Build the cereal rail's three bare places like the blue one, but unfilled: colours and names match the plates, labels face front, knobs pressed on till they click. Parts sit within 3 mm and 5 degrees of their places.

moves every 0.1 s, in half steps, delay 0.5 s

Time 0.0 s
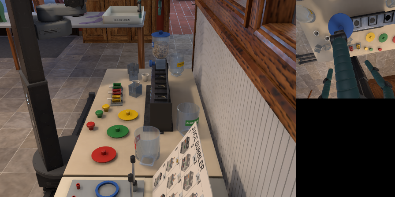C528 R496583652500600501554501416128e438499649

hold
R501500502
R500500506 B500500498
R500500511500498500500 B500500495
R499500513500496500500 B500500493
R498500518500496500500 B500500491
R498500522500496500500 B500500489
R498500527500494500500 B500500487
R499500530500494500500 B500500485
R498500533500494500500 B500500484
R497500537500494500500 B500500482
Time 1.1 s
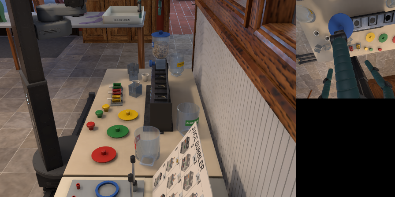C528 R496583652500600501554501416128e438499649

R496500540500492500500 B500500481
R497500542500492500500 B500500479
R498500544500492500500 B500500478
R496500545500490500500 B500500477
R495500547502490499500 B500500477
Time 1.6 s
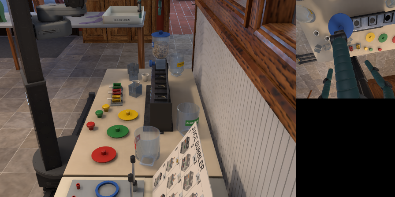C528 R496583652500600500554500416128e438499649

R496500549502492499500 B500500477
R496500549500492500500 B500500476
R497500548501490502500 B500500476
R497500546501490502500 B500500476
R497500546500490500500 B500500477
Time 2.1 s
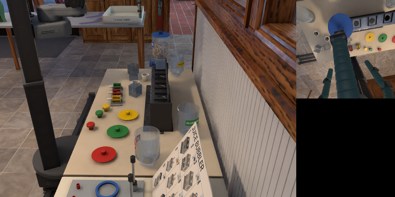C528 R496583651500600500554500416128e438498648

R496500545500492500500 B500500477
R496500545500492500500 B500500478
R497500542500492500500 B500500479
R498500539500492500500 B500500480
R497500537500492500500 B500500481
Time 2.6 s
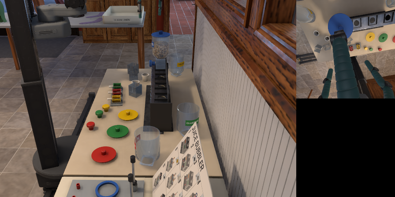C528 R496583651499600501553501415128e439498646

R498500533500494500500 B500500483
R497500531500494500500 B500500486
R498500527502494499500 B500500487
R498500522 B500500489
R500500517500496500500 B500500491
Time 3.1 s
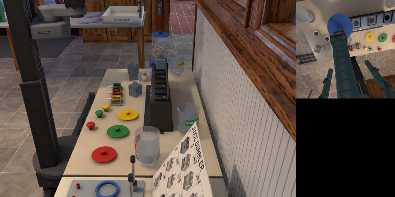C528 R496582651499600500553500415128e439498645

R499500513 B500500493
R499500509 B500500495
R500500504
hold
hold
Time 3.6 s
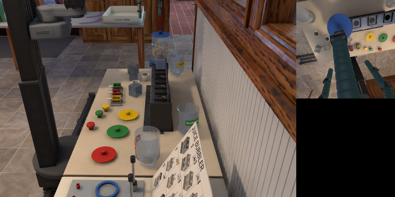C528 R496582651500600501553501415128e438498644

R501508508
R504518520500498500460
R509536539500494500460
R514552557500488500460
R518566574500484500460
R520576584499480498460
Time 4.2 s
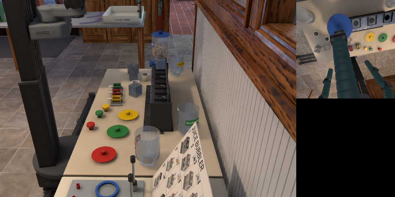C528 R496583651500600500553500415128e439498644

R520580589499478498460
R519582592501476497468
R520580591501478497500
R519578587501480497500
R517570577501482497500
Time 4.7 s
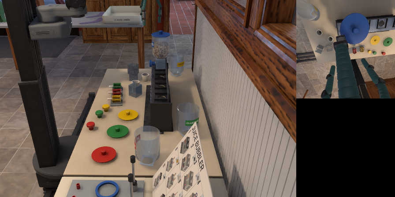C528 R499596665499600500561501421102e444502651

R515560565501486497500
R512540547
R509524529502496499500
R506510510
hold
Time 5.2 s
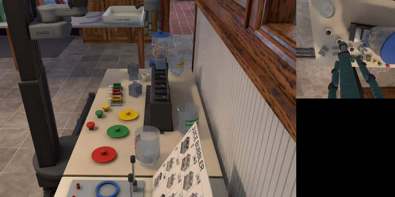C528 R504617688499600499575500434066e455515667

R502498499501500497500
hold
hold
R500502500
R500508500e499508498
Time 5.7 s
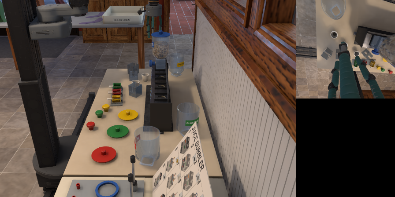C528 R506626697499600500579500439066e460524675

R500522500e499522498
R500536500e500536500
R500548500e502544499
R500552500e503546501
R500546500e503544501
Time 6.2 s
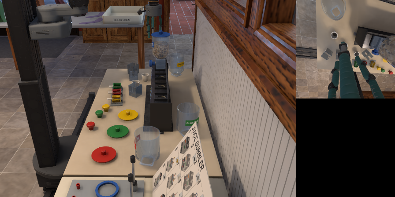C528 R507626697500600500579500439066e459524675

R500540500e500540500
R500538500e500538500
R500536500e500536500
R500534500e500536500
R500536500e500538500
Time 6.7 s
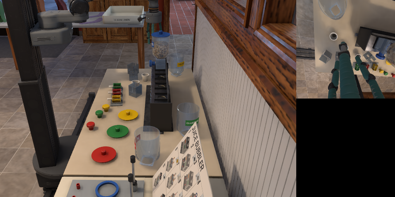C528 R506637697500600500579500439066e460533675

R500540500e500540500
R500540500e500540500
R500534500e497538499
R500522500e497528499
hold
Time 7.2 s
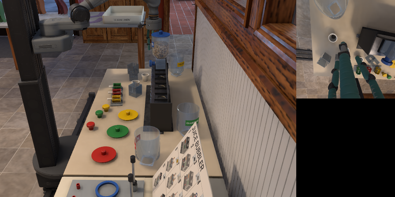C528 R506647697500600500579500439066e460544675

hold
hold
hold
hold
R502506506
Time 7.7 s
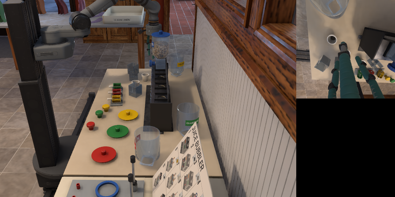C528 R506656697500600500579500439066e459554675

R503516514500498500500
R506530528500494500500
R510544541500492500500
R511558551500490500500
R512566553500488500500
R510562543501490497500
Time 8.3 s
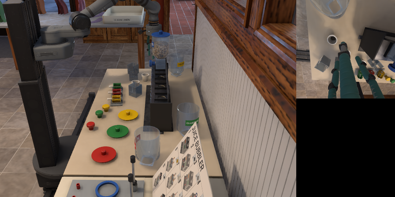C528 R507656698500600500579500439066e460554675

R507552529501492497500
R506538515
R504526505
R501512502
R500504500
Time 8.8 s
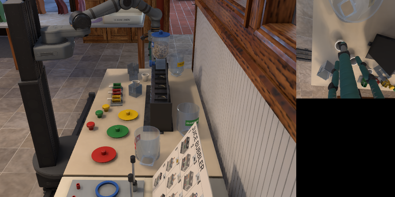C528 R509670709499600499584501446066e463568684

hold
hold
R498508501
R498516501
R499526503
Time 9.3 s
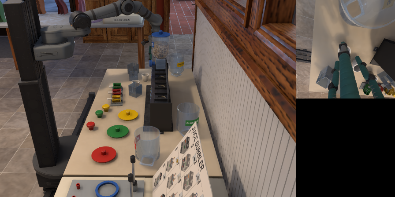C528 R510678712500600500585500448066e464576687

R497534503
R496530501
R500522500
hold
R500504500
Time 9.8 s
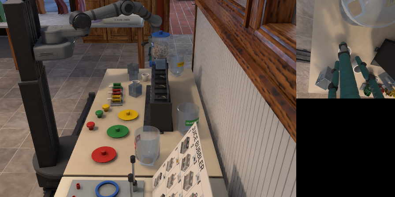C528 R510680712500600500585500448066e465577687

hold
R500500500500500500478
hold
R500500500
hold
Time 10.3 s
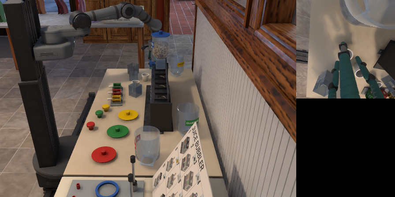C528 R509686713500600500585500448066e465582688

hold
hold
R500498500
R500490500500500500495
R500480500
R500474500
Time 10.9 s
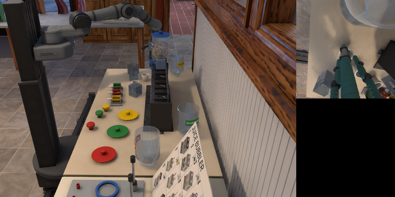C528 R509686713500600500585500448049e465582688

R500474500
hold
R500496500
hold
hold
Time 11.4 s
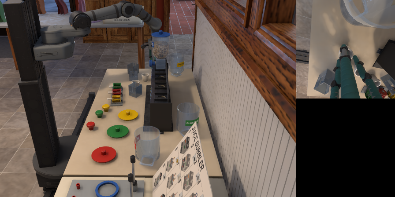C528 R510683713500600500585500448048e465580688

R496490495500498500500
R489478489
R479462478500494500500
R466450468500490500500
R449440453500486500500
R438438440498482501500
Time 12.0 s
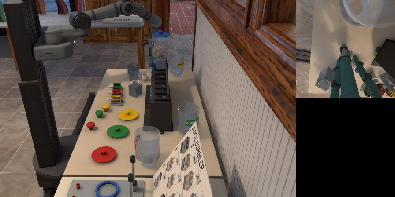C528 R509681712500600500585500448048e464578688

R428444431498478501500
R426456430498478501500
R431466434498482501500
R444476445499488503500
R461486461497492503500
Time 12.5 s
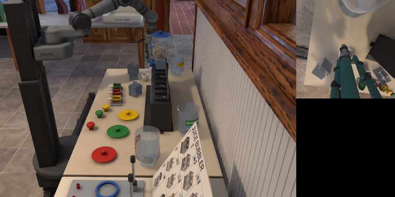C528 R502670706502600500589498455048e460561682

R477492479
R488498492
hold
R500500500
hold
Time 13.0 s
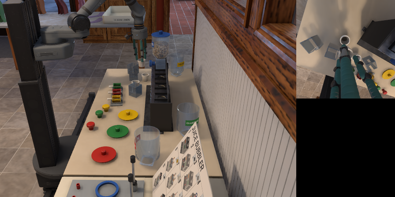C528 R484658688504600501595496470048e448540668

B500499500
B498491500
B495478499
R500498496502500499500 B492462499
B490451500
B489445500
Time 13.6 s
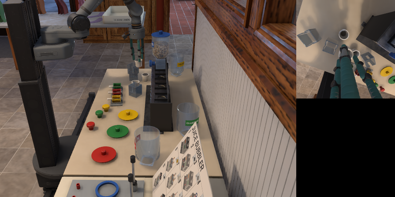C528 R481657686502600499596497472048e446539667

B490446499
B491453499
B492465500
B496480500
hold
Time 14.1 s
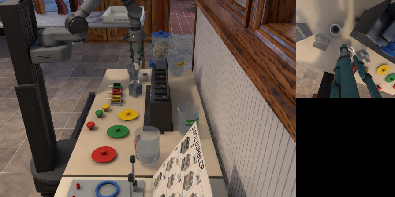C528 R481657671503600499596497472048e446538652

hold
hold
hold
hold
hold
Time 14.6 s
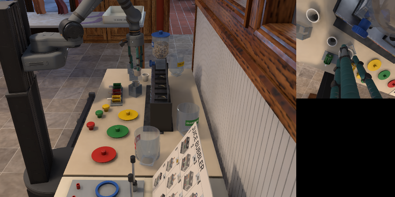C528 R480657647503600500596497472048e446538629

hold
hold
hold
R494496491
R486488482500498500500
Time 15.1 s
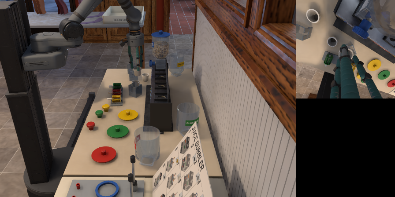C528 R480657648503600500596497471048e446538629

R486476465500494500500
R494464446500492500500
R521458432500488500500
R551454426498484501500
R574458432497482499500
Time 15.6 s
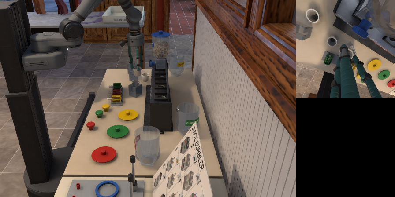C528 R480657648503600500596497472048e445538629

R591464441497482497500
R599472451499482496500
R600480459499484498500
R585496471499488496500
R566512481499494496500
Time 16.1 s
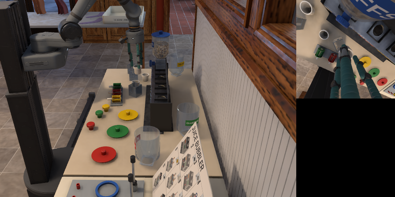C528 R483647633503600500598497481048e442533617

R540520493499496496500
R521520498
R507514502
hold
R500500500
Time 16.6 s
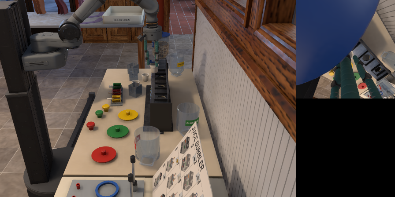C528 R507641621504600501600496496048e453541610

hold
R500502500
R504510500
R507520502
R507526502502500499500
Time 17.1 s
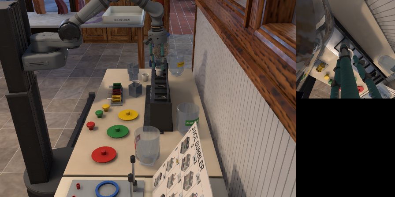C528 R513645620506600500600494498048e457545610

R504528500
R502530499
R503532501
R503526501
R500518500
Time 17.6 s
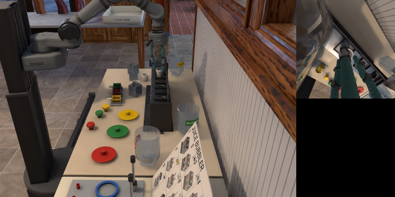C528 R514648620505600500600495498048e458547610

R500508500
hold
R500500500
hold
R500500500500500500510
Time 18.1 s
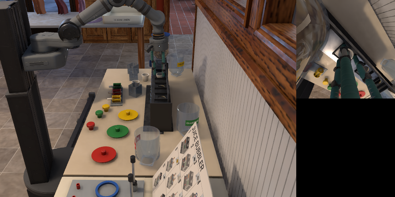C528 R515655620505600501600495498048e461551610

R500500500500500500508
hold
hold
R500498500
R500492500
R500488500
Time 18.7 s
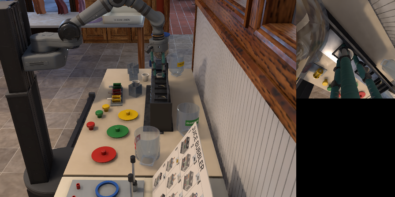C528 R515656620506600501600494498050e461551610

R500484500
R500484500
hold
hold
R500500500
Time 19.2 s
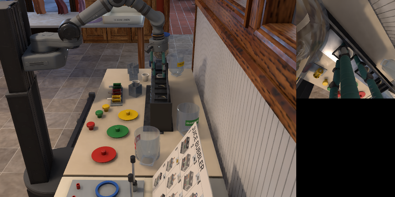C528 R515655620506600501600494498056e461551610

hold
R497500499
R485500500
R468500502
R442500505501498502500
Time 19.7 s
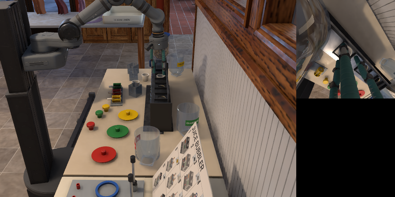C528 R515652620506600501600494498056e460550610

R416502511499494503500
R398504529499492503500
R394508552501492502500
R404516578500492504500
R422522597500490504500
R439526614500488504500
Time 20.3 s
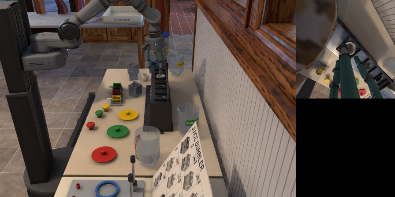C528 R508653620506600501600494498056e456545610

R454526619500488504500
R464528622500490504500
R473530622500490504500
R492532623501488504500
R516532618501490502510
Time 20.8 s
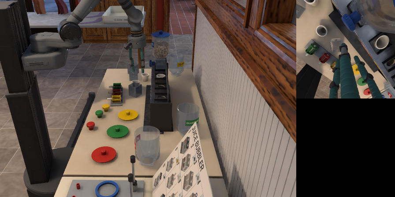C528 R483656636505600501600495506056e445537620

R551534603501492502500
R575536587501492502500
R575540565502494499500
R561540547502496499500
R537536524
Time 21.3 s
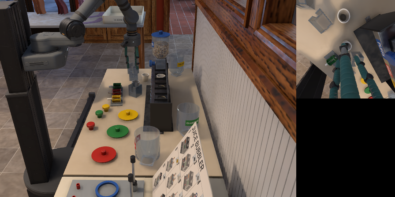C528 R475664669501600500599499517056e445544645

R516530509503498497500
R506518500
hold
hold
hold
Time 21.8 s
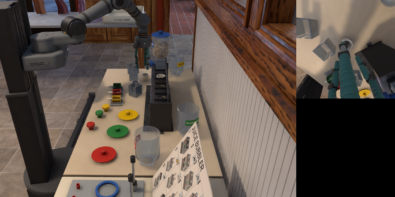C528 R490674690498600499597502523066e454565660

R500506500
R500516500
R500528500
R500534500
R500530500
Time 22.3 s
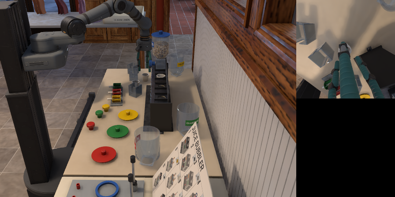C528 R492678691500600500597500523066e455569661

R500520500
R500510500
hold
hold
R500500500500500500478
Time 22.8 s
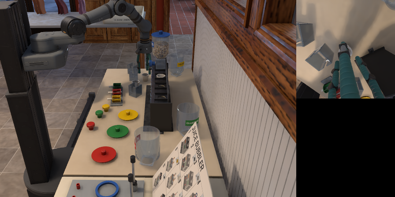C528 R492683691500600500597500524066e456573662

hold
hold
hold
hold
hold
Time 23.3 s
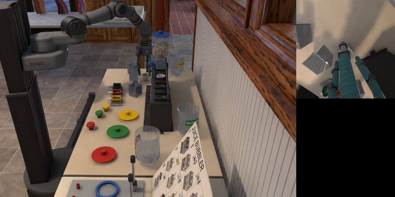C528 R492686691500600500597500524066e456575662

R500498500
R500490500500500500495
R500480500
R500474500
R500474500
hold
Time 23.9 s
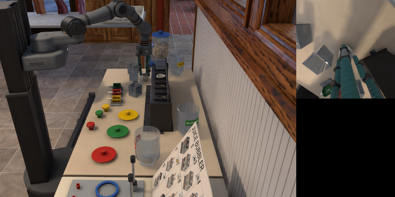C528 R492686691500600500597500524048e456575662

R500496500
hold
hold
R496490491
R491478478
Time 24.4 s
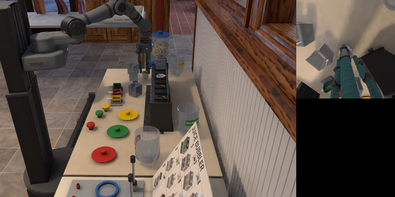C528 R492681691500600500597500523048e455571662

R483460457500502500500
R477444436500506500500
R474430418500506500500
R476424404500506500500
R482426393498508501500
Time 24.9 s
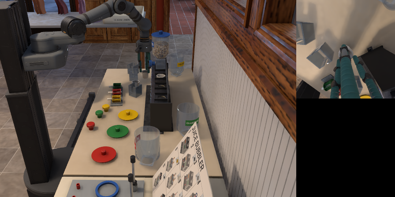C528 R491679690500600500597500524048e455570661

R490432388498510501500
R500442384499510503500
R509450380498510501500
R516456376498510501500
R522458375497510499500
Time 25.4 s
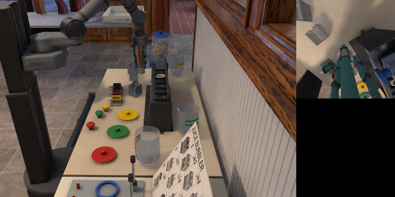C528 R486662670503600501598497519048e450550646

R527462376497510499500
R532466378499510498500
R541472379499510498500
R550478382499508498500
R561488388499508498500
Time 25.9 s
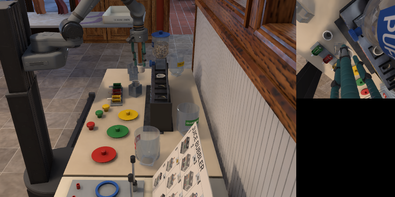C528 R487648638503600501599497510048e444535623

R568496394499508498500
R565508412
R555518433497504499500
R537524464
R522524489
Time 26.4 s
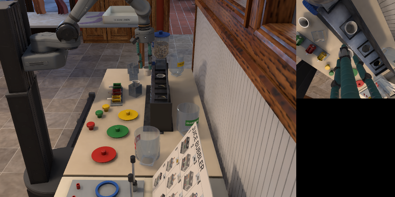C528 R498640606505600501600495502048e444533602

R509514501499500496500
hold
hold
hold
R507512502
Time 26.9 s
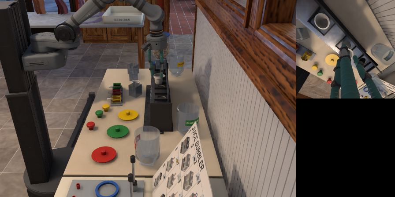C528 R511644588504600500600496498048e454544591

R512524504502500499500
R510530503
R504528500
R502528499
R503530501
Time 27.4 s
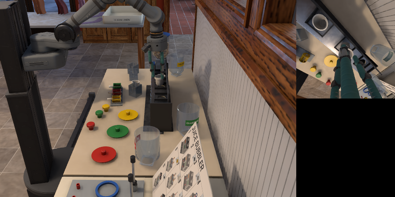C528 R512645589506600500600494498048e455544591

R503528501
R501520502
R500508500
hold
hold
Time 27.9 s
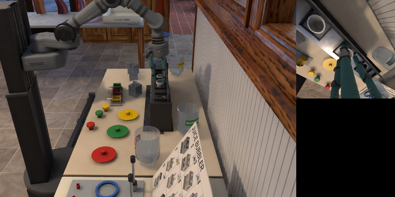C528 R514653589506600501600494498048e458549591

R499500498
hold
hold
R500500500500500500510
R500500500500500500508
hold
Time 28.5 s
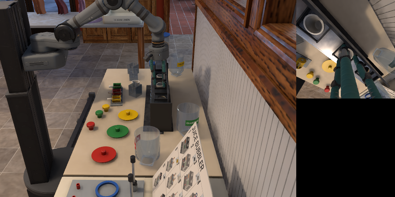C528 R514656589506600501600494498048e460551591

hold
hold
R500494500
R500486500
R500482500
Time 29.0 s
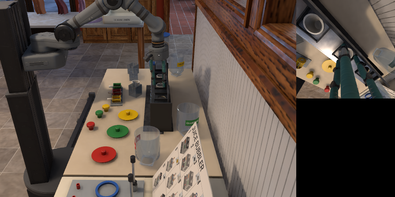C528 R514656589506600501600494498057e460551591

R497486499
R500492500
hold
R500500500
hold
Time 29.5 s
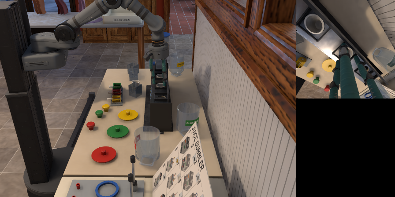C528 R514654589506600501600494498056e459550591

R498500501
R490498508
R478498520
R455498539
R435500558499500503500
R418504575
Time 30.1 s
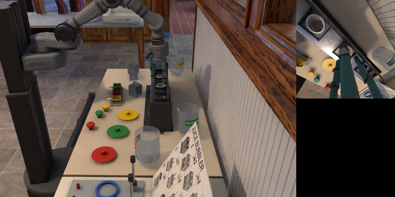C528 R514653589506600501600494498056e459549591

R414508587501500504500
R416514597e469476553
R423522601500500504500e478488560
R430530607500500506500
R438536610
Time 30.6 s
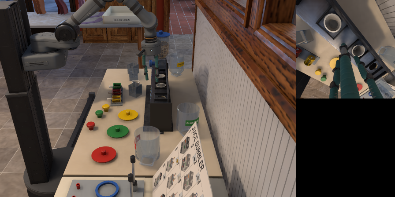C528 R503653598506600500600494497056e454543595

R447540613500500504500
R459540615500500504510
R475542617501500504500
R493542614
R507544594501500502500
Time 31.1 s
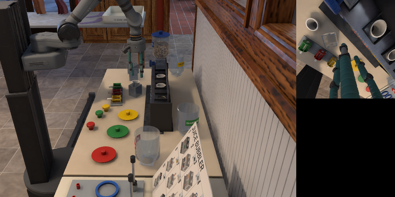C528 R482658625503600500600497497056e447537611

R512544570
R511540539503500501500
R505532513
R502516499
R501504497
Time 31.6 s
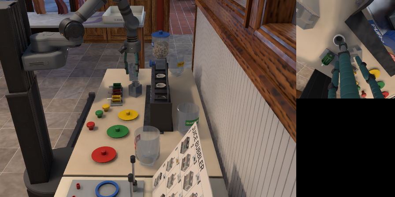C528 R475670656501600499600499497066e449544636

hold
hold
R500508500
R499518498
R499528498
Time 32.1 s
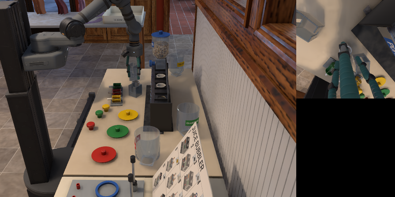C528 R477678663500600500600500497066e452553645

R499532498
R499530498
R500522500
hold
R500502500
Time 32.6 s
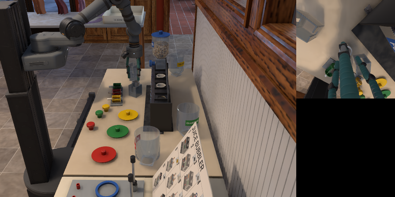C528 R476680663500600500600500497066e453555645

R500500500502498499478
hold
R499500498500500500500
hold
R500500500
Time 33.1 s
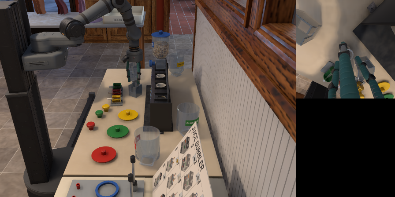C528 R477686663500600500600500497066e455560646

hold
R500498500
R500490500500500500493
R500480500500500500504
R500474500
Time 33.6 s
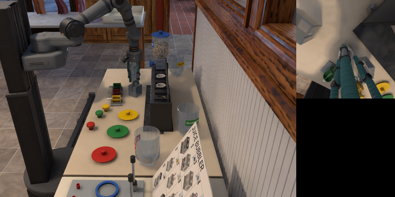C528 R476686662500600500600500498050e455559646

R500476500
R500486500
hold
R500500500
hold
R500498500
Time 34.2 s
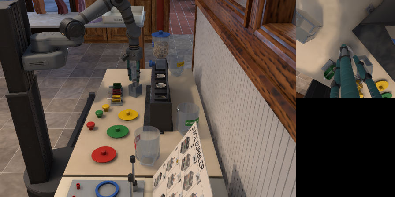C528 R476682662500600501600500498050e454557645

R500488500
R500472500
R500444500
R501422497
R503402490499500498500
R506392478
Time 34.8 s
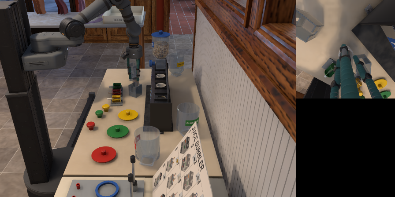C528 R476680662500600500600500498050e453555645

R514400454
R522420431498500501500
R531446409
R535466392
R536482383499500498500
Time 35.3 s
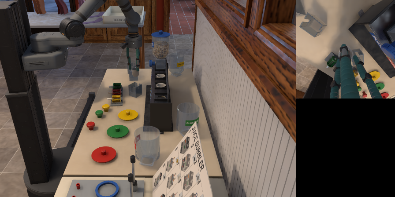C528 R477661661502600501600498498050e447543640

R537490380
R538492382
R540492381499502498500
R540494381
R536494383499500496500
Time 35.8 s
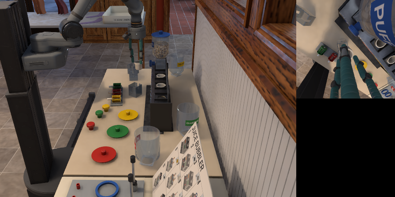C528 R484644639502600501600498498050e441533622

R536492383
R538492382
R537494380
R538494382499500498500
R537494385499500496500
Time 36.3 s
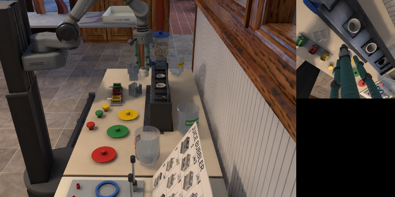C528 R494642607503600501600497498050e444533602

R537498391
R533508410
R530516435
R523522465
R515522488
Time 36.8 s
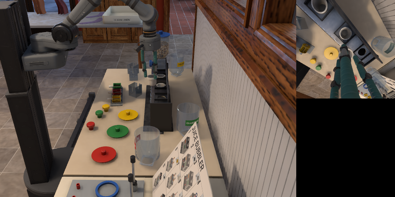C528 R504640576504600502600496498050e448539584

R506514500
hold
R501500502
hold
R503502501
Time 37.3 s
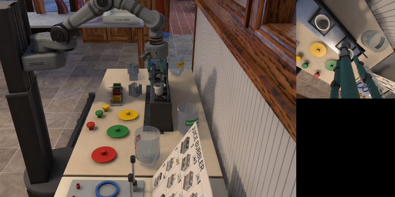C528 R511644557505600501600495498050e454549572

R507510502
R511520500
R511526500501500497500
R504528500
R502530499
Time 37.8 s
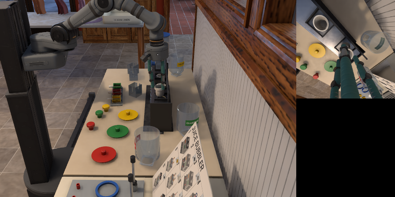C528 R512645558506600501600494498050e454550572

R502530499
R504528500
R503518501
R503510501
hold
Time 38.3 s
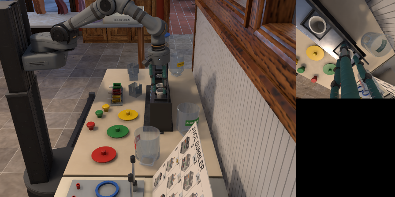C528 R513651558507600501600493498050e457553572

hold
hold
hold
R501500497
R501500497500500500510
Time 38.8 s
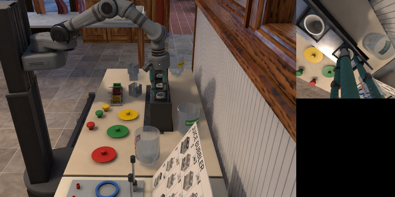C528 R514656558507600501600494498050e458556571

R501500497500500500506
R500500500
hold
R498498501
R500494500
R500488500
R498484501
R498484501
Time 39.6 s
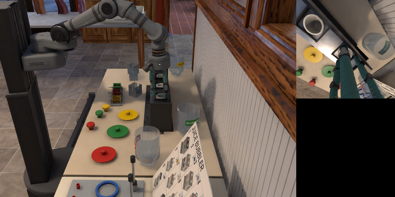C528 R514656557506600501600494498056e458557571

hold
hold
R500500500
hold
R498498501
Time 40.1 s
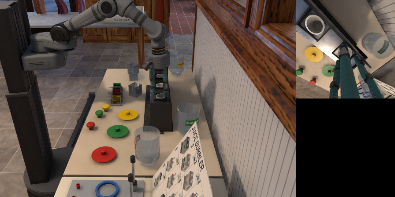C528 R514654557507600501600494498056e458555571

R494500511
R484500526500498500500
R470496548498494501500
R455494571498492501500
R444492593500488500500
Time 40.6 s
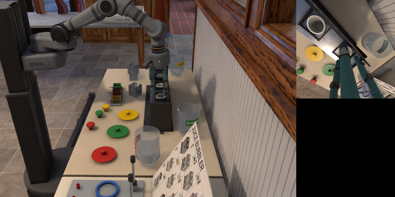C528 R514652558506600501600494498056e457555572

R436494605501484502500
R433494610499482503500
R437498613500480504500
R441500613500480504500
R444504616501478504500
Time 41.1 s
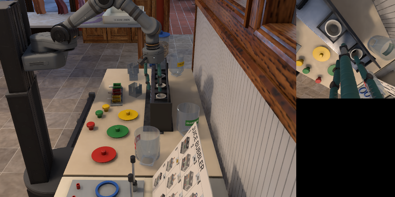C528 R506652570507600501600493503056e454547577

R452506618501476504500
R455510621500476504500
R460514623499476503500
R463516624501476502500
R464514622501474502500e492512574
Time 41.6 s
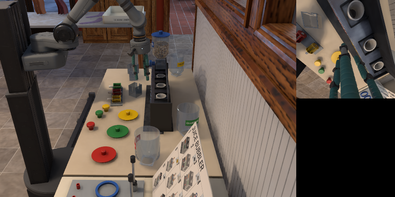C528 R489651600506600501598494521056e445535594

R463514620499474503500
R464514622501476502500
R464514623501476502500
R469514624501476502500
R469514624501476502530
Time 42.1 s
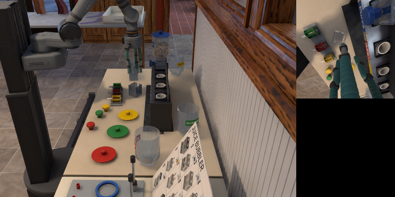C528 R478654632504600501591496542056e443533615

R475514623501478502500
R482514625501478502500
R491516626500480500500
R496516626500480500500
R501516624500482500500
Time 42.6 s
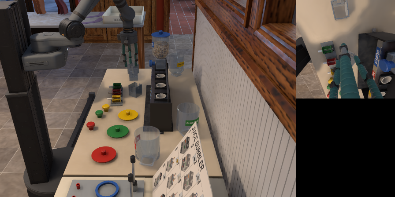C528 R469658665502600500579498562056e440538638

R506518620502486499500
R507524600502488499500
R506530577502492499500
R504530543
R504528516504498499500
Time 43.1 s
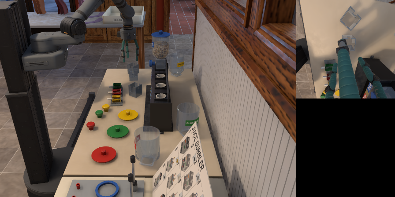C528 R466662699500600499565501576086e438548662

R503516501
hold
hold
hold
R499512498
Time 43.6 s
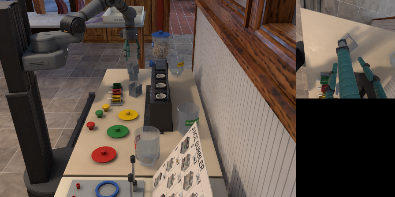C528 R467669720499600499559501581086e438564679

R497524499
R497534499
R498540501
R498542501
R500542500
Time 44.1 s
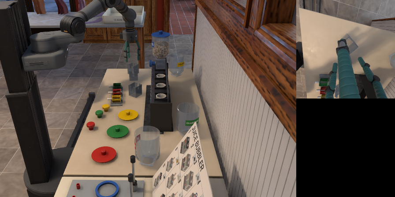C528 R467670720500600500558500581086e438565679

R500534500
R500526500
R500514500500498500500
hold
hold
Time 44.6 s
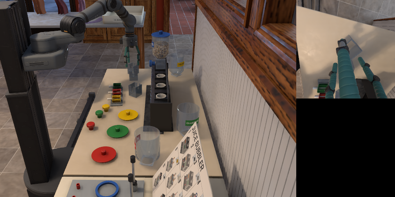C528 R466680720500600500558500581086e439570681

R500500500500500500478
hold
hold
hold
hold
hold
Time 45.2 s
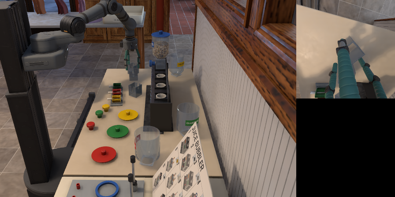C528 R466685720500600500558500582086e440575682

hold
hold
R500500500500500500504
hold
hold
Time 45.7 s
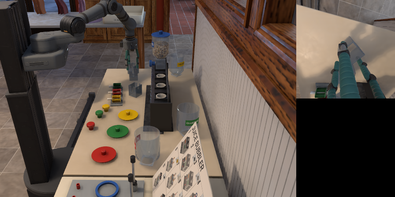C528 R466685720500600500558500582069e440575682

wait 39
R500498500
R500490500
R500480500
R499474498
R499474498
R500484500
hold
hold
hold
hold
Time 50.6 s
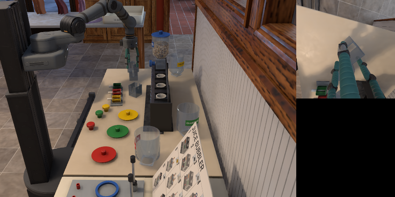C528 R466682719500600500558500582069e440572681

R500486500502502499500
R500468500502504499500
R502442493500508500500
R502420484500510500500
R508404465502516499500
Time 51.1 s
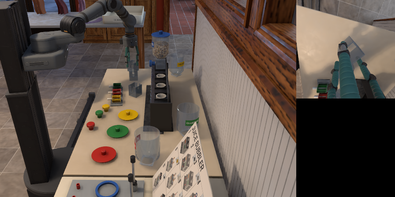C528 R466680719500600500558500582069e439571681

R511402440503520501500
R516414414503522501500
R519434396503526501500
R523452384503528501500
R523462377503530501500
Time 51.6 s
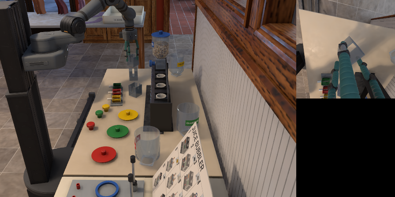C528 R467666717501600501563498578069e438561677

R523468377503530501500
R524468375504530499500
R525468377504532499500
R523466377502532499500
R523466377503532501500
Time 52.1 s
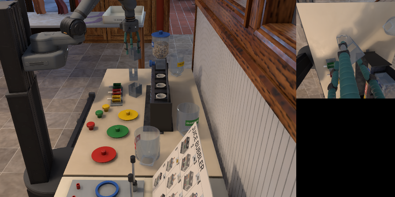C528 R472647692502600505579495561069e437541655

R525468377503530501500
R527468378504528499500
R528470380504528499500
R539476386502526499500
R552486398502524499500
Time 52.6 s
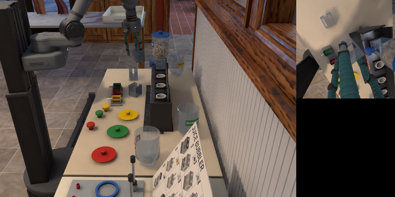C528 R478638659506599508593492535069e435530629

R569504430502520499500
R580520462502516499500
R580534486499512498500
R569542496499510496500
R546538501
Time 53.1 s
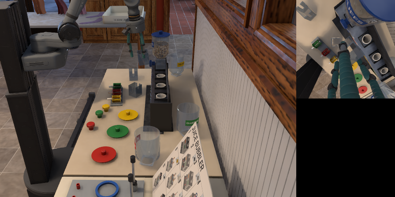C528 R486630627509599510599490510069e431526608

R525530503500502496500
R510516503
hold
hold
hold
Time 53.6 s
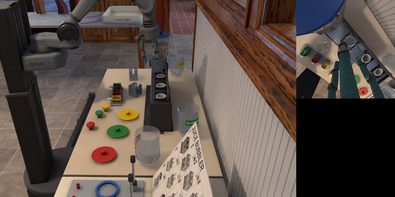C528 R505638619509599510600491497069e446535604

R503504501
R504510500502500499500
R506512498
R506512498504500499500
R504512500
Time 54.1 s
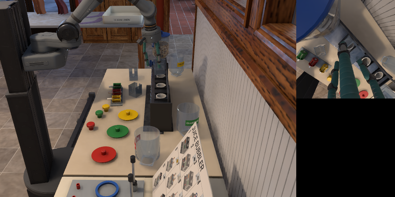C528 R507641619511599510599489496069e449537604

R502510499
R501508497
R500506496497500499500
R501508497495500498500
R499508503493500498500
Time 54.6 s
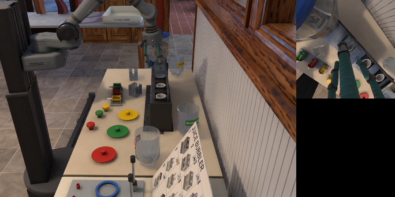C528 R509643619512599512599489496069e450539603

R500508506493500498500
R501504508494500500500
R506504509492500507500
R510506509489500517500
R511508506490498519500
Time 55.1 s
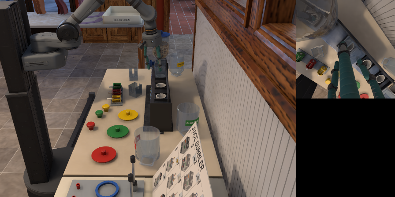C528 R509646618513599510599488497069e451539604

R505508502494500513500
R502504499498500505500
R500502500501500502500
hold
hold
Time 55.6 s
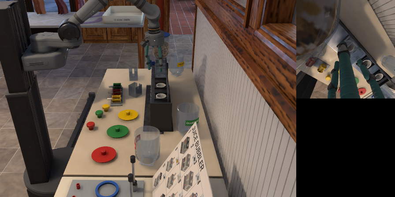C528 R510647620504600502600496498069e455543609

R498502501500500500510
R498502501500500500509
R500500500
hold
hold
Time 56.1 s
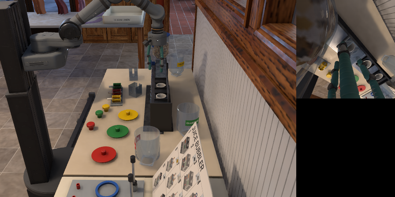C528 R510648620500600500600500498069e459547611

R500492500
R500482500
R500468500
R500460500
R500464500
R500478500
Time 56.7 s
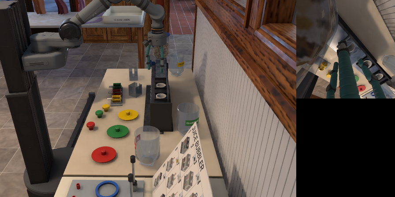C528 R510648620500600500600500498078e459547611

R500490500
hold
hold
hold
R491494493500498500500
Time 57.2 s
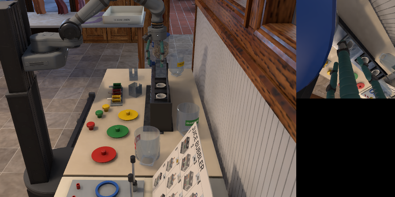C528 R510640620500600500600500498078e456544611

R477486485
R453476478500494500500
R434472479500492500500
R424484504501490502500
R427502539499488503500
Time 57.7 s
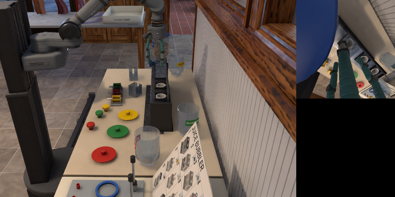C528 R510639620500600500600500498078e456544611

R440522577499484503500
R451536605499480503500
R457546616499478503500
R460548617501476502500
R462546616501476502500
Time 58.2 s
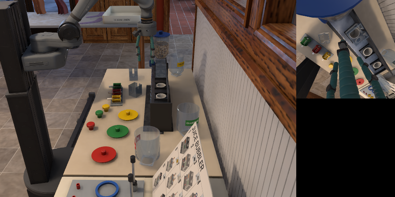C528 R495634618501600501600499505078e445533607

R464546617502476499500
R465548619502474499500
R464546617502476499500
R467546618500478500500
R471544619502478499508
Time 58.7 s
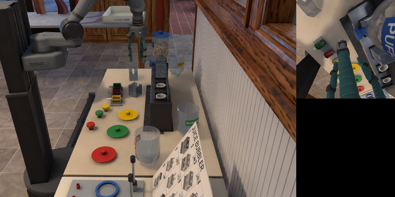C528 R483644646499600500597501524078e442533623

R478544620502480499500
R485540615502482499500
R489542599502486499500
R495542575502492499500
R499538541502496499500
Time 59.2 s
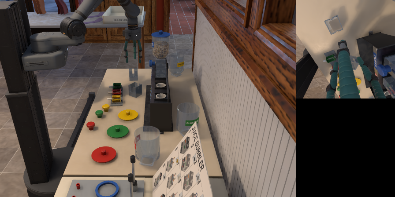C528 R474657678499600499589501545078e442542647

R503530514
R503518501
hold
hold
hold
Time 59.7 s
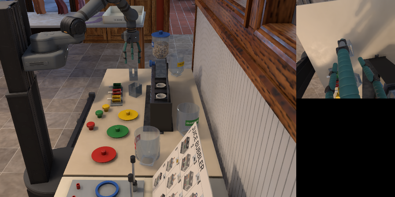C528 R470669704499600499583502556086e442556669

R504508499
R504520499
R504530499502500499500
R502536499
R499540498
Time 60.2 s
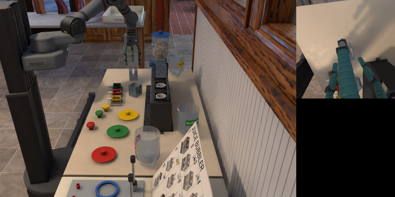C528 R470672704499600499583501556086e442559671

R500538500
R500532500
R501522502
R500512500
hold
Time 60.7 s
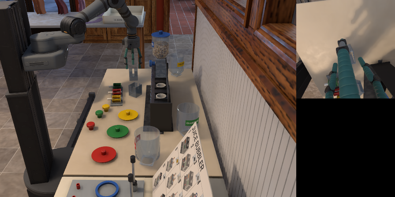C528 R471679704500600500583500556086e444563671

hold
R500500500499500498478
hold
hold
hold
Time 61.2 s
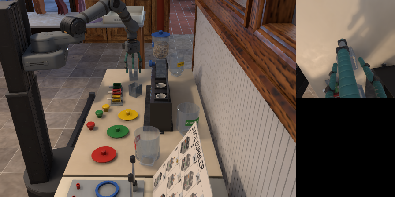C528 R471685704500600500583500556086e445568673

hold
hold
R500498500
R500490500501500502493
R500480500501500502504
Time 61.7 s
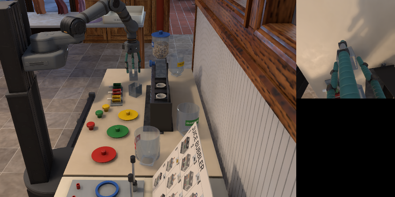C528 R471685704501600500583500556071e445568673

R500474500500500500500
R500474500
R500484500
hold
R500500500
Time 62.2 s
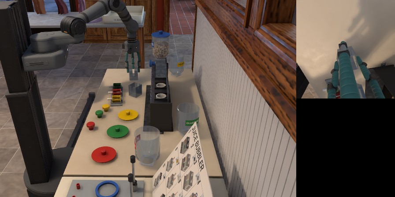C528 R471684704500600500583500556069e445568673

hold
R499500498
R498494490500502500500
R497484475500504500500
R496470452500510500500
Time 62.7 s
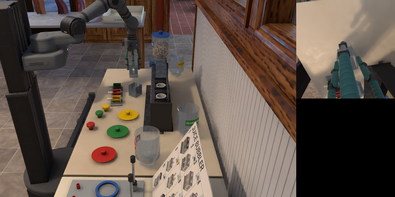C528 R471680704500600500583500556069e444564672

R495458431503518501500
R494446412503526501500
R497438398503532501500
R505434393503538503500
R512436392501542504500
R520436391501546504500
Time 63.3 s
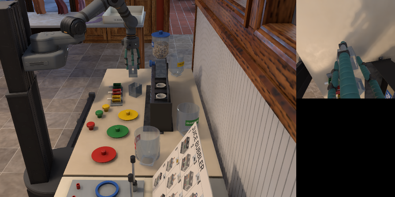C528 R470676699501600500585499553069e444559668

R527436393503548503500
R534436394505552502500
R538438395503552501500
R541438396503552501500
R541440396503552501500
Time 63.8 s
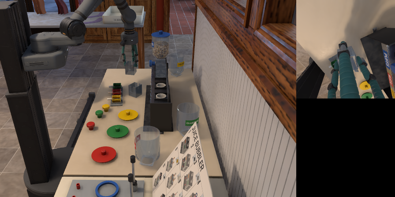C528 R471660672501600504597498525069e442541645

R543442395504552500500
R547446394504552500500
R553458393504550500500
R560472395504546500500
R567488397503544501500
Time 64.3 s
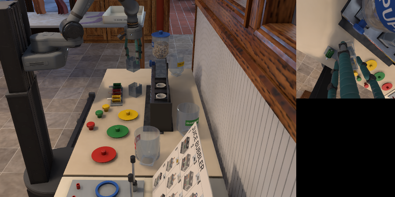C528 R479643644503600508598499478069e438530620

R574502398502542499500
R578516403501536497500
R578524409501532497500
R567530429501524497500
R554532447501518497500
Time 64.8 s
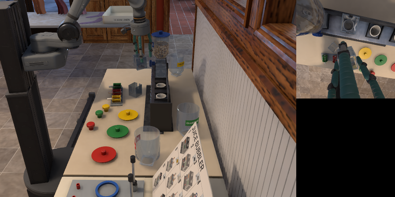C528 R492630616506599511577502436069e437528602

R537530473
R520526492499504496500
R509516501
hold
R501500502
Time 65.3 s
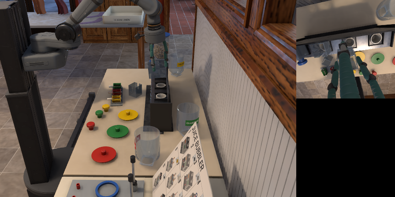C528 R512635591508599511552505415069e451540590

hold
hold
hold
R502504499502500499500
R504508500
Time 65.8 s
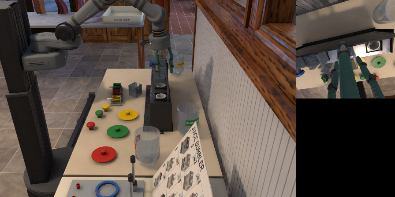C528 R517640587510599510548504412069e455545588

R506508500504500499500
R506508500503500497500
R504510499
R502510499
R500508496
R502506493
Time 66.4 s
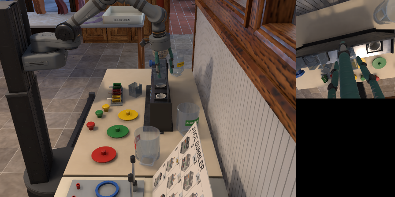C528 R517641588511599511548504412069e456545588

R501506497497500499500
R501508504491500499500
R506512509486498508500
R510516509485498517500
R511516506488500518500
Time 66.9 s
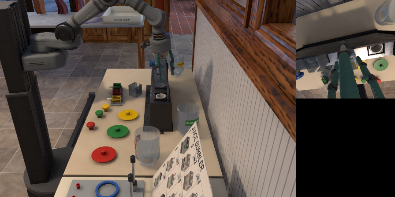C528 R518644587512599512548505412069e456546587

R507514506492500512500
R501506504496500506500
hold
hold
R500502500500500500510
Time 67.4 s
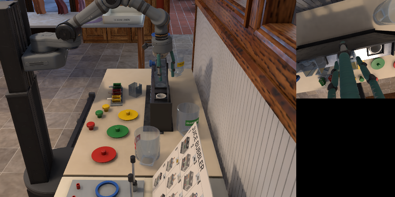C528 R519646588506600504549501413069e461551591

R500502500500500500508
hold
hold
hold
R500492500
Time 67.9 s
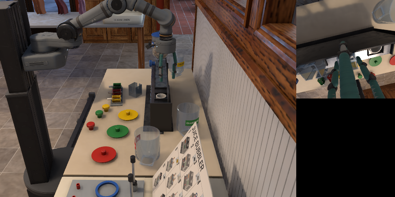C528 R520648589500600500549500413069e464556594

R500482500
R500468500
R500460500
R500466500
R500478500
R501490502
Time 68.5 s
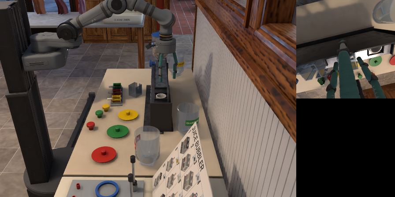C528 R520647589500600500549500413077e464556594

R500496500
hold
hold
R491498506500498500500
R477494513500494500500
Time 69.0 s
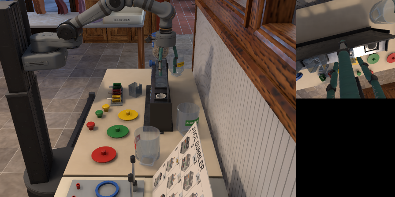C528 R520639589500600500549500413077e463553594

R456488526500488500500
R435484538500482500500
R419486555500474500500
R408492566501466502500e436438523
R407506575501458502500e441452525
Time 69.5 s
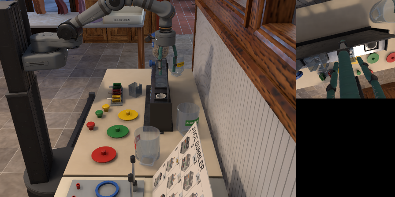C528 R519639590500600500550500413077e462552594

R410520578501454502500
R419536585501454502500
R430550590500452504500
R442560589500454504500
R455570588501456502508
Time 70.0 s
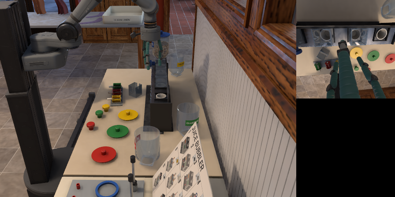C528 R499636603501600500569499427077e448536599

R477578584502460499500
R498582576503464501500
R510576558503474501500
R511566539502484499500
R505548519502490499500
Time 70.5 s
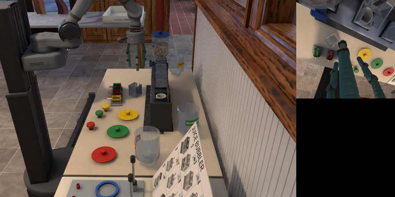C528 R480648626500600500593500463077e441531611

R503532507
R502516499
hold
hold
hold
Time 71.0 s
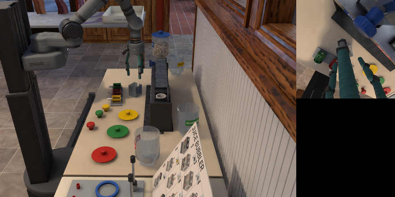C528 R480668642500600500599500488085e451543627

R503510501
R503522501
R503532501498500501500
R501540502
R500542500
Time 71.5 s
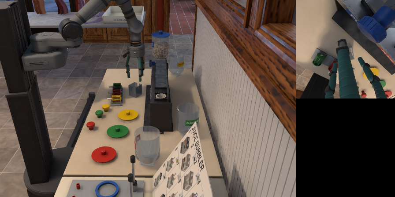C528 R480671642500600501599500489085e453547628

R499540498
R502532499
R500524500
R498512501
R500504500
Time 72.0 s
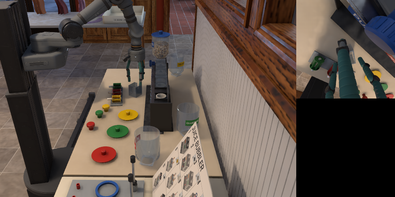C528 R480679642499600500599501489085e456552630

hold
R500500500500500500478
hold
hold
hold
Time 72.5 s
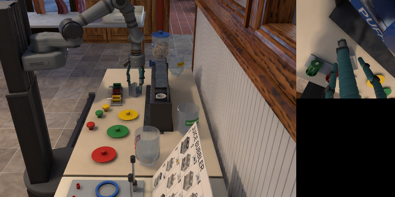C528 R480685642500600500599500489085e459558631

hold
hold
R500498500
R500490500500500500493
R500480500500500500504
R500474500
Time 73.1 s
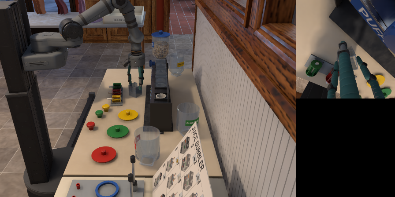C528 R480685642500600500599500489070e459558631

R500476500
R500484500
hold
hold
hold
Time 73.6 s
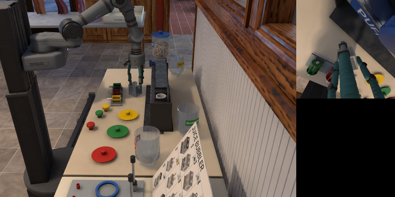C528 R480683642500600500599500489069e458556631

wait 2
R500490500
R500478500
R500462500
R499452498
R499458498
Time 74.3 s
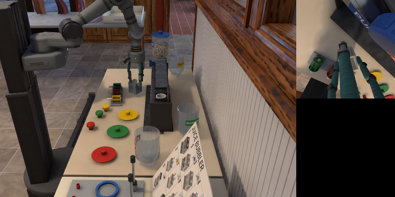C528 R480680642500600500599500489069e457553630

R500472500
R501486502
hold
hold
hold
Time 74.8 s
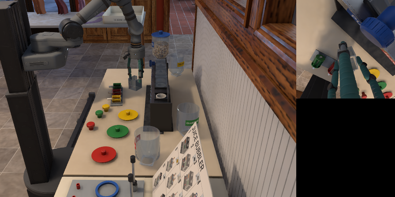C528 R480672642500600500599500489069e454548629

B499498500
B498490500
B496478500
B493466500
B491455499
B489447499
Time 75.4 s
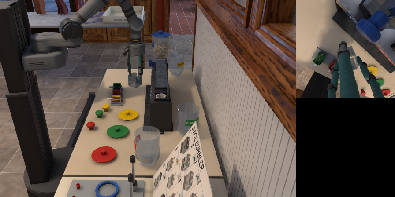C528 R480668642500600500599500489069e452545628

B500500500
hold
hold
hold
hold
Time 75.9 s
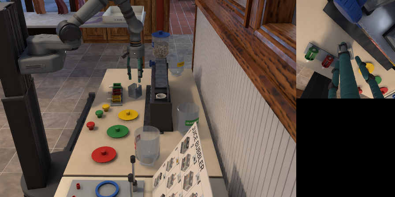C528 R480669629500600500599500489063e452545614

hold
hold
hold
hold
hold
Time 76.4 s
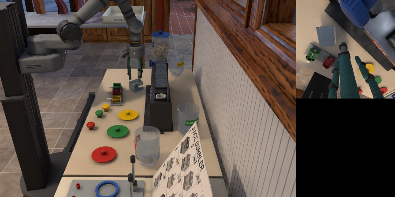C528 R480669633500600498599500490063e452545616

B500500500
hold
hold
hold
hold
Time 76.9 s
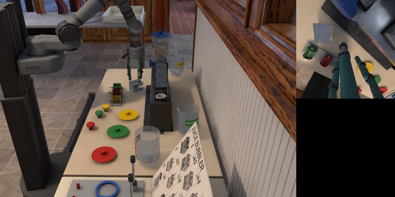C528 R480668629500600500599500489063e452545615

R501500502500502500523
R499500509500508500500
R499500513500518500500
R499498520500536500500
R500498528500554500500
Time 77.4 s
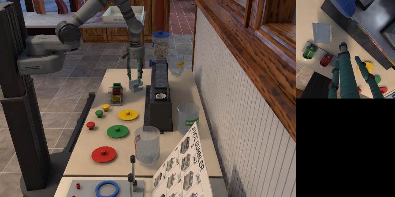C528 R480668629500600500599500489063e452545614

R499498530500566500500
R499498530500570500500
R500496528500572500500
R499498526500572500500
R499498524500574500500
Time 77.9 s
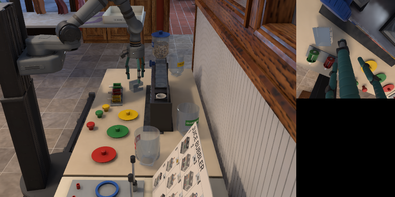C528 R480668631500600500597500474086e452545616

R499498524500572500500
R501498523500572500500
R501500523499572498500
R499500524499574498500
R499498526502572499500
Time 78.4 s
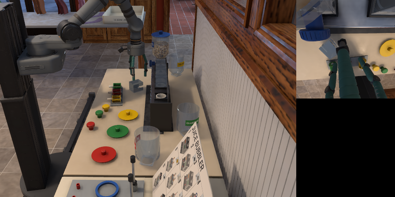C528 R480668639499600500561500421086e451545623

R499498526502574499500
R499500526500574500500
R498504529500572500500
R499506530500570500500
R500510528500562500500
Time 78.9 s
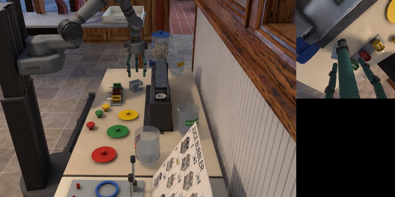C528 R480667646500600499497499400086e451546628

R501514523499550498500
R500520515499530498500
R498522507500512500500
R500514500
hold
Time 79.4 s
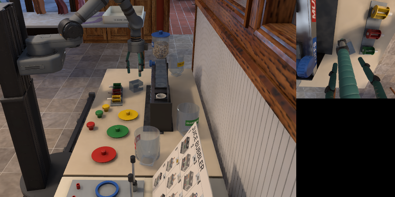C528 R480668653499600500434500425086e450547634

hold
hold
R500512500500502500500
R499524498
R497536499
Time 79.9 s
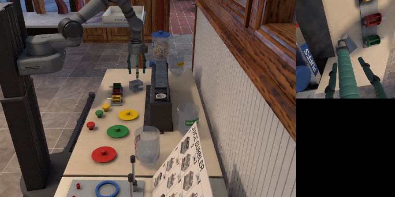C528 R480672657499600500417499444086e451550639

R498542501
R498542501
R500542500
R500542500
R500540500
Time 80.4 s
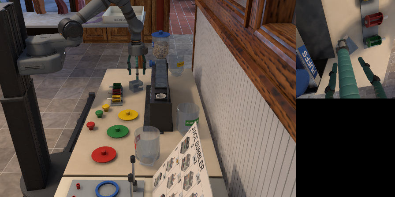C528 R479675656499600500417499444086e452552639

R500534500
R500526500
R500514500
hold
hold
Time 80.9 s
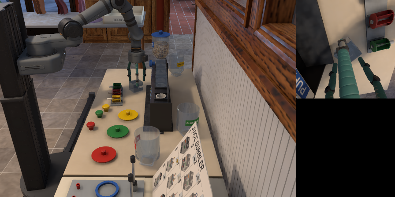C528 R479686656499600499417499444086e456561642

R500500500500500500476
hold
hold
hold
hold
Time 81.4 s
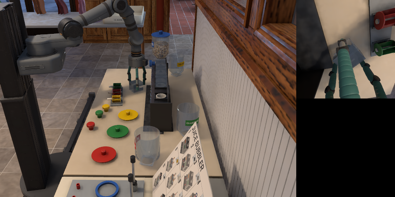C528 R479692656499600500417499444086e458565643

hold
hold
hold
hold
hold
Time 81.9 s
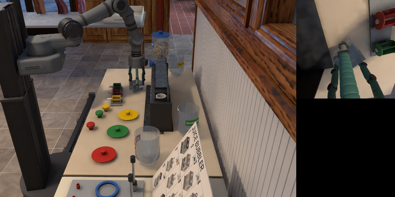C528 R479692656499600500417499444069e458565643

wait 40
R500498500
R500490500
R500480500
R500474500
R500476500
R500486500
hold
hold
hold
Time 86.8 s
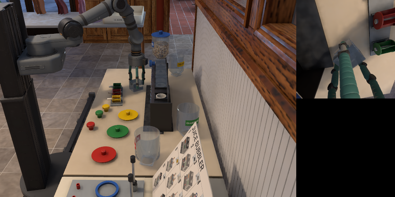C528 R479690656499600500417499444069e457563642

R500498500
hold
hold
hold
hold
hold
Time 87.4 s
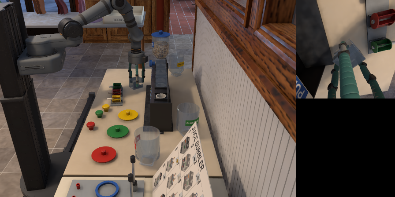C528 R479687656499600500417499444069e456561642

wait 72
R500486500
R500474504502500499500
R497466519506500493500
R495468536512498487500
R494478550516496481500
R493490554519496477500
R495496553521496477500
R497496553524494473500e465512482
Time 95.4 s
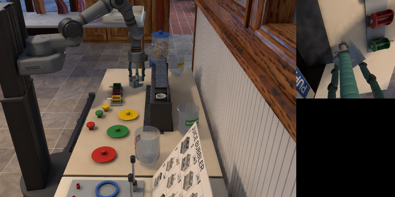C528 R479684657500600500417500444069e455558641

R494496556527494470500e457520484
R491496564532494466500
R490496568535492463500
R491496570536490460500
R492496568538492459500
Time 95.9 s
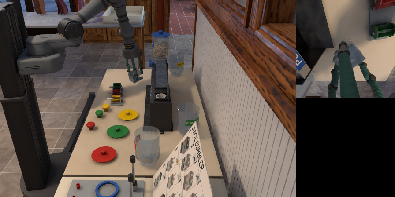C528 R478679669518597515421523444069e448553643

R490496568537492458500
R489496571536492456500
R489496575536492456500
R487498578537492458500
R486504574534492461500
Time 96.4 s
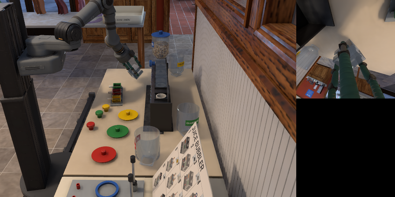C528 R476678686545579542438562451069e438562646

R486514563527494470500
R490524545518496480500
R495528521
R498526505
R499514498500500500500
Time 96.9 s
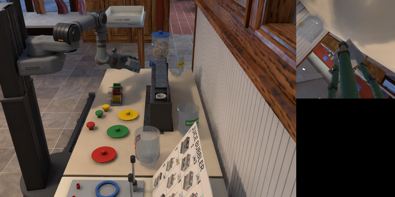C528 R474677705565538566472593474069e426590654

hold
R500500500
hold
hold
hold
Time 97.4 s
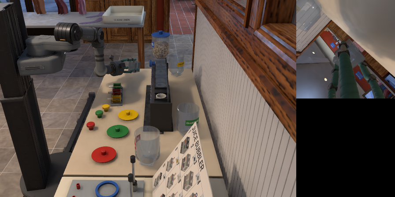C528 R472682715567517572488598487069e421611655

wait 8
R500508500
R500518500
R500522500
R502520499500500500517
R500512500
hold
R500500500
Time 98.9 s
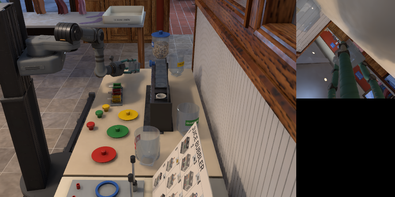C528 R472684715567517572488598487069e420612655

R500498500
R502486499
R500470500
R500452500
R500440500
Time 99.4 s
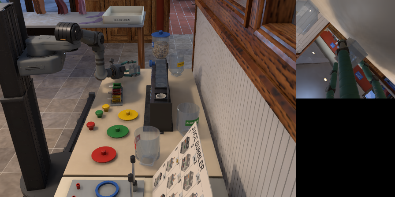C528 R472688715567517572489599487085e420617655

R500444500
R501460502
R501480502
hold
hold
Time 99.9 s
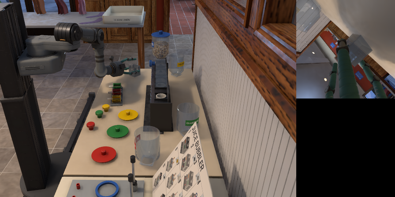C528 R472682715567517572488598487086e421610655

R502488499500500500500
R502478499494498502500
R503476501482494509500
R503482501468490517500
R504488500457486523500
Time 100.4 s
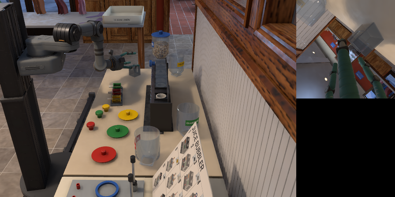C528 R472673715567518572488598487086e420601655

R504492499453484527500
R506496498451484528500
R505496496451484528500
R505496496451484528500
R507496495450484526500
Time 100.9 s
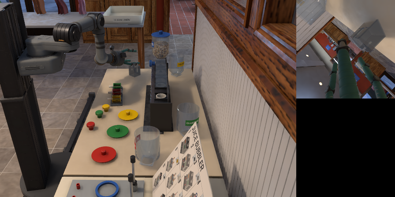C528 R472668715563531572483595474086e424587655

R508498493450484526500
R507500491453486527500
R508500493453486527500
R509504490452486525500
R508508493454486525500
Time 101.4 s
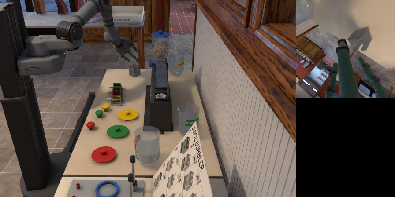C528 R474667715540572556469568434086e433559653

R506514493457488523500
R500520494470492516500
R496528495484498508500
R497522497494500502500
hold
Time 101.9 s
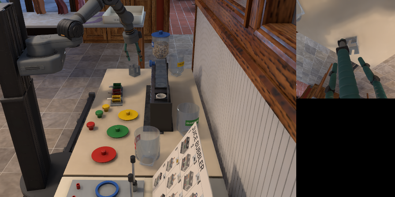C528 R476666713513597522470525408086e438558660

hold
hold
hold
R498512501
R498522501
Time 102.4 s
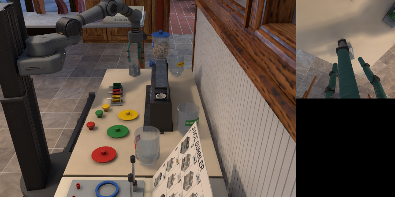C528 R476671712499600500475500403086e441575670

R496534501
R496542501
R498544501
R500540500
R500534500
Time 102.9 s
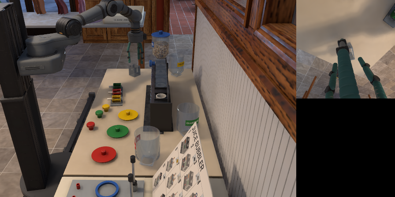C528 R476671712500600500475500403086e441575670

R500526500
R502514499
hold
hold
R500500500501500502478
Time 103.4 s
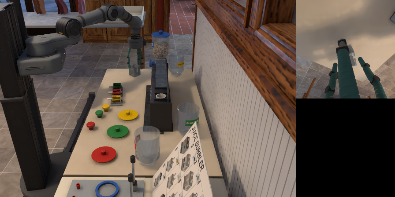C528 R476682712500600500475500403086e442582672

hold
R500500500500500500500
hold
hold
hold
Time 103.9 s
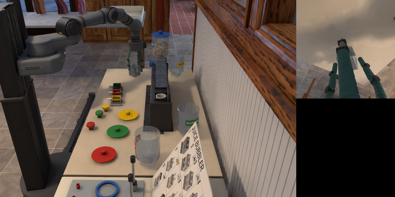C528 R476686712500600500475500403086e442585672

R500498500
R500490500500500500493
R500480500500500500504
R500474500
R500474500
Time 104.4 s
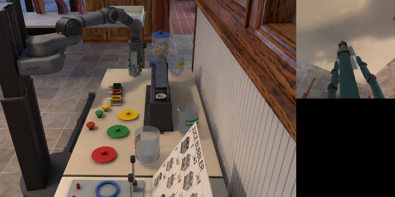C528 R476686712499600500475500403069e442585672

R500484500
hold
hold
hold
hold
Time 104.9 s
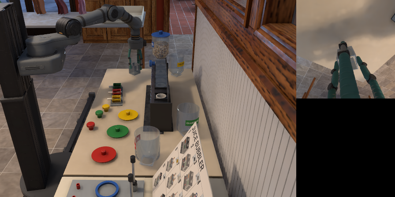C528 R476681712499600500475500403069e442582671

R500488500
R500476500
R500462500
R498452501
R498458501
R497472499
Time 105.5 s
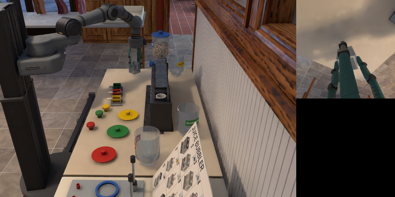C528 R476680712499600500475500403069e442581671

R500486500
hold
hold
hold
hold
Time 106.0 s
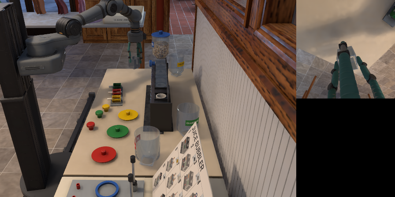C528 R476670712499600500475500403069e441574670

B498494500
B496484500
B495471500
B493460500
R502498495 B490451500
B488444499
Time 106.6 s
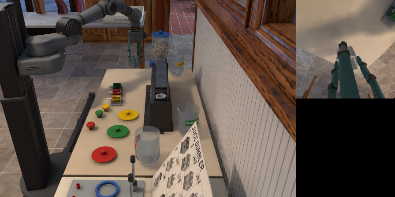C528 R476669712499600500475500403069e441573670

B488439499
B487436500
B487435500
B488437500
B488442500
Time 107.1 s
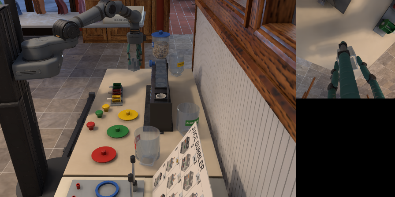C528 R476669695499600500475500403069e441573653

B489447500
B492456500
B493465499
B495477499
B498488500
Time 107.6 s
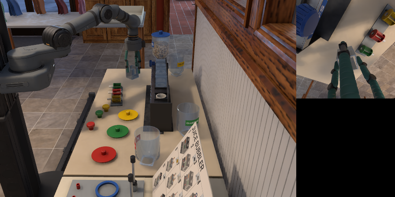C528 R475668660499600501475500403069e440573618

hold
hold
hold
hold
hold
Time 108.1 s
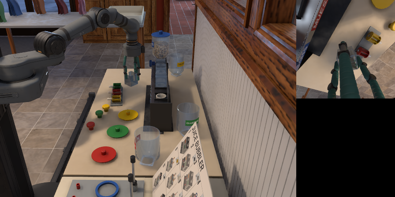C528 R474669637499600501475500403069e439573595

hold
hold
R497494488500498500500
R496488474500496500500
R495476448502492499500
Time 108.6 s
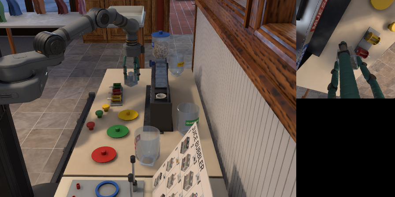C528 R474669637499600500475500403069e439573595

R494468425501488497500
R501458403501482497500
R507452392501478497500
R520452387499474498500
R533452386499470498500
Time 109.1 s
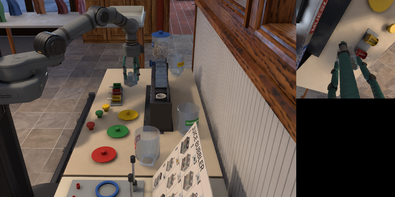C528 R474668634500600500476500403069e439570593

R543454391501468497500
R552456392500468496500
R558458396500468496500
R563458398500468494500
R570460404502470495500
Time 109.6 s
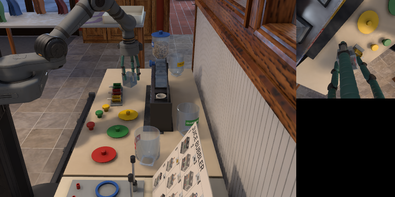C528 R475657609504600503494503400069e439548573

R578460407502472495500
R584466413500474496500
R586474423500478496500
R575488439500484496500
R560502455500490496500
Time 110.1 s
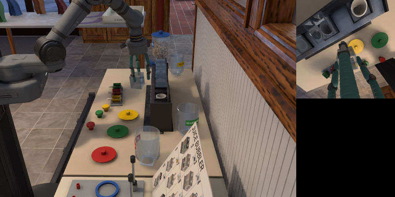C528 R489645581507600506524504403069e442539550

R540514476500494496500
R522520491
R509514501
hold
hold
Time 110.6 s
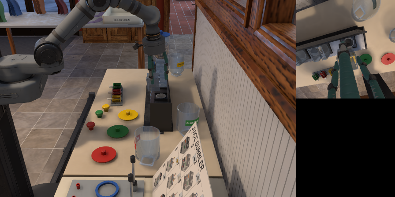C528 R510637559509599510545505411069e451543535

hold
R501504497504500500500
R504508494509500501500
R505508491511500502500
R505506491511500502500
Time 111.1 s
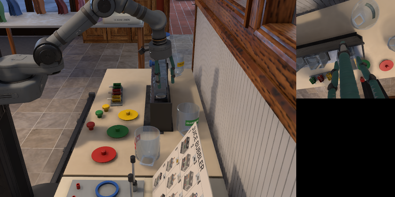C528 R516640556510599511548505412069e455547533

R502508495
R501510497
R499510498
R500508494
R496504495
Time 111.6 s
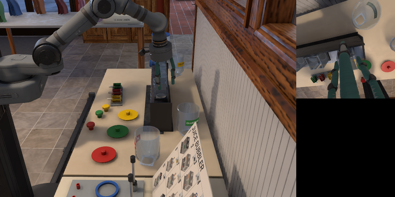C528 R517641555510598516548509413069e456548530

R495504498
R496506500
R498508501496500500500
R498510507488500496500
R500510511481500495500
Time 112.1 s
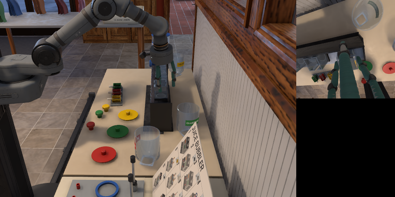C528 R517644554509598519547512413069e457549528

R506516510479498506500
R514520508481498518500
R515522505488500518500
R510520505493500509500
R505518502495500504500
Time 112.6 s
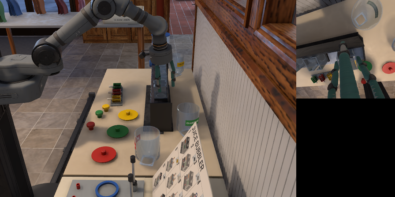C528 R517644555511598515547509412069e456548530

hold
hold
hold
hold
hold
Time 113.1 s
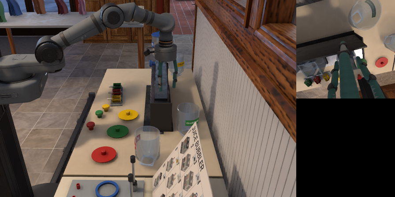C528 R518646557499600501548501412069e463561541

hold
hold
R508510499498498507500
R506506500500500511500
R504502499500500504500
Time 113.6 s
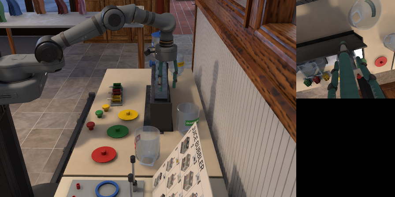C528 R518646557499600500548501412069e464563541

R497500499500500496500
R498500501500500494500
R503500501500500496500
R504504500499500498500
R502506499
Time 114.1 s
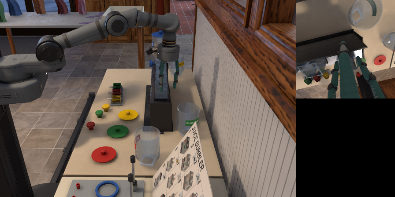C528 R519646557494600500548503412069e466569542

R502510499500500500500
R500512500501500502500
hold
R500502500
R500502500500500500500
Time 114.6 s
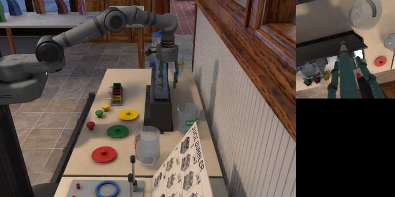C528 R519647557497600500548502412069e464564541

hold
hold
hold
R503502501
hold
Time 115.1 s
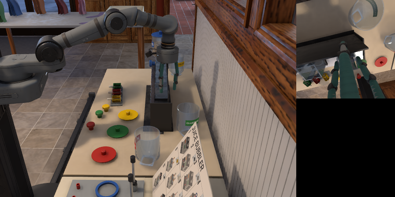C528 R519648557496600500548502412069e465566542

R503502501500500500510
R503502501500500500508
hold
hold
R500498500
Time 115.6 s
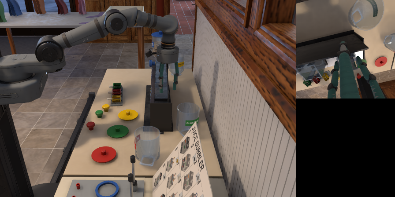C528 R519648557496600500548502412069e465566542

R500492500
R500482500
R500468500
R500460500
R500466500
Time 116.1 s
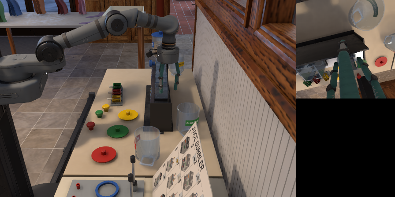C528 R519648557495600500548502412077e466567542

R500478500
R500490500
hold
R498500501
hold
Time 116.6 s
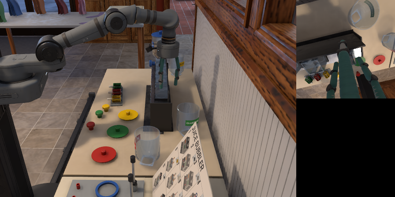C528 R519641557496600501548502412077e465566542

hold
R491494506499498498500
R479486512499496498460
R461472526499490496460
R444464537498484494460
R422464552494476491460
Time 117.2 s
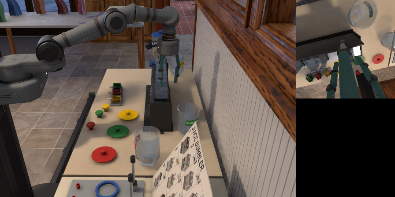C528 R519639557496600500548502412077e465565542

R407472560494472490500
R400494567494466490500
R399518565493462488500e425454523
R403540564493460488500
R409554557493458488500
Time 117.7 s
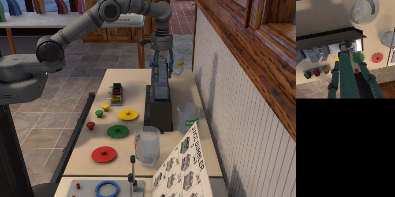C528 R511634563499600499554500416063e457552544

R411564558493458488500
R412568560492456486500
R412568560494456485500
R412566560494458485500
R413566558495462487500
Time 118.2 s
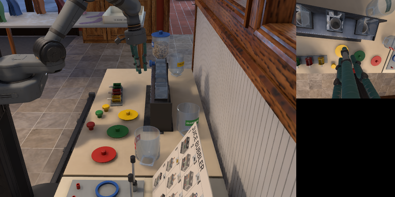C528 R486635580513599495577486438031e436535550

R411568558495464487500
R412568556496468489500
R418564554496472491500
R435560543497478493500
R454556531499484496500
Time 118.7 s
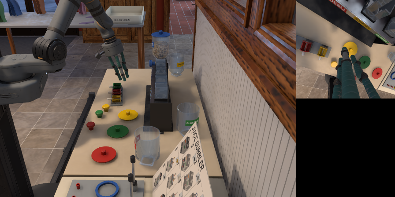C528 R463653595529595496592471474031e423537565

R477546518
R492532507500496500500
R498516501
hold
hold
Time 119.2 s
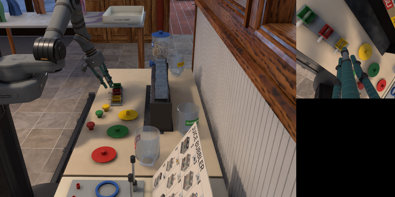C528 R441670610540592501592460502031e408550582

hold
R504510499
R504522499
R504534499
R504540499
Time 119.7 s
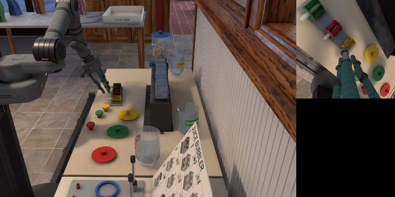C528 R438678612541591502591459506031e405557586

R503542497
R499540498
R500534500
R500526500
R500514500
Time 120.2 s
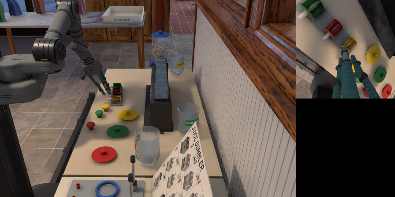C528 R438682612541591502591459506031e406561586

hold
hold
R500500500502500499479
R500500500
hold
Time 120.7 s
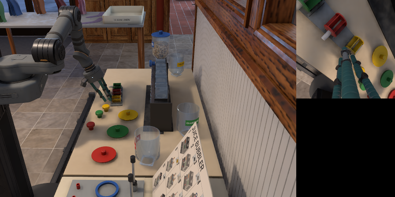C528 R439692611541591502591459506031e407570588

hold
hold
hold
R500498500
R500490500498500501495
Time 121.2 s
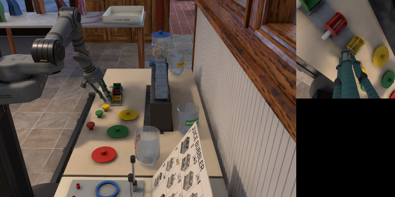C528 R439692611541591503591459506024e406571587

R500480500500500500504
R501474502500500500500
R500476500
R500484500
hold
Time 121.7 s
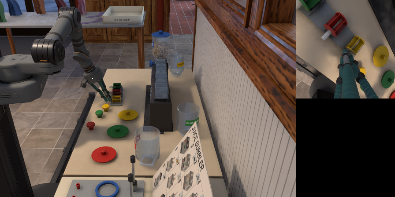C528 R439692611541591503591459506015e406570587

hold
hold
R507492497
R517480493
R531460486501502502500
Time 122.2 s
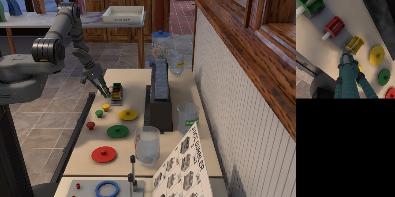C528 R439687612541591503591459506015e406565586

R545444478
R560428472499502503500
R567416469499504503500
R571410468499506503500
R573410467497504503500
R573410467497504503500
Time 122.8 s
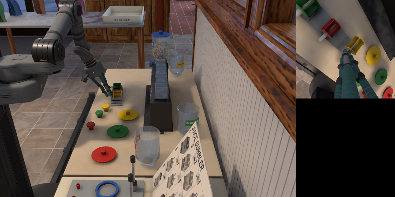C528 R442682610541591503591459506015e409561584

R573412467499506503500
R575410466499506503500
R575410466499506503500
R580414469497504503500
R587422470497504503500
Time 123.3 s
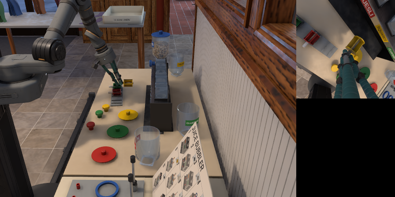C528 R460660602537593502593463503015e420542571

R592444477499504503500
R592466483
R581496492500502500500
R563518497
R537528501
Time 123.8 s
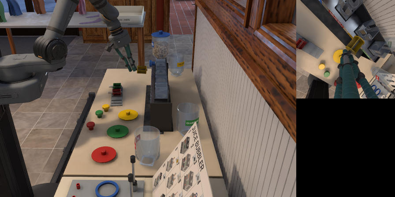C528 R479636593533594500594467499015e425530557

R513524501
R500514500
hold
hold
hold
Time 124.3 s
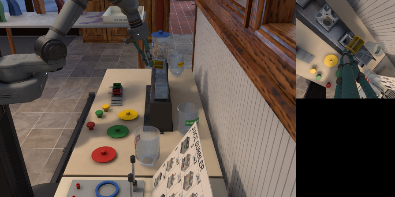C528 R501630589530595499595470496015e436536556

R499510498500502500500
R497520497
R499524498
R500518500
R503512501
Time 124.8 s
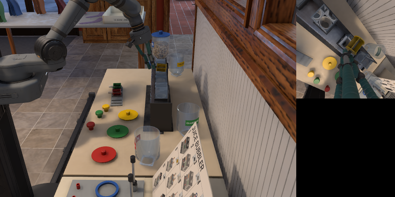C528 R502633589531595499595469497015e438538557

R504506500
R504506499500500496500
R500512500501500491500
R496522501499500486500
R494528502498500484500
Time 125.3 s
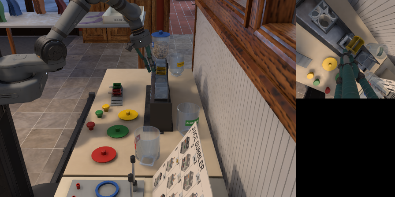C528 R502638589531595499595469496015e439539557

R494532502500500489500
R498534501
R499538498
R500538500
R500528500
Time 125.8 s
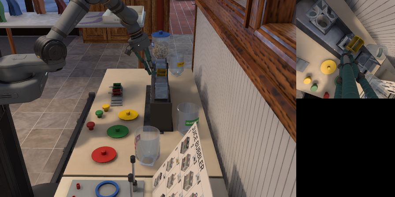C528 R503642588538592498592462496015e438539558

R500516500
hold
R500502500
hold
hold
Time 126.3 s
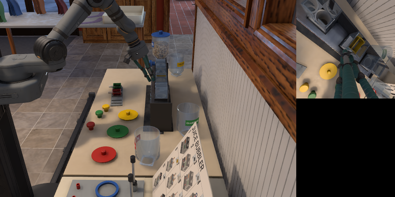C528 R502652589541591498591459496015e440543561

R500500500500498500510
R500500500500498500509
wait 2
R500496500
R496490500
R491476499
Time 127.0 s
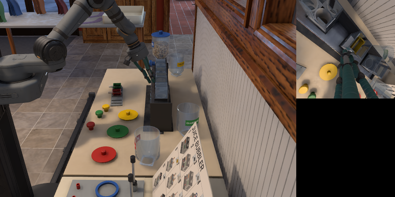C528 R502653589541591498591459496015e441544561

R485464500
R484464502
R486472501
R491486499
R497494499
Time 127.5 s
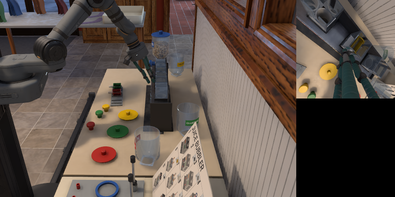C528 R502652589541591499591459496024e440543561

hold
hold
hold
R492504507
R480510514
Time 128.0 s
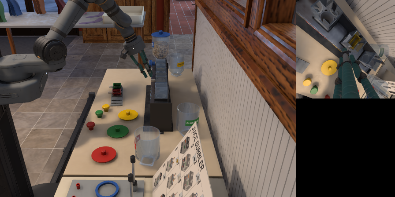C528 R498644589541591499591459496024e436538559

R462518528
R444524539500498500500
R426532553
R413538562501496502500
R408542566501494502500
R409542564498494501500
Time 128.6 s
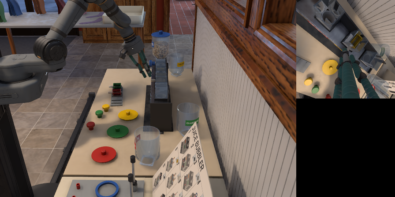C528 R496645590541591499591459496024e435538560

R410540565500494500500
R410540565501494502500
R409540564501494502500
R409542564501496502508
R411542563501496502500
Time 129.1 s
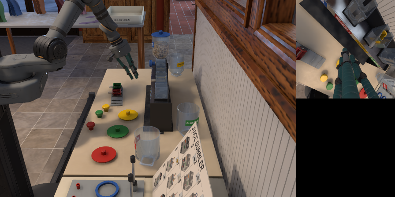C528 R477654604541591500591459499024e427541572

R416542559501496502500
R433542548500496500500
R453542533500496500500
R474536517
R491528506
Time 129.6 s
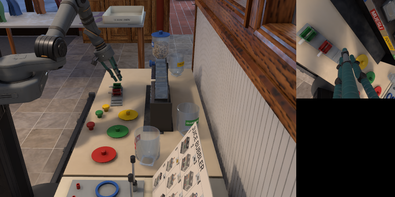C528 R452665622541591502591459503024e414549588

R500516500
hold
hold
hold
R500510500
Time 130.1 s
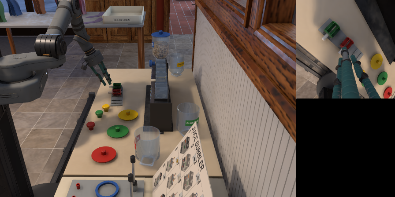C528 R437676633541591502591459506032e404559600

R502522499
R503534501
R501540502
R500542500
R500538500
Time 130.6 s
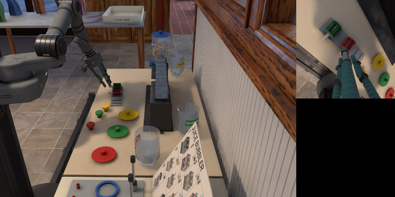C528 R437678633541591503591459506032e404560600

R500532500
R500526500
R500514500
hold
hold
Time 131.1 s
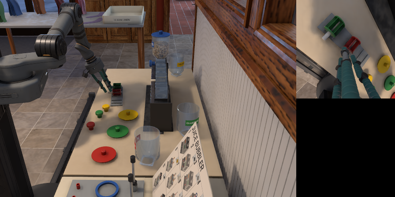C528 R437688633541591502591459506032e404568602

R500500500500498500478
hold
R500500500500500500500
hold
hold
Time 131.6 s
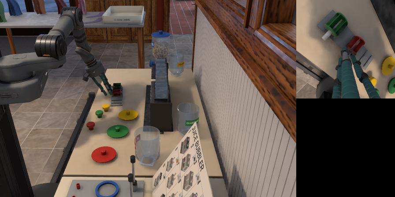C528 R437692633541591503591459506032e404573603

hold
R500498500
R500490500500500500495
R500480500500500500504
R500474500
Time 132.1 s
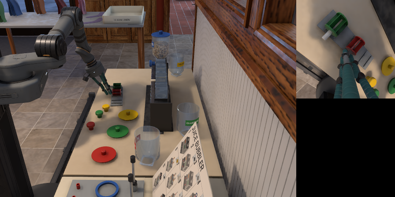C528 R437692633541591503591459507015e404573603

R500476500
R500484500
hold
R500500500
hold
hold
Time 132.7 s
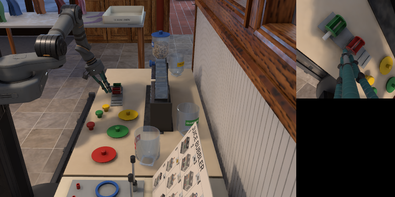C528 R437689633541591503591459507015e404570602

hold
R508490499
R517480495
R533462491
R549444487499502503500
R563426484
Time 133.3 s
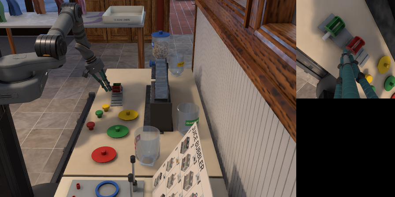C528 R437687633541591503591459507015e404568602

R570416481499502503500
R576412479499504503500
R576410481500504504500
R576410481500504504500
R576410481499504503500
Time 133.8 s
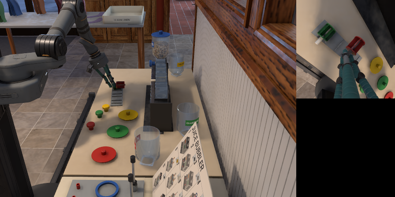C528 R445677631539592503592461506015e409561598

R578410480499502503500
R580412479499502503500
R584416480499502503500
R588424483499502503500
R592444488499502503500
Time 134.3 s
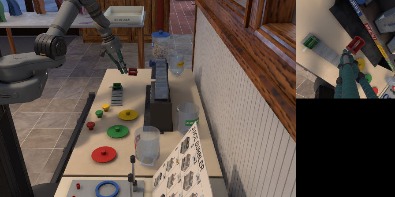C528 R465653625535594502593465503015e420545586

R593468491
R582496496500502500500
R563518497
R536528499499500498500
R513526501
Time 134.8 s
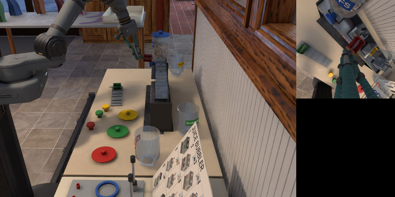C528 R487631620531595501595469501015e428540577

R501514502
R498506501
hold
hold
R496510501
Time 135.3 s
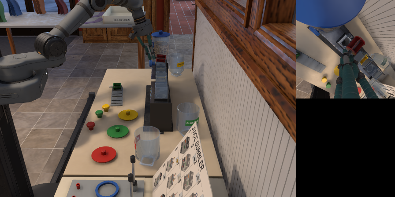C528 R503632619530596500596470500015e439550579

R495518504
R499520503
R503518501
R504510499
R504504499
R504506499500500496500
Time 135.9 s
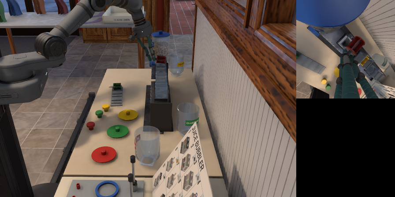C528 R503634619530595500595470500015e439551579

R502514499501500491500
R496522501501500487500
R494528502500500485500
R494532502500500489500
R498534501
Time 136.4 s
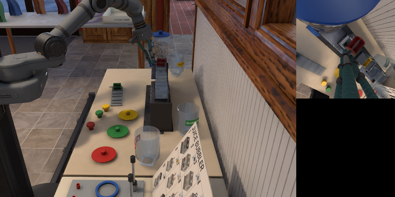C528 R503638620530595500595470500015e440552580

R500536500
R499538498
R499530498
R500516500
R500506500
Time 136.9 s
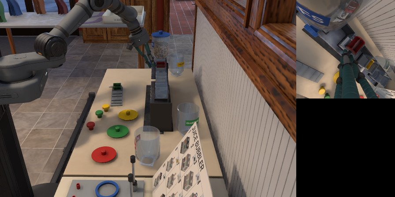C528 R503644620540592501592460500015e438551580

hold
hold
hold
R498500501500500500510
R500500500500500500509
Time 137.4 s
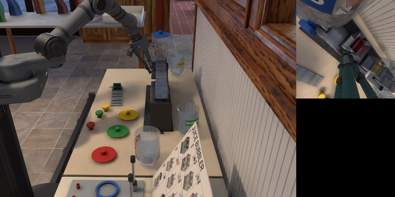C528 R503653620540592501592460500015e439555582

hold
R500500500
hold
hold
R500496500
R496488501
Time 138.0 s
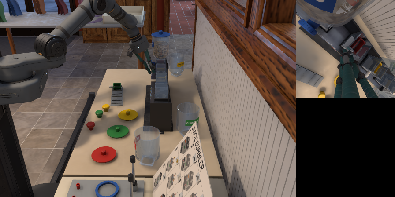C528 R503653620540592501592460500018e439555582

R492476501
R483464500
R483462500
R487472499
R493486498
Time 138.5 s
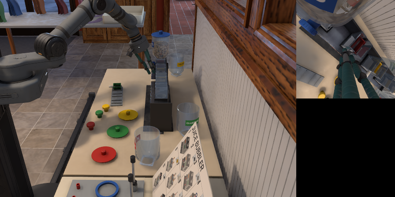C528 R502653620540592501592460500024e439554582

hold
hold
R488504507
R474510515
R451522528500498500500
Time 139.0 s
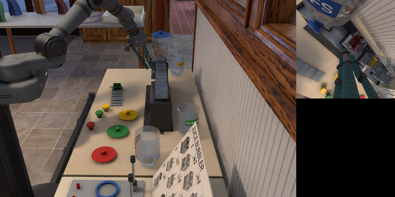C528 R499645620540591501591460500024e436549580

R429532538
R408540549500498500500
R395544556500496500500e451516540
R393546555e449522546
R393546555500496500500
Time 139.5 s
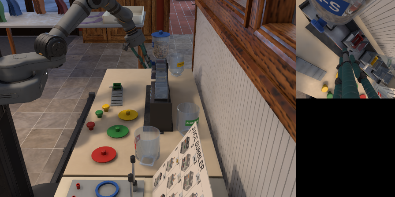C528 R496645621540592501592460500024e434548581

R391548557
R391548557498496501508
R395546556498496501500
R398546553
R414548544
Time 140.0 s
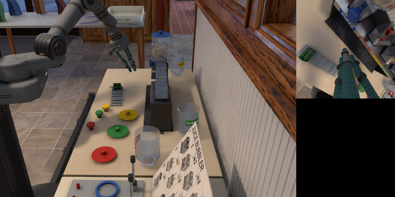C528 R472656634541591501591459502024e423551591

R436548534503498501500
R466542518
R488532507
R499516503
R498506501500498500500
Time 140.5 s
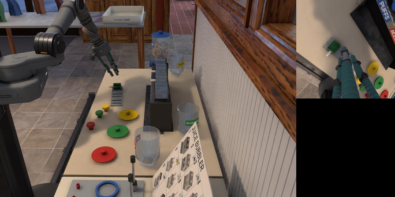C528 R444668649541591502591459505032e406560606

hold
hold
R502510499
R503522501
R503534501
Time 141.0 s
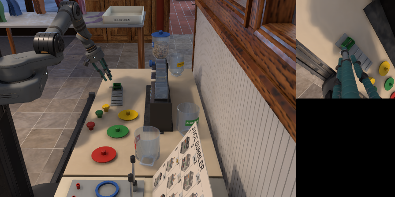C528 R435678654541591503591459506032e400568612

R503540501
R500542500
R500540500
R500534500
R500526500
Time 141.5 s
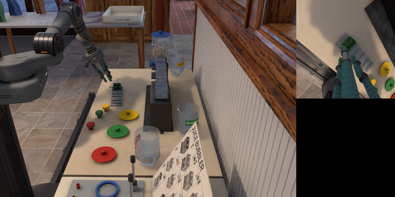C528 R435680654541591503591459506032e400569612

R500514500
hold
hold
R500500500500500500478
hold
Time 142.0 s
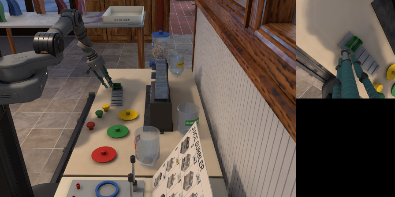C528 R435691654541591503591459506032e401578615

hold
hold
hold
hold
R498498501
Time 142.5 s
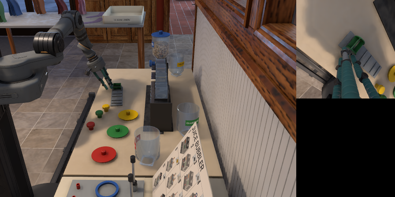C528 R435693654541591503591459506030e401579615

R498490501
R500480500
R502474499
R499476498
R500484500
hold
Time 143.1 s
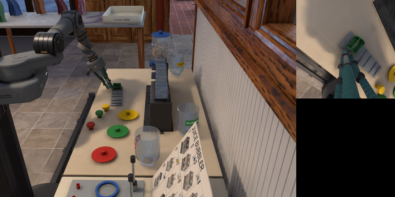C528 R435692654541591503591459506015e401579615

hold
hold
R505492491
R512482480
R525468465
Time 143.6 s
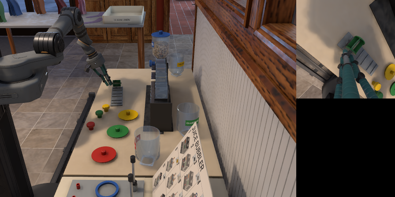C528 R435687654541591503591459506015e401575614

R536454449
R547438434499502503500
R554430423
R556426418498504505500
R556426418
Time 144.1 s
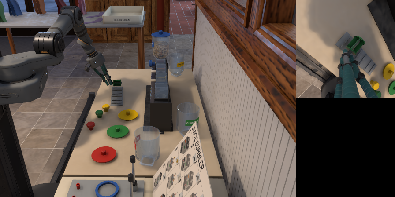C528 R436685652541591503591459506015e402573612

R558426417497504503500
R558426417499504503500
R556426418499504503500
R556426418497504503500
R559426419497504503500
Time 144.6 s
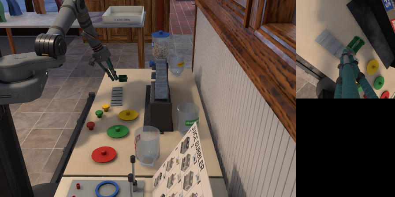C528 R448669635539592503592461505015e411555596

R559426419497504503500
R558426417497504503500
R558428417499504503500
R560434417499504503500
R565442412499504503500
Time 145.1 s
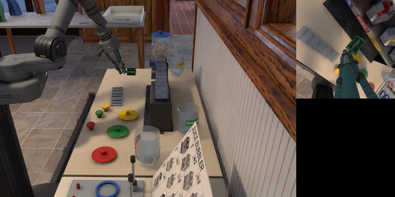C528 R463649613537593502593463503015e419537574

R567458407499504503500
R567476403499504503500
R567502403
R565522408
R556532422500502500500
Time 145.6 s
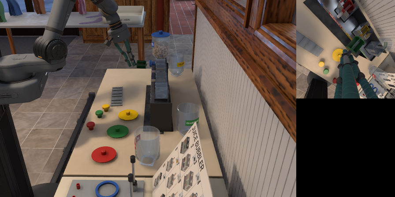C528 R478630590534594501594466501015e422527552

R540536443
R521534470
R505528491
R500514500
R498504501
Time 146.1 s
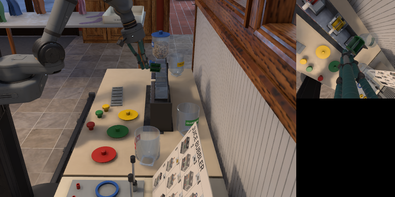C528 R496626565531595500595469498015e430528537

hold
hold
R498508501
R498518501500498500500
R498520501
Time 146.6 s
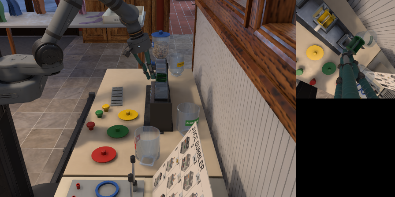C528 R502634557531595499595469498015e435531535

R499518498
R504510499
R506506500
R504506500500500496500
R500514500499500492500
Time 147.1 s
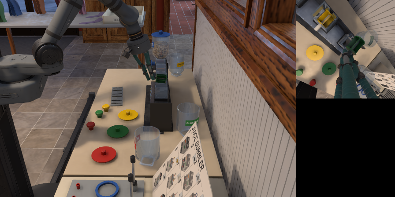C528 R501636557531595500595469498015e436531535

R496522500499500487500
R494530500500500485500
R495532504
R495534504501500497500
R498536501
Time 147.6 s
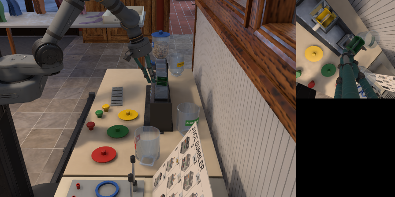C528 R502639557532595500595468498015e437532535

R500538500
R500528500
R500518500
hold
hold
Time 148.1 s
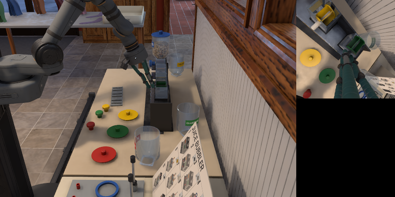C528 R501646557540592500592460499015e438534538

hold
hold
R499500498
hold
R500500500500500500510
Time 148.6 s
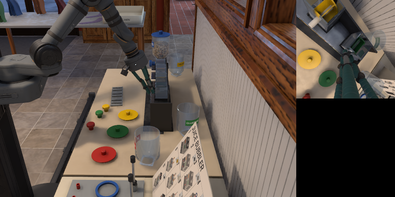C528 R501653557541591500591459499015e441538539

R500500500500500500509
hold
hold
R500498500
R497492499
R494484500
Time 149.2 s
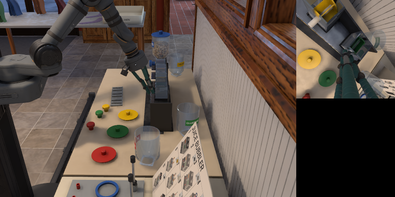C528 R501653557540591500591460498015e441538538

R487470501
R483462500
R483466500
R489478500
R496490500
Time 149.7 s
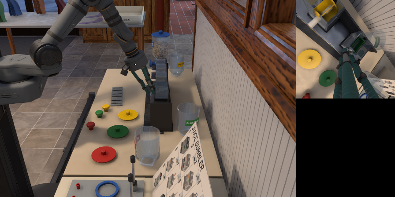C528 R501652557540591500591460498024e441538538

hold
hold
hold
R501490497500502500540
R503480490501506502540
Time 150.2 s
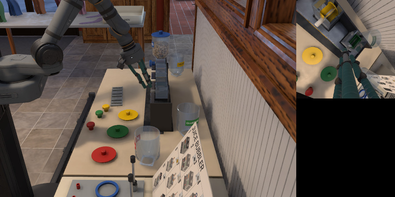C528 R497644557541591500591459498024e435532537

R500476468501512504540
R501478442505518507540
R500490412506528510540
R503502392508536514540
R502512383509544518540
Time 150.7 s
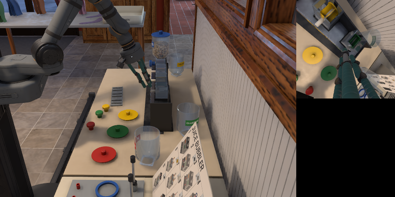C528 R497643557540591500591460498026e434531537

R499516382510548520540
R498518380510550520540
R498518380510550520535
R499518382509550518500
R499518382509548518500
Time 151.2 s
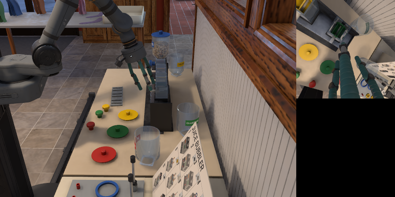C528 R497639539533594496592467477067e434529526

R499518387508542516500
R499520393507536512500
R501526416504526509500
R500530440502518506500
R501530470
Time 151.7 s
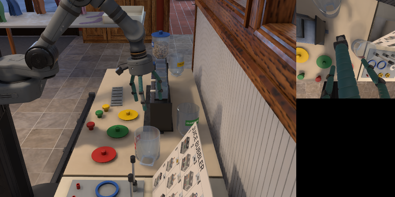C528 R497644507512599495575488435112e442534509

R500524489
R499514498
hold
R501500502500502500500
hold
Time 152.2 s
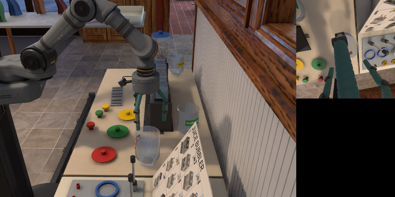C528 R497650483500600500553500415120e449543492

R500500500500500500500
R502502499
R503510501
R503522503500498500500
R501534504
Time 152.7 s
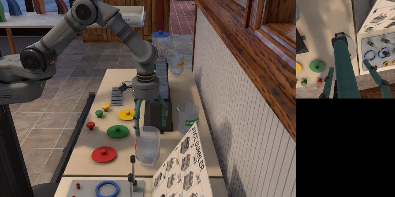C528 R497654481500600500552500415120e450545491

R503540503
R501542502
R500540500
R500534500
R500526500
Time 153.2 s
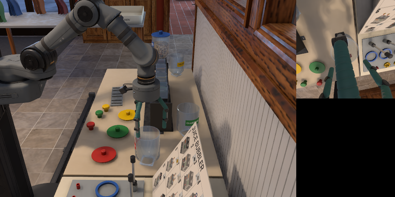C528 R497657482500600500553500415120e451546491

R500514500
hold
hold
R500498500500500500477
hold
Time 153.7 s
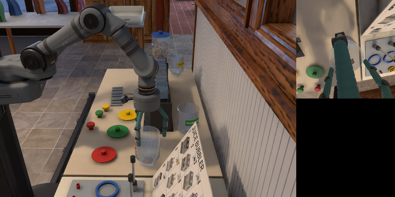C528 R497667482500600500553500415120e456552491

hold
hold
hold
hold
hold
R499490498500500500492
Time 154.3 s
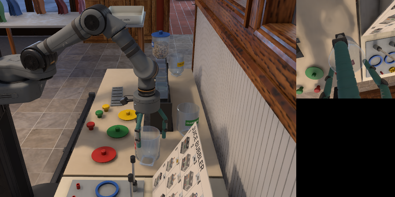C528 R497668482500600500553500415113e456553490

R499480498
R500474500
R500474500
R500482500
R500494500
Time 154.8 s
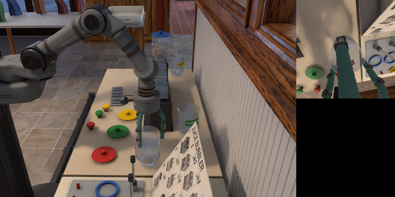C528 R497668482500600500553500415103e456553491

hold
hold
R499488498
R498472494500498500500
R493450488501496497500
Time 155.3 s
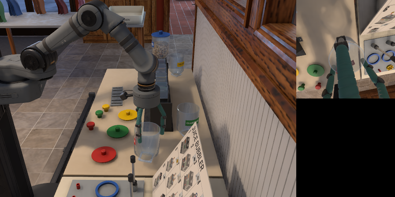C528 R497663482500600500553500415103e454550491

R491430482503494497500
R488408479505492496500
R486392475505490496500
R485388474505488496500
R485388474507488495500
R487400477505490496500
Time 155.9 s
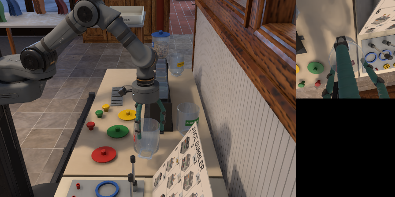C528 R496655480501600500555500416103e451546490

R490418480503492497500
R495444487
R497466493502498499500
R499484496
hold
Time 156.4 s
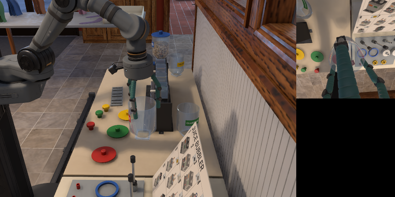C528 R493627474506600506563501422103e437534487

R500500500
hold
hold
hold
R500494500
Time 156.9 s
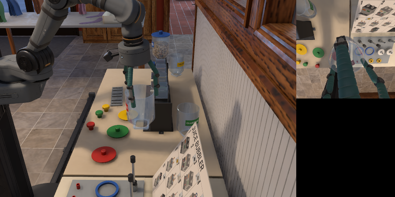C528 R491616471507599508565501424103e432531485

R500480500e497482497
R500464500e497464497
R500456500e499456498
R498460501e500458500
R500472500e500468500
R500488500e500486500
hold
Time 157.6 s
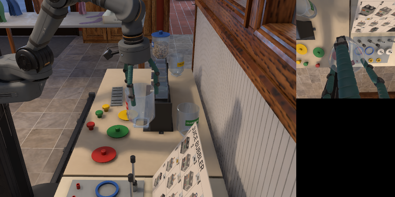C528 R491613471507599507565501424103e432530485

hold
hold
hold
B500503500
B502508500
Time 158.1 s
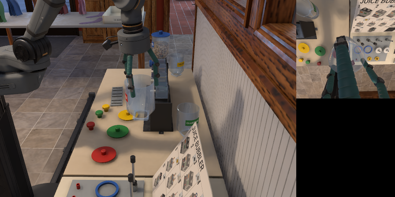C528 R491606471507599508565501424103e432521485

B504515500
B504523500
B505531500
B507537500
B509543500
B510549500
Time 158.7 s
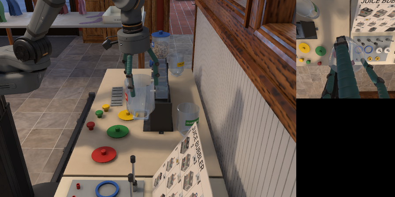C528 R491606473507599508565501424103e432521486

B511554500
B512559500
B512563500
B512565500
B514568500
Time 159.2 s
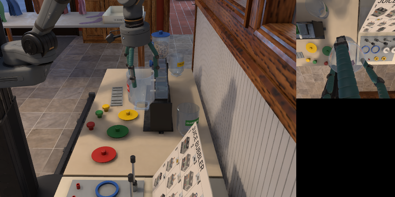C528 R492606492507599508565501424103e432521504

B514570500
B514571500
B514571500
B514571500
B514569500
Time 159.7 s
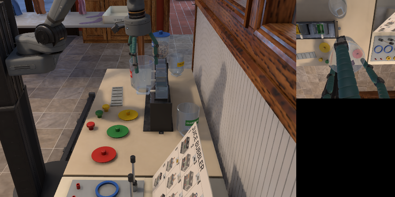C528 R492606526507599508565501424103e433521536

B513567500
B512564500
B512560500
B511556501
B510552500
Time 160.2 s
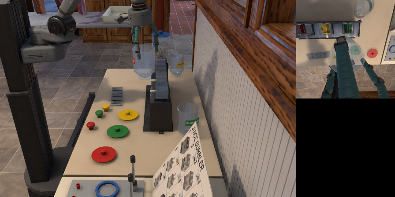C528 R494606566507599507565501424103e434521576

B509546500
B508540500
B507533500
B505526500
B504519500
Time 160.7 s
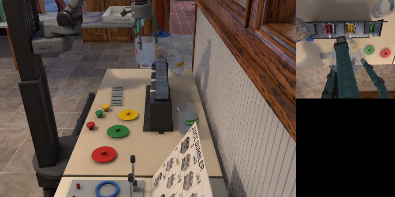C528 R494606600507599507565501424103e434521610

B503512500
hold
hold
hold
R512496497
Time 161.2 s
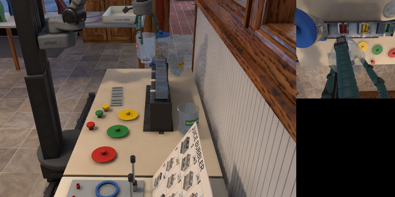C528 R495606619507599507565501424103e435521631

R527494498500498500500
R550492491501496497500
R569492484502494495500
R569500484502494495500
R560510487502496495500
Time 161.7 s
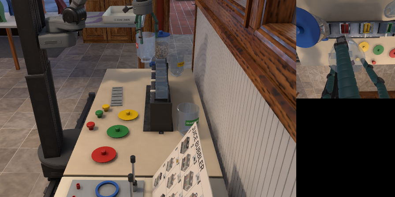C528 R495606620507599508565501424103e435521634

R536516494
R514518497
R502510499
hold
R500498500500498500500
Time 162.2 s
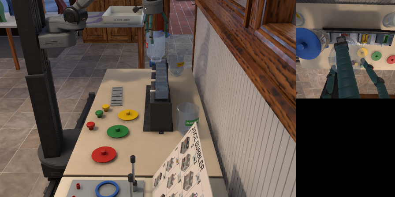C528 R510605617508599510569502427103e447531631

hold
R499500498
R500500500
R501508504500502496500
R502518510501502491500
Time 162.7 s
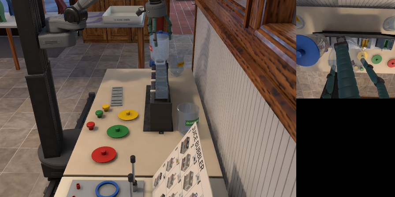C528 R513608617510599510569501427103e450535630

R499520509501502491500
R499514503
R498508501
R497504499
R496500495499500503500
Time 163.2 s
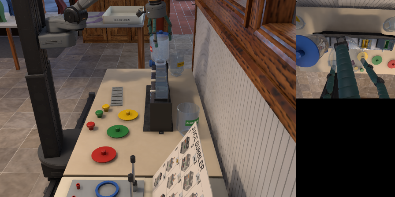C528 R513610617511599510569500427103e450535630

R493498494
R501502502496500506500
R508502510491500510500
R515504516487500511500
R516506513487500511500
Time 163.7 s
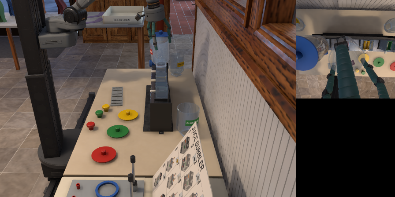C528 R513613618514598511568498427103e447532630

R510506509492500507500
R506504504
R500502500
R500502500
hold
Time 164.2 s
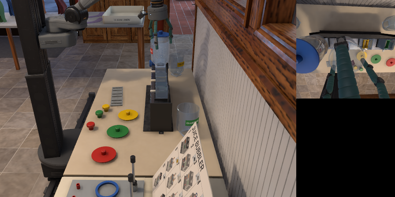C528 R514614619507600504568498427103e452536633

hold
hold
hold
R498500501
hold
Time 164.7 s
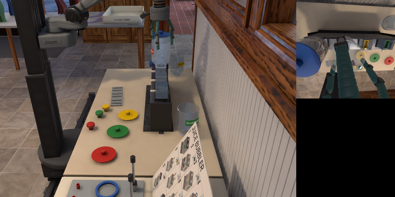C528 R516615620504600502568498427103e456539635

R498500501500500500510
R500500500500500500507
hold
hold
hold
R500492500
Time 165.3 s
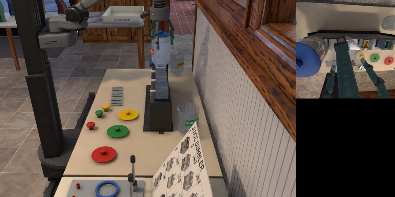C528 R515615620505600501568498427103e455538635

R500482500
R500468500
R498460501
R498466501
R500478500
R500490500
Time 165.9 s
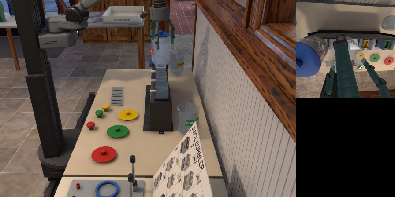C528 R515614620505600502568498427110e455538635

hold
hold
R502494510500498500500
R505486524501494497460
R509474546501486497460
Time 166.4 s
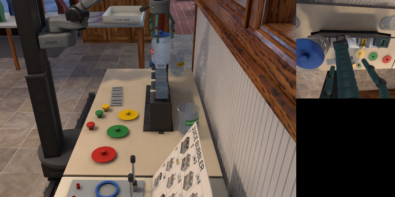C528 R515606620505600501569498427110e456538636

R512464564501480497460
R517460588502470495460
R522462605505460491460
R522472616505452490460
R523484620506448489460
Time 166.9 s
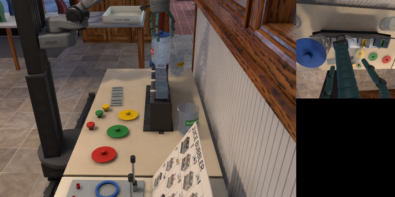C528 R516604622505600502570498429109e456538637

R523500624506444489460
R524512622506442487500
R523524620508440486500
R522532616508438488500
R522546612508438488500
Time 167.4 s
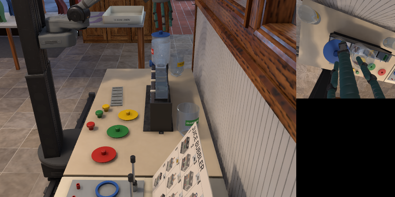C528 R521595646510599507588494454068e456534649

R523558607508442486500e521538531
R520572600508444486500
R517582588508446486500
R516590580506450489500
R515594571506456489500
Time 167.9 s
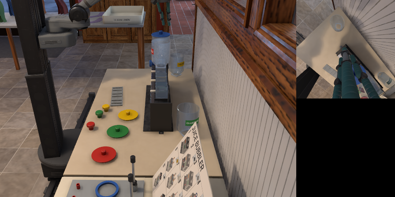C528 R526599679514597520599485506028e459536661

R514586559505466491500
R509572546503476492500
R507548529502486495500
R505530517501492497500
R506514504
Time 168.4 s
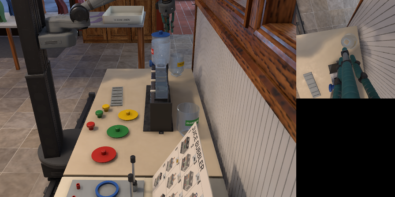C528 R531618705510594532580474553028e466549671

R503506501
hold
hold
R502500499
R502510499e499514496
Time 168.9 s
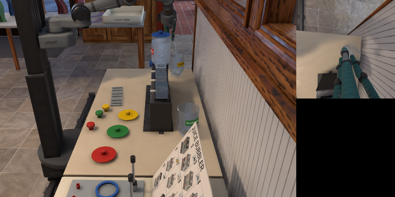C528 R533635717507593536566468568028e471562677

R500526500e499528496
R499540498e499536498
R500544500e498536501
R501536502e498538501
R499520503e498526501
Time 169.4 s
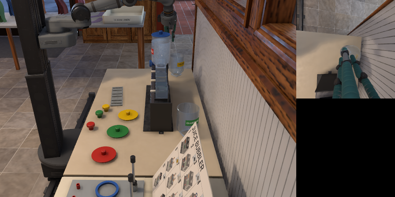C528 R533636717507593536566468568028e471562677

R500504500
hold
hold
hold
R500514500
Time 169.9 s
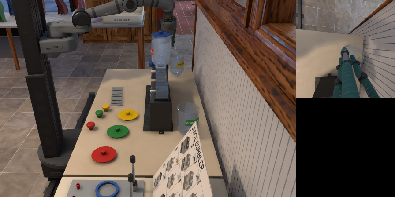C528 R534645717507593536566468568028e471571677

R499526498
R499532498
R500530500
R500518500
hold
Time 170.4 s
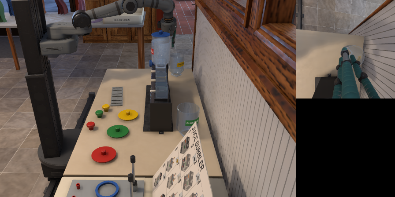C528 R534646717507593536566468568028e471573677

hold
hold
R499506498502494499500
R498514494502486499500
R500524489502480499500
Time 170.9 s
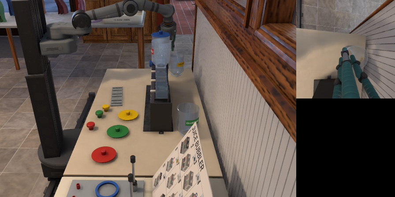C528 R533652717507593536566468568028e471576676

R500532489502476499500
R500540494500484500500
R499542498
R500536500
R500526500
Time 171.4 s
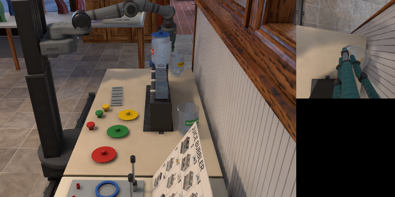C528 R533654716505593538561467572028e472577676

R500516500
hold
hold
R501498502500500500472
hold
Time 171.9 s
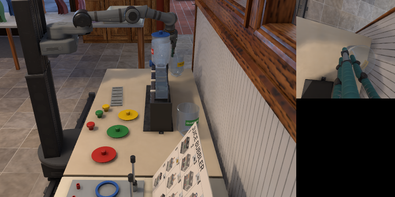C528 R533664714502592538554467578028e474586676

hold
hold
hold
hold
R502498499
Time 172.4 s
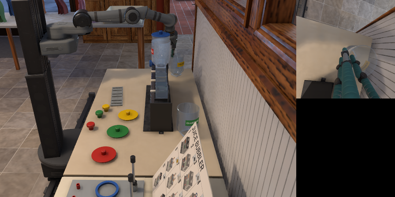C528 R533665715502592538554467577023e474588677

R502488499
R500478500
R499472498
R499474498
R500484500
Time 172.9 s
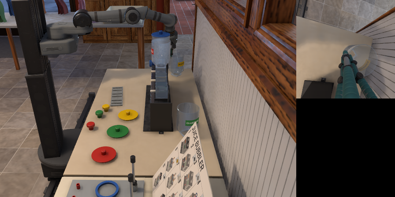C528 R533665715502592538554467578007e474588677

hold
hold
hold
R489494500502502499500
R477488501502504499500
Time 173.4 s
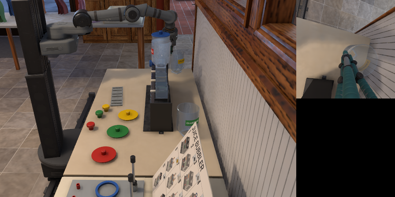C528 R533660714502592538554467577007e474584676

R456476498502508499500e464436469
R437470499502512499500e448430465
R416464500503518501500
R398456503503522503500
R386452504501526504500
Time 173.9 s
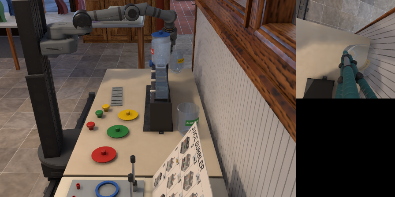C528 R532659715502592538555467577007e474582676

R381450504501530504500
R382450501504532505500
R384448494504534505500
R392448476502536506500
R408448452502536506500
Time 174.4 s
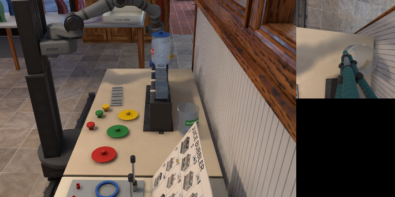C528 R511650715510592539567465566007e457562667

R433450427504538505500
R458452403503542503500
R478456388501544504500
R492460381502544506500
R501462377501546504500
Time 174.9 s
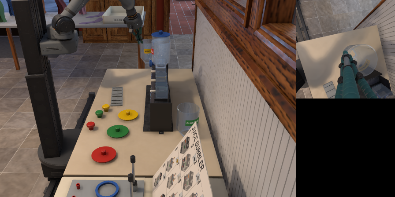C528 R481637711521591536585465539007e427539660

R502464374503548503500
R502462373503548503500
R502462373501548502500
R502462373501550502500
R502462373501550502500
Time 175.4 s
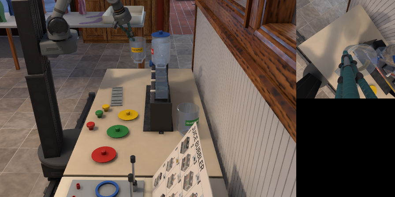C528 R473625684532590529594466501007e405526645

R502462373501548502500
R502462373501548502500
R502462373503548501500
R504462372501546502500
R513462375501542502500
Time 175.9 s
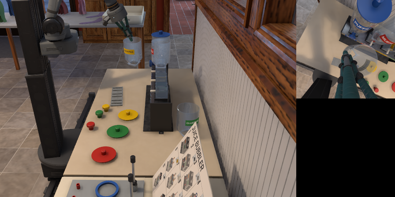C528 R472615650540590515585469458007e391521634

R530466385501540502500
R555472403500538500500
R583480427498536501500
R606486452498534501500
R624492475498534501500e623542497
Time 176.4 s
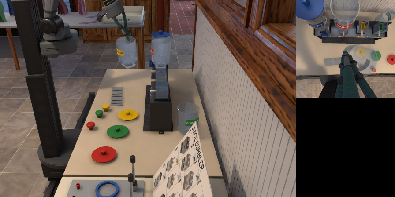C528 R472605617541591500561473425007e386520628

R629498488497532499500
R629500495499528498500
R615506498499524496500
R592516500497518497500
R560522500497510497500
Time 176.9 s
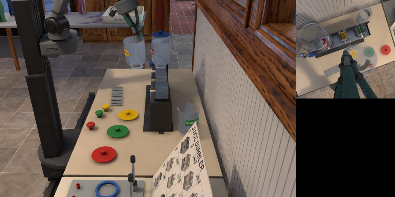C528 R491599597537592490533476409007e404525622

R528524500499504498500
R508520499
hold
hold
R501500502498500501500
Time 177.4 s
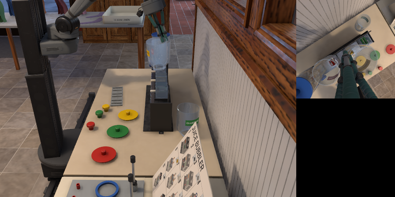C528 R520601596534592482512477403007e437539624

R501500502
hold
hold
hold
R497506499
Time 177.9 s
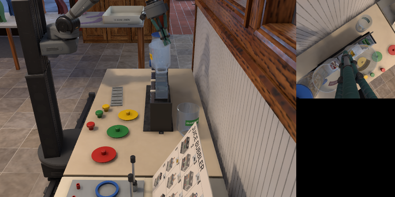C528 R522605595534592481511477403007e440542624

R497512499501502502500
R497516499
R500514500
R498510501
R496504500
R494500496498500501500
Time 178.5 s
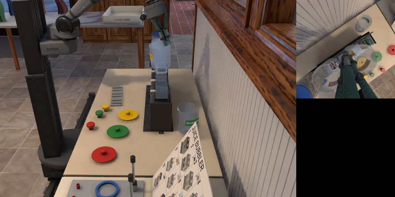C528 R522606595534592481510476403007e440542625

R495500493496500501500
R503506501494500507500
R509510512491500510500
R517512515488500513500
R515512516487500511500
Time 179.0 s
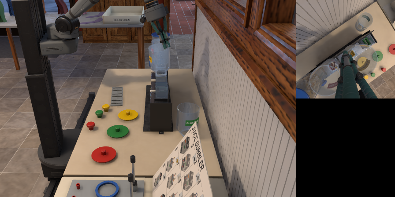C528 R521609595533592481510476403007e440543624

R511508511492500507500
R504504505
R500502500
R500504500
hold
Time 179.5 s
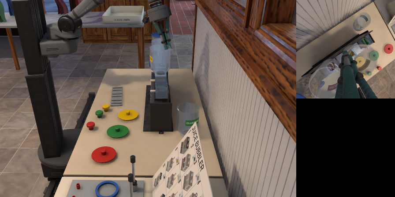C528 R523611597526593475512471405007e445545628

hold
hold
hold
hold
hold
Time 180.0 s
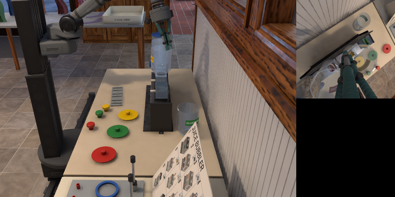C528 R524612598524593473513469406007e449547630

hold
hold
R500500500500500500515
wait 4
R501494502
R500484500
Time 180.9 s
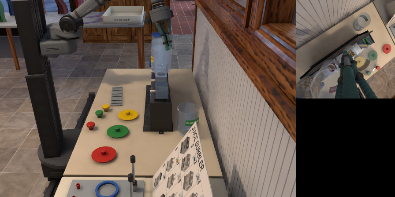C528 R525612598524593473513469406008e449547630

R500472500
R500464500
R499468503
R498480501
R500490500
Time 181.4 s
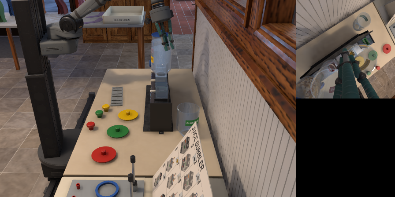C528 R525612598524593473513469406022e449547630

hold
hold
hold
R503496507498496501500
R507490519496488500500
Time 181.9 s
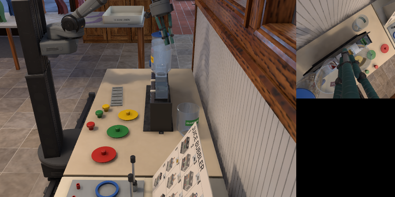C528 R524604598525593473513469406022e450546631

R516484537494476500500
R520480550493464503500
R527482563490448502500
R530486570488438503500e490492519
R527492569486434503500
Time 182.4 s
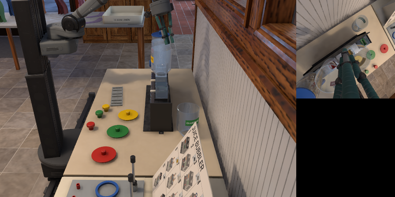C528 R525604598524593473514469406022e450546632

R528496566486432503500
R528502566486430503500
R525504565486430503500
R525508563486432503500
R525510565486432503506
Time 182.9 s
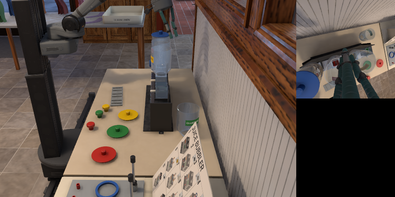C528 R531599613533591476549462422022e448543637

R527512569486432503500
R528512573486434503500
R526512567487444501500
R523512560492456501500
R517506543494470500500
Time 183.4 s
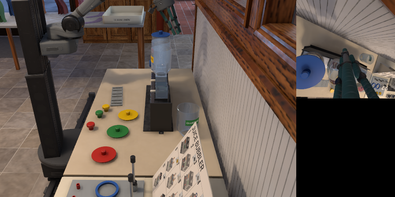C528 R538600630542590489586456472022e449543641

R511504528496484500500
R505502513498492501500
R501500504500498500500
hold
hold
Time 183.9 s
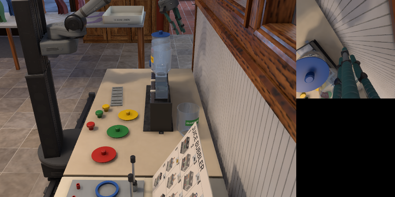C528 R545603648542591502587459526028e455548647

hold
B499497500
B498491500
B497482500
B495474500
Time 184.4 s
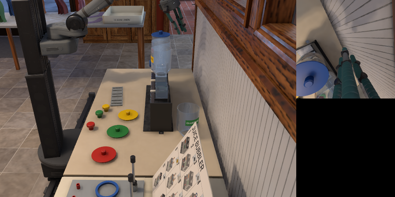C528 R546604652542591504585459534028e457549650

B493467500
B492461500
B491455500
B490450500
B489445500
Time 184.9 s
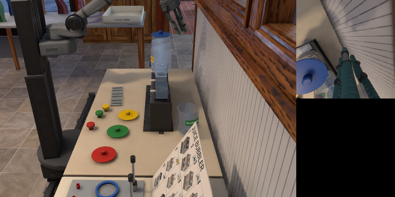C528 R546603649542591503585459534028e457549646

B488440500
B487436500
B487434500
B487432500
B486430500
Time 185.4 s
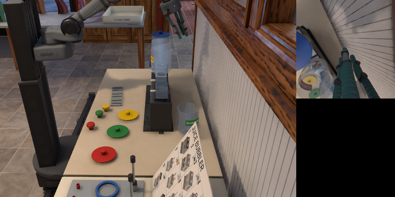C528 R545604626542591503585459533028e457549623

B486429500
B486429500
B486430500
B487432500
R500500500 B487435500
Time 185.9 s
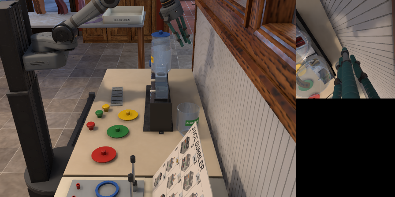C528 R545604590542591504585459533028e456549588

B487438500
B489442500
B490447500
B490452500
B492458500
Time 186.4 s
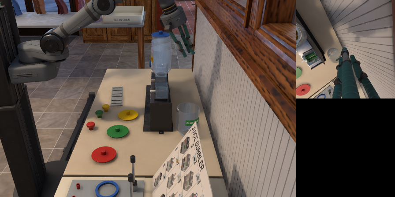C528 R544604551542591504585459533028e455549549

B493464500
B494471500
B496478500
B497485500
B498492500
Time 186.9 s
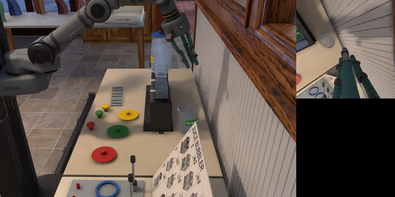C528 R543604520542591504585459533028e454549518

hold
hold
hold
hold
hold
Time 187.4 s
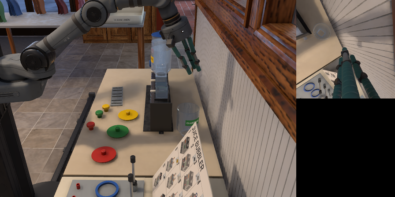C528 R543604505542591504585459533028e454549503

R501512504500498500500
R504528511498494501500
R509552518496486501500
R512572525496476501500
R515594533494464500500
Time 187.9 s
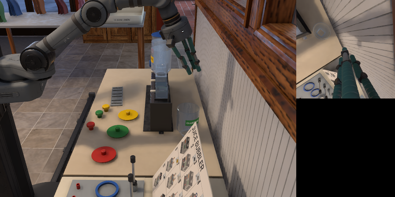C528 R542604505542591504585459533028e454549503

R518608536490454502500
R518616540490452502500
R519614538492454501500
R514598529494464500500
R510578520496476500500
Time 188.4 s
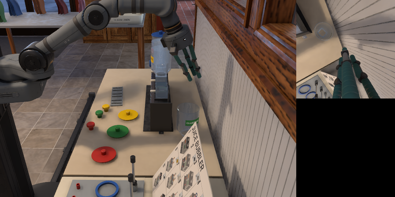C528 R544614509541591506581461543028e455553503

R506554510497488499500
R503536503
R502518499e499516496
hold
hold
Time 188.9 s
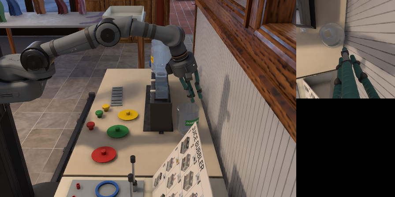C528 R548643518535593514559467574028e464569506

hold
R501510502
R498520501
R498532501
R500538500502500499500
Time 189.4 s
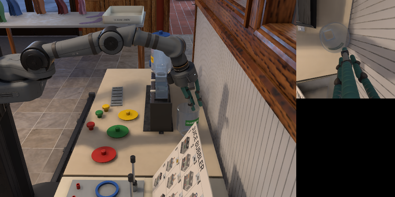C528 R549652519534593515554468577028e465575506

R501542502
R501538502
R501530502
R500522500
R500514500
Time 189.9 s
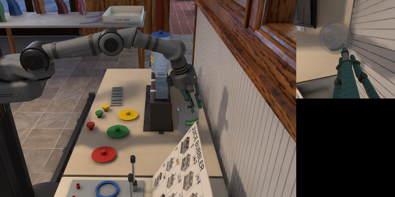C528 R549656520534593514555468577028e465577506

hold
hold
R500498500500500500472
hold
hold
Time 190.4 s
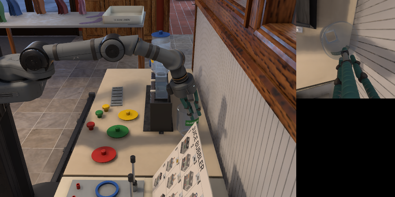C528 R549665520534593515554467577028e466583506

hold
hold
hold
hold
hold
hold
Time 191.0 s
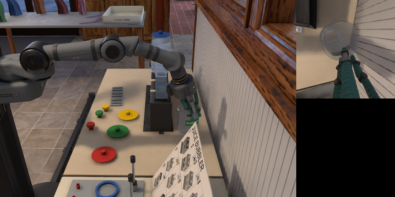C528 R549665520534593515554467577028e466583506

hold
R500496500
R500488500
R500478500
R500474500
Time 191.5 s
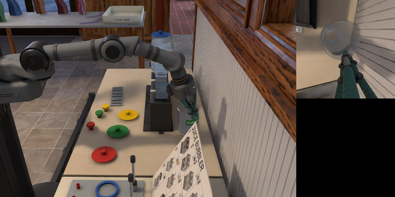C528 R549666520534593515554467577007e466583506

R498474501
R498484501
hold
R500500500
hold
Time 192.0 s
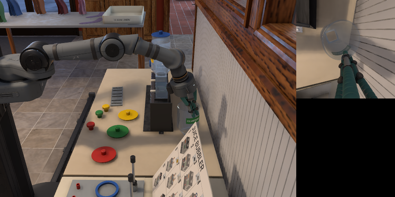C528 R549662520535593515554467577007e466582506

hold
hold
hold
R499488498
R499474498
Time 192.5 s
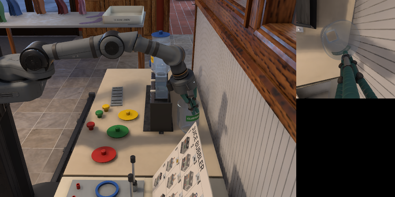C528 R549660520535593515554467577007e466579506

R498452501
R498430501
R500410500
R500398500
R500404500
R500420500
R500444500
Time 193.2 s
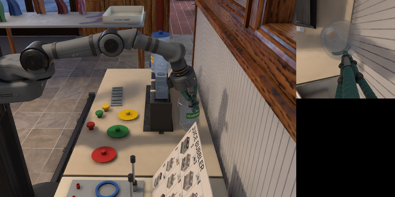C528 R549655520535593515554467577007e465576506

R500466500
R500484500
hold
hold
hold
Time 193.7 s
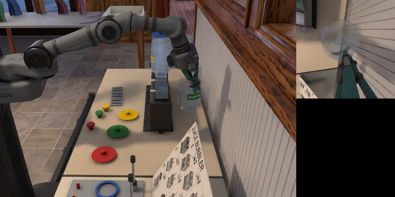C528 R549631520534593515554467577007e465565508

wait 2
R500490500e499496498
R500474500e499480498
R499458498e500464500
R497448499e501458502
R498450501e501460502
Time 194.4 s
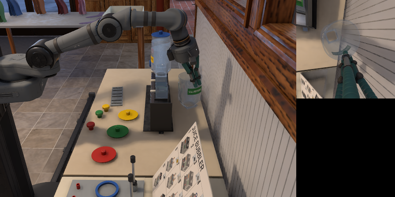C528 R549626520535593515554467577007e465564509

R501460502e500462500
R500460500e499460498
R499458498e499458498
R499462498e499460498
R500476500e499466496
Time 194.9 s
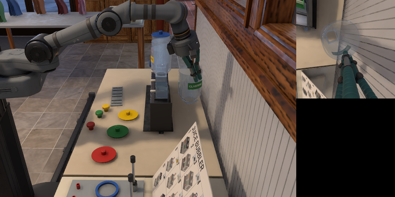C528 R549618520535593515554467577007e465558509

R500492500e499484496
hold
hold
hold
hold
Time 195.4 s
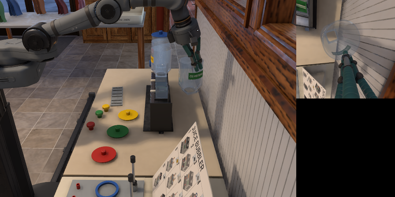C528 R549607520535593515554467577007e465547509

R491496506502506499500
R480496514503514501500
R463494525503528501500
R449492535503542501500
R440490545505556502500
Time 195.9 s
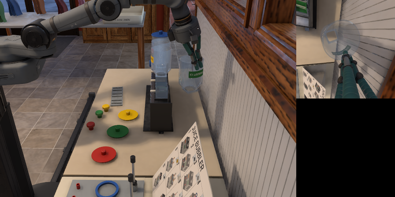C528 R549606520535593515554467577007e465545509

R436490546509566505500
R438494546509570505500e465474542
R443494542509574505500
R444494537509574505500
R444494539507574506500
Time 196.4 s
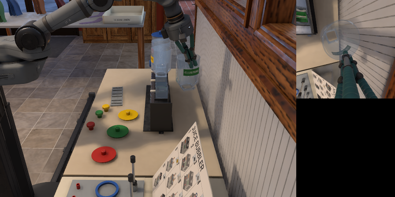C528 R542606525538592509569466564007e456536510

R446494538506574504500
R445494541506574504500
R442496540506574504500
R441494542508574503500
R438496544508572503500e503510542
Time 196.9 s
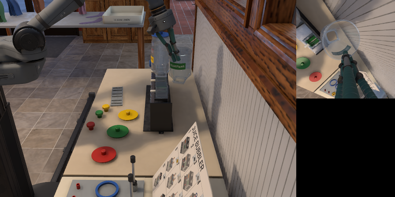C528 R527604536535593491594466507007e446528521

R435498547505568502500
R439508543505556502500
R451516539505542502500
R472522522503524501500
R490522508
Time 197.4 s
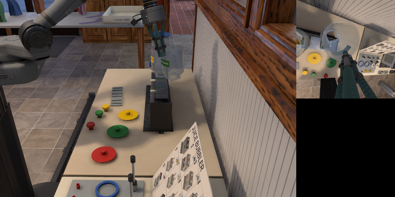C528 R512602546520595476577469444007e446527534

R498516501
hold
hold
hold
hold
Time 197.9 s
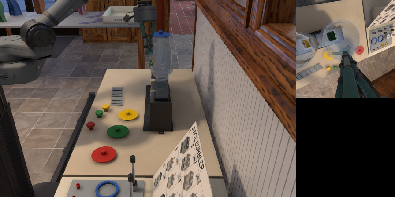C528 R498605556507596473545473415006e445529542

R500508496
R497518493
R498520494500498500500
R500516500
R500510500
R497504499
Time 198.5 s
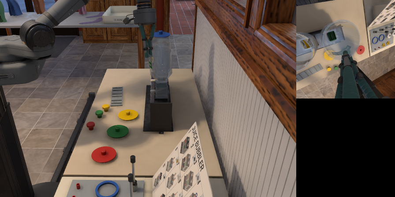C528 R498607556507596473545473415006e445530541

R494498496
R493498494498500501500
R502498499493500505500
R512498508489500511500
R517500517487500511500
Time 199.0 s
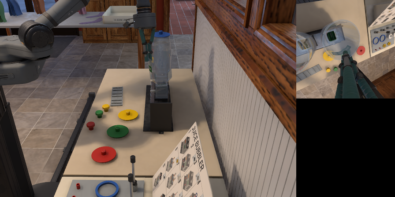C528 R498612555507596473546473415006e445531541

R515502518487500510500
R509502512491500506500
R506502504
R503502501
R502502499
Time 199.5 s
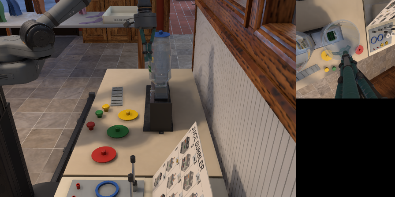C528 R498611555503595470547472416006e448533544

hold
hold
hold
hold
R500500500500502500516
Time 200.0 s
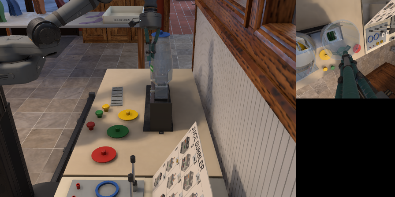C528 R500612558498593464549470418006e453537552

hold
hold
hold
hold
hold
R500496500
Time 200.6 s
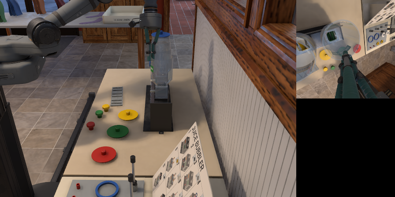C528 R500612558498593464548470418007e453538552

R500490500
R500480500
R500468500
R498464501
R498474501
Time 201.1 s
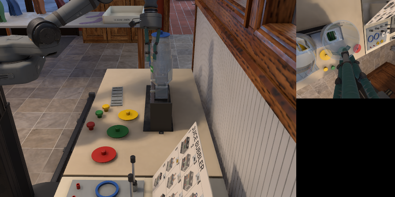C528 R500612558498593464548470418023e453538552

R500486500
R502494499
hold
hold
hold
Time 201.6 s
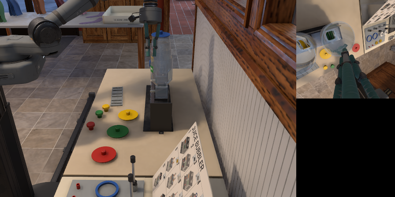C528 R500605558498594465548470418023e452535552

R491494495500498500500
R481490490
R465494482504498499500
R453508473506498500500e464474447
R447538469507496502500
R447572469510494503500
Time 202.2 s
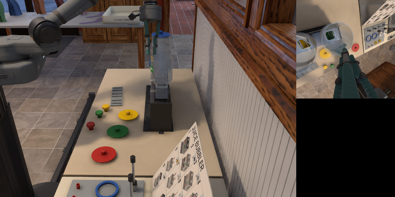C528 R500604558498593464548470418023e452534552

R452594476511492502500
R455602479514492503500
R459608482516490502500
R465608482516490502515
R467610483516490502500e490542469
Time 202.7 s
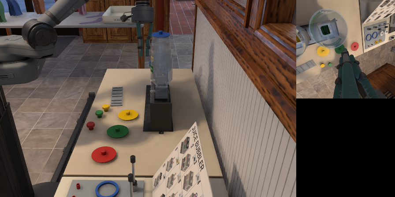C528 R491606552499594467550472418023e444528542

R470610484516490502500
R471610486513492501500
R474608489513492501500
R479598491511494500500
R483580489509496501500e501552491
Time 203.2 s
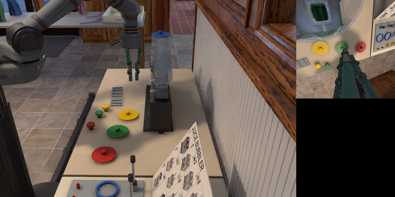C528 R479634546500597478557481420023e438533532

R489554494506496500500
R494534496
R497516499
hold
hold
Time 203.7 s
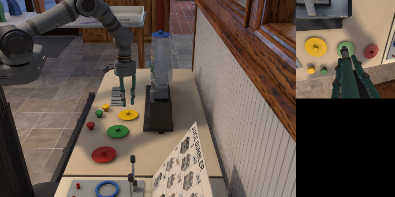C528 R471663543500599488563491423038e438547528

hold
R500490500e500492500
R502476499e500476500
R502460499e502460499
R500448500e500450500
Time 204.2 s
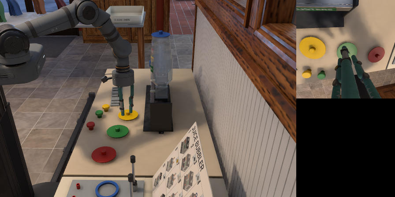C528 R470672542501600491564492424038e438553527

R498444501e497446499
R500452500e497454499
R500460500e500460500
R500464500e501462502
R500468500e503464503
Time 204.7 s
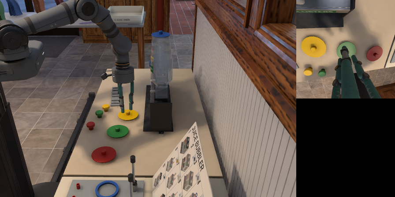C528 R470666542501600491564493424038e438548527

R500482500
hold
hold
hold
hold
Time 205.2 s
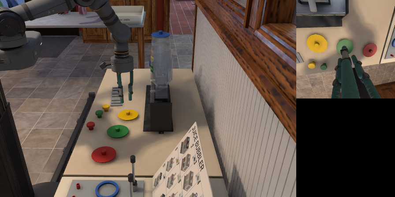C528 R470654542501600491564493424038e438535527

R495508498
R491522495502498499500
R483544489504498500500
R473562485507496502500
R465580482509494501500
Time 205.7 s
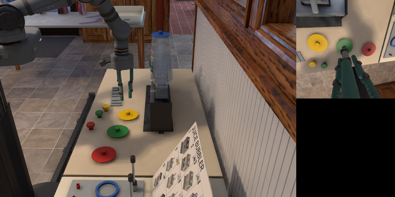C528 R470652542501600491564493424038e438533527

R465588482511492500500
R470580484509494501500
R480566488506496500500
R491546495
R497532499
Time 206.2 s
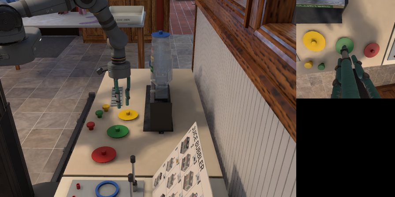C528 R465663539500600494566495425038e438538526

R498514501e496516495
R500504500
hold
hold
hold
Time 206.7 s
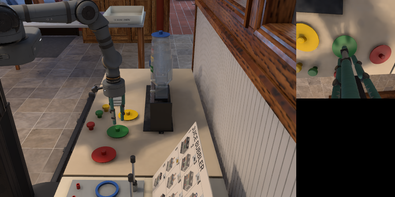C528 R460681536500600499569499428038e439552524

hold
hold
R501498502
hold
R501500502
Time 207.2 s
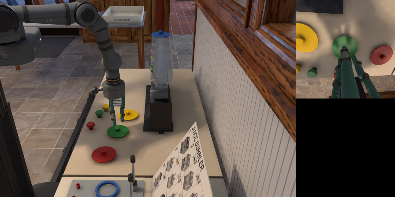C528 R459682536500600500569499428038e438554524

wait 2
R501512497
R501524497501500502500
R501536497
R502540499
R502536499
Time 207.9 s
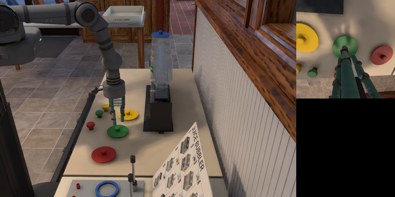C528 R460682536500600500569499428038e438554524

R500528500
R500514500
R500504500
hold
R500500500500500500477
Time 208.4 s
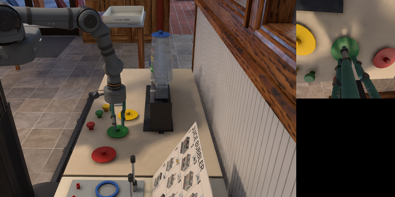C528 R460689536499600500569500428038e440561524

hold
hold
hold
hold
hold
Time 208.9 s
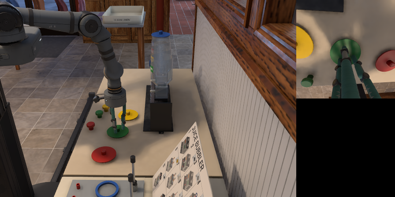C528 R460692536499600500569500428038e441564524

R500498500
R500488500500500500492
R500480500
R500474500
R500476500
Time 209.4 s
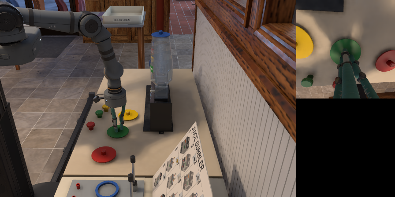C528 R460692536499600500569500428021e441564524

R500484500
hold
hold
hold
R503486501
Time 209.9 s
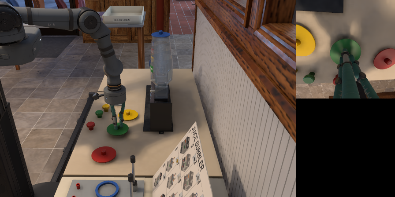C528 R460688536500600500569500428021e440561524

R505468502
R510440503
R515414505
R520392507
R523380508e484408487
R523374508
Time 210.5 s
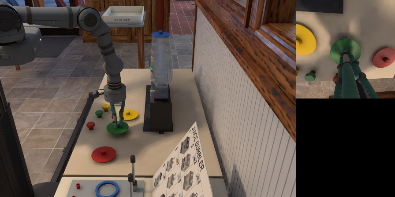C528 R460686536500600500569500428021e440558524

R523372508
R523372508
R525372509
R528372511
R530376512e485440489
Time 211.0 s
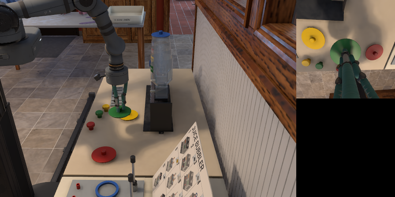C528 R464662538500600500569500428021e438537522

R543378516
R556382521
R571394528
R584404534
R594418538
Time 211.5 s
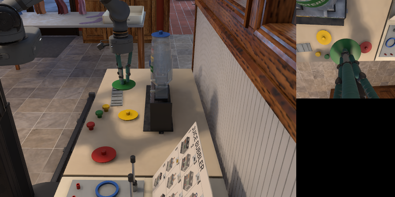C528 R471627540500600501569501428021e433514518

R602432542
R606460540
R601490540
R587522535
R564544527
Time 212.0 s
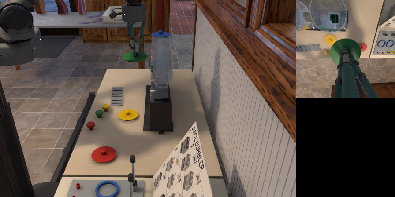C528 R486597546499600501569501428021e437505520

R537546513
R517534504
R504518500
hold
hold
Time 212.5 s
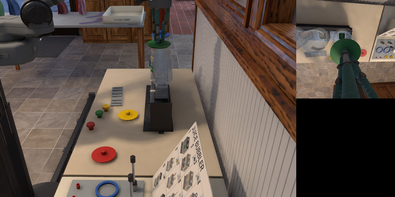C528 R512589556498600501569502428021e458516534

hold
R496506500
R489514500e489502489
R483516500e486502486
R483516500502500499500
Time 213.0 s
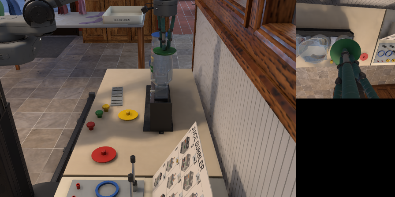C528 R517597557499600500569501428021e462523537

R489516500
R497516499
R501516502
R501512502
R500508500
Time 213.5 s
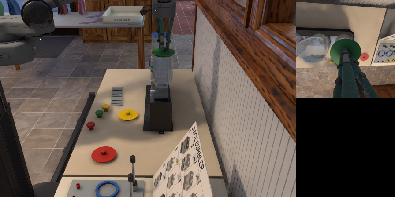C528 R515599558500600500569500428021e460523536

hold
hold
hold
R500502500500500500510
R500500500500500500507
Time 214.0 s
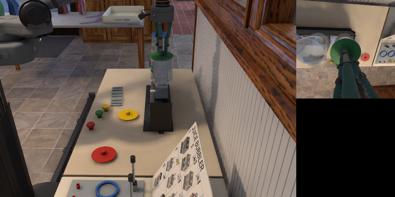C528 R513603558500600501569501428021e460524534

hold
hold
R500496500
R500486500
R500478500
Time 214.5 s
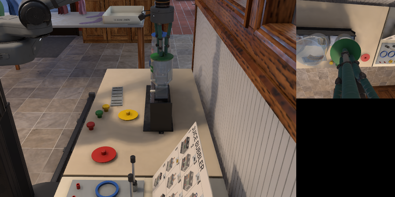C528 R514604558500600501569501428024e460524534

R500474500
R498480501
hold
hold
hold
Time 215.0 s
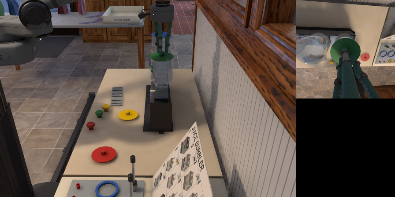C528 R514602558500600501569501428028e459524534

R492496490
R481492479500498500500
R461486460500496500500
R443488441500494500500
R428502425500490500500
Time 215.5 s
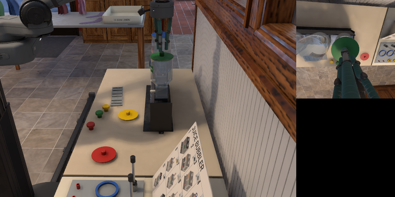C528 R513599558500600501569501428028e459521535

R419522418501488502500
R422548421499486503500e443484436
R429570429499484503500e451502446
R437586437501484502500
R441594442501484502500
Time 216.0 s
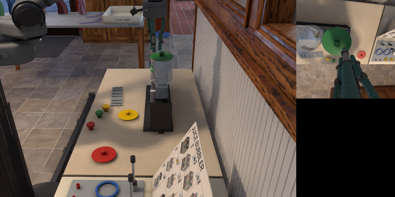C528 R504597548501600501572500430028e452514526

R443598443501482502500
R445596442501482502500
R445596442500482500500
R443596443500482500500
R444596445500484500500
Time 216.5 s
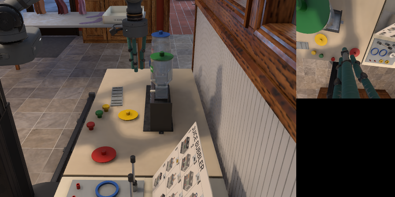C528 R484614528500600500581500441028e437511510

R444596445500484500500
R444596445500484500500
R446594444500486500510
R446594444500486500500
R447594446500488500500
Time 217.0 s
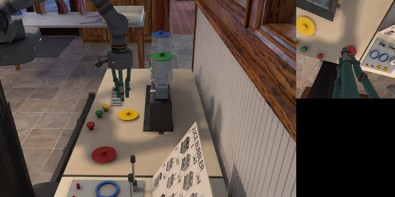C528 R469640513500600500590500455028e434519503

R457584457500492500500
R471572469499494498500
R485552484
R494534496
R500516500500500500500
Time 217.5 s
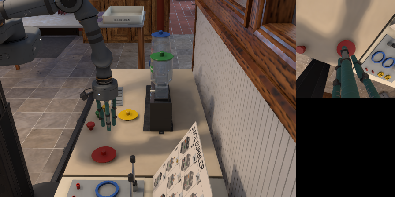C528 R454667498500600500595500468038e434535495

hold
hold
hold
R500510500
R502524499
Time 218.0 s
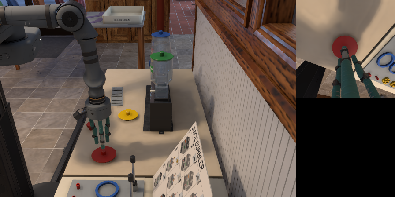C528 R449682492500600500596500472038e435550491

R502534499
R504538500
R502536499
R500528500
R500514500
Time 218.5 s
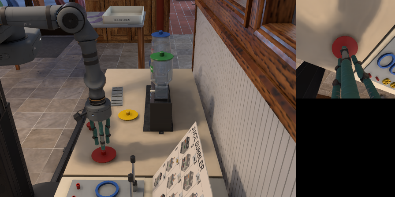C528 R449683492500600500596500472038e436551491

R500504500
hold
R500500500500500500477
R500500500
hold
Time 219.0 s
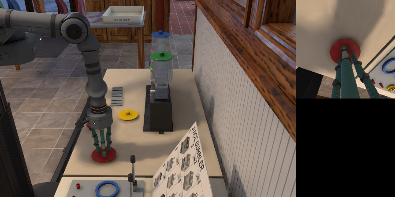C528 R449692492500600500596500472038e437560491

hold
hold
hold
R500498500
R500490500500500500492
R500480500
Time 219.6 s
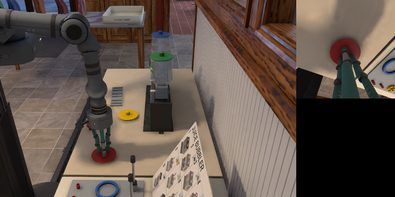C528 R449692492500600500596500472025e437561491

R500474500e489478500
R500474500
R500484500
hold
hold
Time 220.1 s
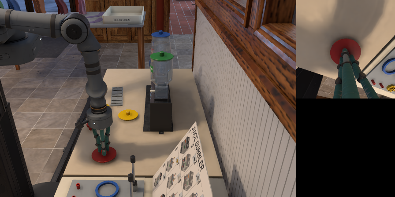C528 R449691492500600500596500472021e437560491

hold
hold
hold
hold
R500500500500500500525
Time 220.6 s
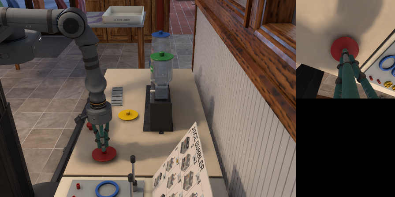C528 R449687492500600500596500472017e436555490

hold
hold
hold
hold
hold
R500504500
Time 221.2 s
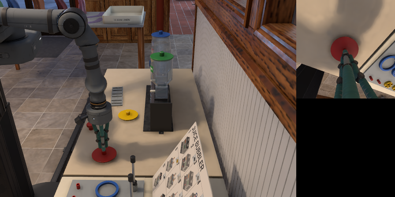C528 R449687492500600500596500472013e436555490

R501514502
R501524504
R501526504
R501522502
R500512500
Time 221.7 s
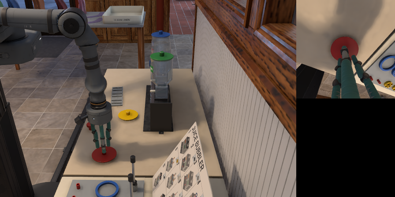C528 R449687492500600500596500472038e436555490

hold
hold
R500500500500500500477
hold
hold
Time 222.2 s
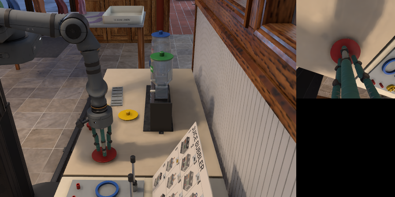C528 R450692493500600500596500472038e437561491

hold
hold
hold
R500494500
R502486499500500500492
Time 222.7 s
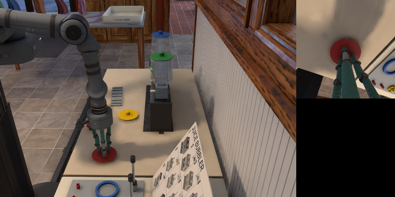C528 R450693493500600500596500472028e437561491

R502478499
R500474500
R498478501
R498488501
hold
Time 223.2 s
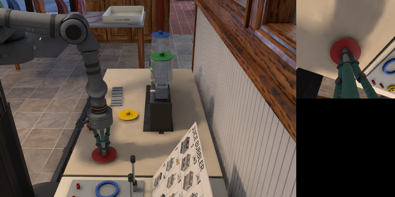C528 R450692493500600500596500472021e437561491

hold
hold
hold
R505492502
R512480504
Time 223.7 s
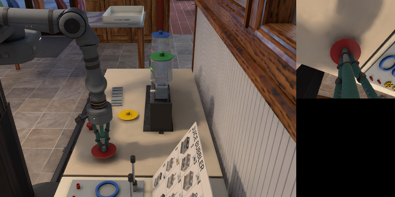C528 R450687493500600500596500472021e436556491

R524462506498502501500
R533446507500504500500
R544428509501506502500e501444504
R550420513501506502500
R546424512500506500500
R539438511
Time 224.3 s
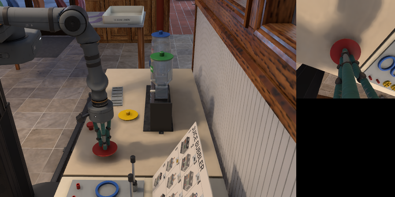C528 R451684493500600500596500472021e437554491

R528456506500502500500
R519474503500502500500
R509488501
hold
hold
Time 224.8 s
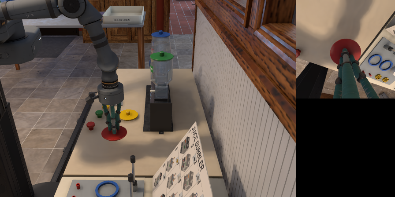C528 R463665496500600500594500467021e438539492

hold
hold
hold
R499500498
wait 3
B500502500
B502508500
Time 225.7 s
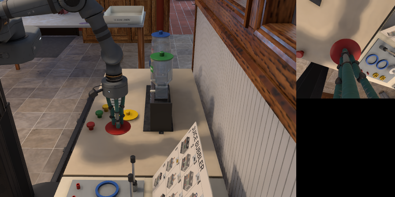C528 R466660497500600500594500466021e438534493

B504517500
B505527500
R500500504498500501500 B507536500
B509543500
B510550500
R501500502 B511556500
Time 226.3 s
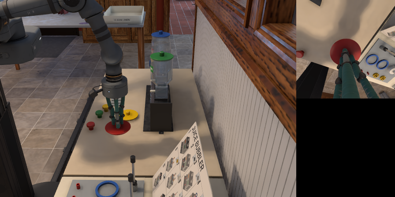C528 R466660497500600500594500466021e438534494

B512560500
B512564500
B513567500
B514568500
B514568500
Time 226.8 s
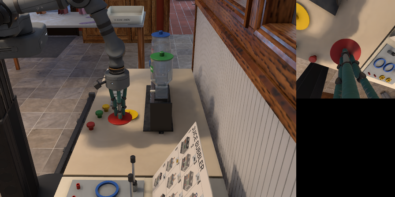C528 R467660518500600500594500466021e439534514

B513567500
B512564500
B512561499
B511556499
B510551500
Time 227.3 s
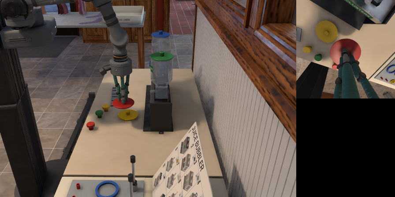C528 R467660554500600500594500466021e440534550

B509543501
B507536500
B505527500
B504518500
B502509500
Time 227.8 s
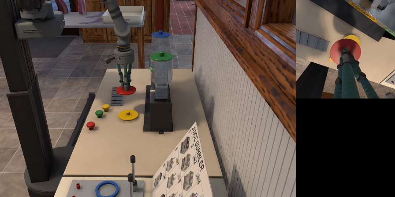C528 R468660588500600500594500466021e440534585

hold
hold
hold
hold
hold
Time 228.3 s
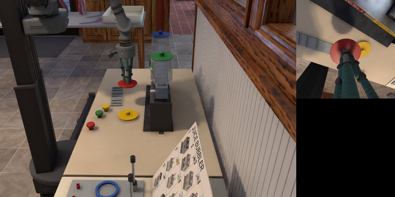C528 R469660607500600499594500466021e441534603

hold
hold
R500498500
R503486501
R505470502
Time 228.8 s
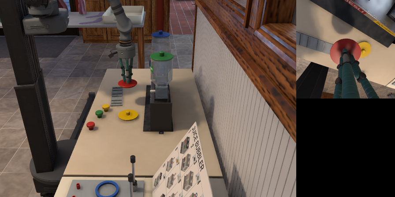C528 R469660607500600500594500466021e441534603

R512442504500502500500
R517414504500504500500
R522390506501506502500
R524380506501506502500
R526374507499508503500e472426500
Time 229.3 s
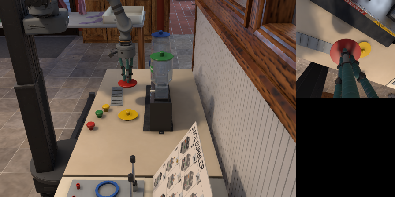C528 R469659607500600500594500466021e441534603

R526372507499508503500e468434500
R531374509500508500500e479440502
R539378511500508500500e489448504
R553384516499508503500e509466512
R570394520499508503500
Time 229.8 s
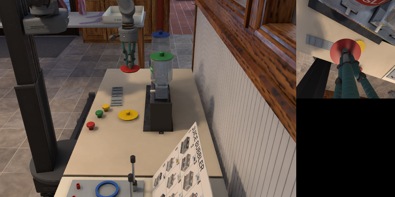C528 R474635608500600500593500462021e436516603

R590412527498508501500
R604434530500508500500
R609466532500508500500
R607494531499506498500
R587526526497504497500
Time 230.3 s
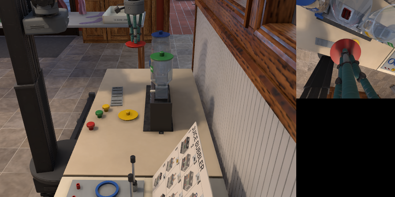C528 R483602611500600501590500456021e431501604

R565546518
R535548508499502496500
R515536500
R504518499
R500506500
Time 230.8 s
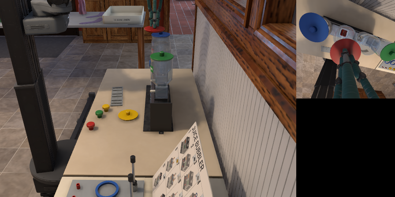C528 R509587619498600501586502450021e452508613

hold
hold
R495506498
R488514496
R485516495502500499500
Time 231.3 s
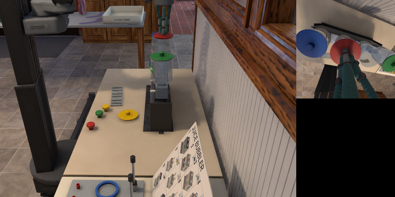C528 R518597621499600500586500448021e460517616

R488514496
R493516498e494510491
R497518499
R500516500
R500512500
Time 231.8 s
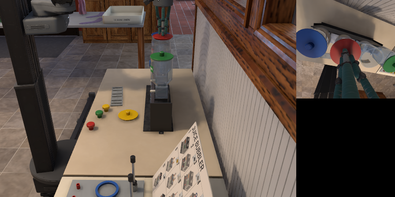C528 R517599621500600500586500448021e459517616

R500506500
R500504500
hold
hold
R500500500500500500510
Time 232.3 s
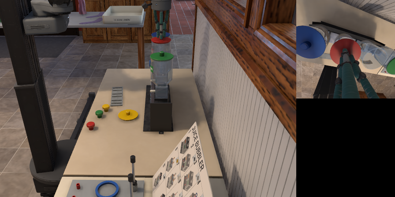C528 R515603620500600501586500448021e458519614

R500500500500500500507
hold
hold
hold
R500490500
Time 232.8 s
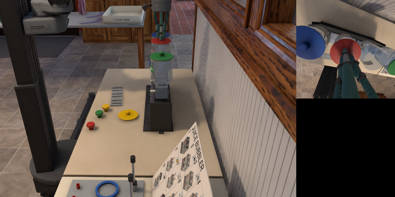C528 R515604620500600501586500448021e458519614

R501480502
R501476502
R500478500
R499486498
hold
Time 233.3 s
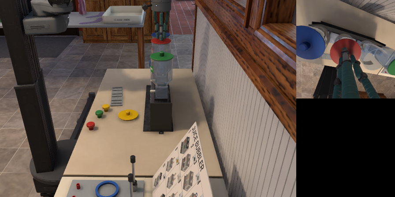C528 R515604620500600501586500448028e458519614

R500500500
hold
R500500500
R493496492
R482490481
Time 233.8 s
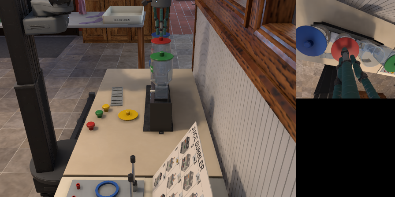C528 R515599620500600501586500448028e457516614

R461488461
R444492445
R433514432
R429540427
R432566430
R437580437e465516454
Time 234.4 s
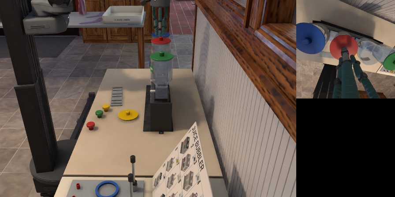C528 R513598618500600500586500448028e455515613

R442590445e476528460
R445596446e485534463
R451600451e491544465
R457604455
R461608460
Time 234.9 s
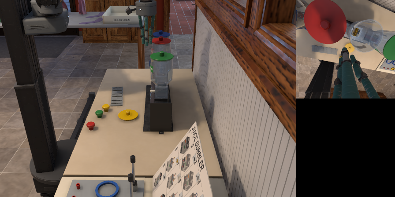C528 R495607600500600500586500448028e442509600

R462610463
R466612468
R471614470500500500510
R474614472
R475612475
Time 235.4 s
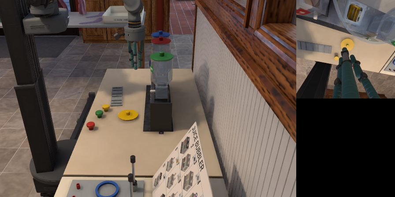C528 R481634586500600501586501448028e438519590

R482596481
R488576485
R494552491
R499534498e492534501
R500516500e490520502
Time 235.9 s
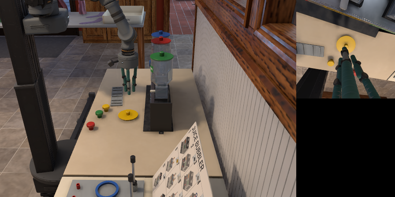C528 R473666578499600501586502448036e441540583

R498504501
R500500500499500498500
hold
hold
R502510499
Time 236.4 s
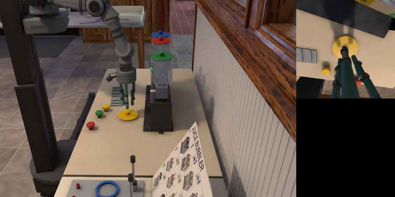C528 R470682576499600501586501448038e442556580

R501524497
R501536497
R501540497498500501500
R502536499
R502526499
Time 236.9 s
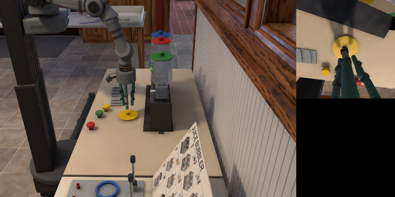C528 R470682575500600500586500448038e441557581

R500514500
hold
hold
R500500500500500500477
hold
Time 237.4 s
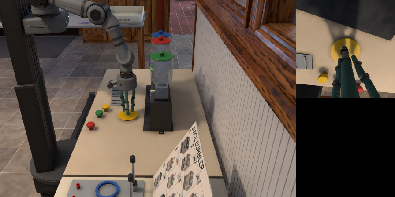C528 R470691575499600500586501448038e443565581

hold
hold
hold
hold
R502498499
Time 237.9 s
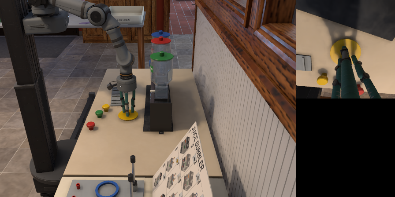C528 R470693575499600500585500448037e443567581

R502488499500500500492
R500478500
R498474501
R500476500
R501486502
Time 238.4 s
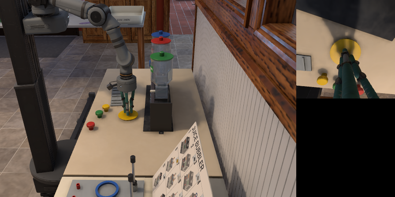C528 R470693575499600500585501448021e443567581

hold
hold
hold
R500486500
R504468500
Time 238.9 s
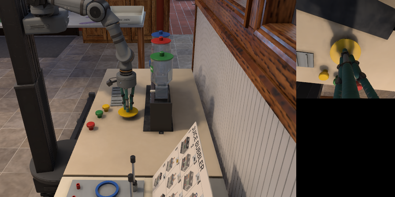C528 R471687575500600500585500448021e443562581

R510440503
R512416504
R515394505
R517380506
R517372506e478406509
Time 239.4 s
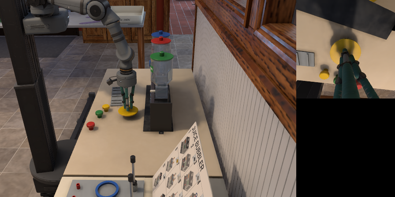C528 R471685575499600500586500448021e443561581

R519372505e471414509
R517372506
R519372505
R520374507
R521374509
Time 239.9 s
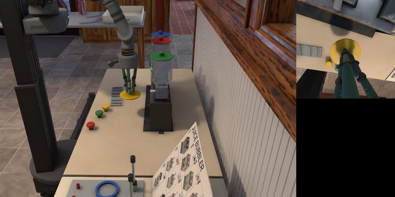C528 R475659576500600499585500448021e441540582

R520374518
R519378527
R522390539
R531406546e503472531
R560432543e535504529
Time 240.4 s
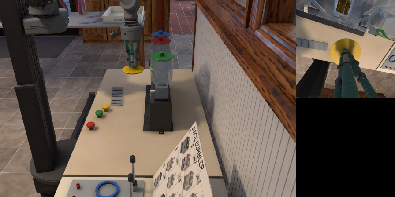C528 R480624578500600500586500448021e434516585

R590456532
R614482516
R624500505
R608512501
R581520498
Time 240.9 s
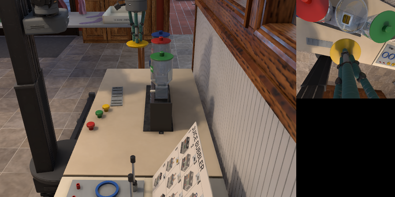C528 R486595587500600500586500448021e431502591

R544526498
R518526497
R506516498
hold
R500502500
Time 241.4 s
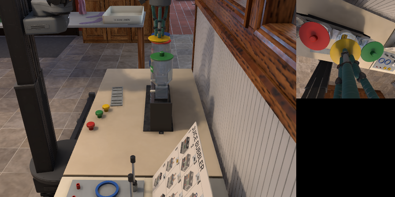C528 R514593590498600501586502448021e455515598

hold
hold
R493506498
R489514498
R486516497
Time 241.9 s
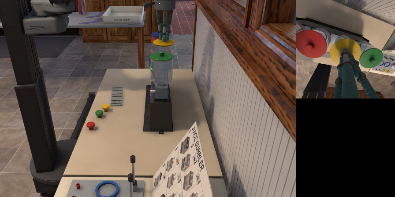C528 R518597590499600500586501448021e460522599

R484516498
R490516497
R497516499
R501514502
R503512501
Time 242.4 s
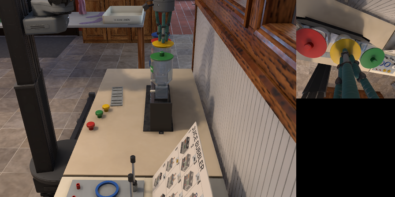C528 R516599589499600500586501448021e459521598

R500508500
R500504500
R500502500
hold
hold
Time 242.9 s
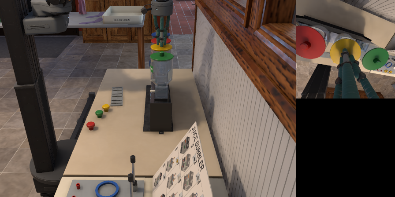C528 R515603589499600500586501448021e457521597

R500500500500500500510
R500500500500500500507
hold
hold
R500496500
R500486500
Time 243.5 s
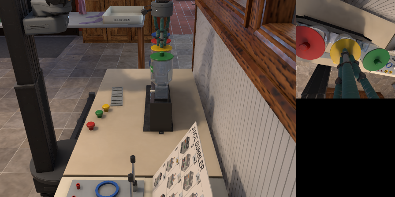C528 R515604589499600500586501448021e458522597

R500478500
R500474500
R500480500
hold
R500498500
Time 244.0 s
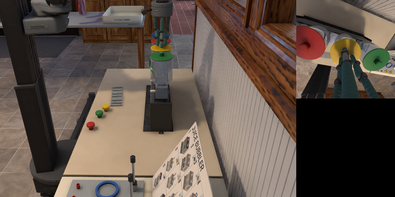C528 R515604589499600500586501448028e458522597

R500500500
hold
R493498498500502500500e495506493
R484494498500504500500e486492492
R465490492500510500500e467474487
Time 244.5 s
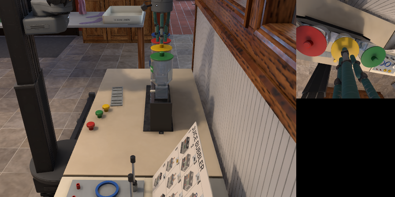C528 R515599589499600500586501448028e457519597

R440486489500518500500
R416494483500526500500
R398510480502536499500
R396536481503544501500
R401560483503550501500
R413580487501554502500
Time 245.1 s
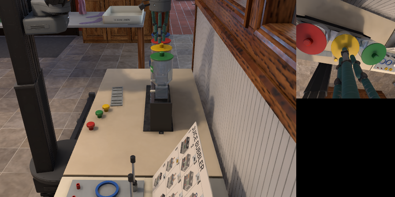C528 R511598589499600500584500445028e453517596

R422590487501560502500
R427594488503562501500e469532482
R428596485502564499500e478528483
R426596486500564500500e497520486
R428598487500564500500e511520485
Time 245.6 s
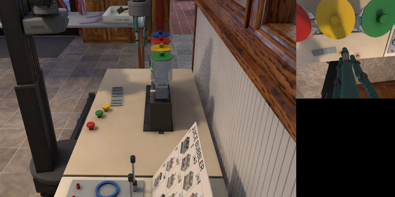C528 R486604584500600500559500420028e433507590

R431596488502562499528e515532479
R428596487502562499500e523538476
R426594486500560500500e521550477
R428596485500556500500
R430594486499550498500
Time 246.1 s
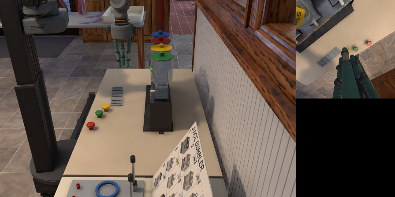C528 R465630580499600500506500400028e427513585

R431592488499542498500e507578474
R440586489500534500500
R458574493500526500500e524570473
R476556494500516500500e528556483
R489540500
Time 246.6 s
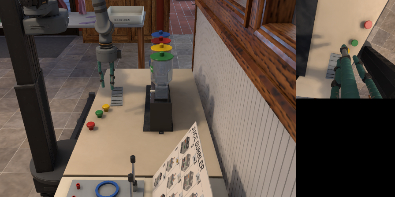C528 R446656577499600501451500413051e431526579

R498524501499502498500
R498508501
hold
R500500500
hold
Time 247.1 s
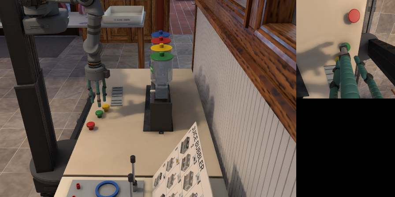C528 R432678574499600501428500431056e435545573

R499506498
R499516496
R498528494
R500536496
R501536497
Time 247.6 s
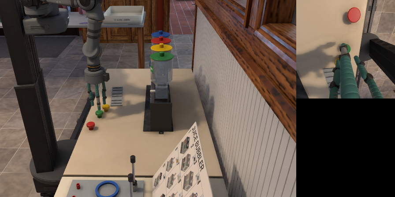C528 R432681574500600500427500431056e435548573

R499530498
R498520501
R500508500
hold
R500500500
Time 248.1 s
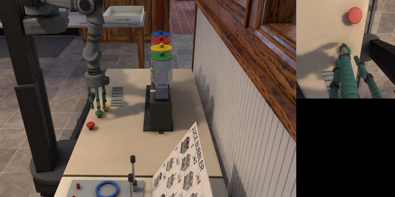C528 R432686573500600500427500431056e435554572

R500500500501500502476
R500500500
hold
hold
hold
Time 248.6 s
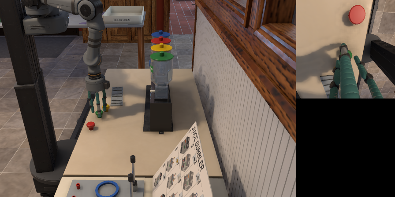C528 R432691573500600500427500431056e436558571

hold
hold
hold
hold
hold
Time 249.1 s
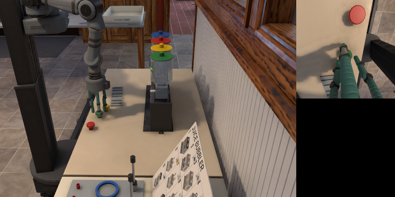C528 R432691573499600501427500431053e436558571

R500494500500500500490
R500484500
R500478500
R500476500
R500480500
hold
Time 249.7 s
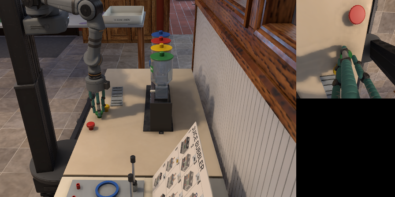C528 R432691573499600501427500431039e436558571

hold
R500500500
hold
R506496498501500497500
R516492496502504493500
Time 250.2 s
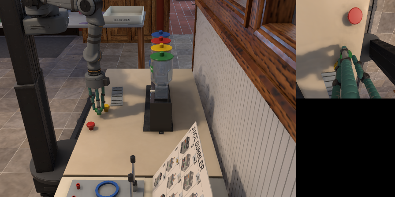C528 R432686573500600500427500431038e436553571

R529486491507510484500
R542476488515516473500
R550470485522520463500
R552470486524522458500
R551470487526524456500
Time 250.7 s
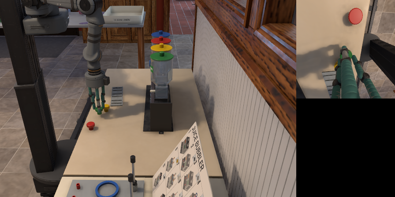C528 R433685573501600501427501431038e436552571

R547470488527526455500
R544470487527524455500
R544470485526524456500e446550439
R544470485525526454500e453558445
R546472486525526454500e453568462
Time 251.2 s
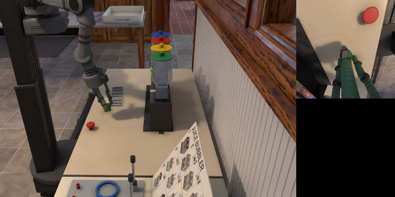C528 R445678569530594513422532447038e429550558

R544472487525526454500e454572481
R541468484525526454500
R540468482523526454500
R543470483523524454500
R547468482523526454500
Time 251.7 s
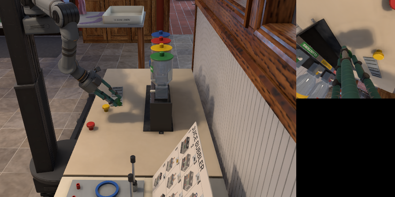C528 R457671565568570520434571476038e416559543

R550466480524526456500
R552468484523524459500
R554474485520522462500
R549482489513516473500
R541490495506510487500
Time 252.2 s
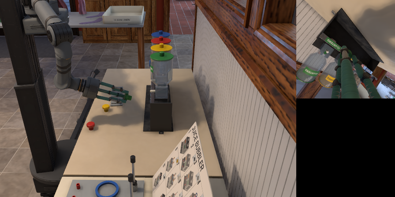C528 R469663561594533513466594506038e407579541

R526496496
R510500498
hold
hold
hold
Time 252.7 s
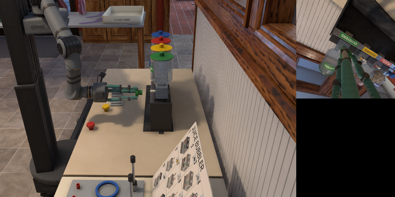C528 R483656557600501499499597526038e411596553

R509498501
R518494502
R522492502
R522494502
R522496500
R521498498
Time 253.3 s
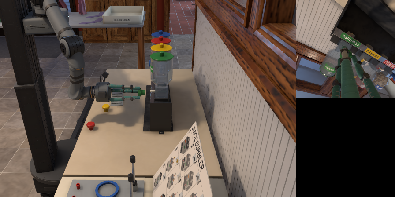C528 R485656557600501497500597526038e414596555

R522500500
R522500500
R522500500
R523500499
R520502501501500502500
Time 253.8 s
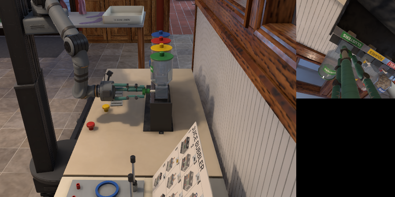C528 R491654557600501498500597526038e418595557

R514502499
hold
hold
R506502500
R502502499
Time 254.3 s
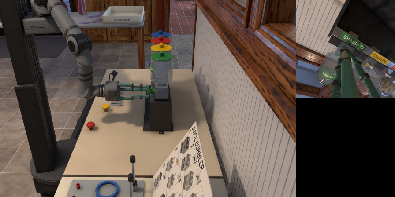C528 R497654557600501498500597526038e422595559

R498502501
R494502500
hold
R494502500
hold
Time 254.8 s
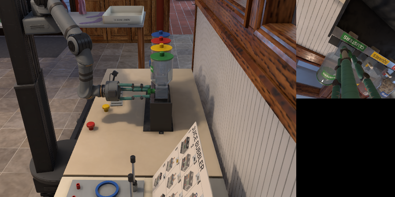C528 R497654557600501498500597526038e422595559

hold
R502502499
R504502500
hold
R504502499500500500510
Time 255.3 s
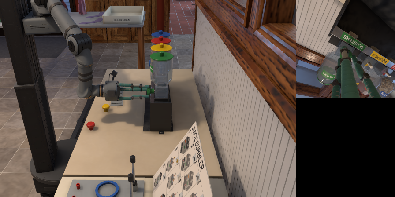C528 R496654557600501498500597526038e422595559

R502502499501500502508
hold
hold
hold
R491500499
R481500501
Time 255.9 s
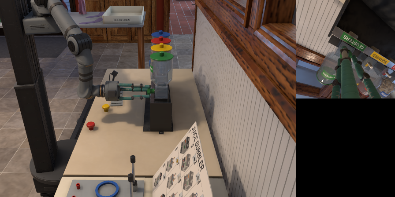C528 R497654557600500498500597526040e422595560

R474498499
R477498501
R487500501
R496500501
R500500500
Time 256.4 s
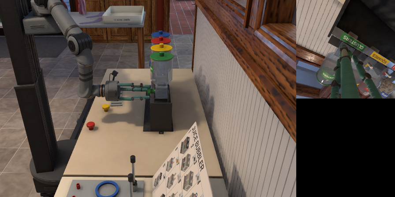C528 R496654557600502498499596526047e422594559

hold
hold
hold
R489502498500500500510
R475502497
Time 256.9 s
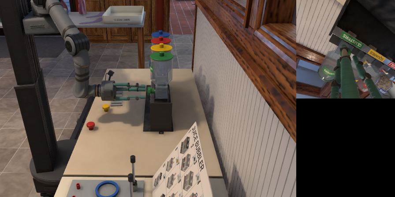C528 R492654557600502498499596526047e419594557

R457504493
R446506493
R452506493
R468504495
R487502499
R496500500
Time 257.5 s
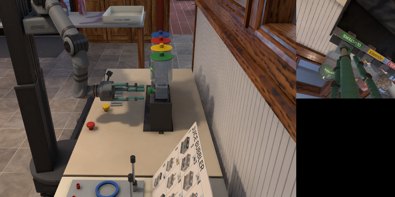C528 R489655557600502497499597526053e417595556

hold
hold
B500501500
B501508500
B504522500
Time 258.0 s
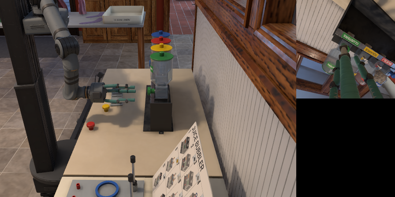C528 R479656556600501497499596526056e409596552

B508538500
B510549500
B511555501
B511554501
B509547500
B507536500
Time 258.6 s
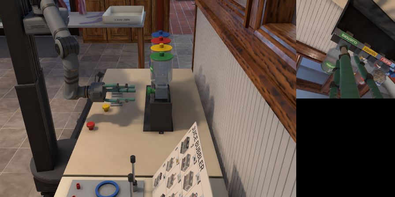C528 R479656559600501498499596527056e409596556

B504520500
hold
hold
hold
hold
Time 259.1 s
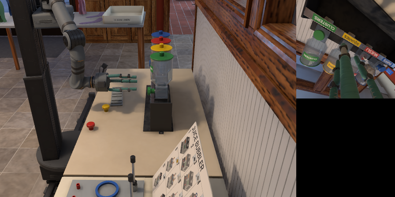C528 R480655588600502498499597526057e410596584

hold
hold
hold
R492506497500500506500
R482510498501500513500
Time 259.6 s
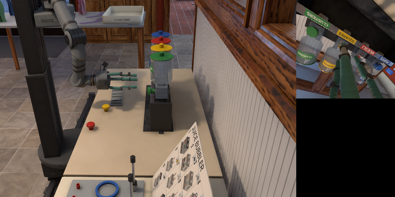C528 R480656592600501497499596526057e410596588

R468516495499500526500
R457524493500500539500
R454526492502500549500
R455526494501498553500
R457526495501498553500
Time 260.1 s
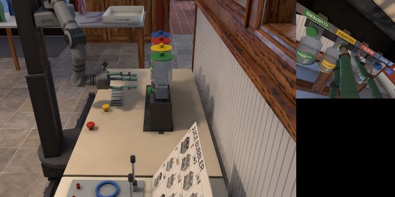C528 R479656592600503498497596526057e410595588

R457526495501498553500
R457524495502498555500
R458522497500498556500
R458522497500500556500
R457524495500500556500
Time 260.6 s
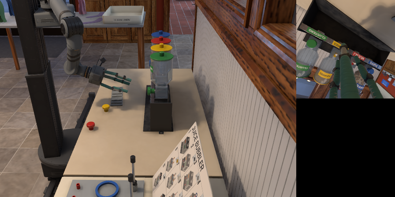C528 R468662591592538497464589527057e411578578

R457524493500500556500
R455524494500500556500
R452524493500500556500
R450526492500500554500
R451532491498500550500
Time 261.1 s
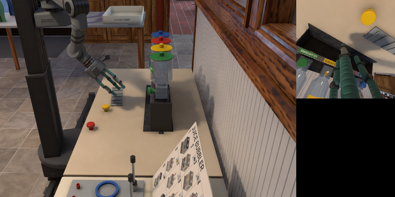C528 R456668590563577499426561528057e421555578

R459534494499502541500
R479532502499502526500
R494526502
R500516500
hold
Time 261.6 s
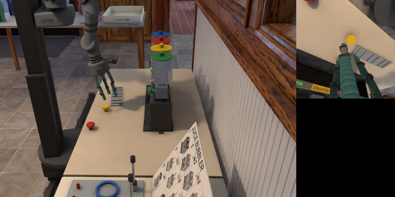C528 R444675589519598500406519528056e432543586

hold
hold
hold
hold
hold
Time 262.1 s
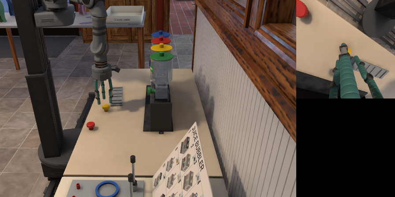C528 R438682588499600500404499528057e436549589

R501500497
hold
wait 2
R500508504
R499518509
R501528508
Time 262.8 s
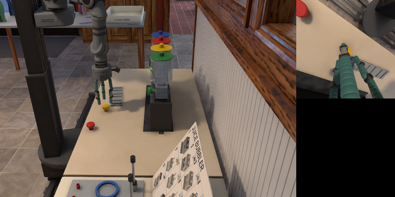C528 R438682588500600500404500528057e436549590

R500534506
R500532504e493532509
R501524502e496524506
R500512500e500512500
R500504500e498504501
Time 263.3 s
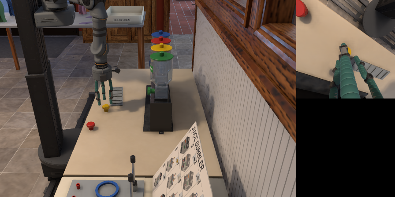C528 R438684589500600500404500528057e437551590

hold
R498500501500500500475
hold
hold
R502500499
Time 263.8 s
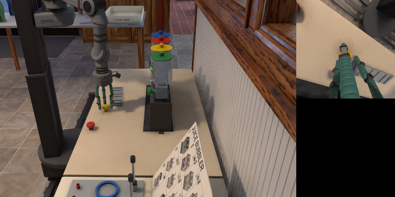C528 R438691590499600500404499528056e436558591

hold
hold
hold
hold
R500498500500500500490
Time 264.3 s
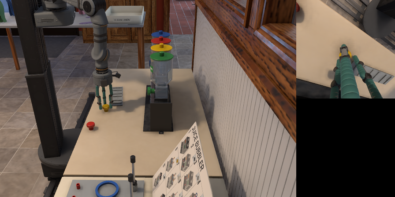C528 R438691590499600500404499528045e436558591

R500490500
R500480500
R500474500
R498476501
R500486500
hold
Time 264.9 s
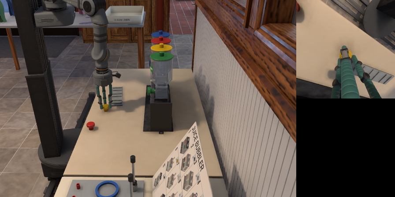C528 R438690590499600500404499528039e436558591

hold
R508494499500500494500
R519488499501500487500
R534478500501500474500
R549470498500500461500
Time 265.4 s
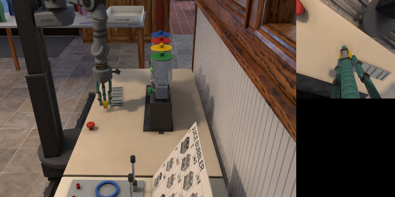C528 R438685590500600500404500528039e436553591

R551468499500500451500
R551468499500500446500
R549466498502500444500
R547468499502500444500
R544468498500500444500
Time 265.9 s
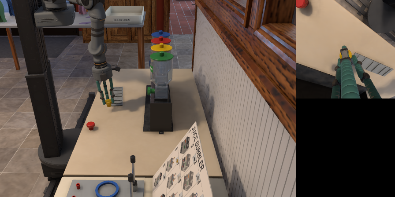C528 R444682589513599499405513528039e435550589

R543468496499500442500
R542468497499500442500
R540468497500500444500
R542466497500500444500
R543466496498500445500
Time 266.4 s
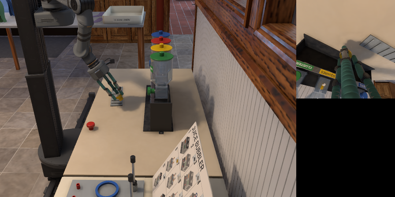C528 R457673589558582499422556528039e425554581

R544466498498500445500
R546466497498502445500
R549468498498502451500
R551474497498502462500
R544486498498502479500
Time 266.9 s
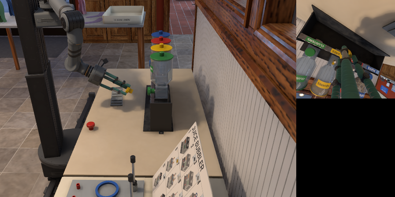C528 R469665588590543498459587528039e412573577

R532494498499502492500
R516500498
hold
hold
hold
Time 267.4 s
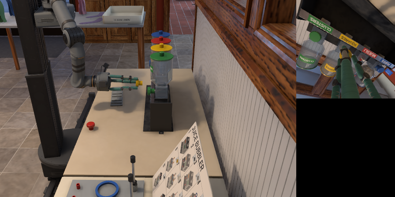C528 R482657588600503498498596527039e408595587

R510496503
R519492505
R525490509501500497500
R523490508
R521494505
R520498501e509500512
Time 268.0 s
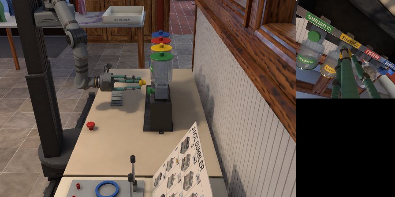C528 R485656588600501497499596527039e411597590

R521500498e507502512
R521500498e507500512
R524500501e514500509
R522500500e512500508
R519502499
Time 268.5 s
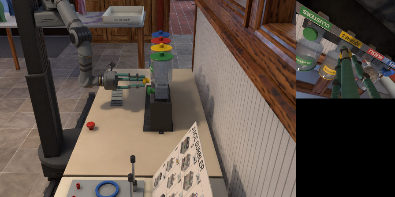C528 R491654589600500497500596527039e416595592

R514500499
hold
hold
R504502500
R501502502
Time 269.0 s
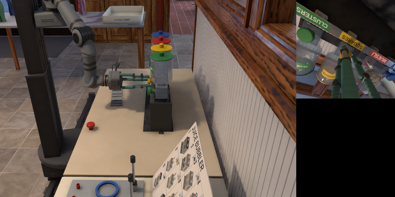C528 R497654589600500497501596527039e419596595

R496500501
R492500501
hold
hold
R498502501
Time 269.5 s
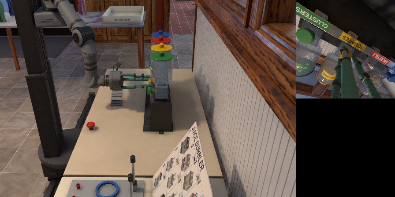C528 R498654589600500497501596527039e419596595

hold
hold
R502500499
R504500499
R506500498
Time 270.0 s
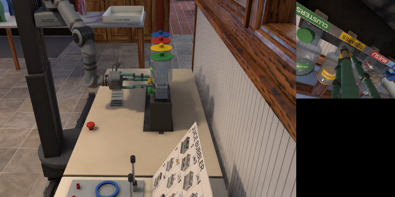C528 R497654589600500497501596527039e419596595

R504502499500500500510
R502502499500500500507
hold
hold
R497500499
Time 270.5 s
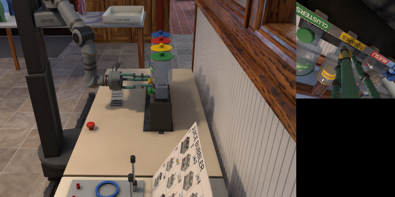C528 R497654589600500497501596527039e419596595

R489500500
R481498501
R477498501
R477500501
hold
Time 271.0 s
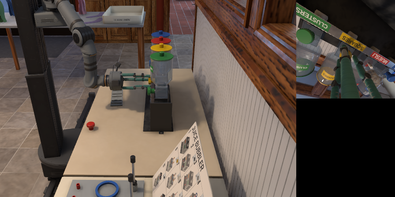C528 R498654589600500497501596527046e419596595

R496500500
hold
hold
R491502493503504503500
R479506485509508505500
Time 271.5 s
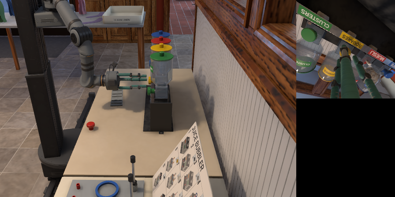C528 R492654589600500497500596527046e416595593

R466510473516516509500
R453516462524524512500
R446518456531532518500
R446518456535536518500
R452518459537536518500
R454520460536536520500
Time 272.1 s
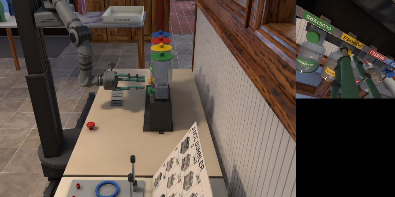C528 R489655586600503493499595531046e416594592

R455518462536536520500
R455518466536536520500
R455518466536538520500
R456516465536538520500
R457516467536538520500
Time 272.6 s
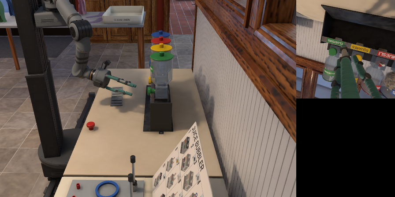C528 R475660576591526468498581559046e418586586

R458516469536536520500
R456516470536536520500
R456516470536536520500
R454516471537536522500
R454516471537536522500
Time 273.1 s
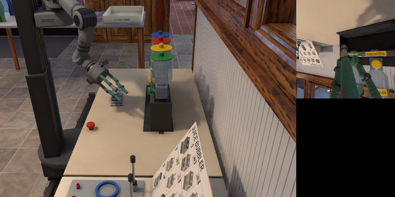C528 R463664567570554454509557582046e426572583

R452516470538536521500
R450514470538536521510
R447514469537536522500
R447516469537536522500
R442518467537536522500
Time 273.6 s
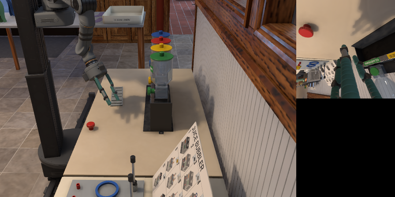C528 R451669559543580458530531590046e428554580

R440522468537536522500
R443528469531532518500
R451532474525526514500
R471532486514516509500
R490526497
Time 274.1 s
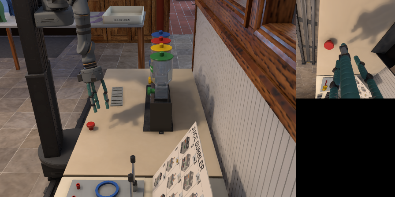C528 R438673550515597479556509582056e421543575

R499516503
hold
R499500498500500500500
hold
hold
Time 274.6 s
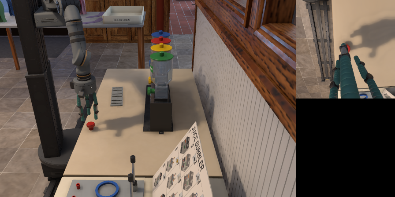C528 R426680544500600500572500569056e412555570

R501510504
R502520506
R501530504
R501536502
R501532502
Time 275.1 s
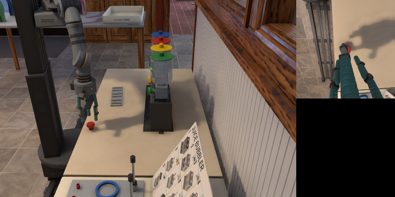C528 R426682544500600500572500569056e412557570

R501524502
R502512499
R502504499
hold
R500500500500500500475
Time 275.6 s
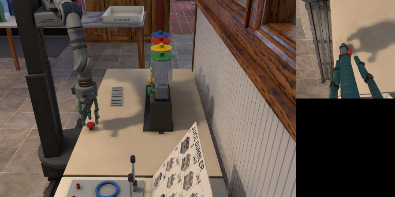C528 R426689545500600501572500569056e412563571

R500500500
hold
hold
hold
hold
R500498500
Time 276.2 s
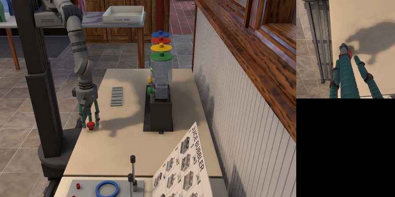C528 R426691545500600500572500569056e412567572

R500488500
R500480500500500500490
R500476500
R500476500
R500484500
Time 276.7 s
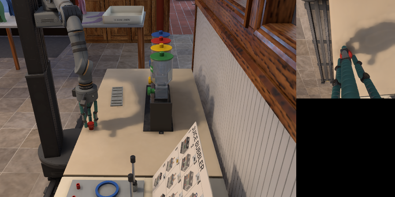C528 R426691545500600500572500569039e412567572

hold
hold
hold
hold
hold
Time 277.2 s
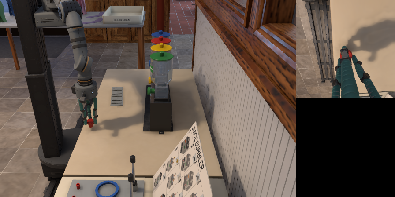C528 R426686545500600500572500569038e413561571

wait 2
R506496510499500496500e513488506
R514494520498498494500e518480508
R520492529497496493500e512476504
R522490528498496490500e510480503
R517490526499498487500
R517490526498498490500
R517492526498498490500
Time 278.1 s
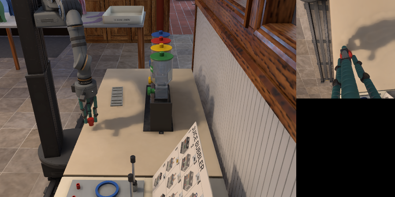C528 R427685546502600500572499569038e414559571

R517492528497496488500
R518492529497496486500
R519490531495496487500
R516490530495496487500
R515490528497496486500
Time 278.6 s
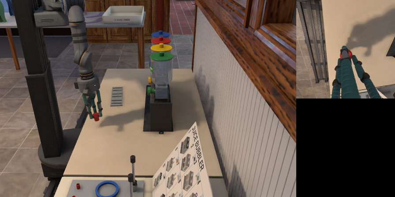C528 R433682554511599497570495571038e416553572

R517492528497496486500
R523490532495494481500
R533484545494492472500
R540478558491490465500
R543476567488490459500
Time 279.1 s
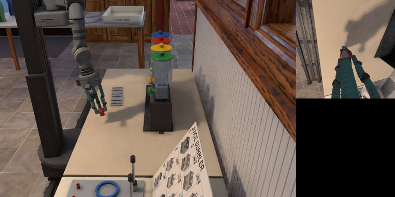C528 R438680561524597494566488574038e416553584

R547476572487488451500
R552474572486486448500
R552472572486486448500
R553468576486486448500
R554468578487486445500
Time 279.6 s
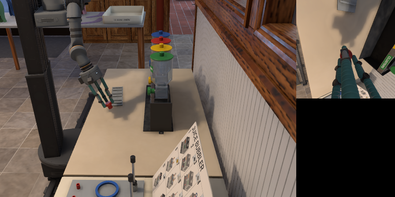C528 R446676573547588490557479579038e411555599

R554468584487484445500e482584524
R556466588487484445500e494590528
R560464588486486448500
R563464596487486449500
R562468587490488459500e543572522
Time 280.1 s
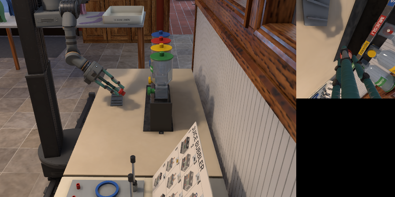C528 R460668592582556488534470589038e400567614

R558476565495492470500
R551486538497494482500
R541494518498496490500
R524498508
hold
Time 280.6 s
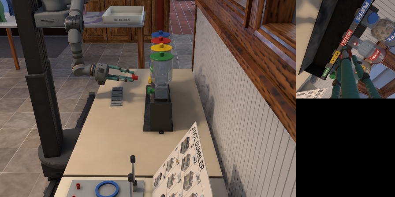C528 R476658616599513495508472596038e401589625

hold
hold
R502500499
R511496496
R520492490
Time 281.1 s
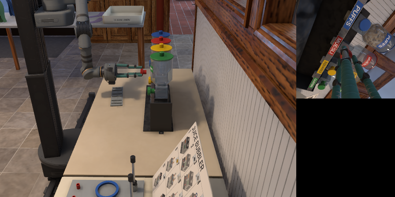C528 R486656623600501498502474597038e411597629

R525490488499498498500
R525490488
R520494492
R518498497
R520500501
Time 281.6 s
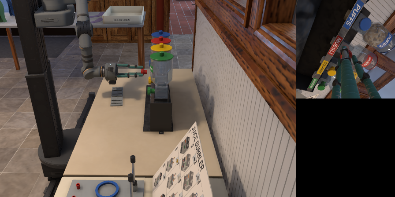C528 R488655622600501498502474596038e412596629

R522500500
R523500499
R523500499
R522500500
R515500500
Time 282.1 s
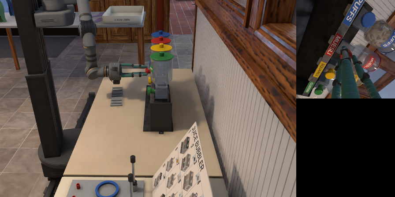C528 R494654620600500499501474597038e417596629

R516500502
R514502503
R510502503
R505500502
R501500504
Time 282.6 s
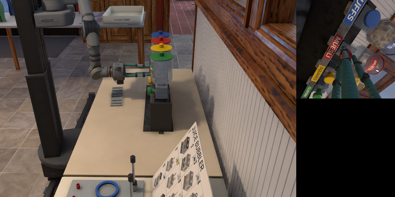C528 R499654619600500498501474597038e421596630

R497500503
hold
R496500501
hold
hold
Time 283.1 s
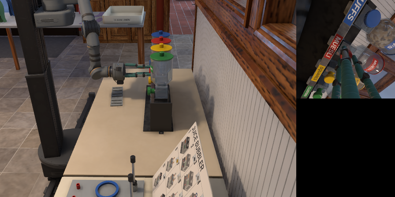C528 R499654619600500498502474597038e421596630

R498500501
R496500501
hold
hold
hold
R501500502
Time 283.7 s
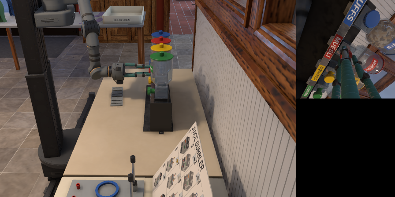C528 R498654620600500498501474597038e420596630

R504500500
hold
R503500501500500500510
R501500502500500500508
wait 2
R499500498
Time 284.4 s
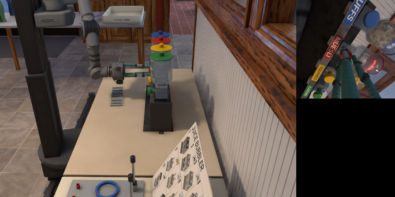C528 R498654620600500498502474597038e421596630

R489500498
R476498499
R455490500
R439480502
R432472501
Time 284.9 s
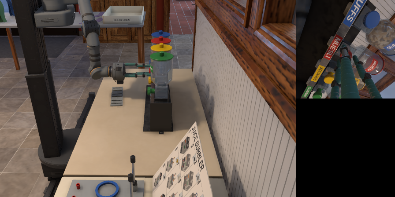C528 R498654620600500498501474597046e421596630

R435468499
R451474500
R470484501
R487492501
hold
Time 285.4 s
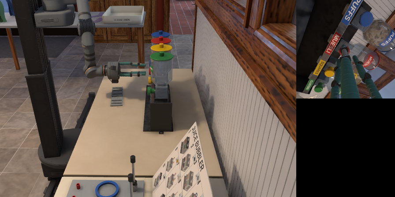C528 R489652620600500498502474597047e414593627

R500500500
hold
hold
hold
hold
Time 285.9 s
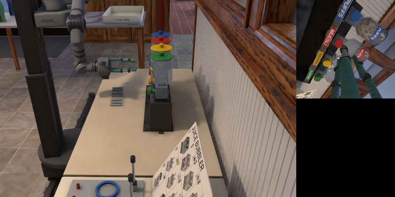C528 R478646620600500498502474597047e404587623

hold
hold
hold
hold
hold
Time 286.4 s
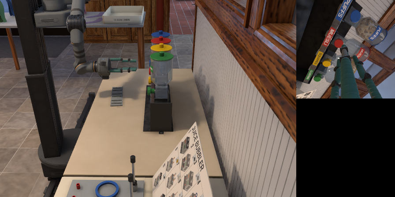C528 R478646620600500498501474597047e404587623

hold
hold
hold
hold
hold
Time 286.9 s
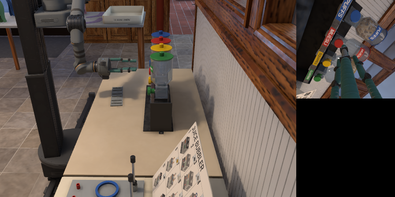C528 R478646620600500498501474597047e404587623

done
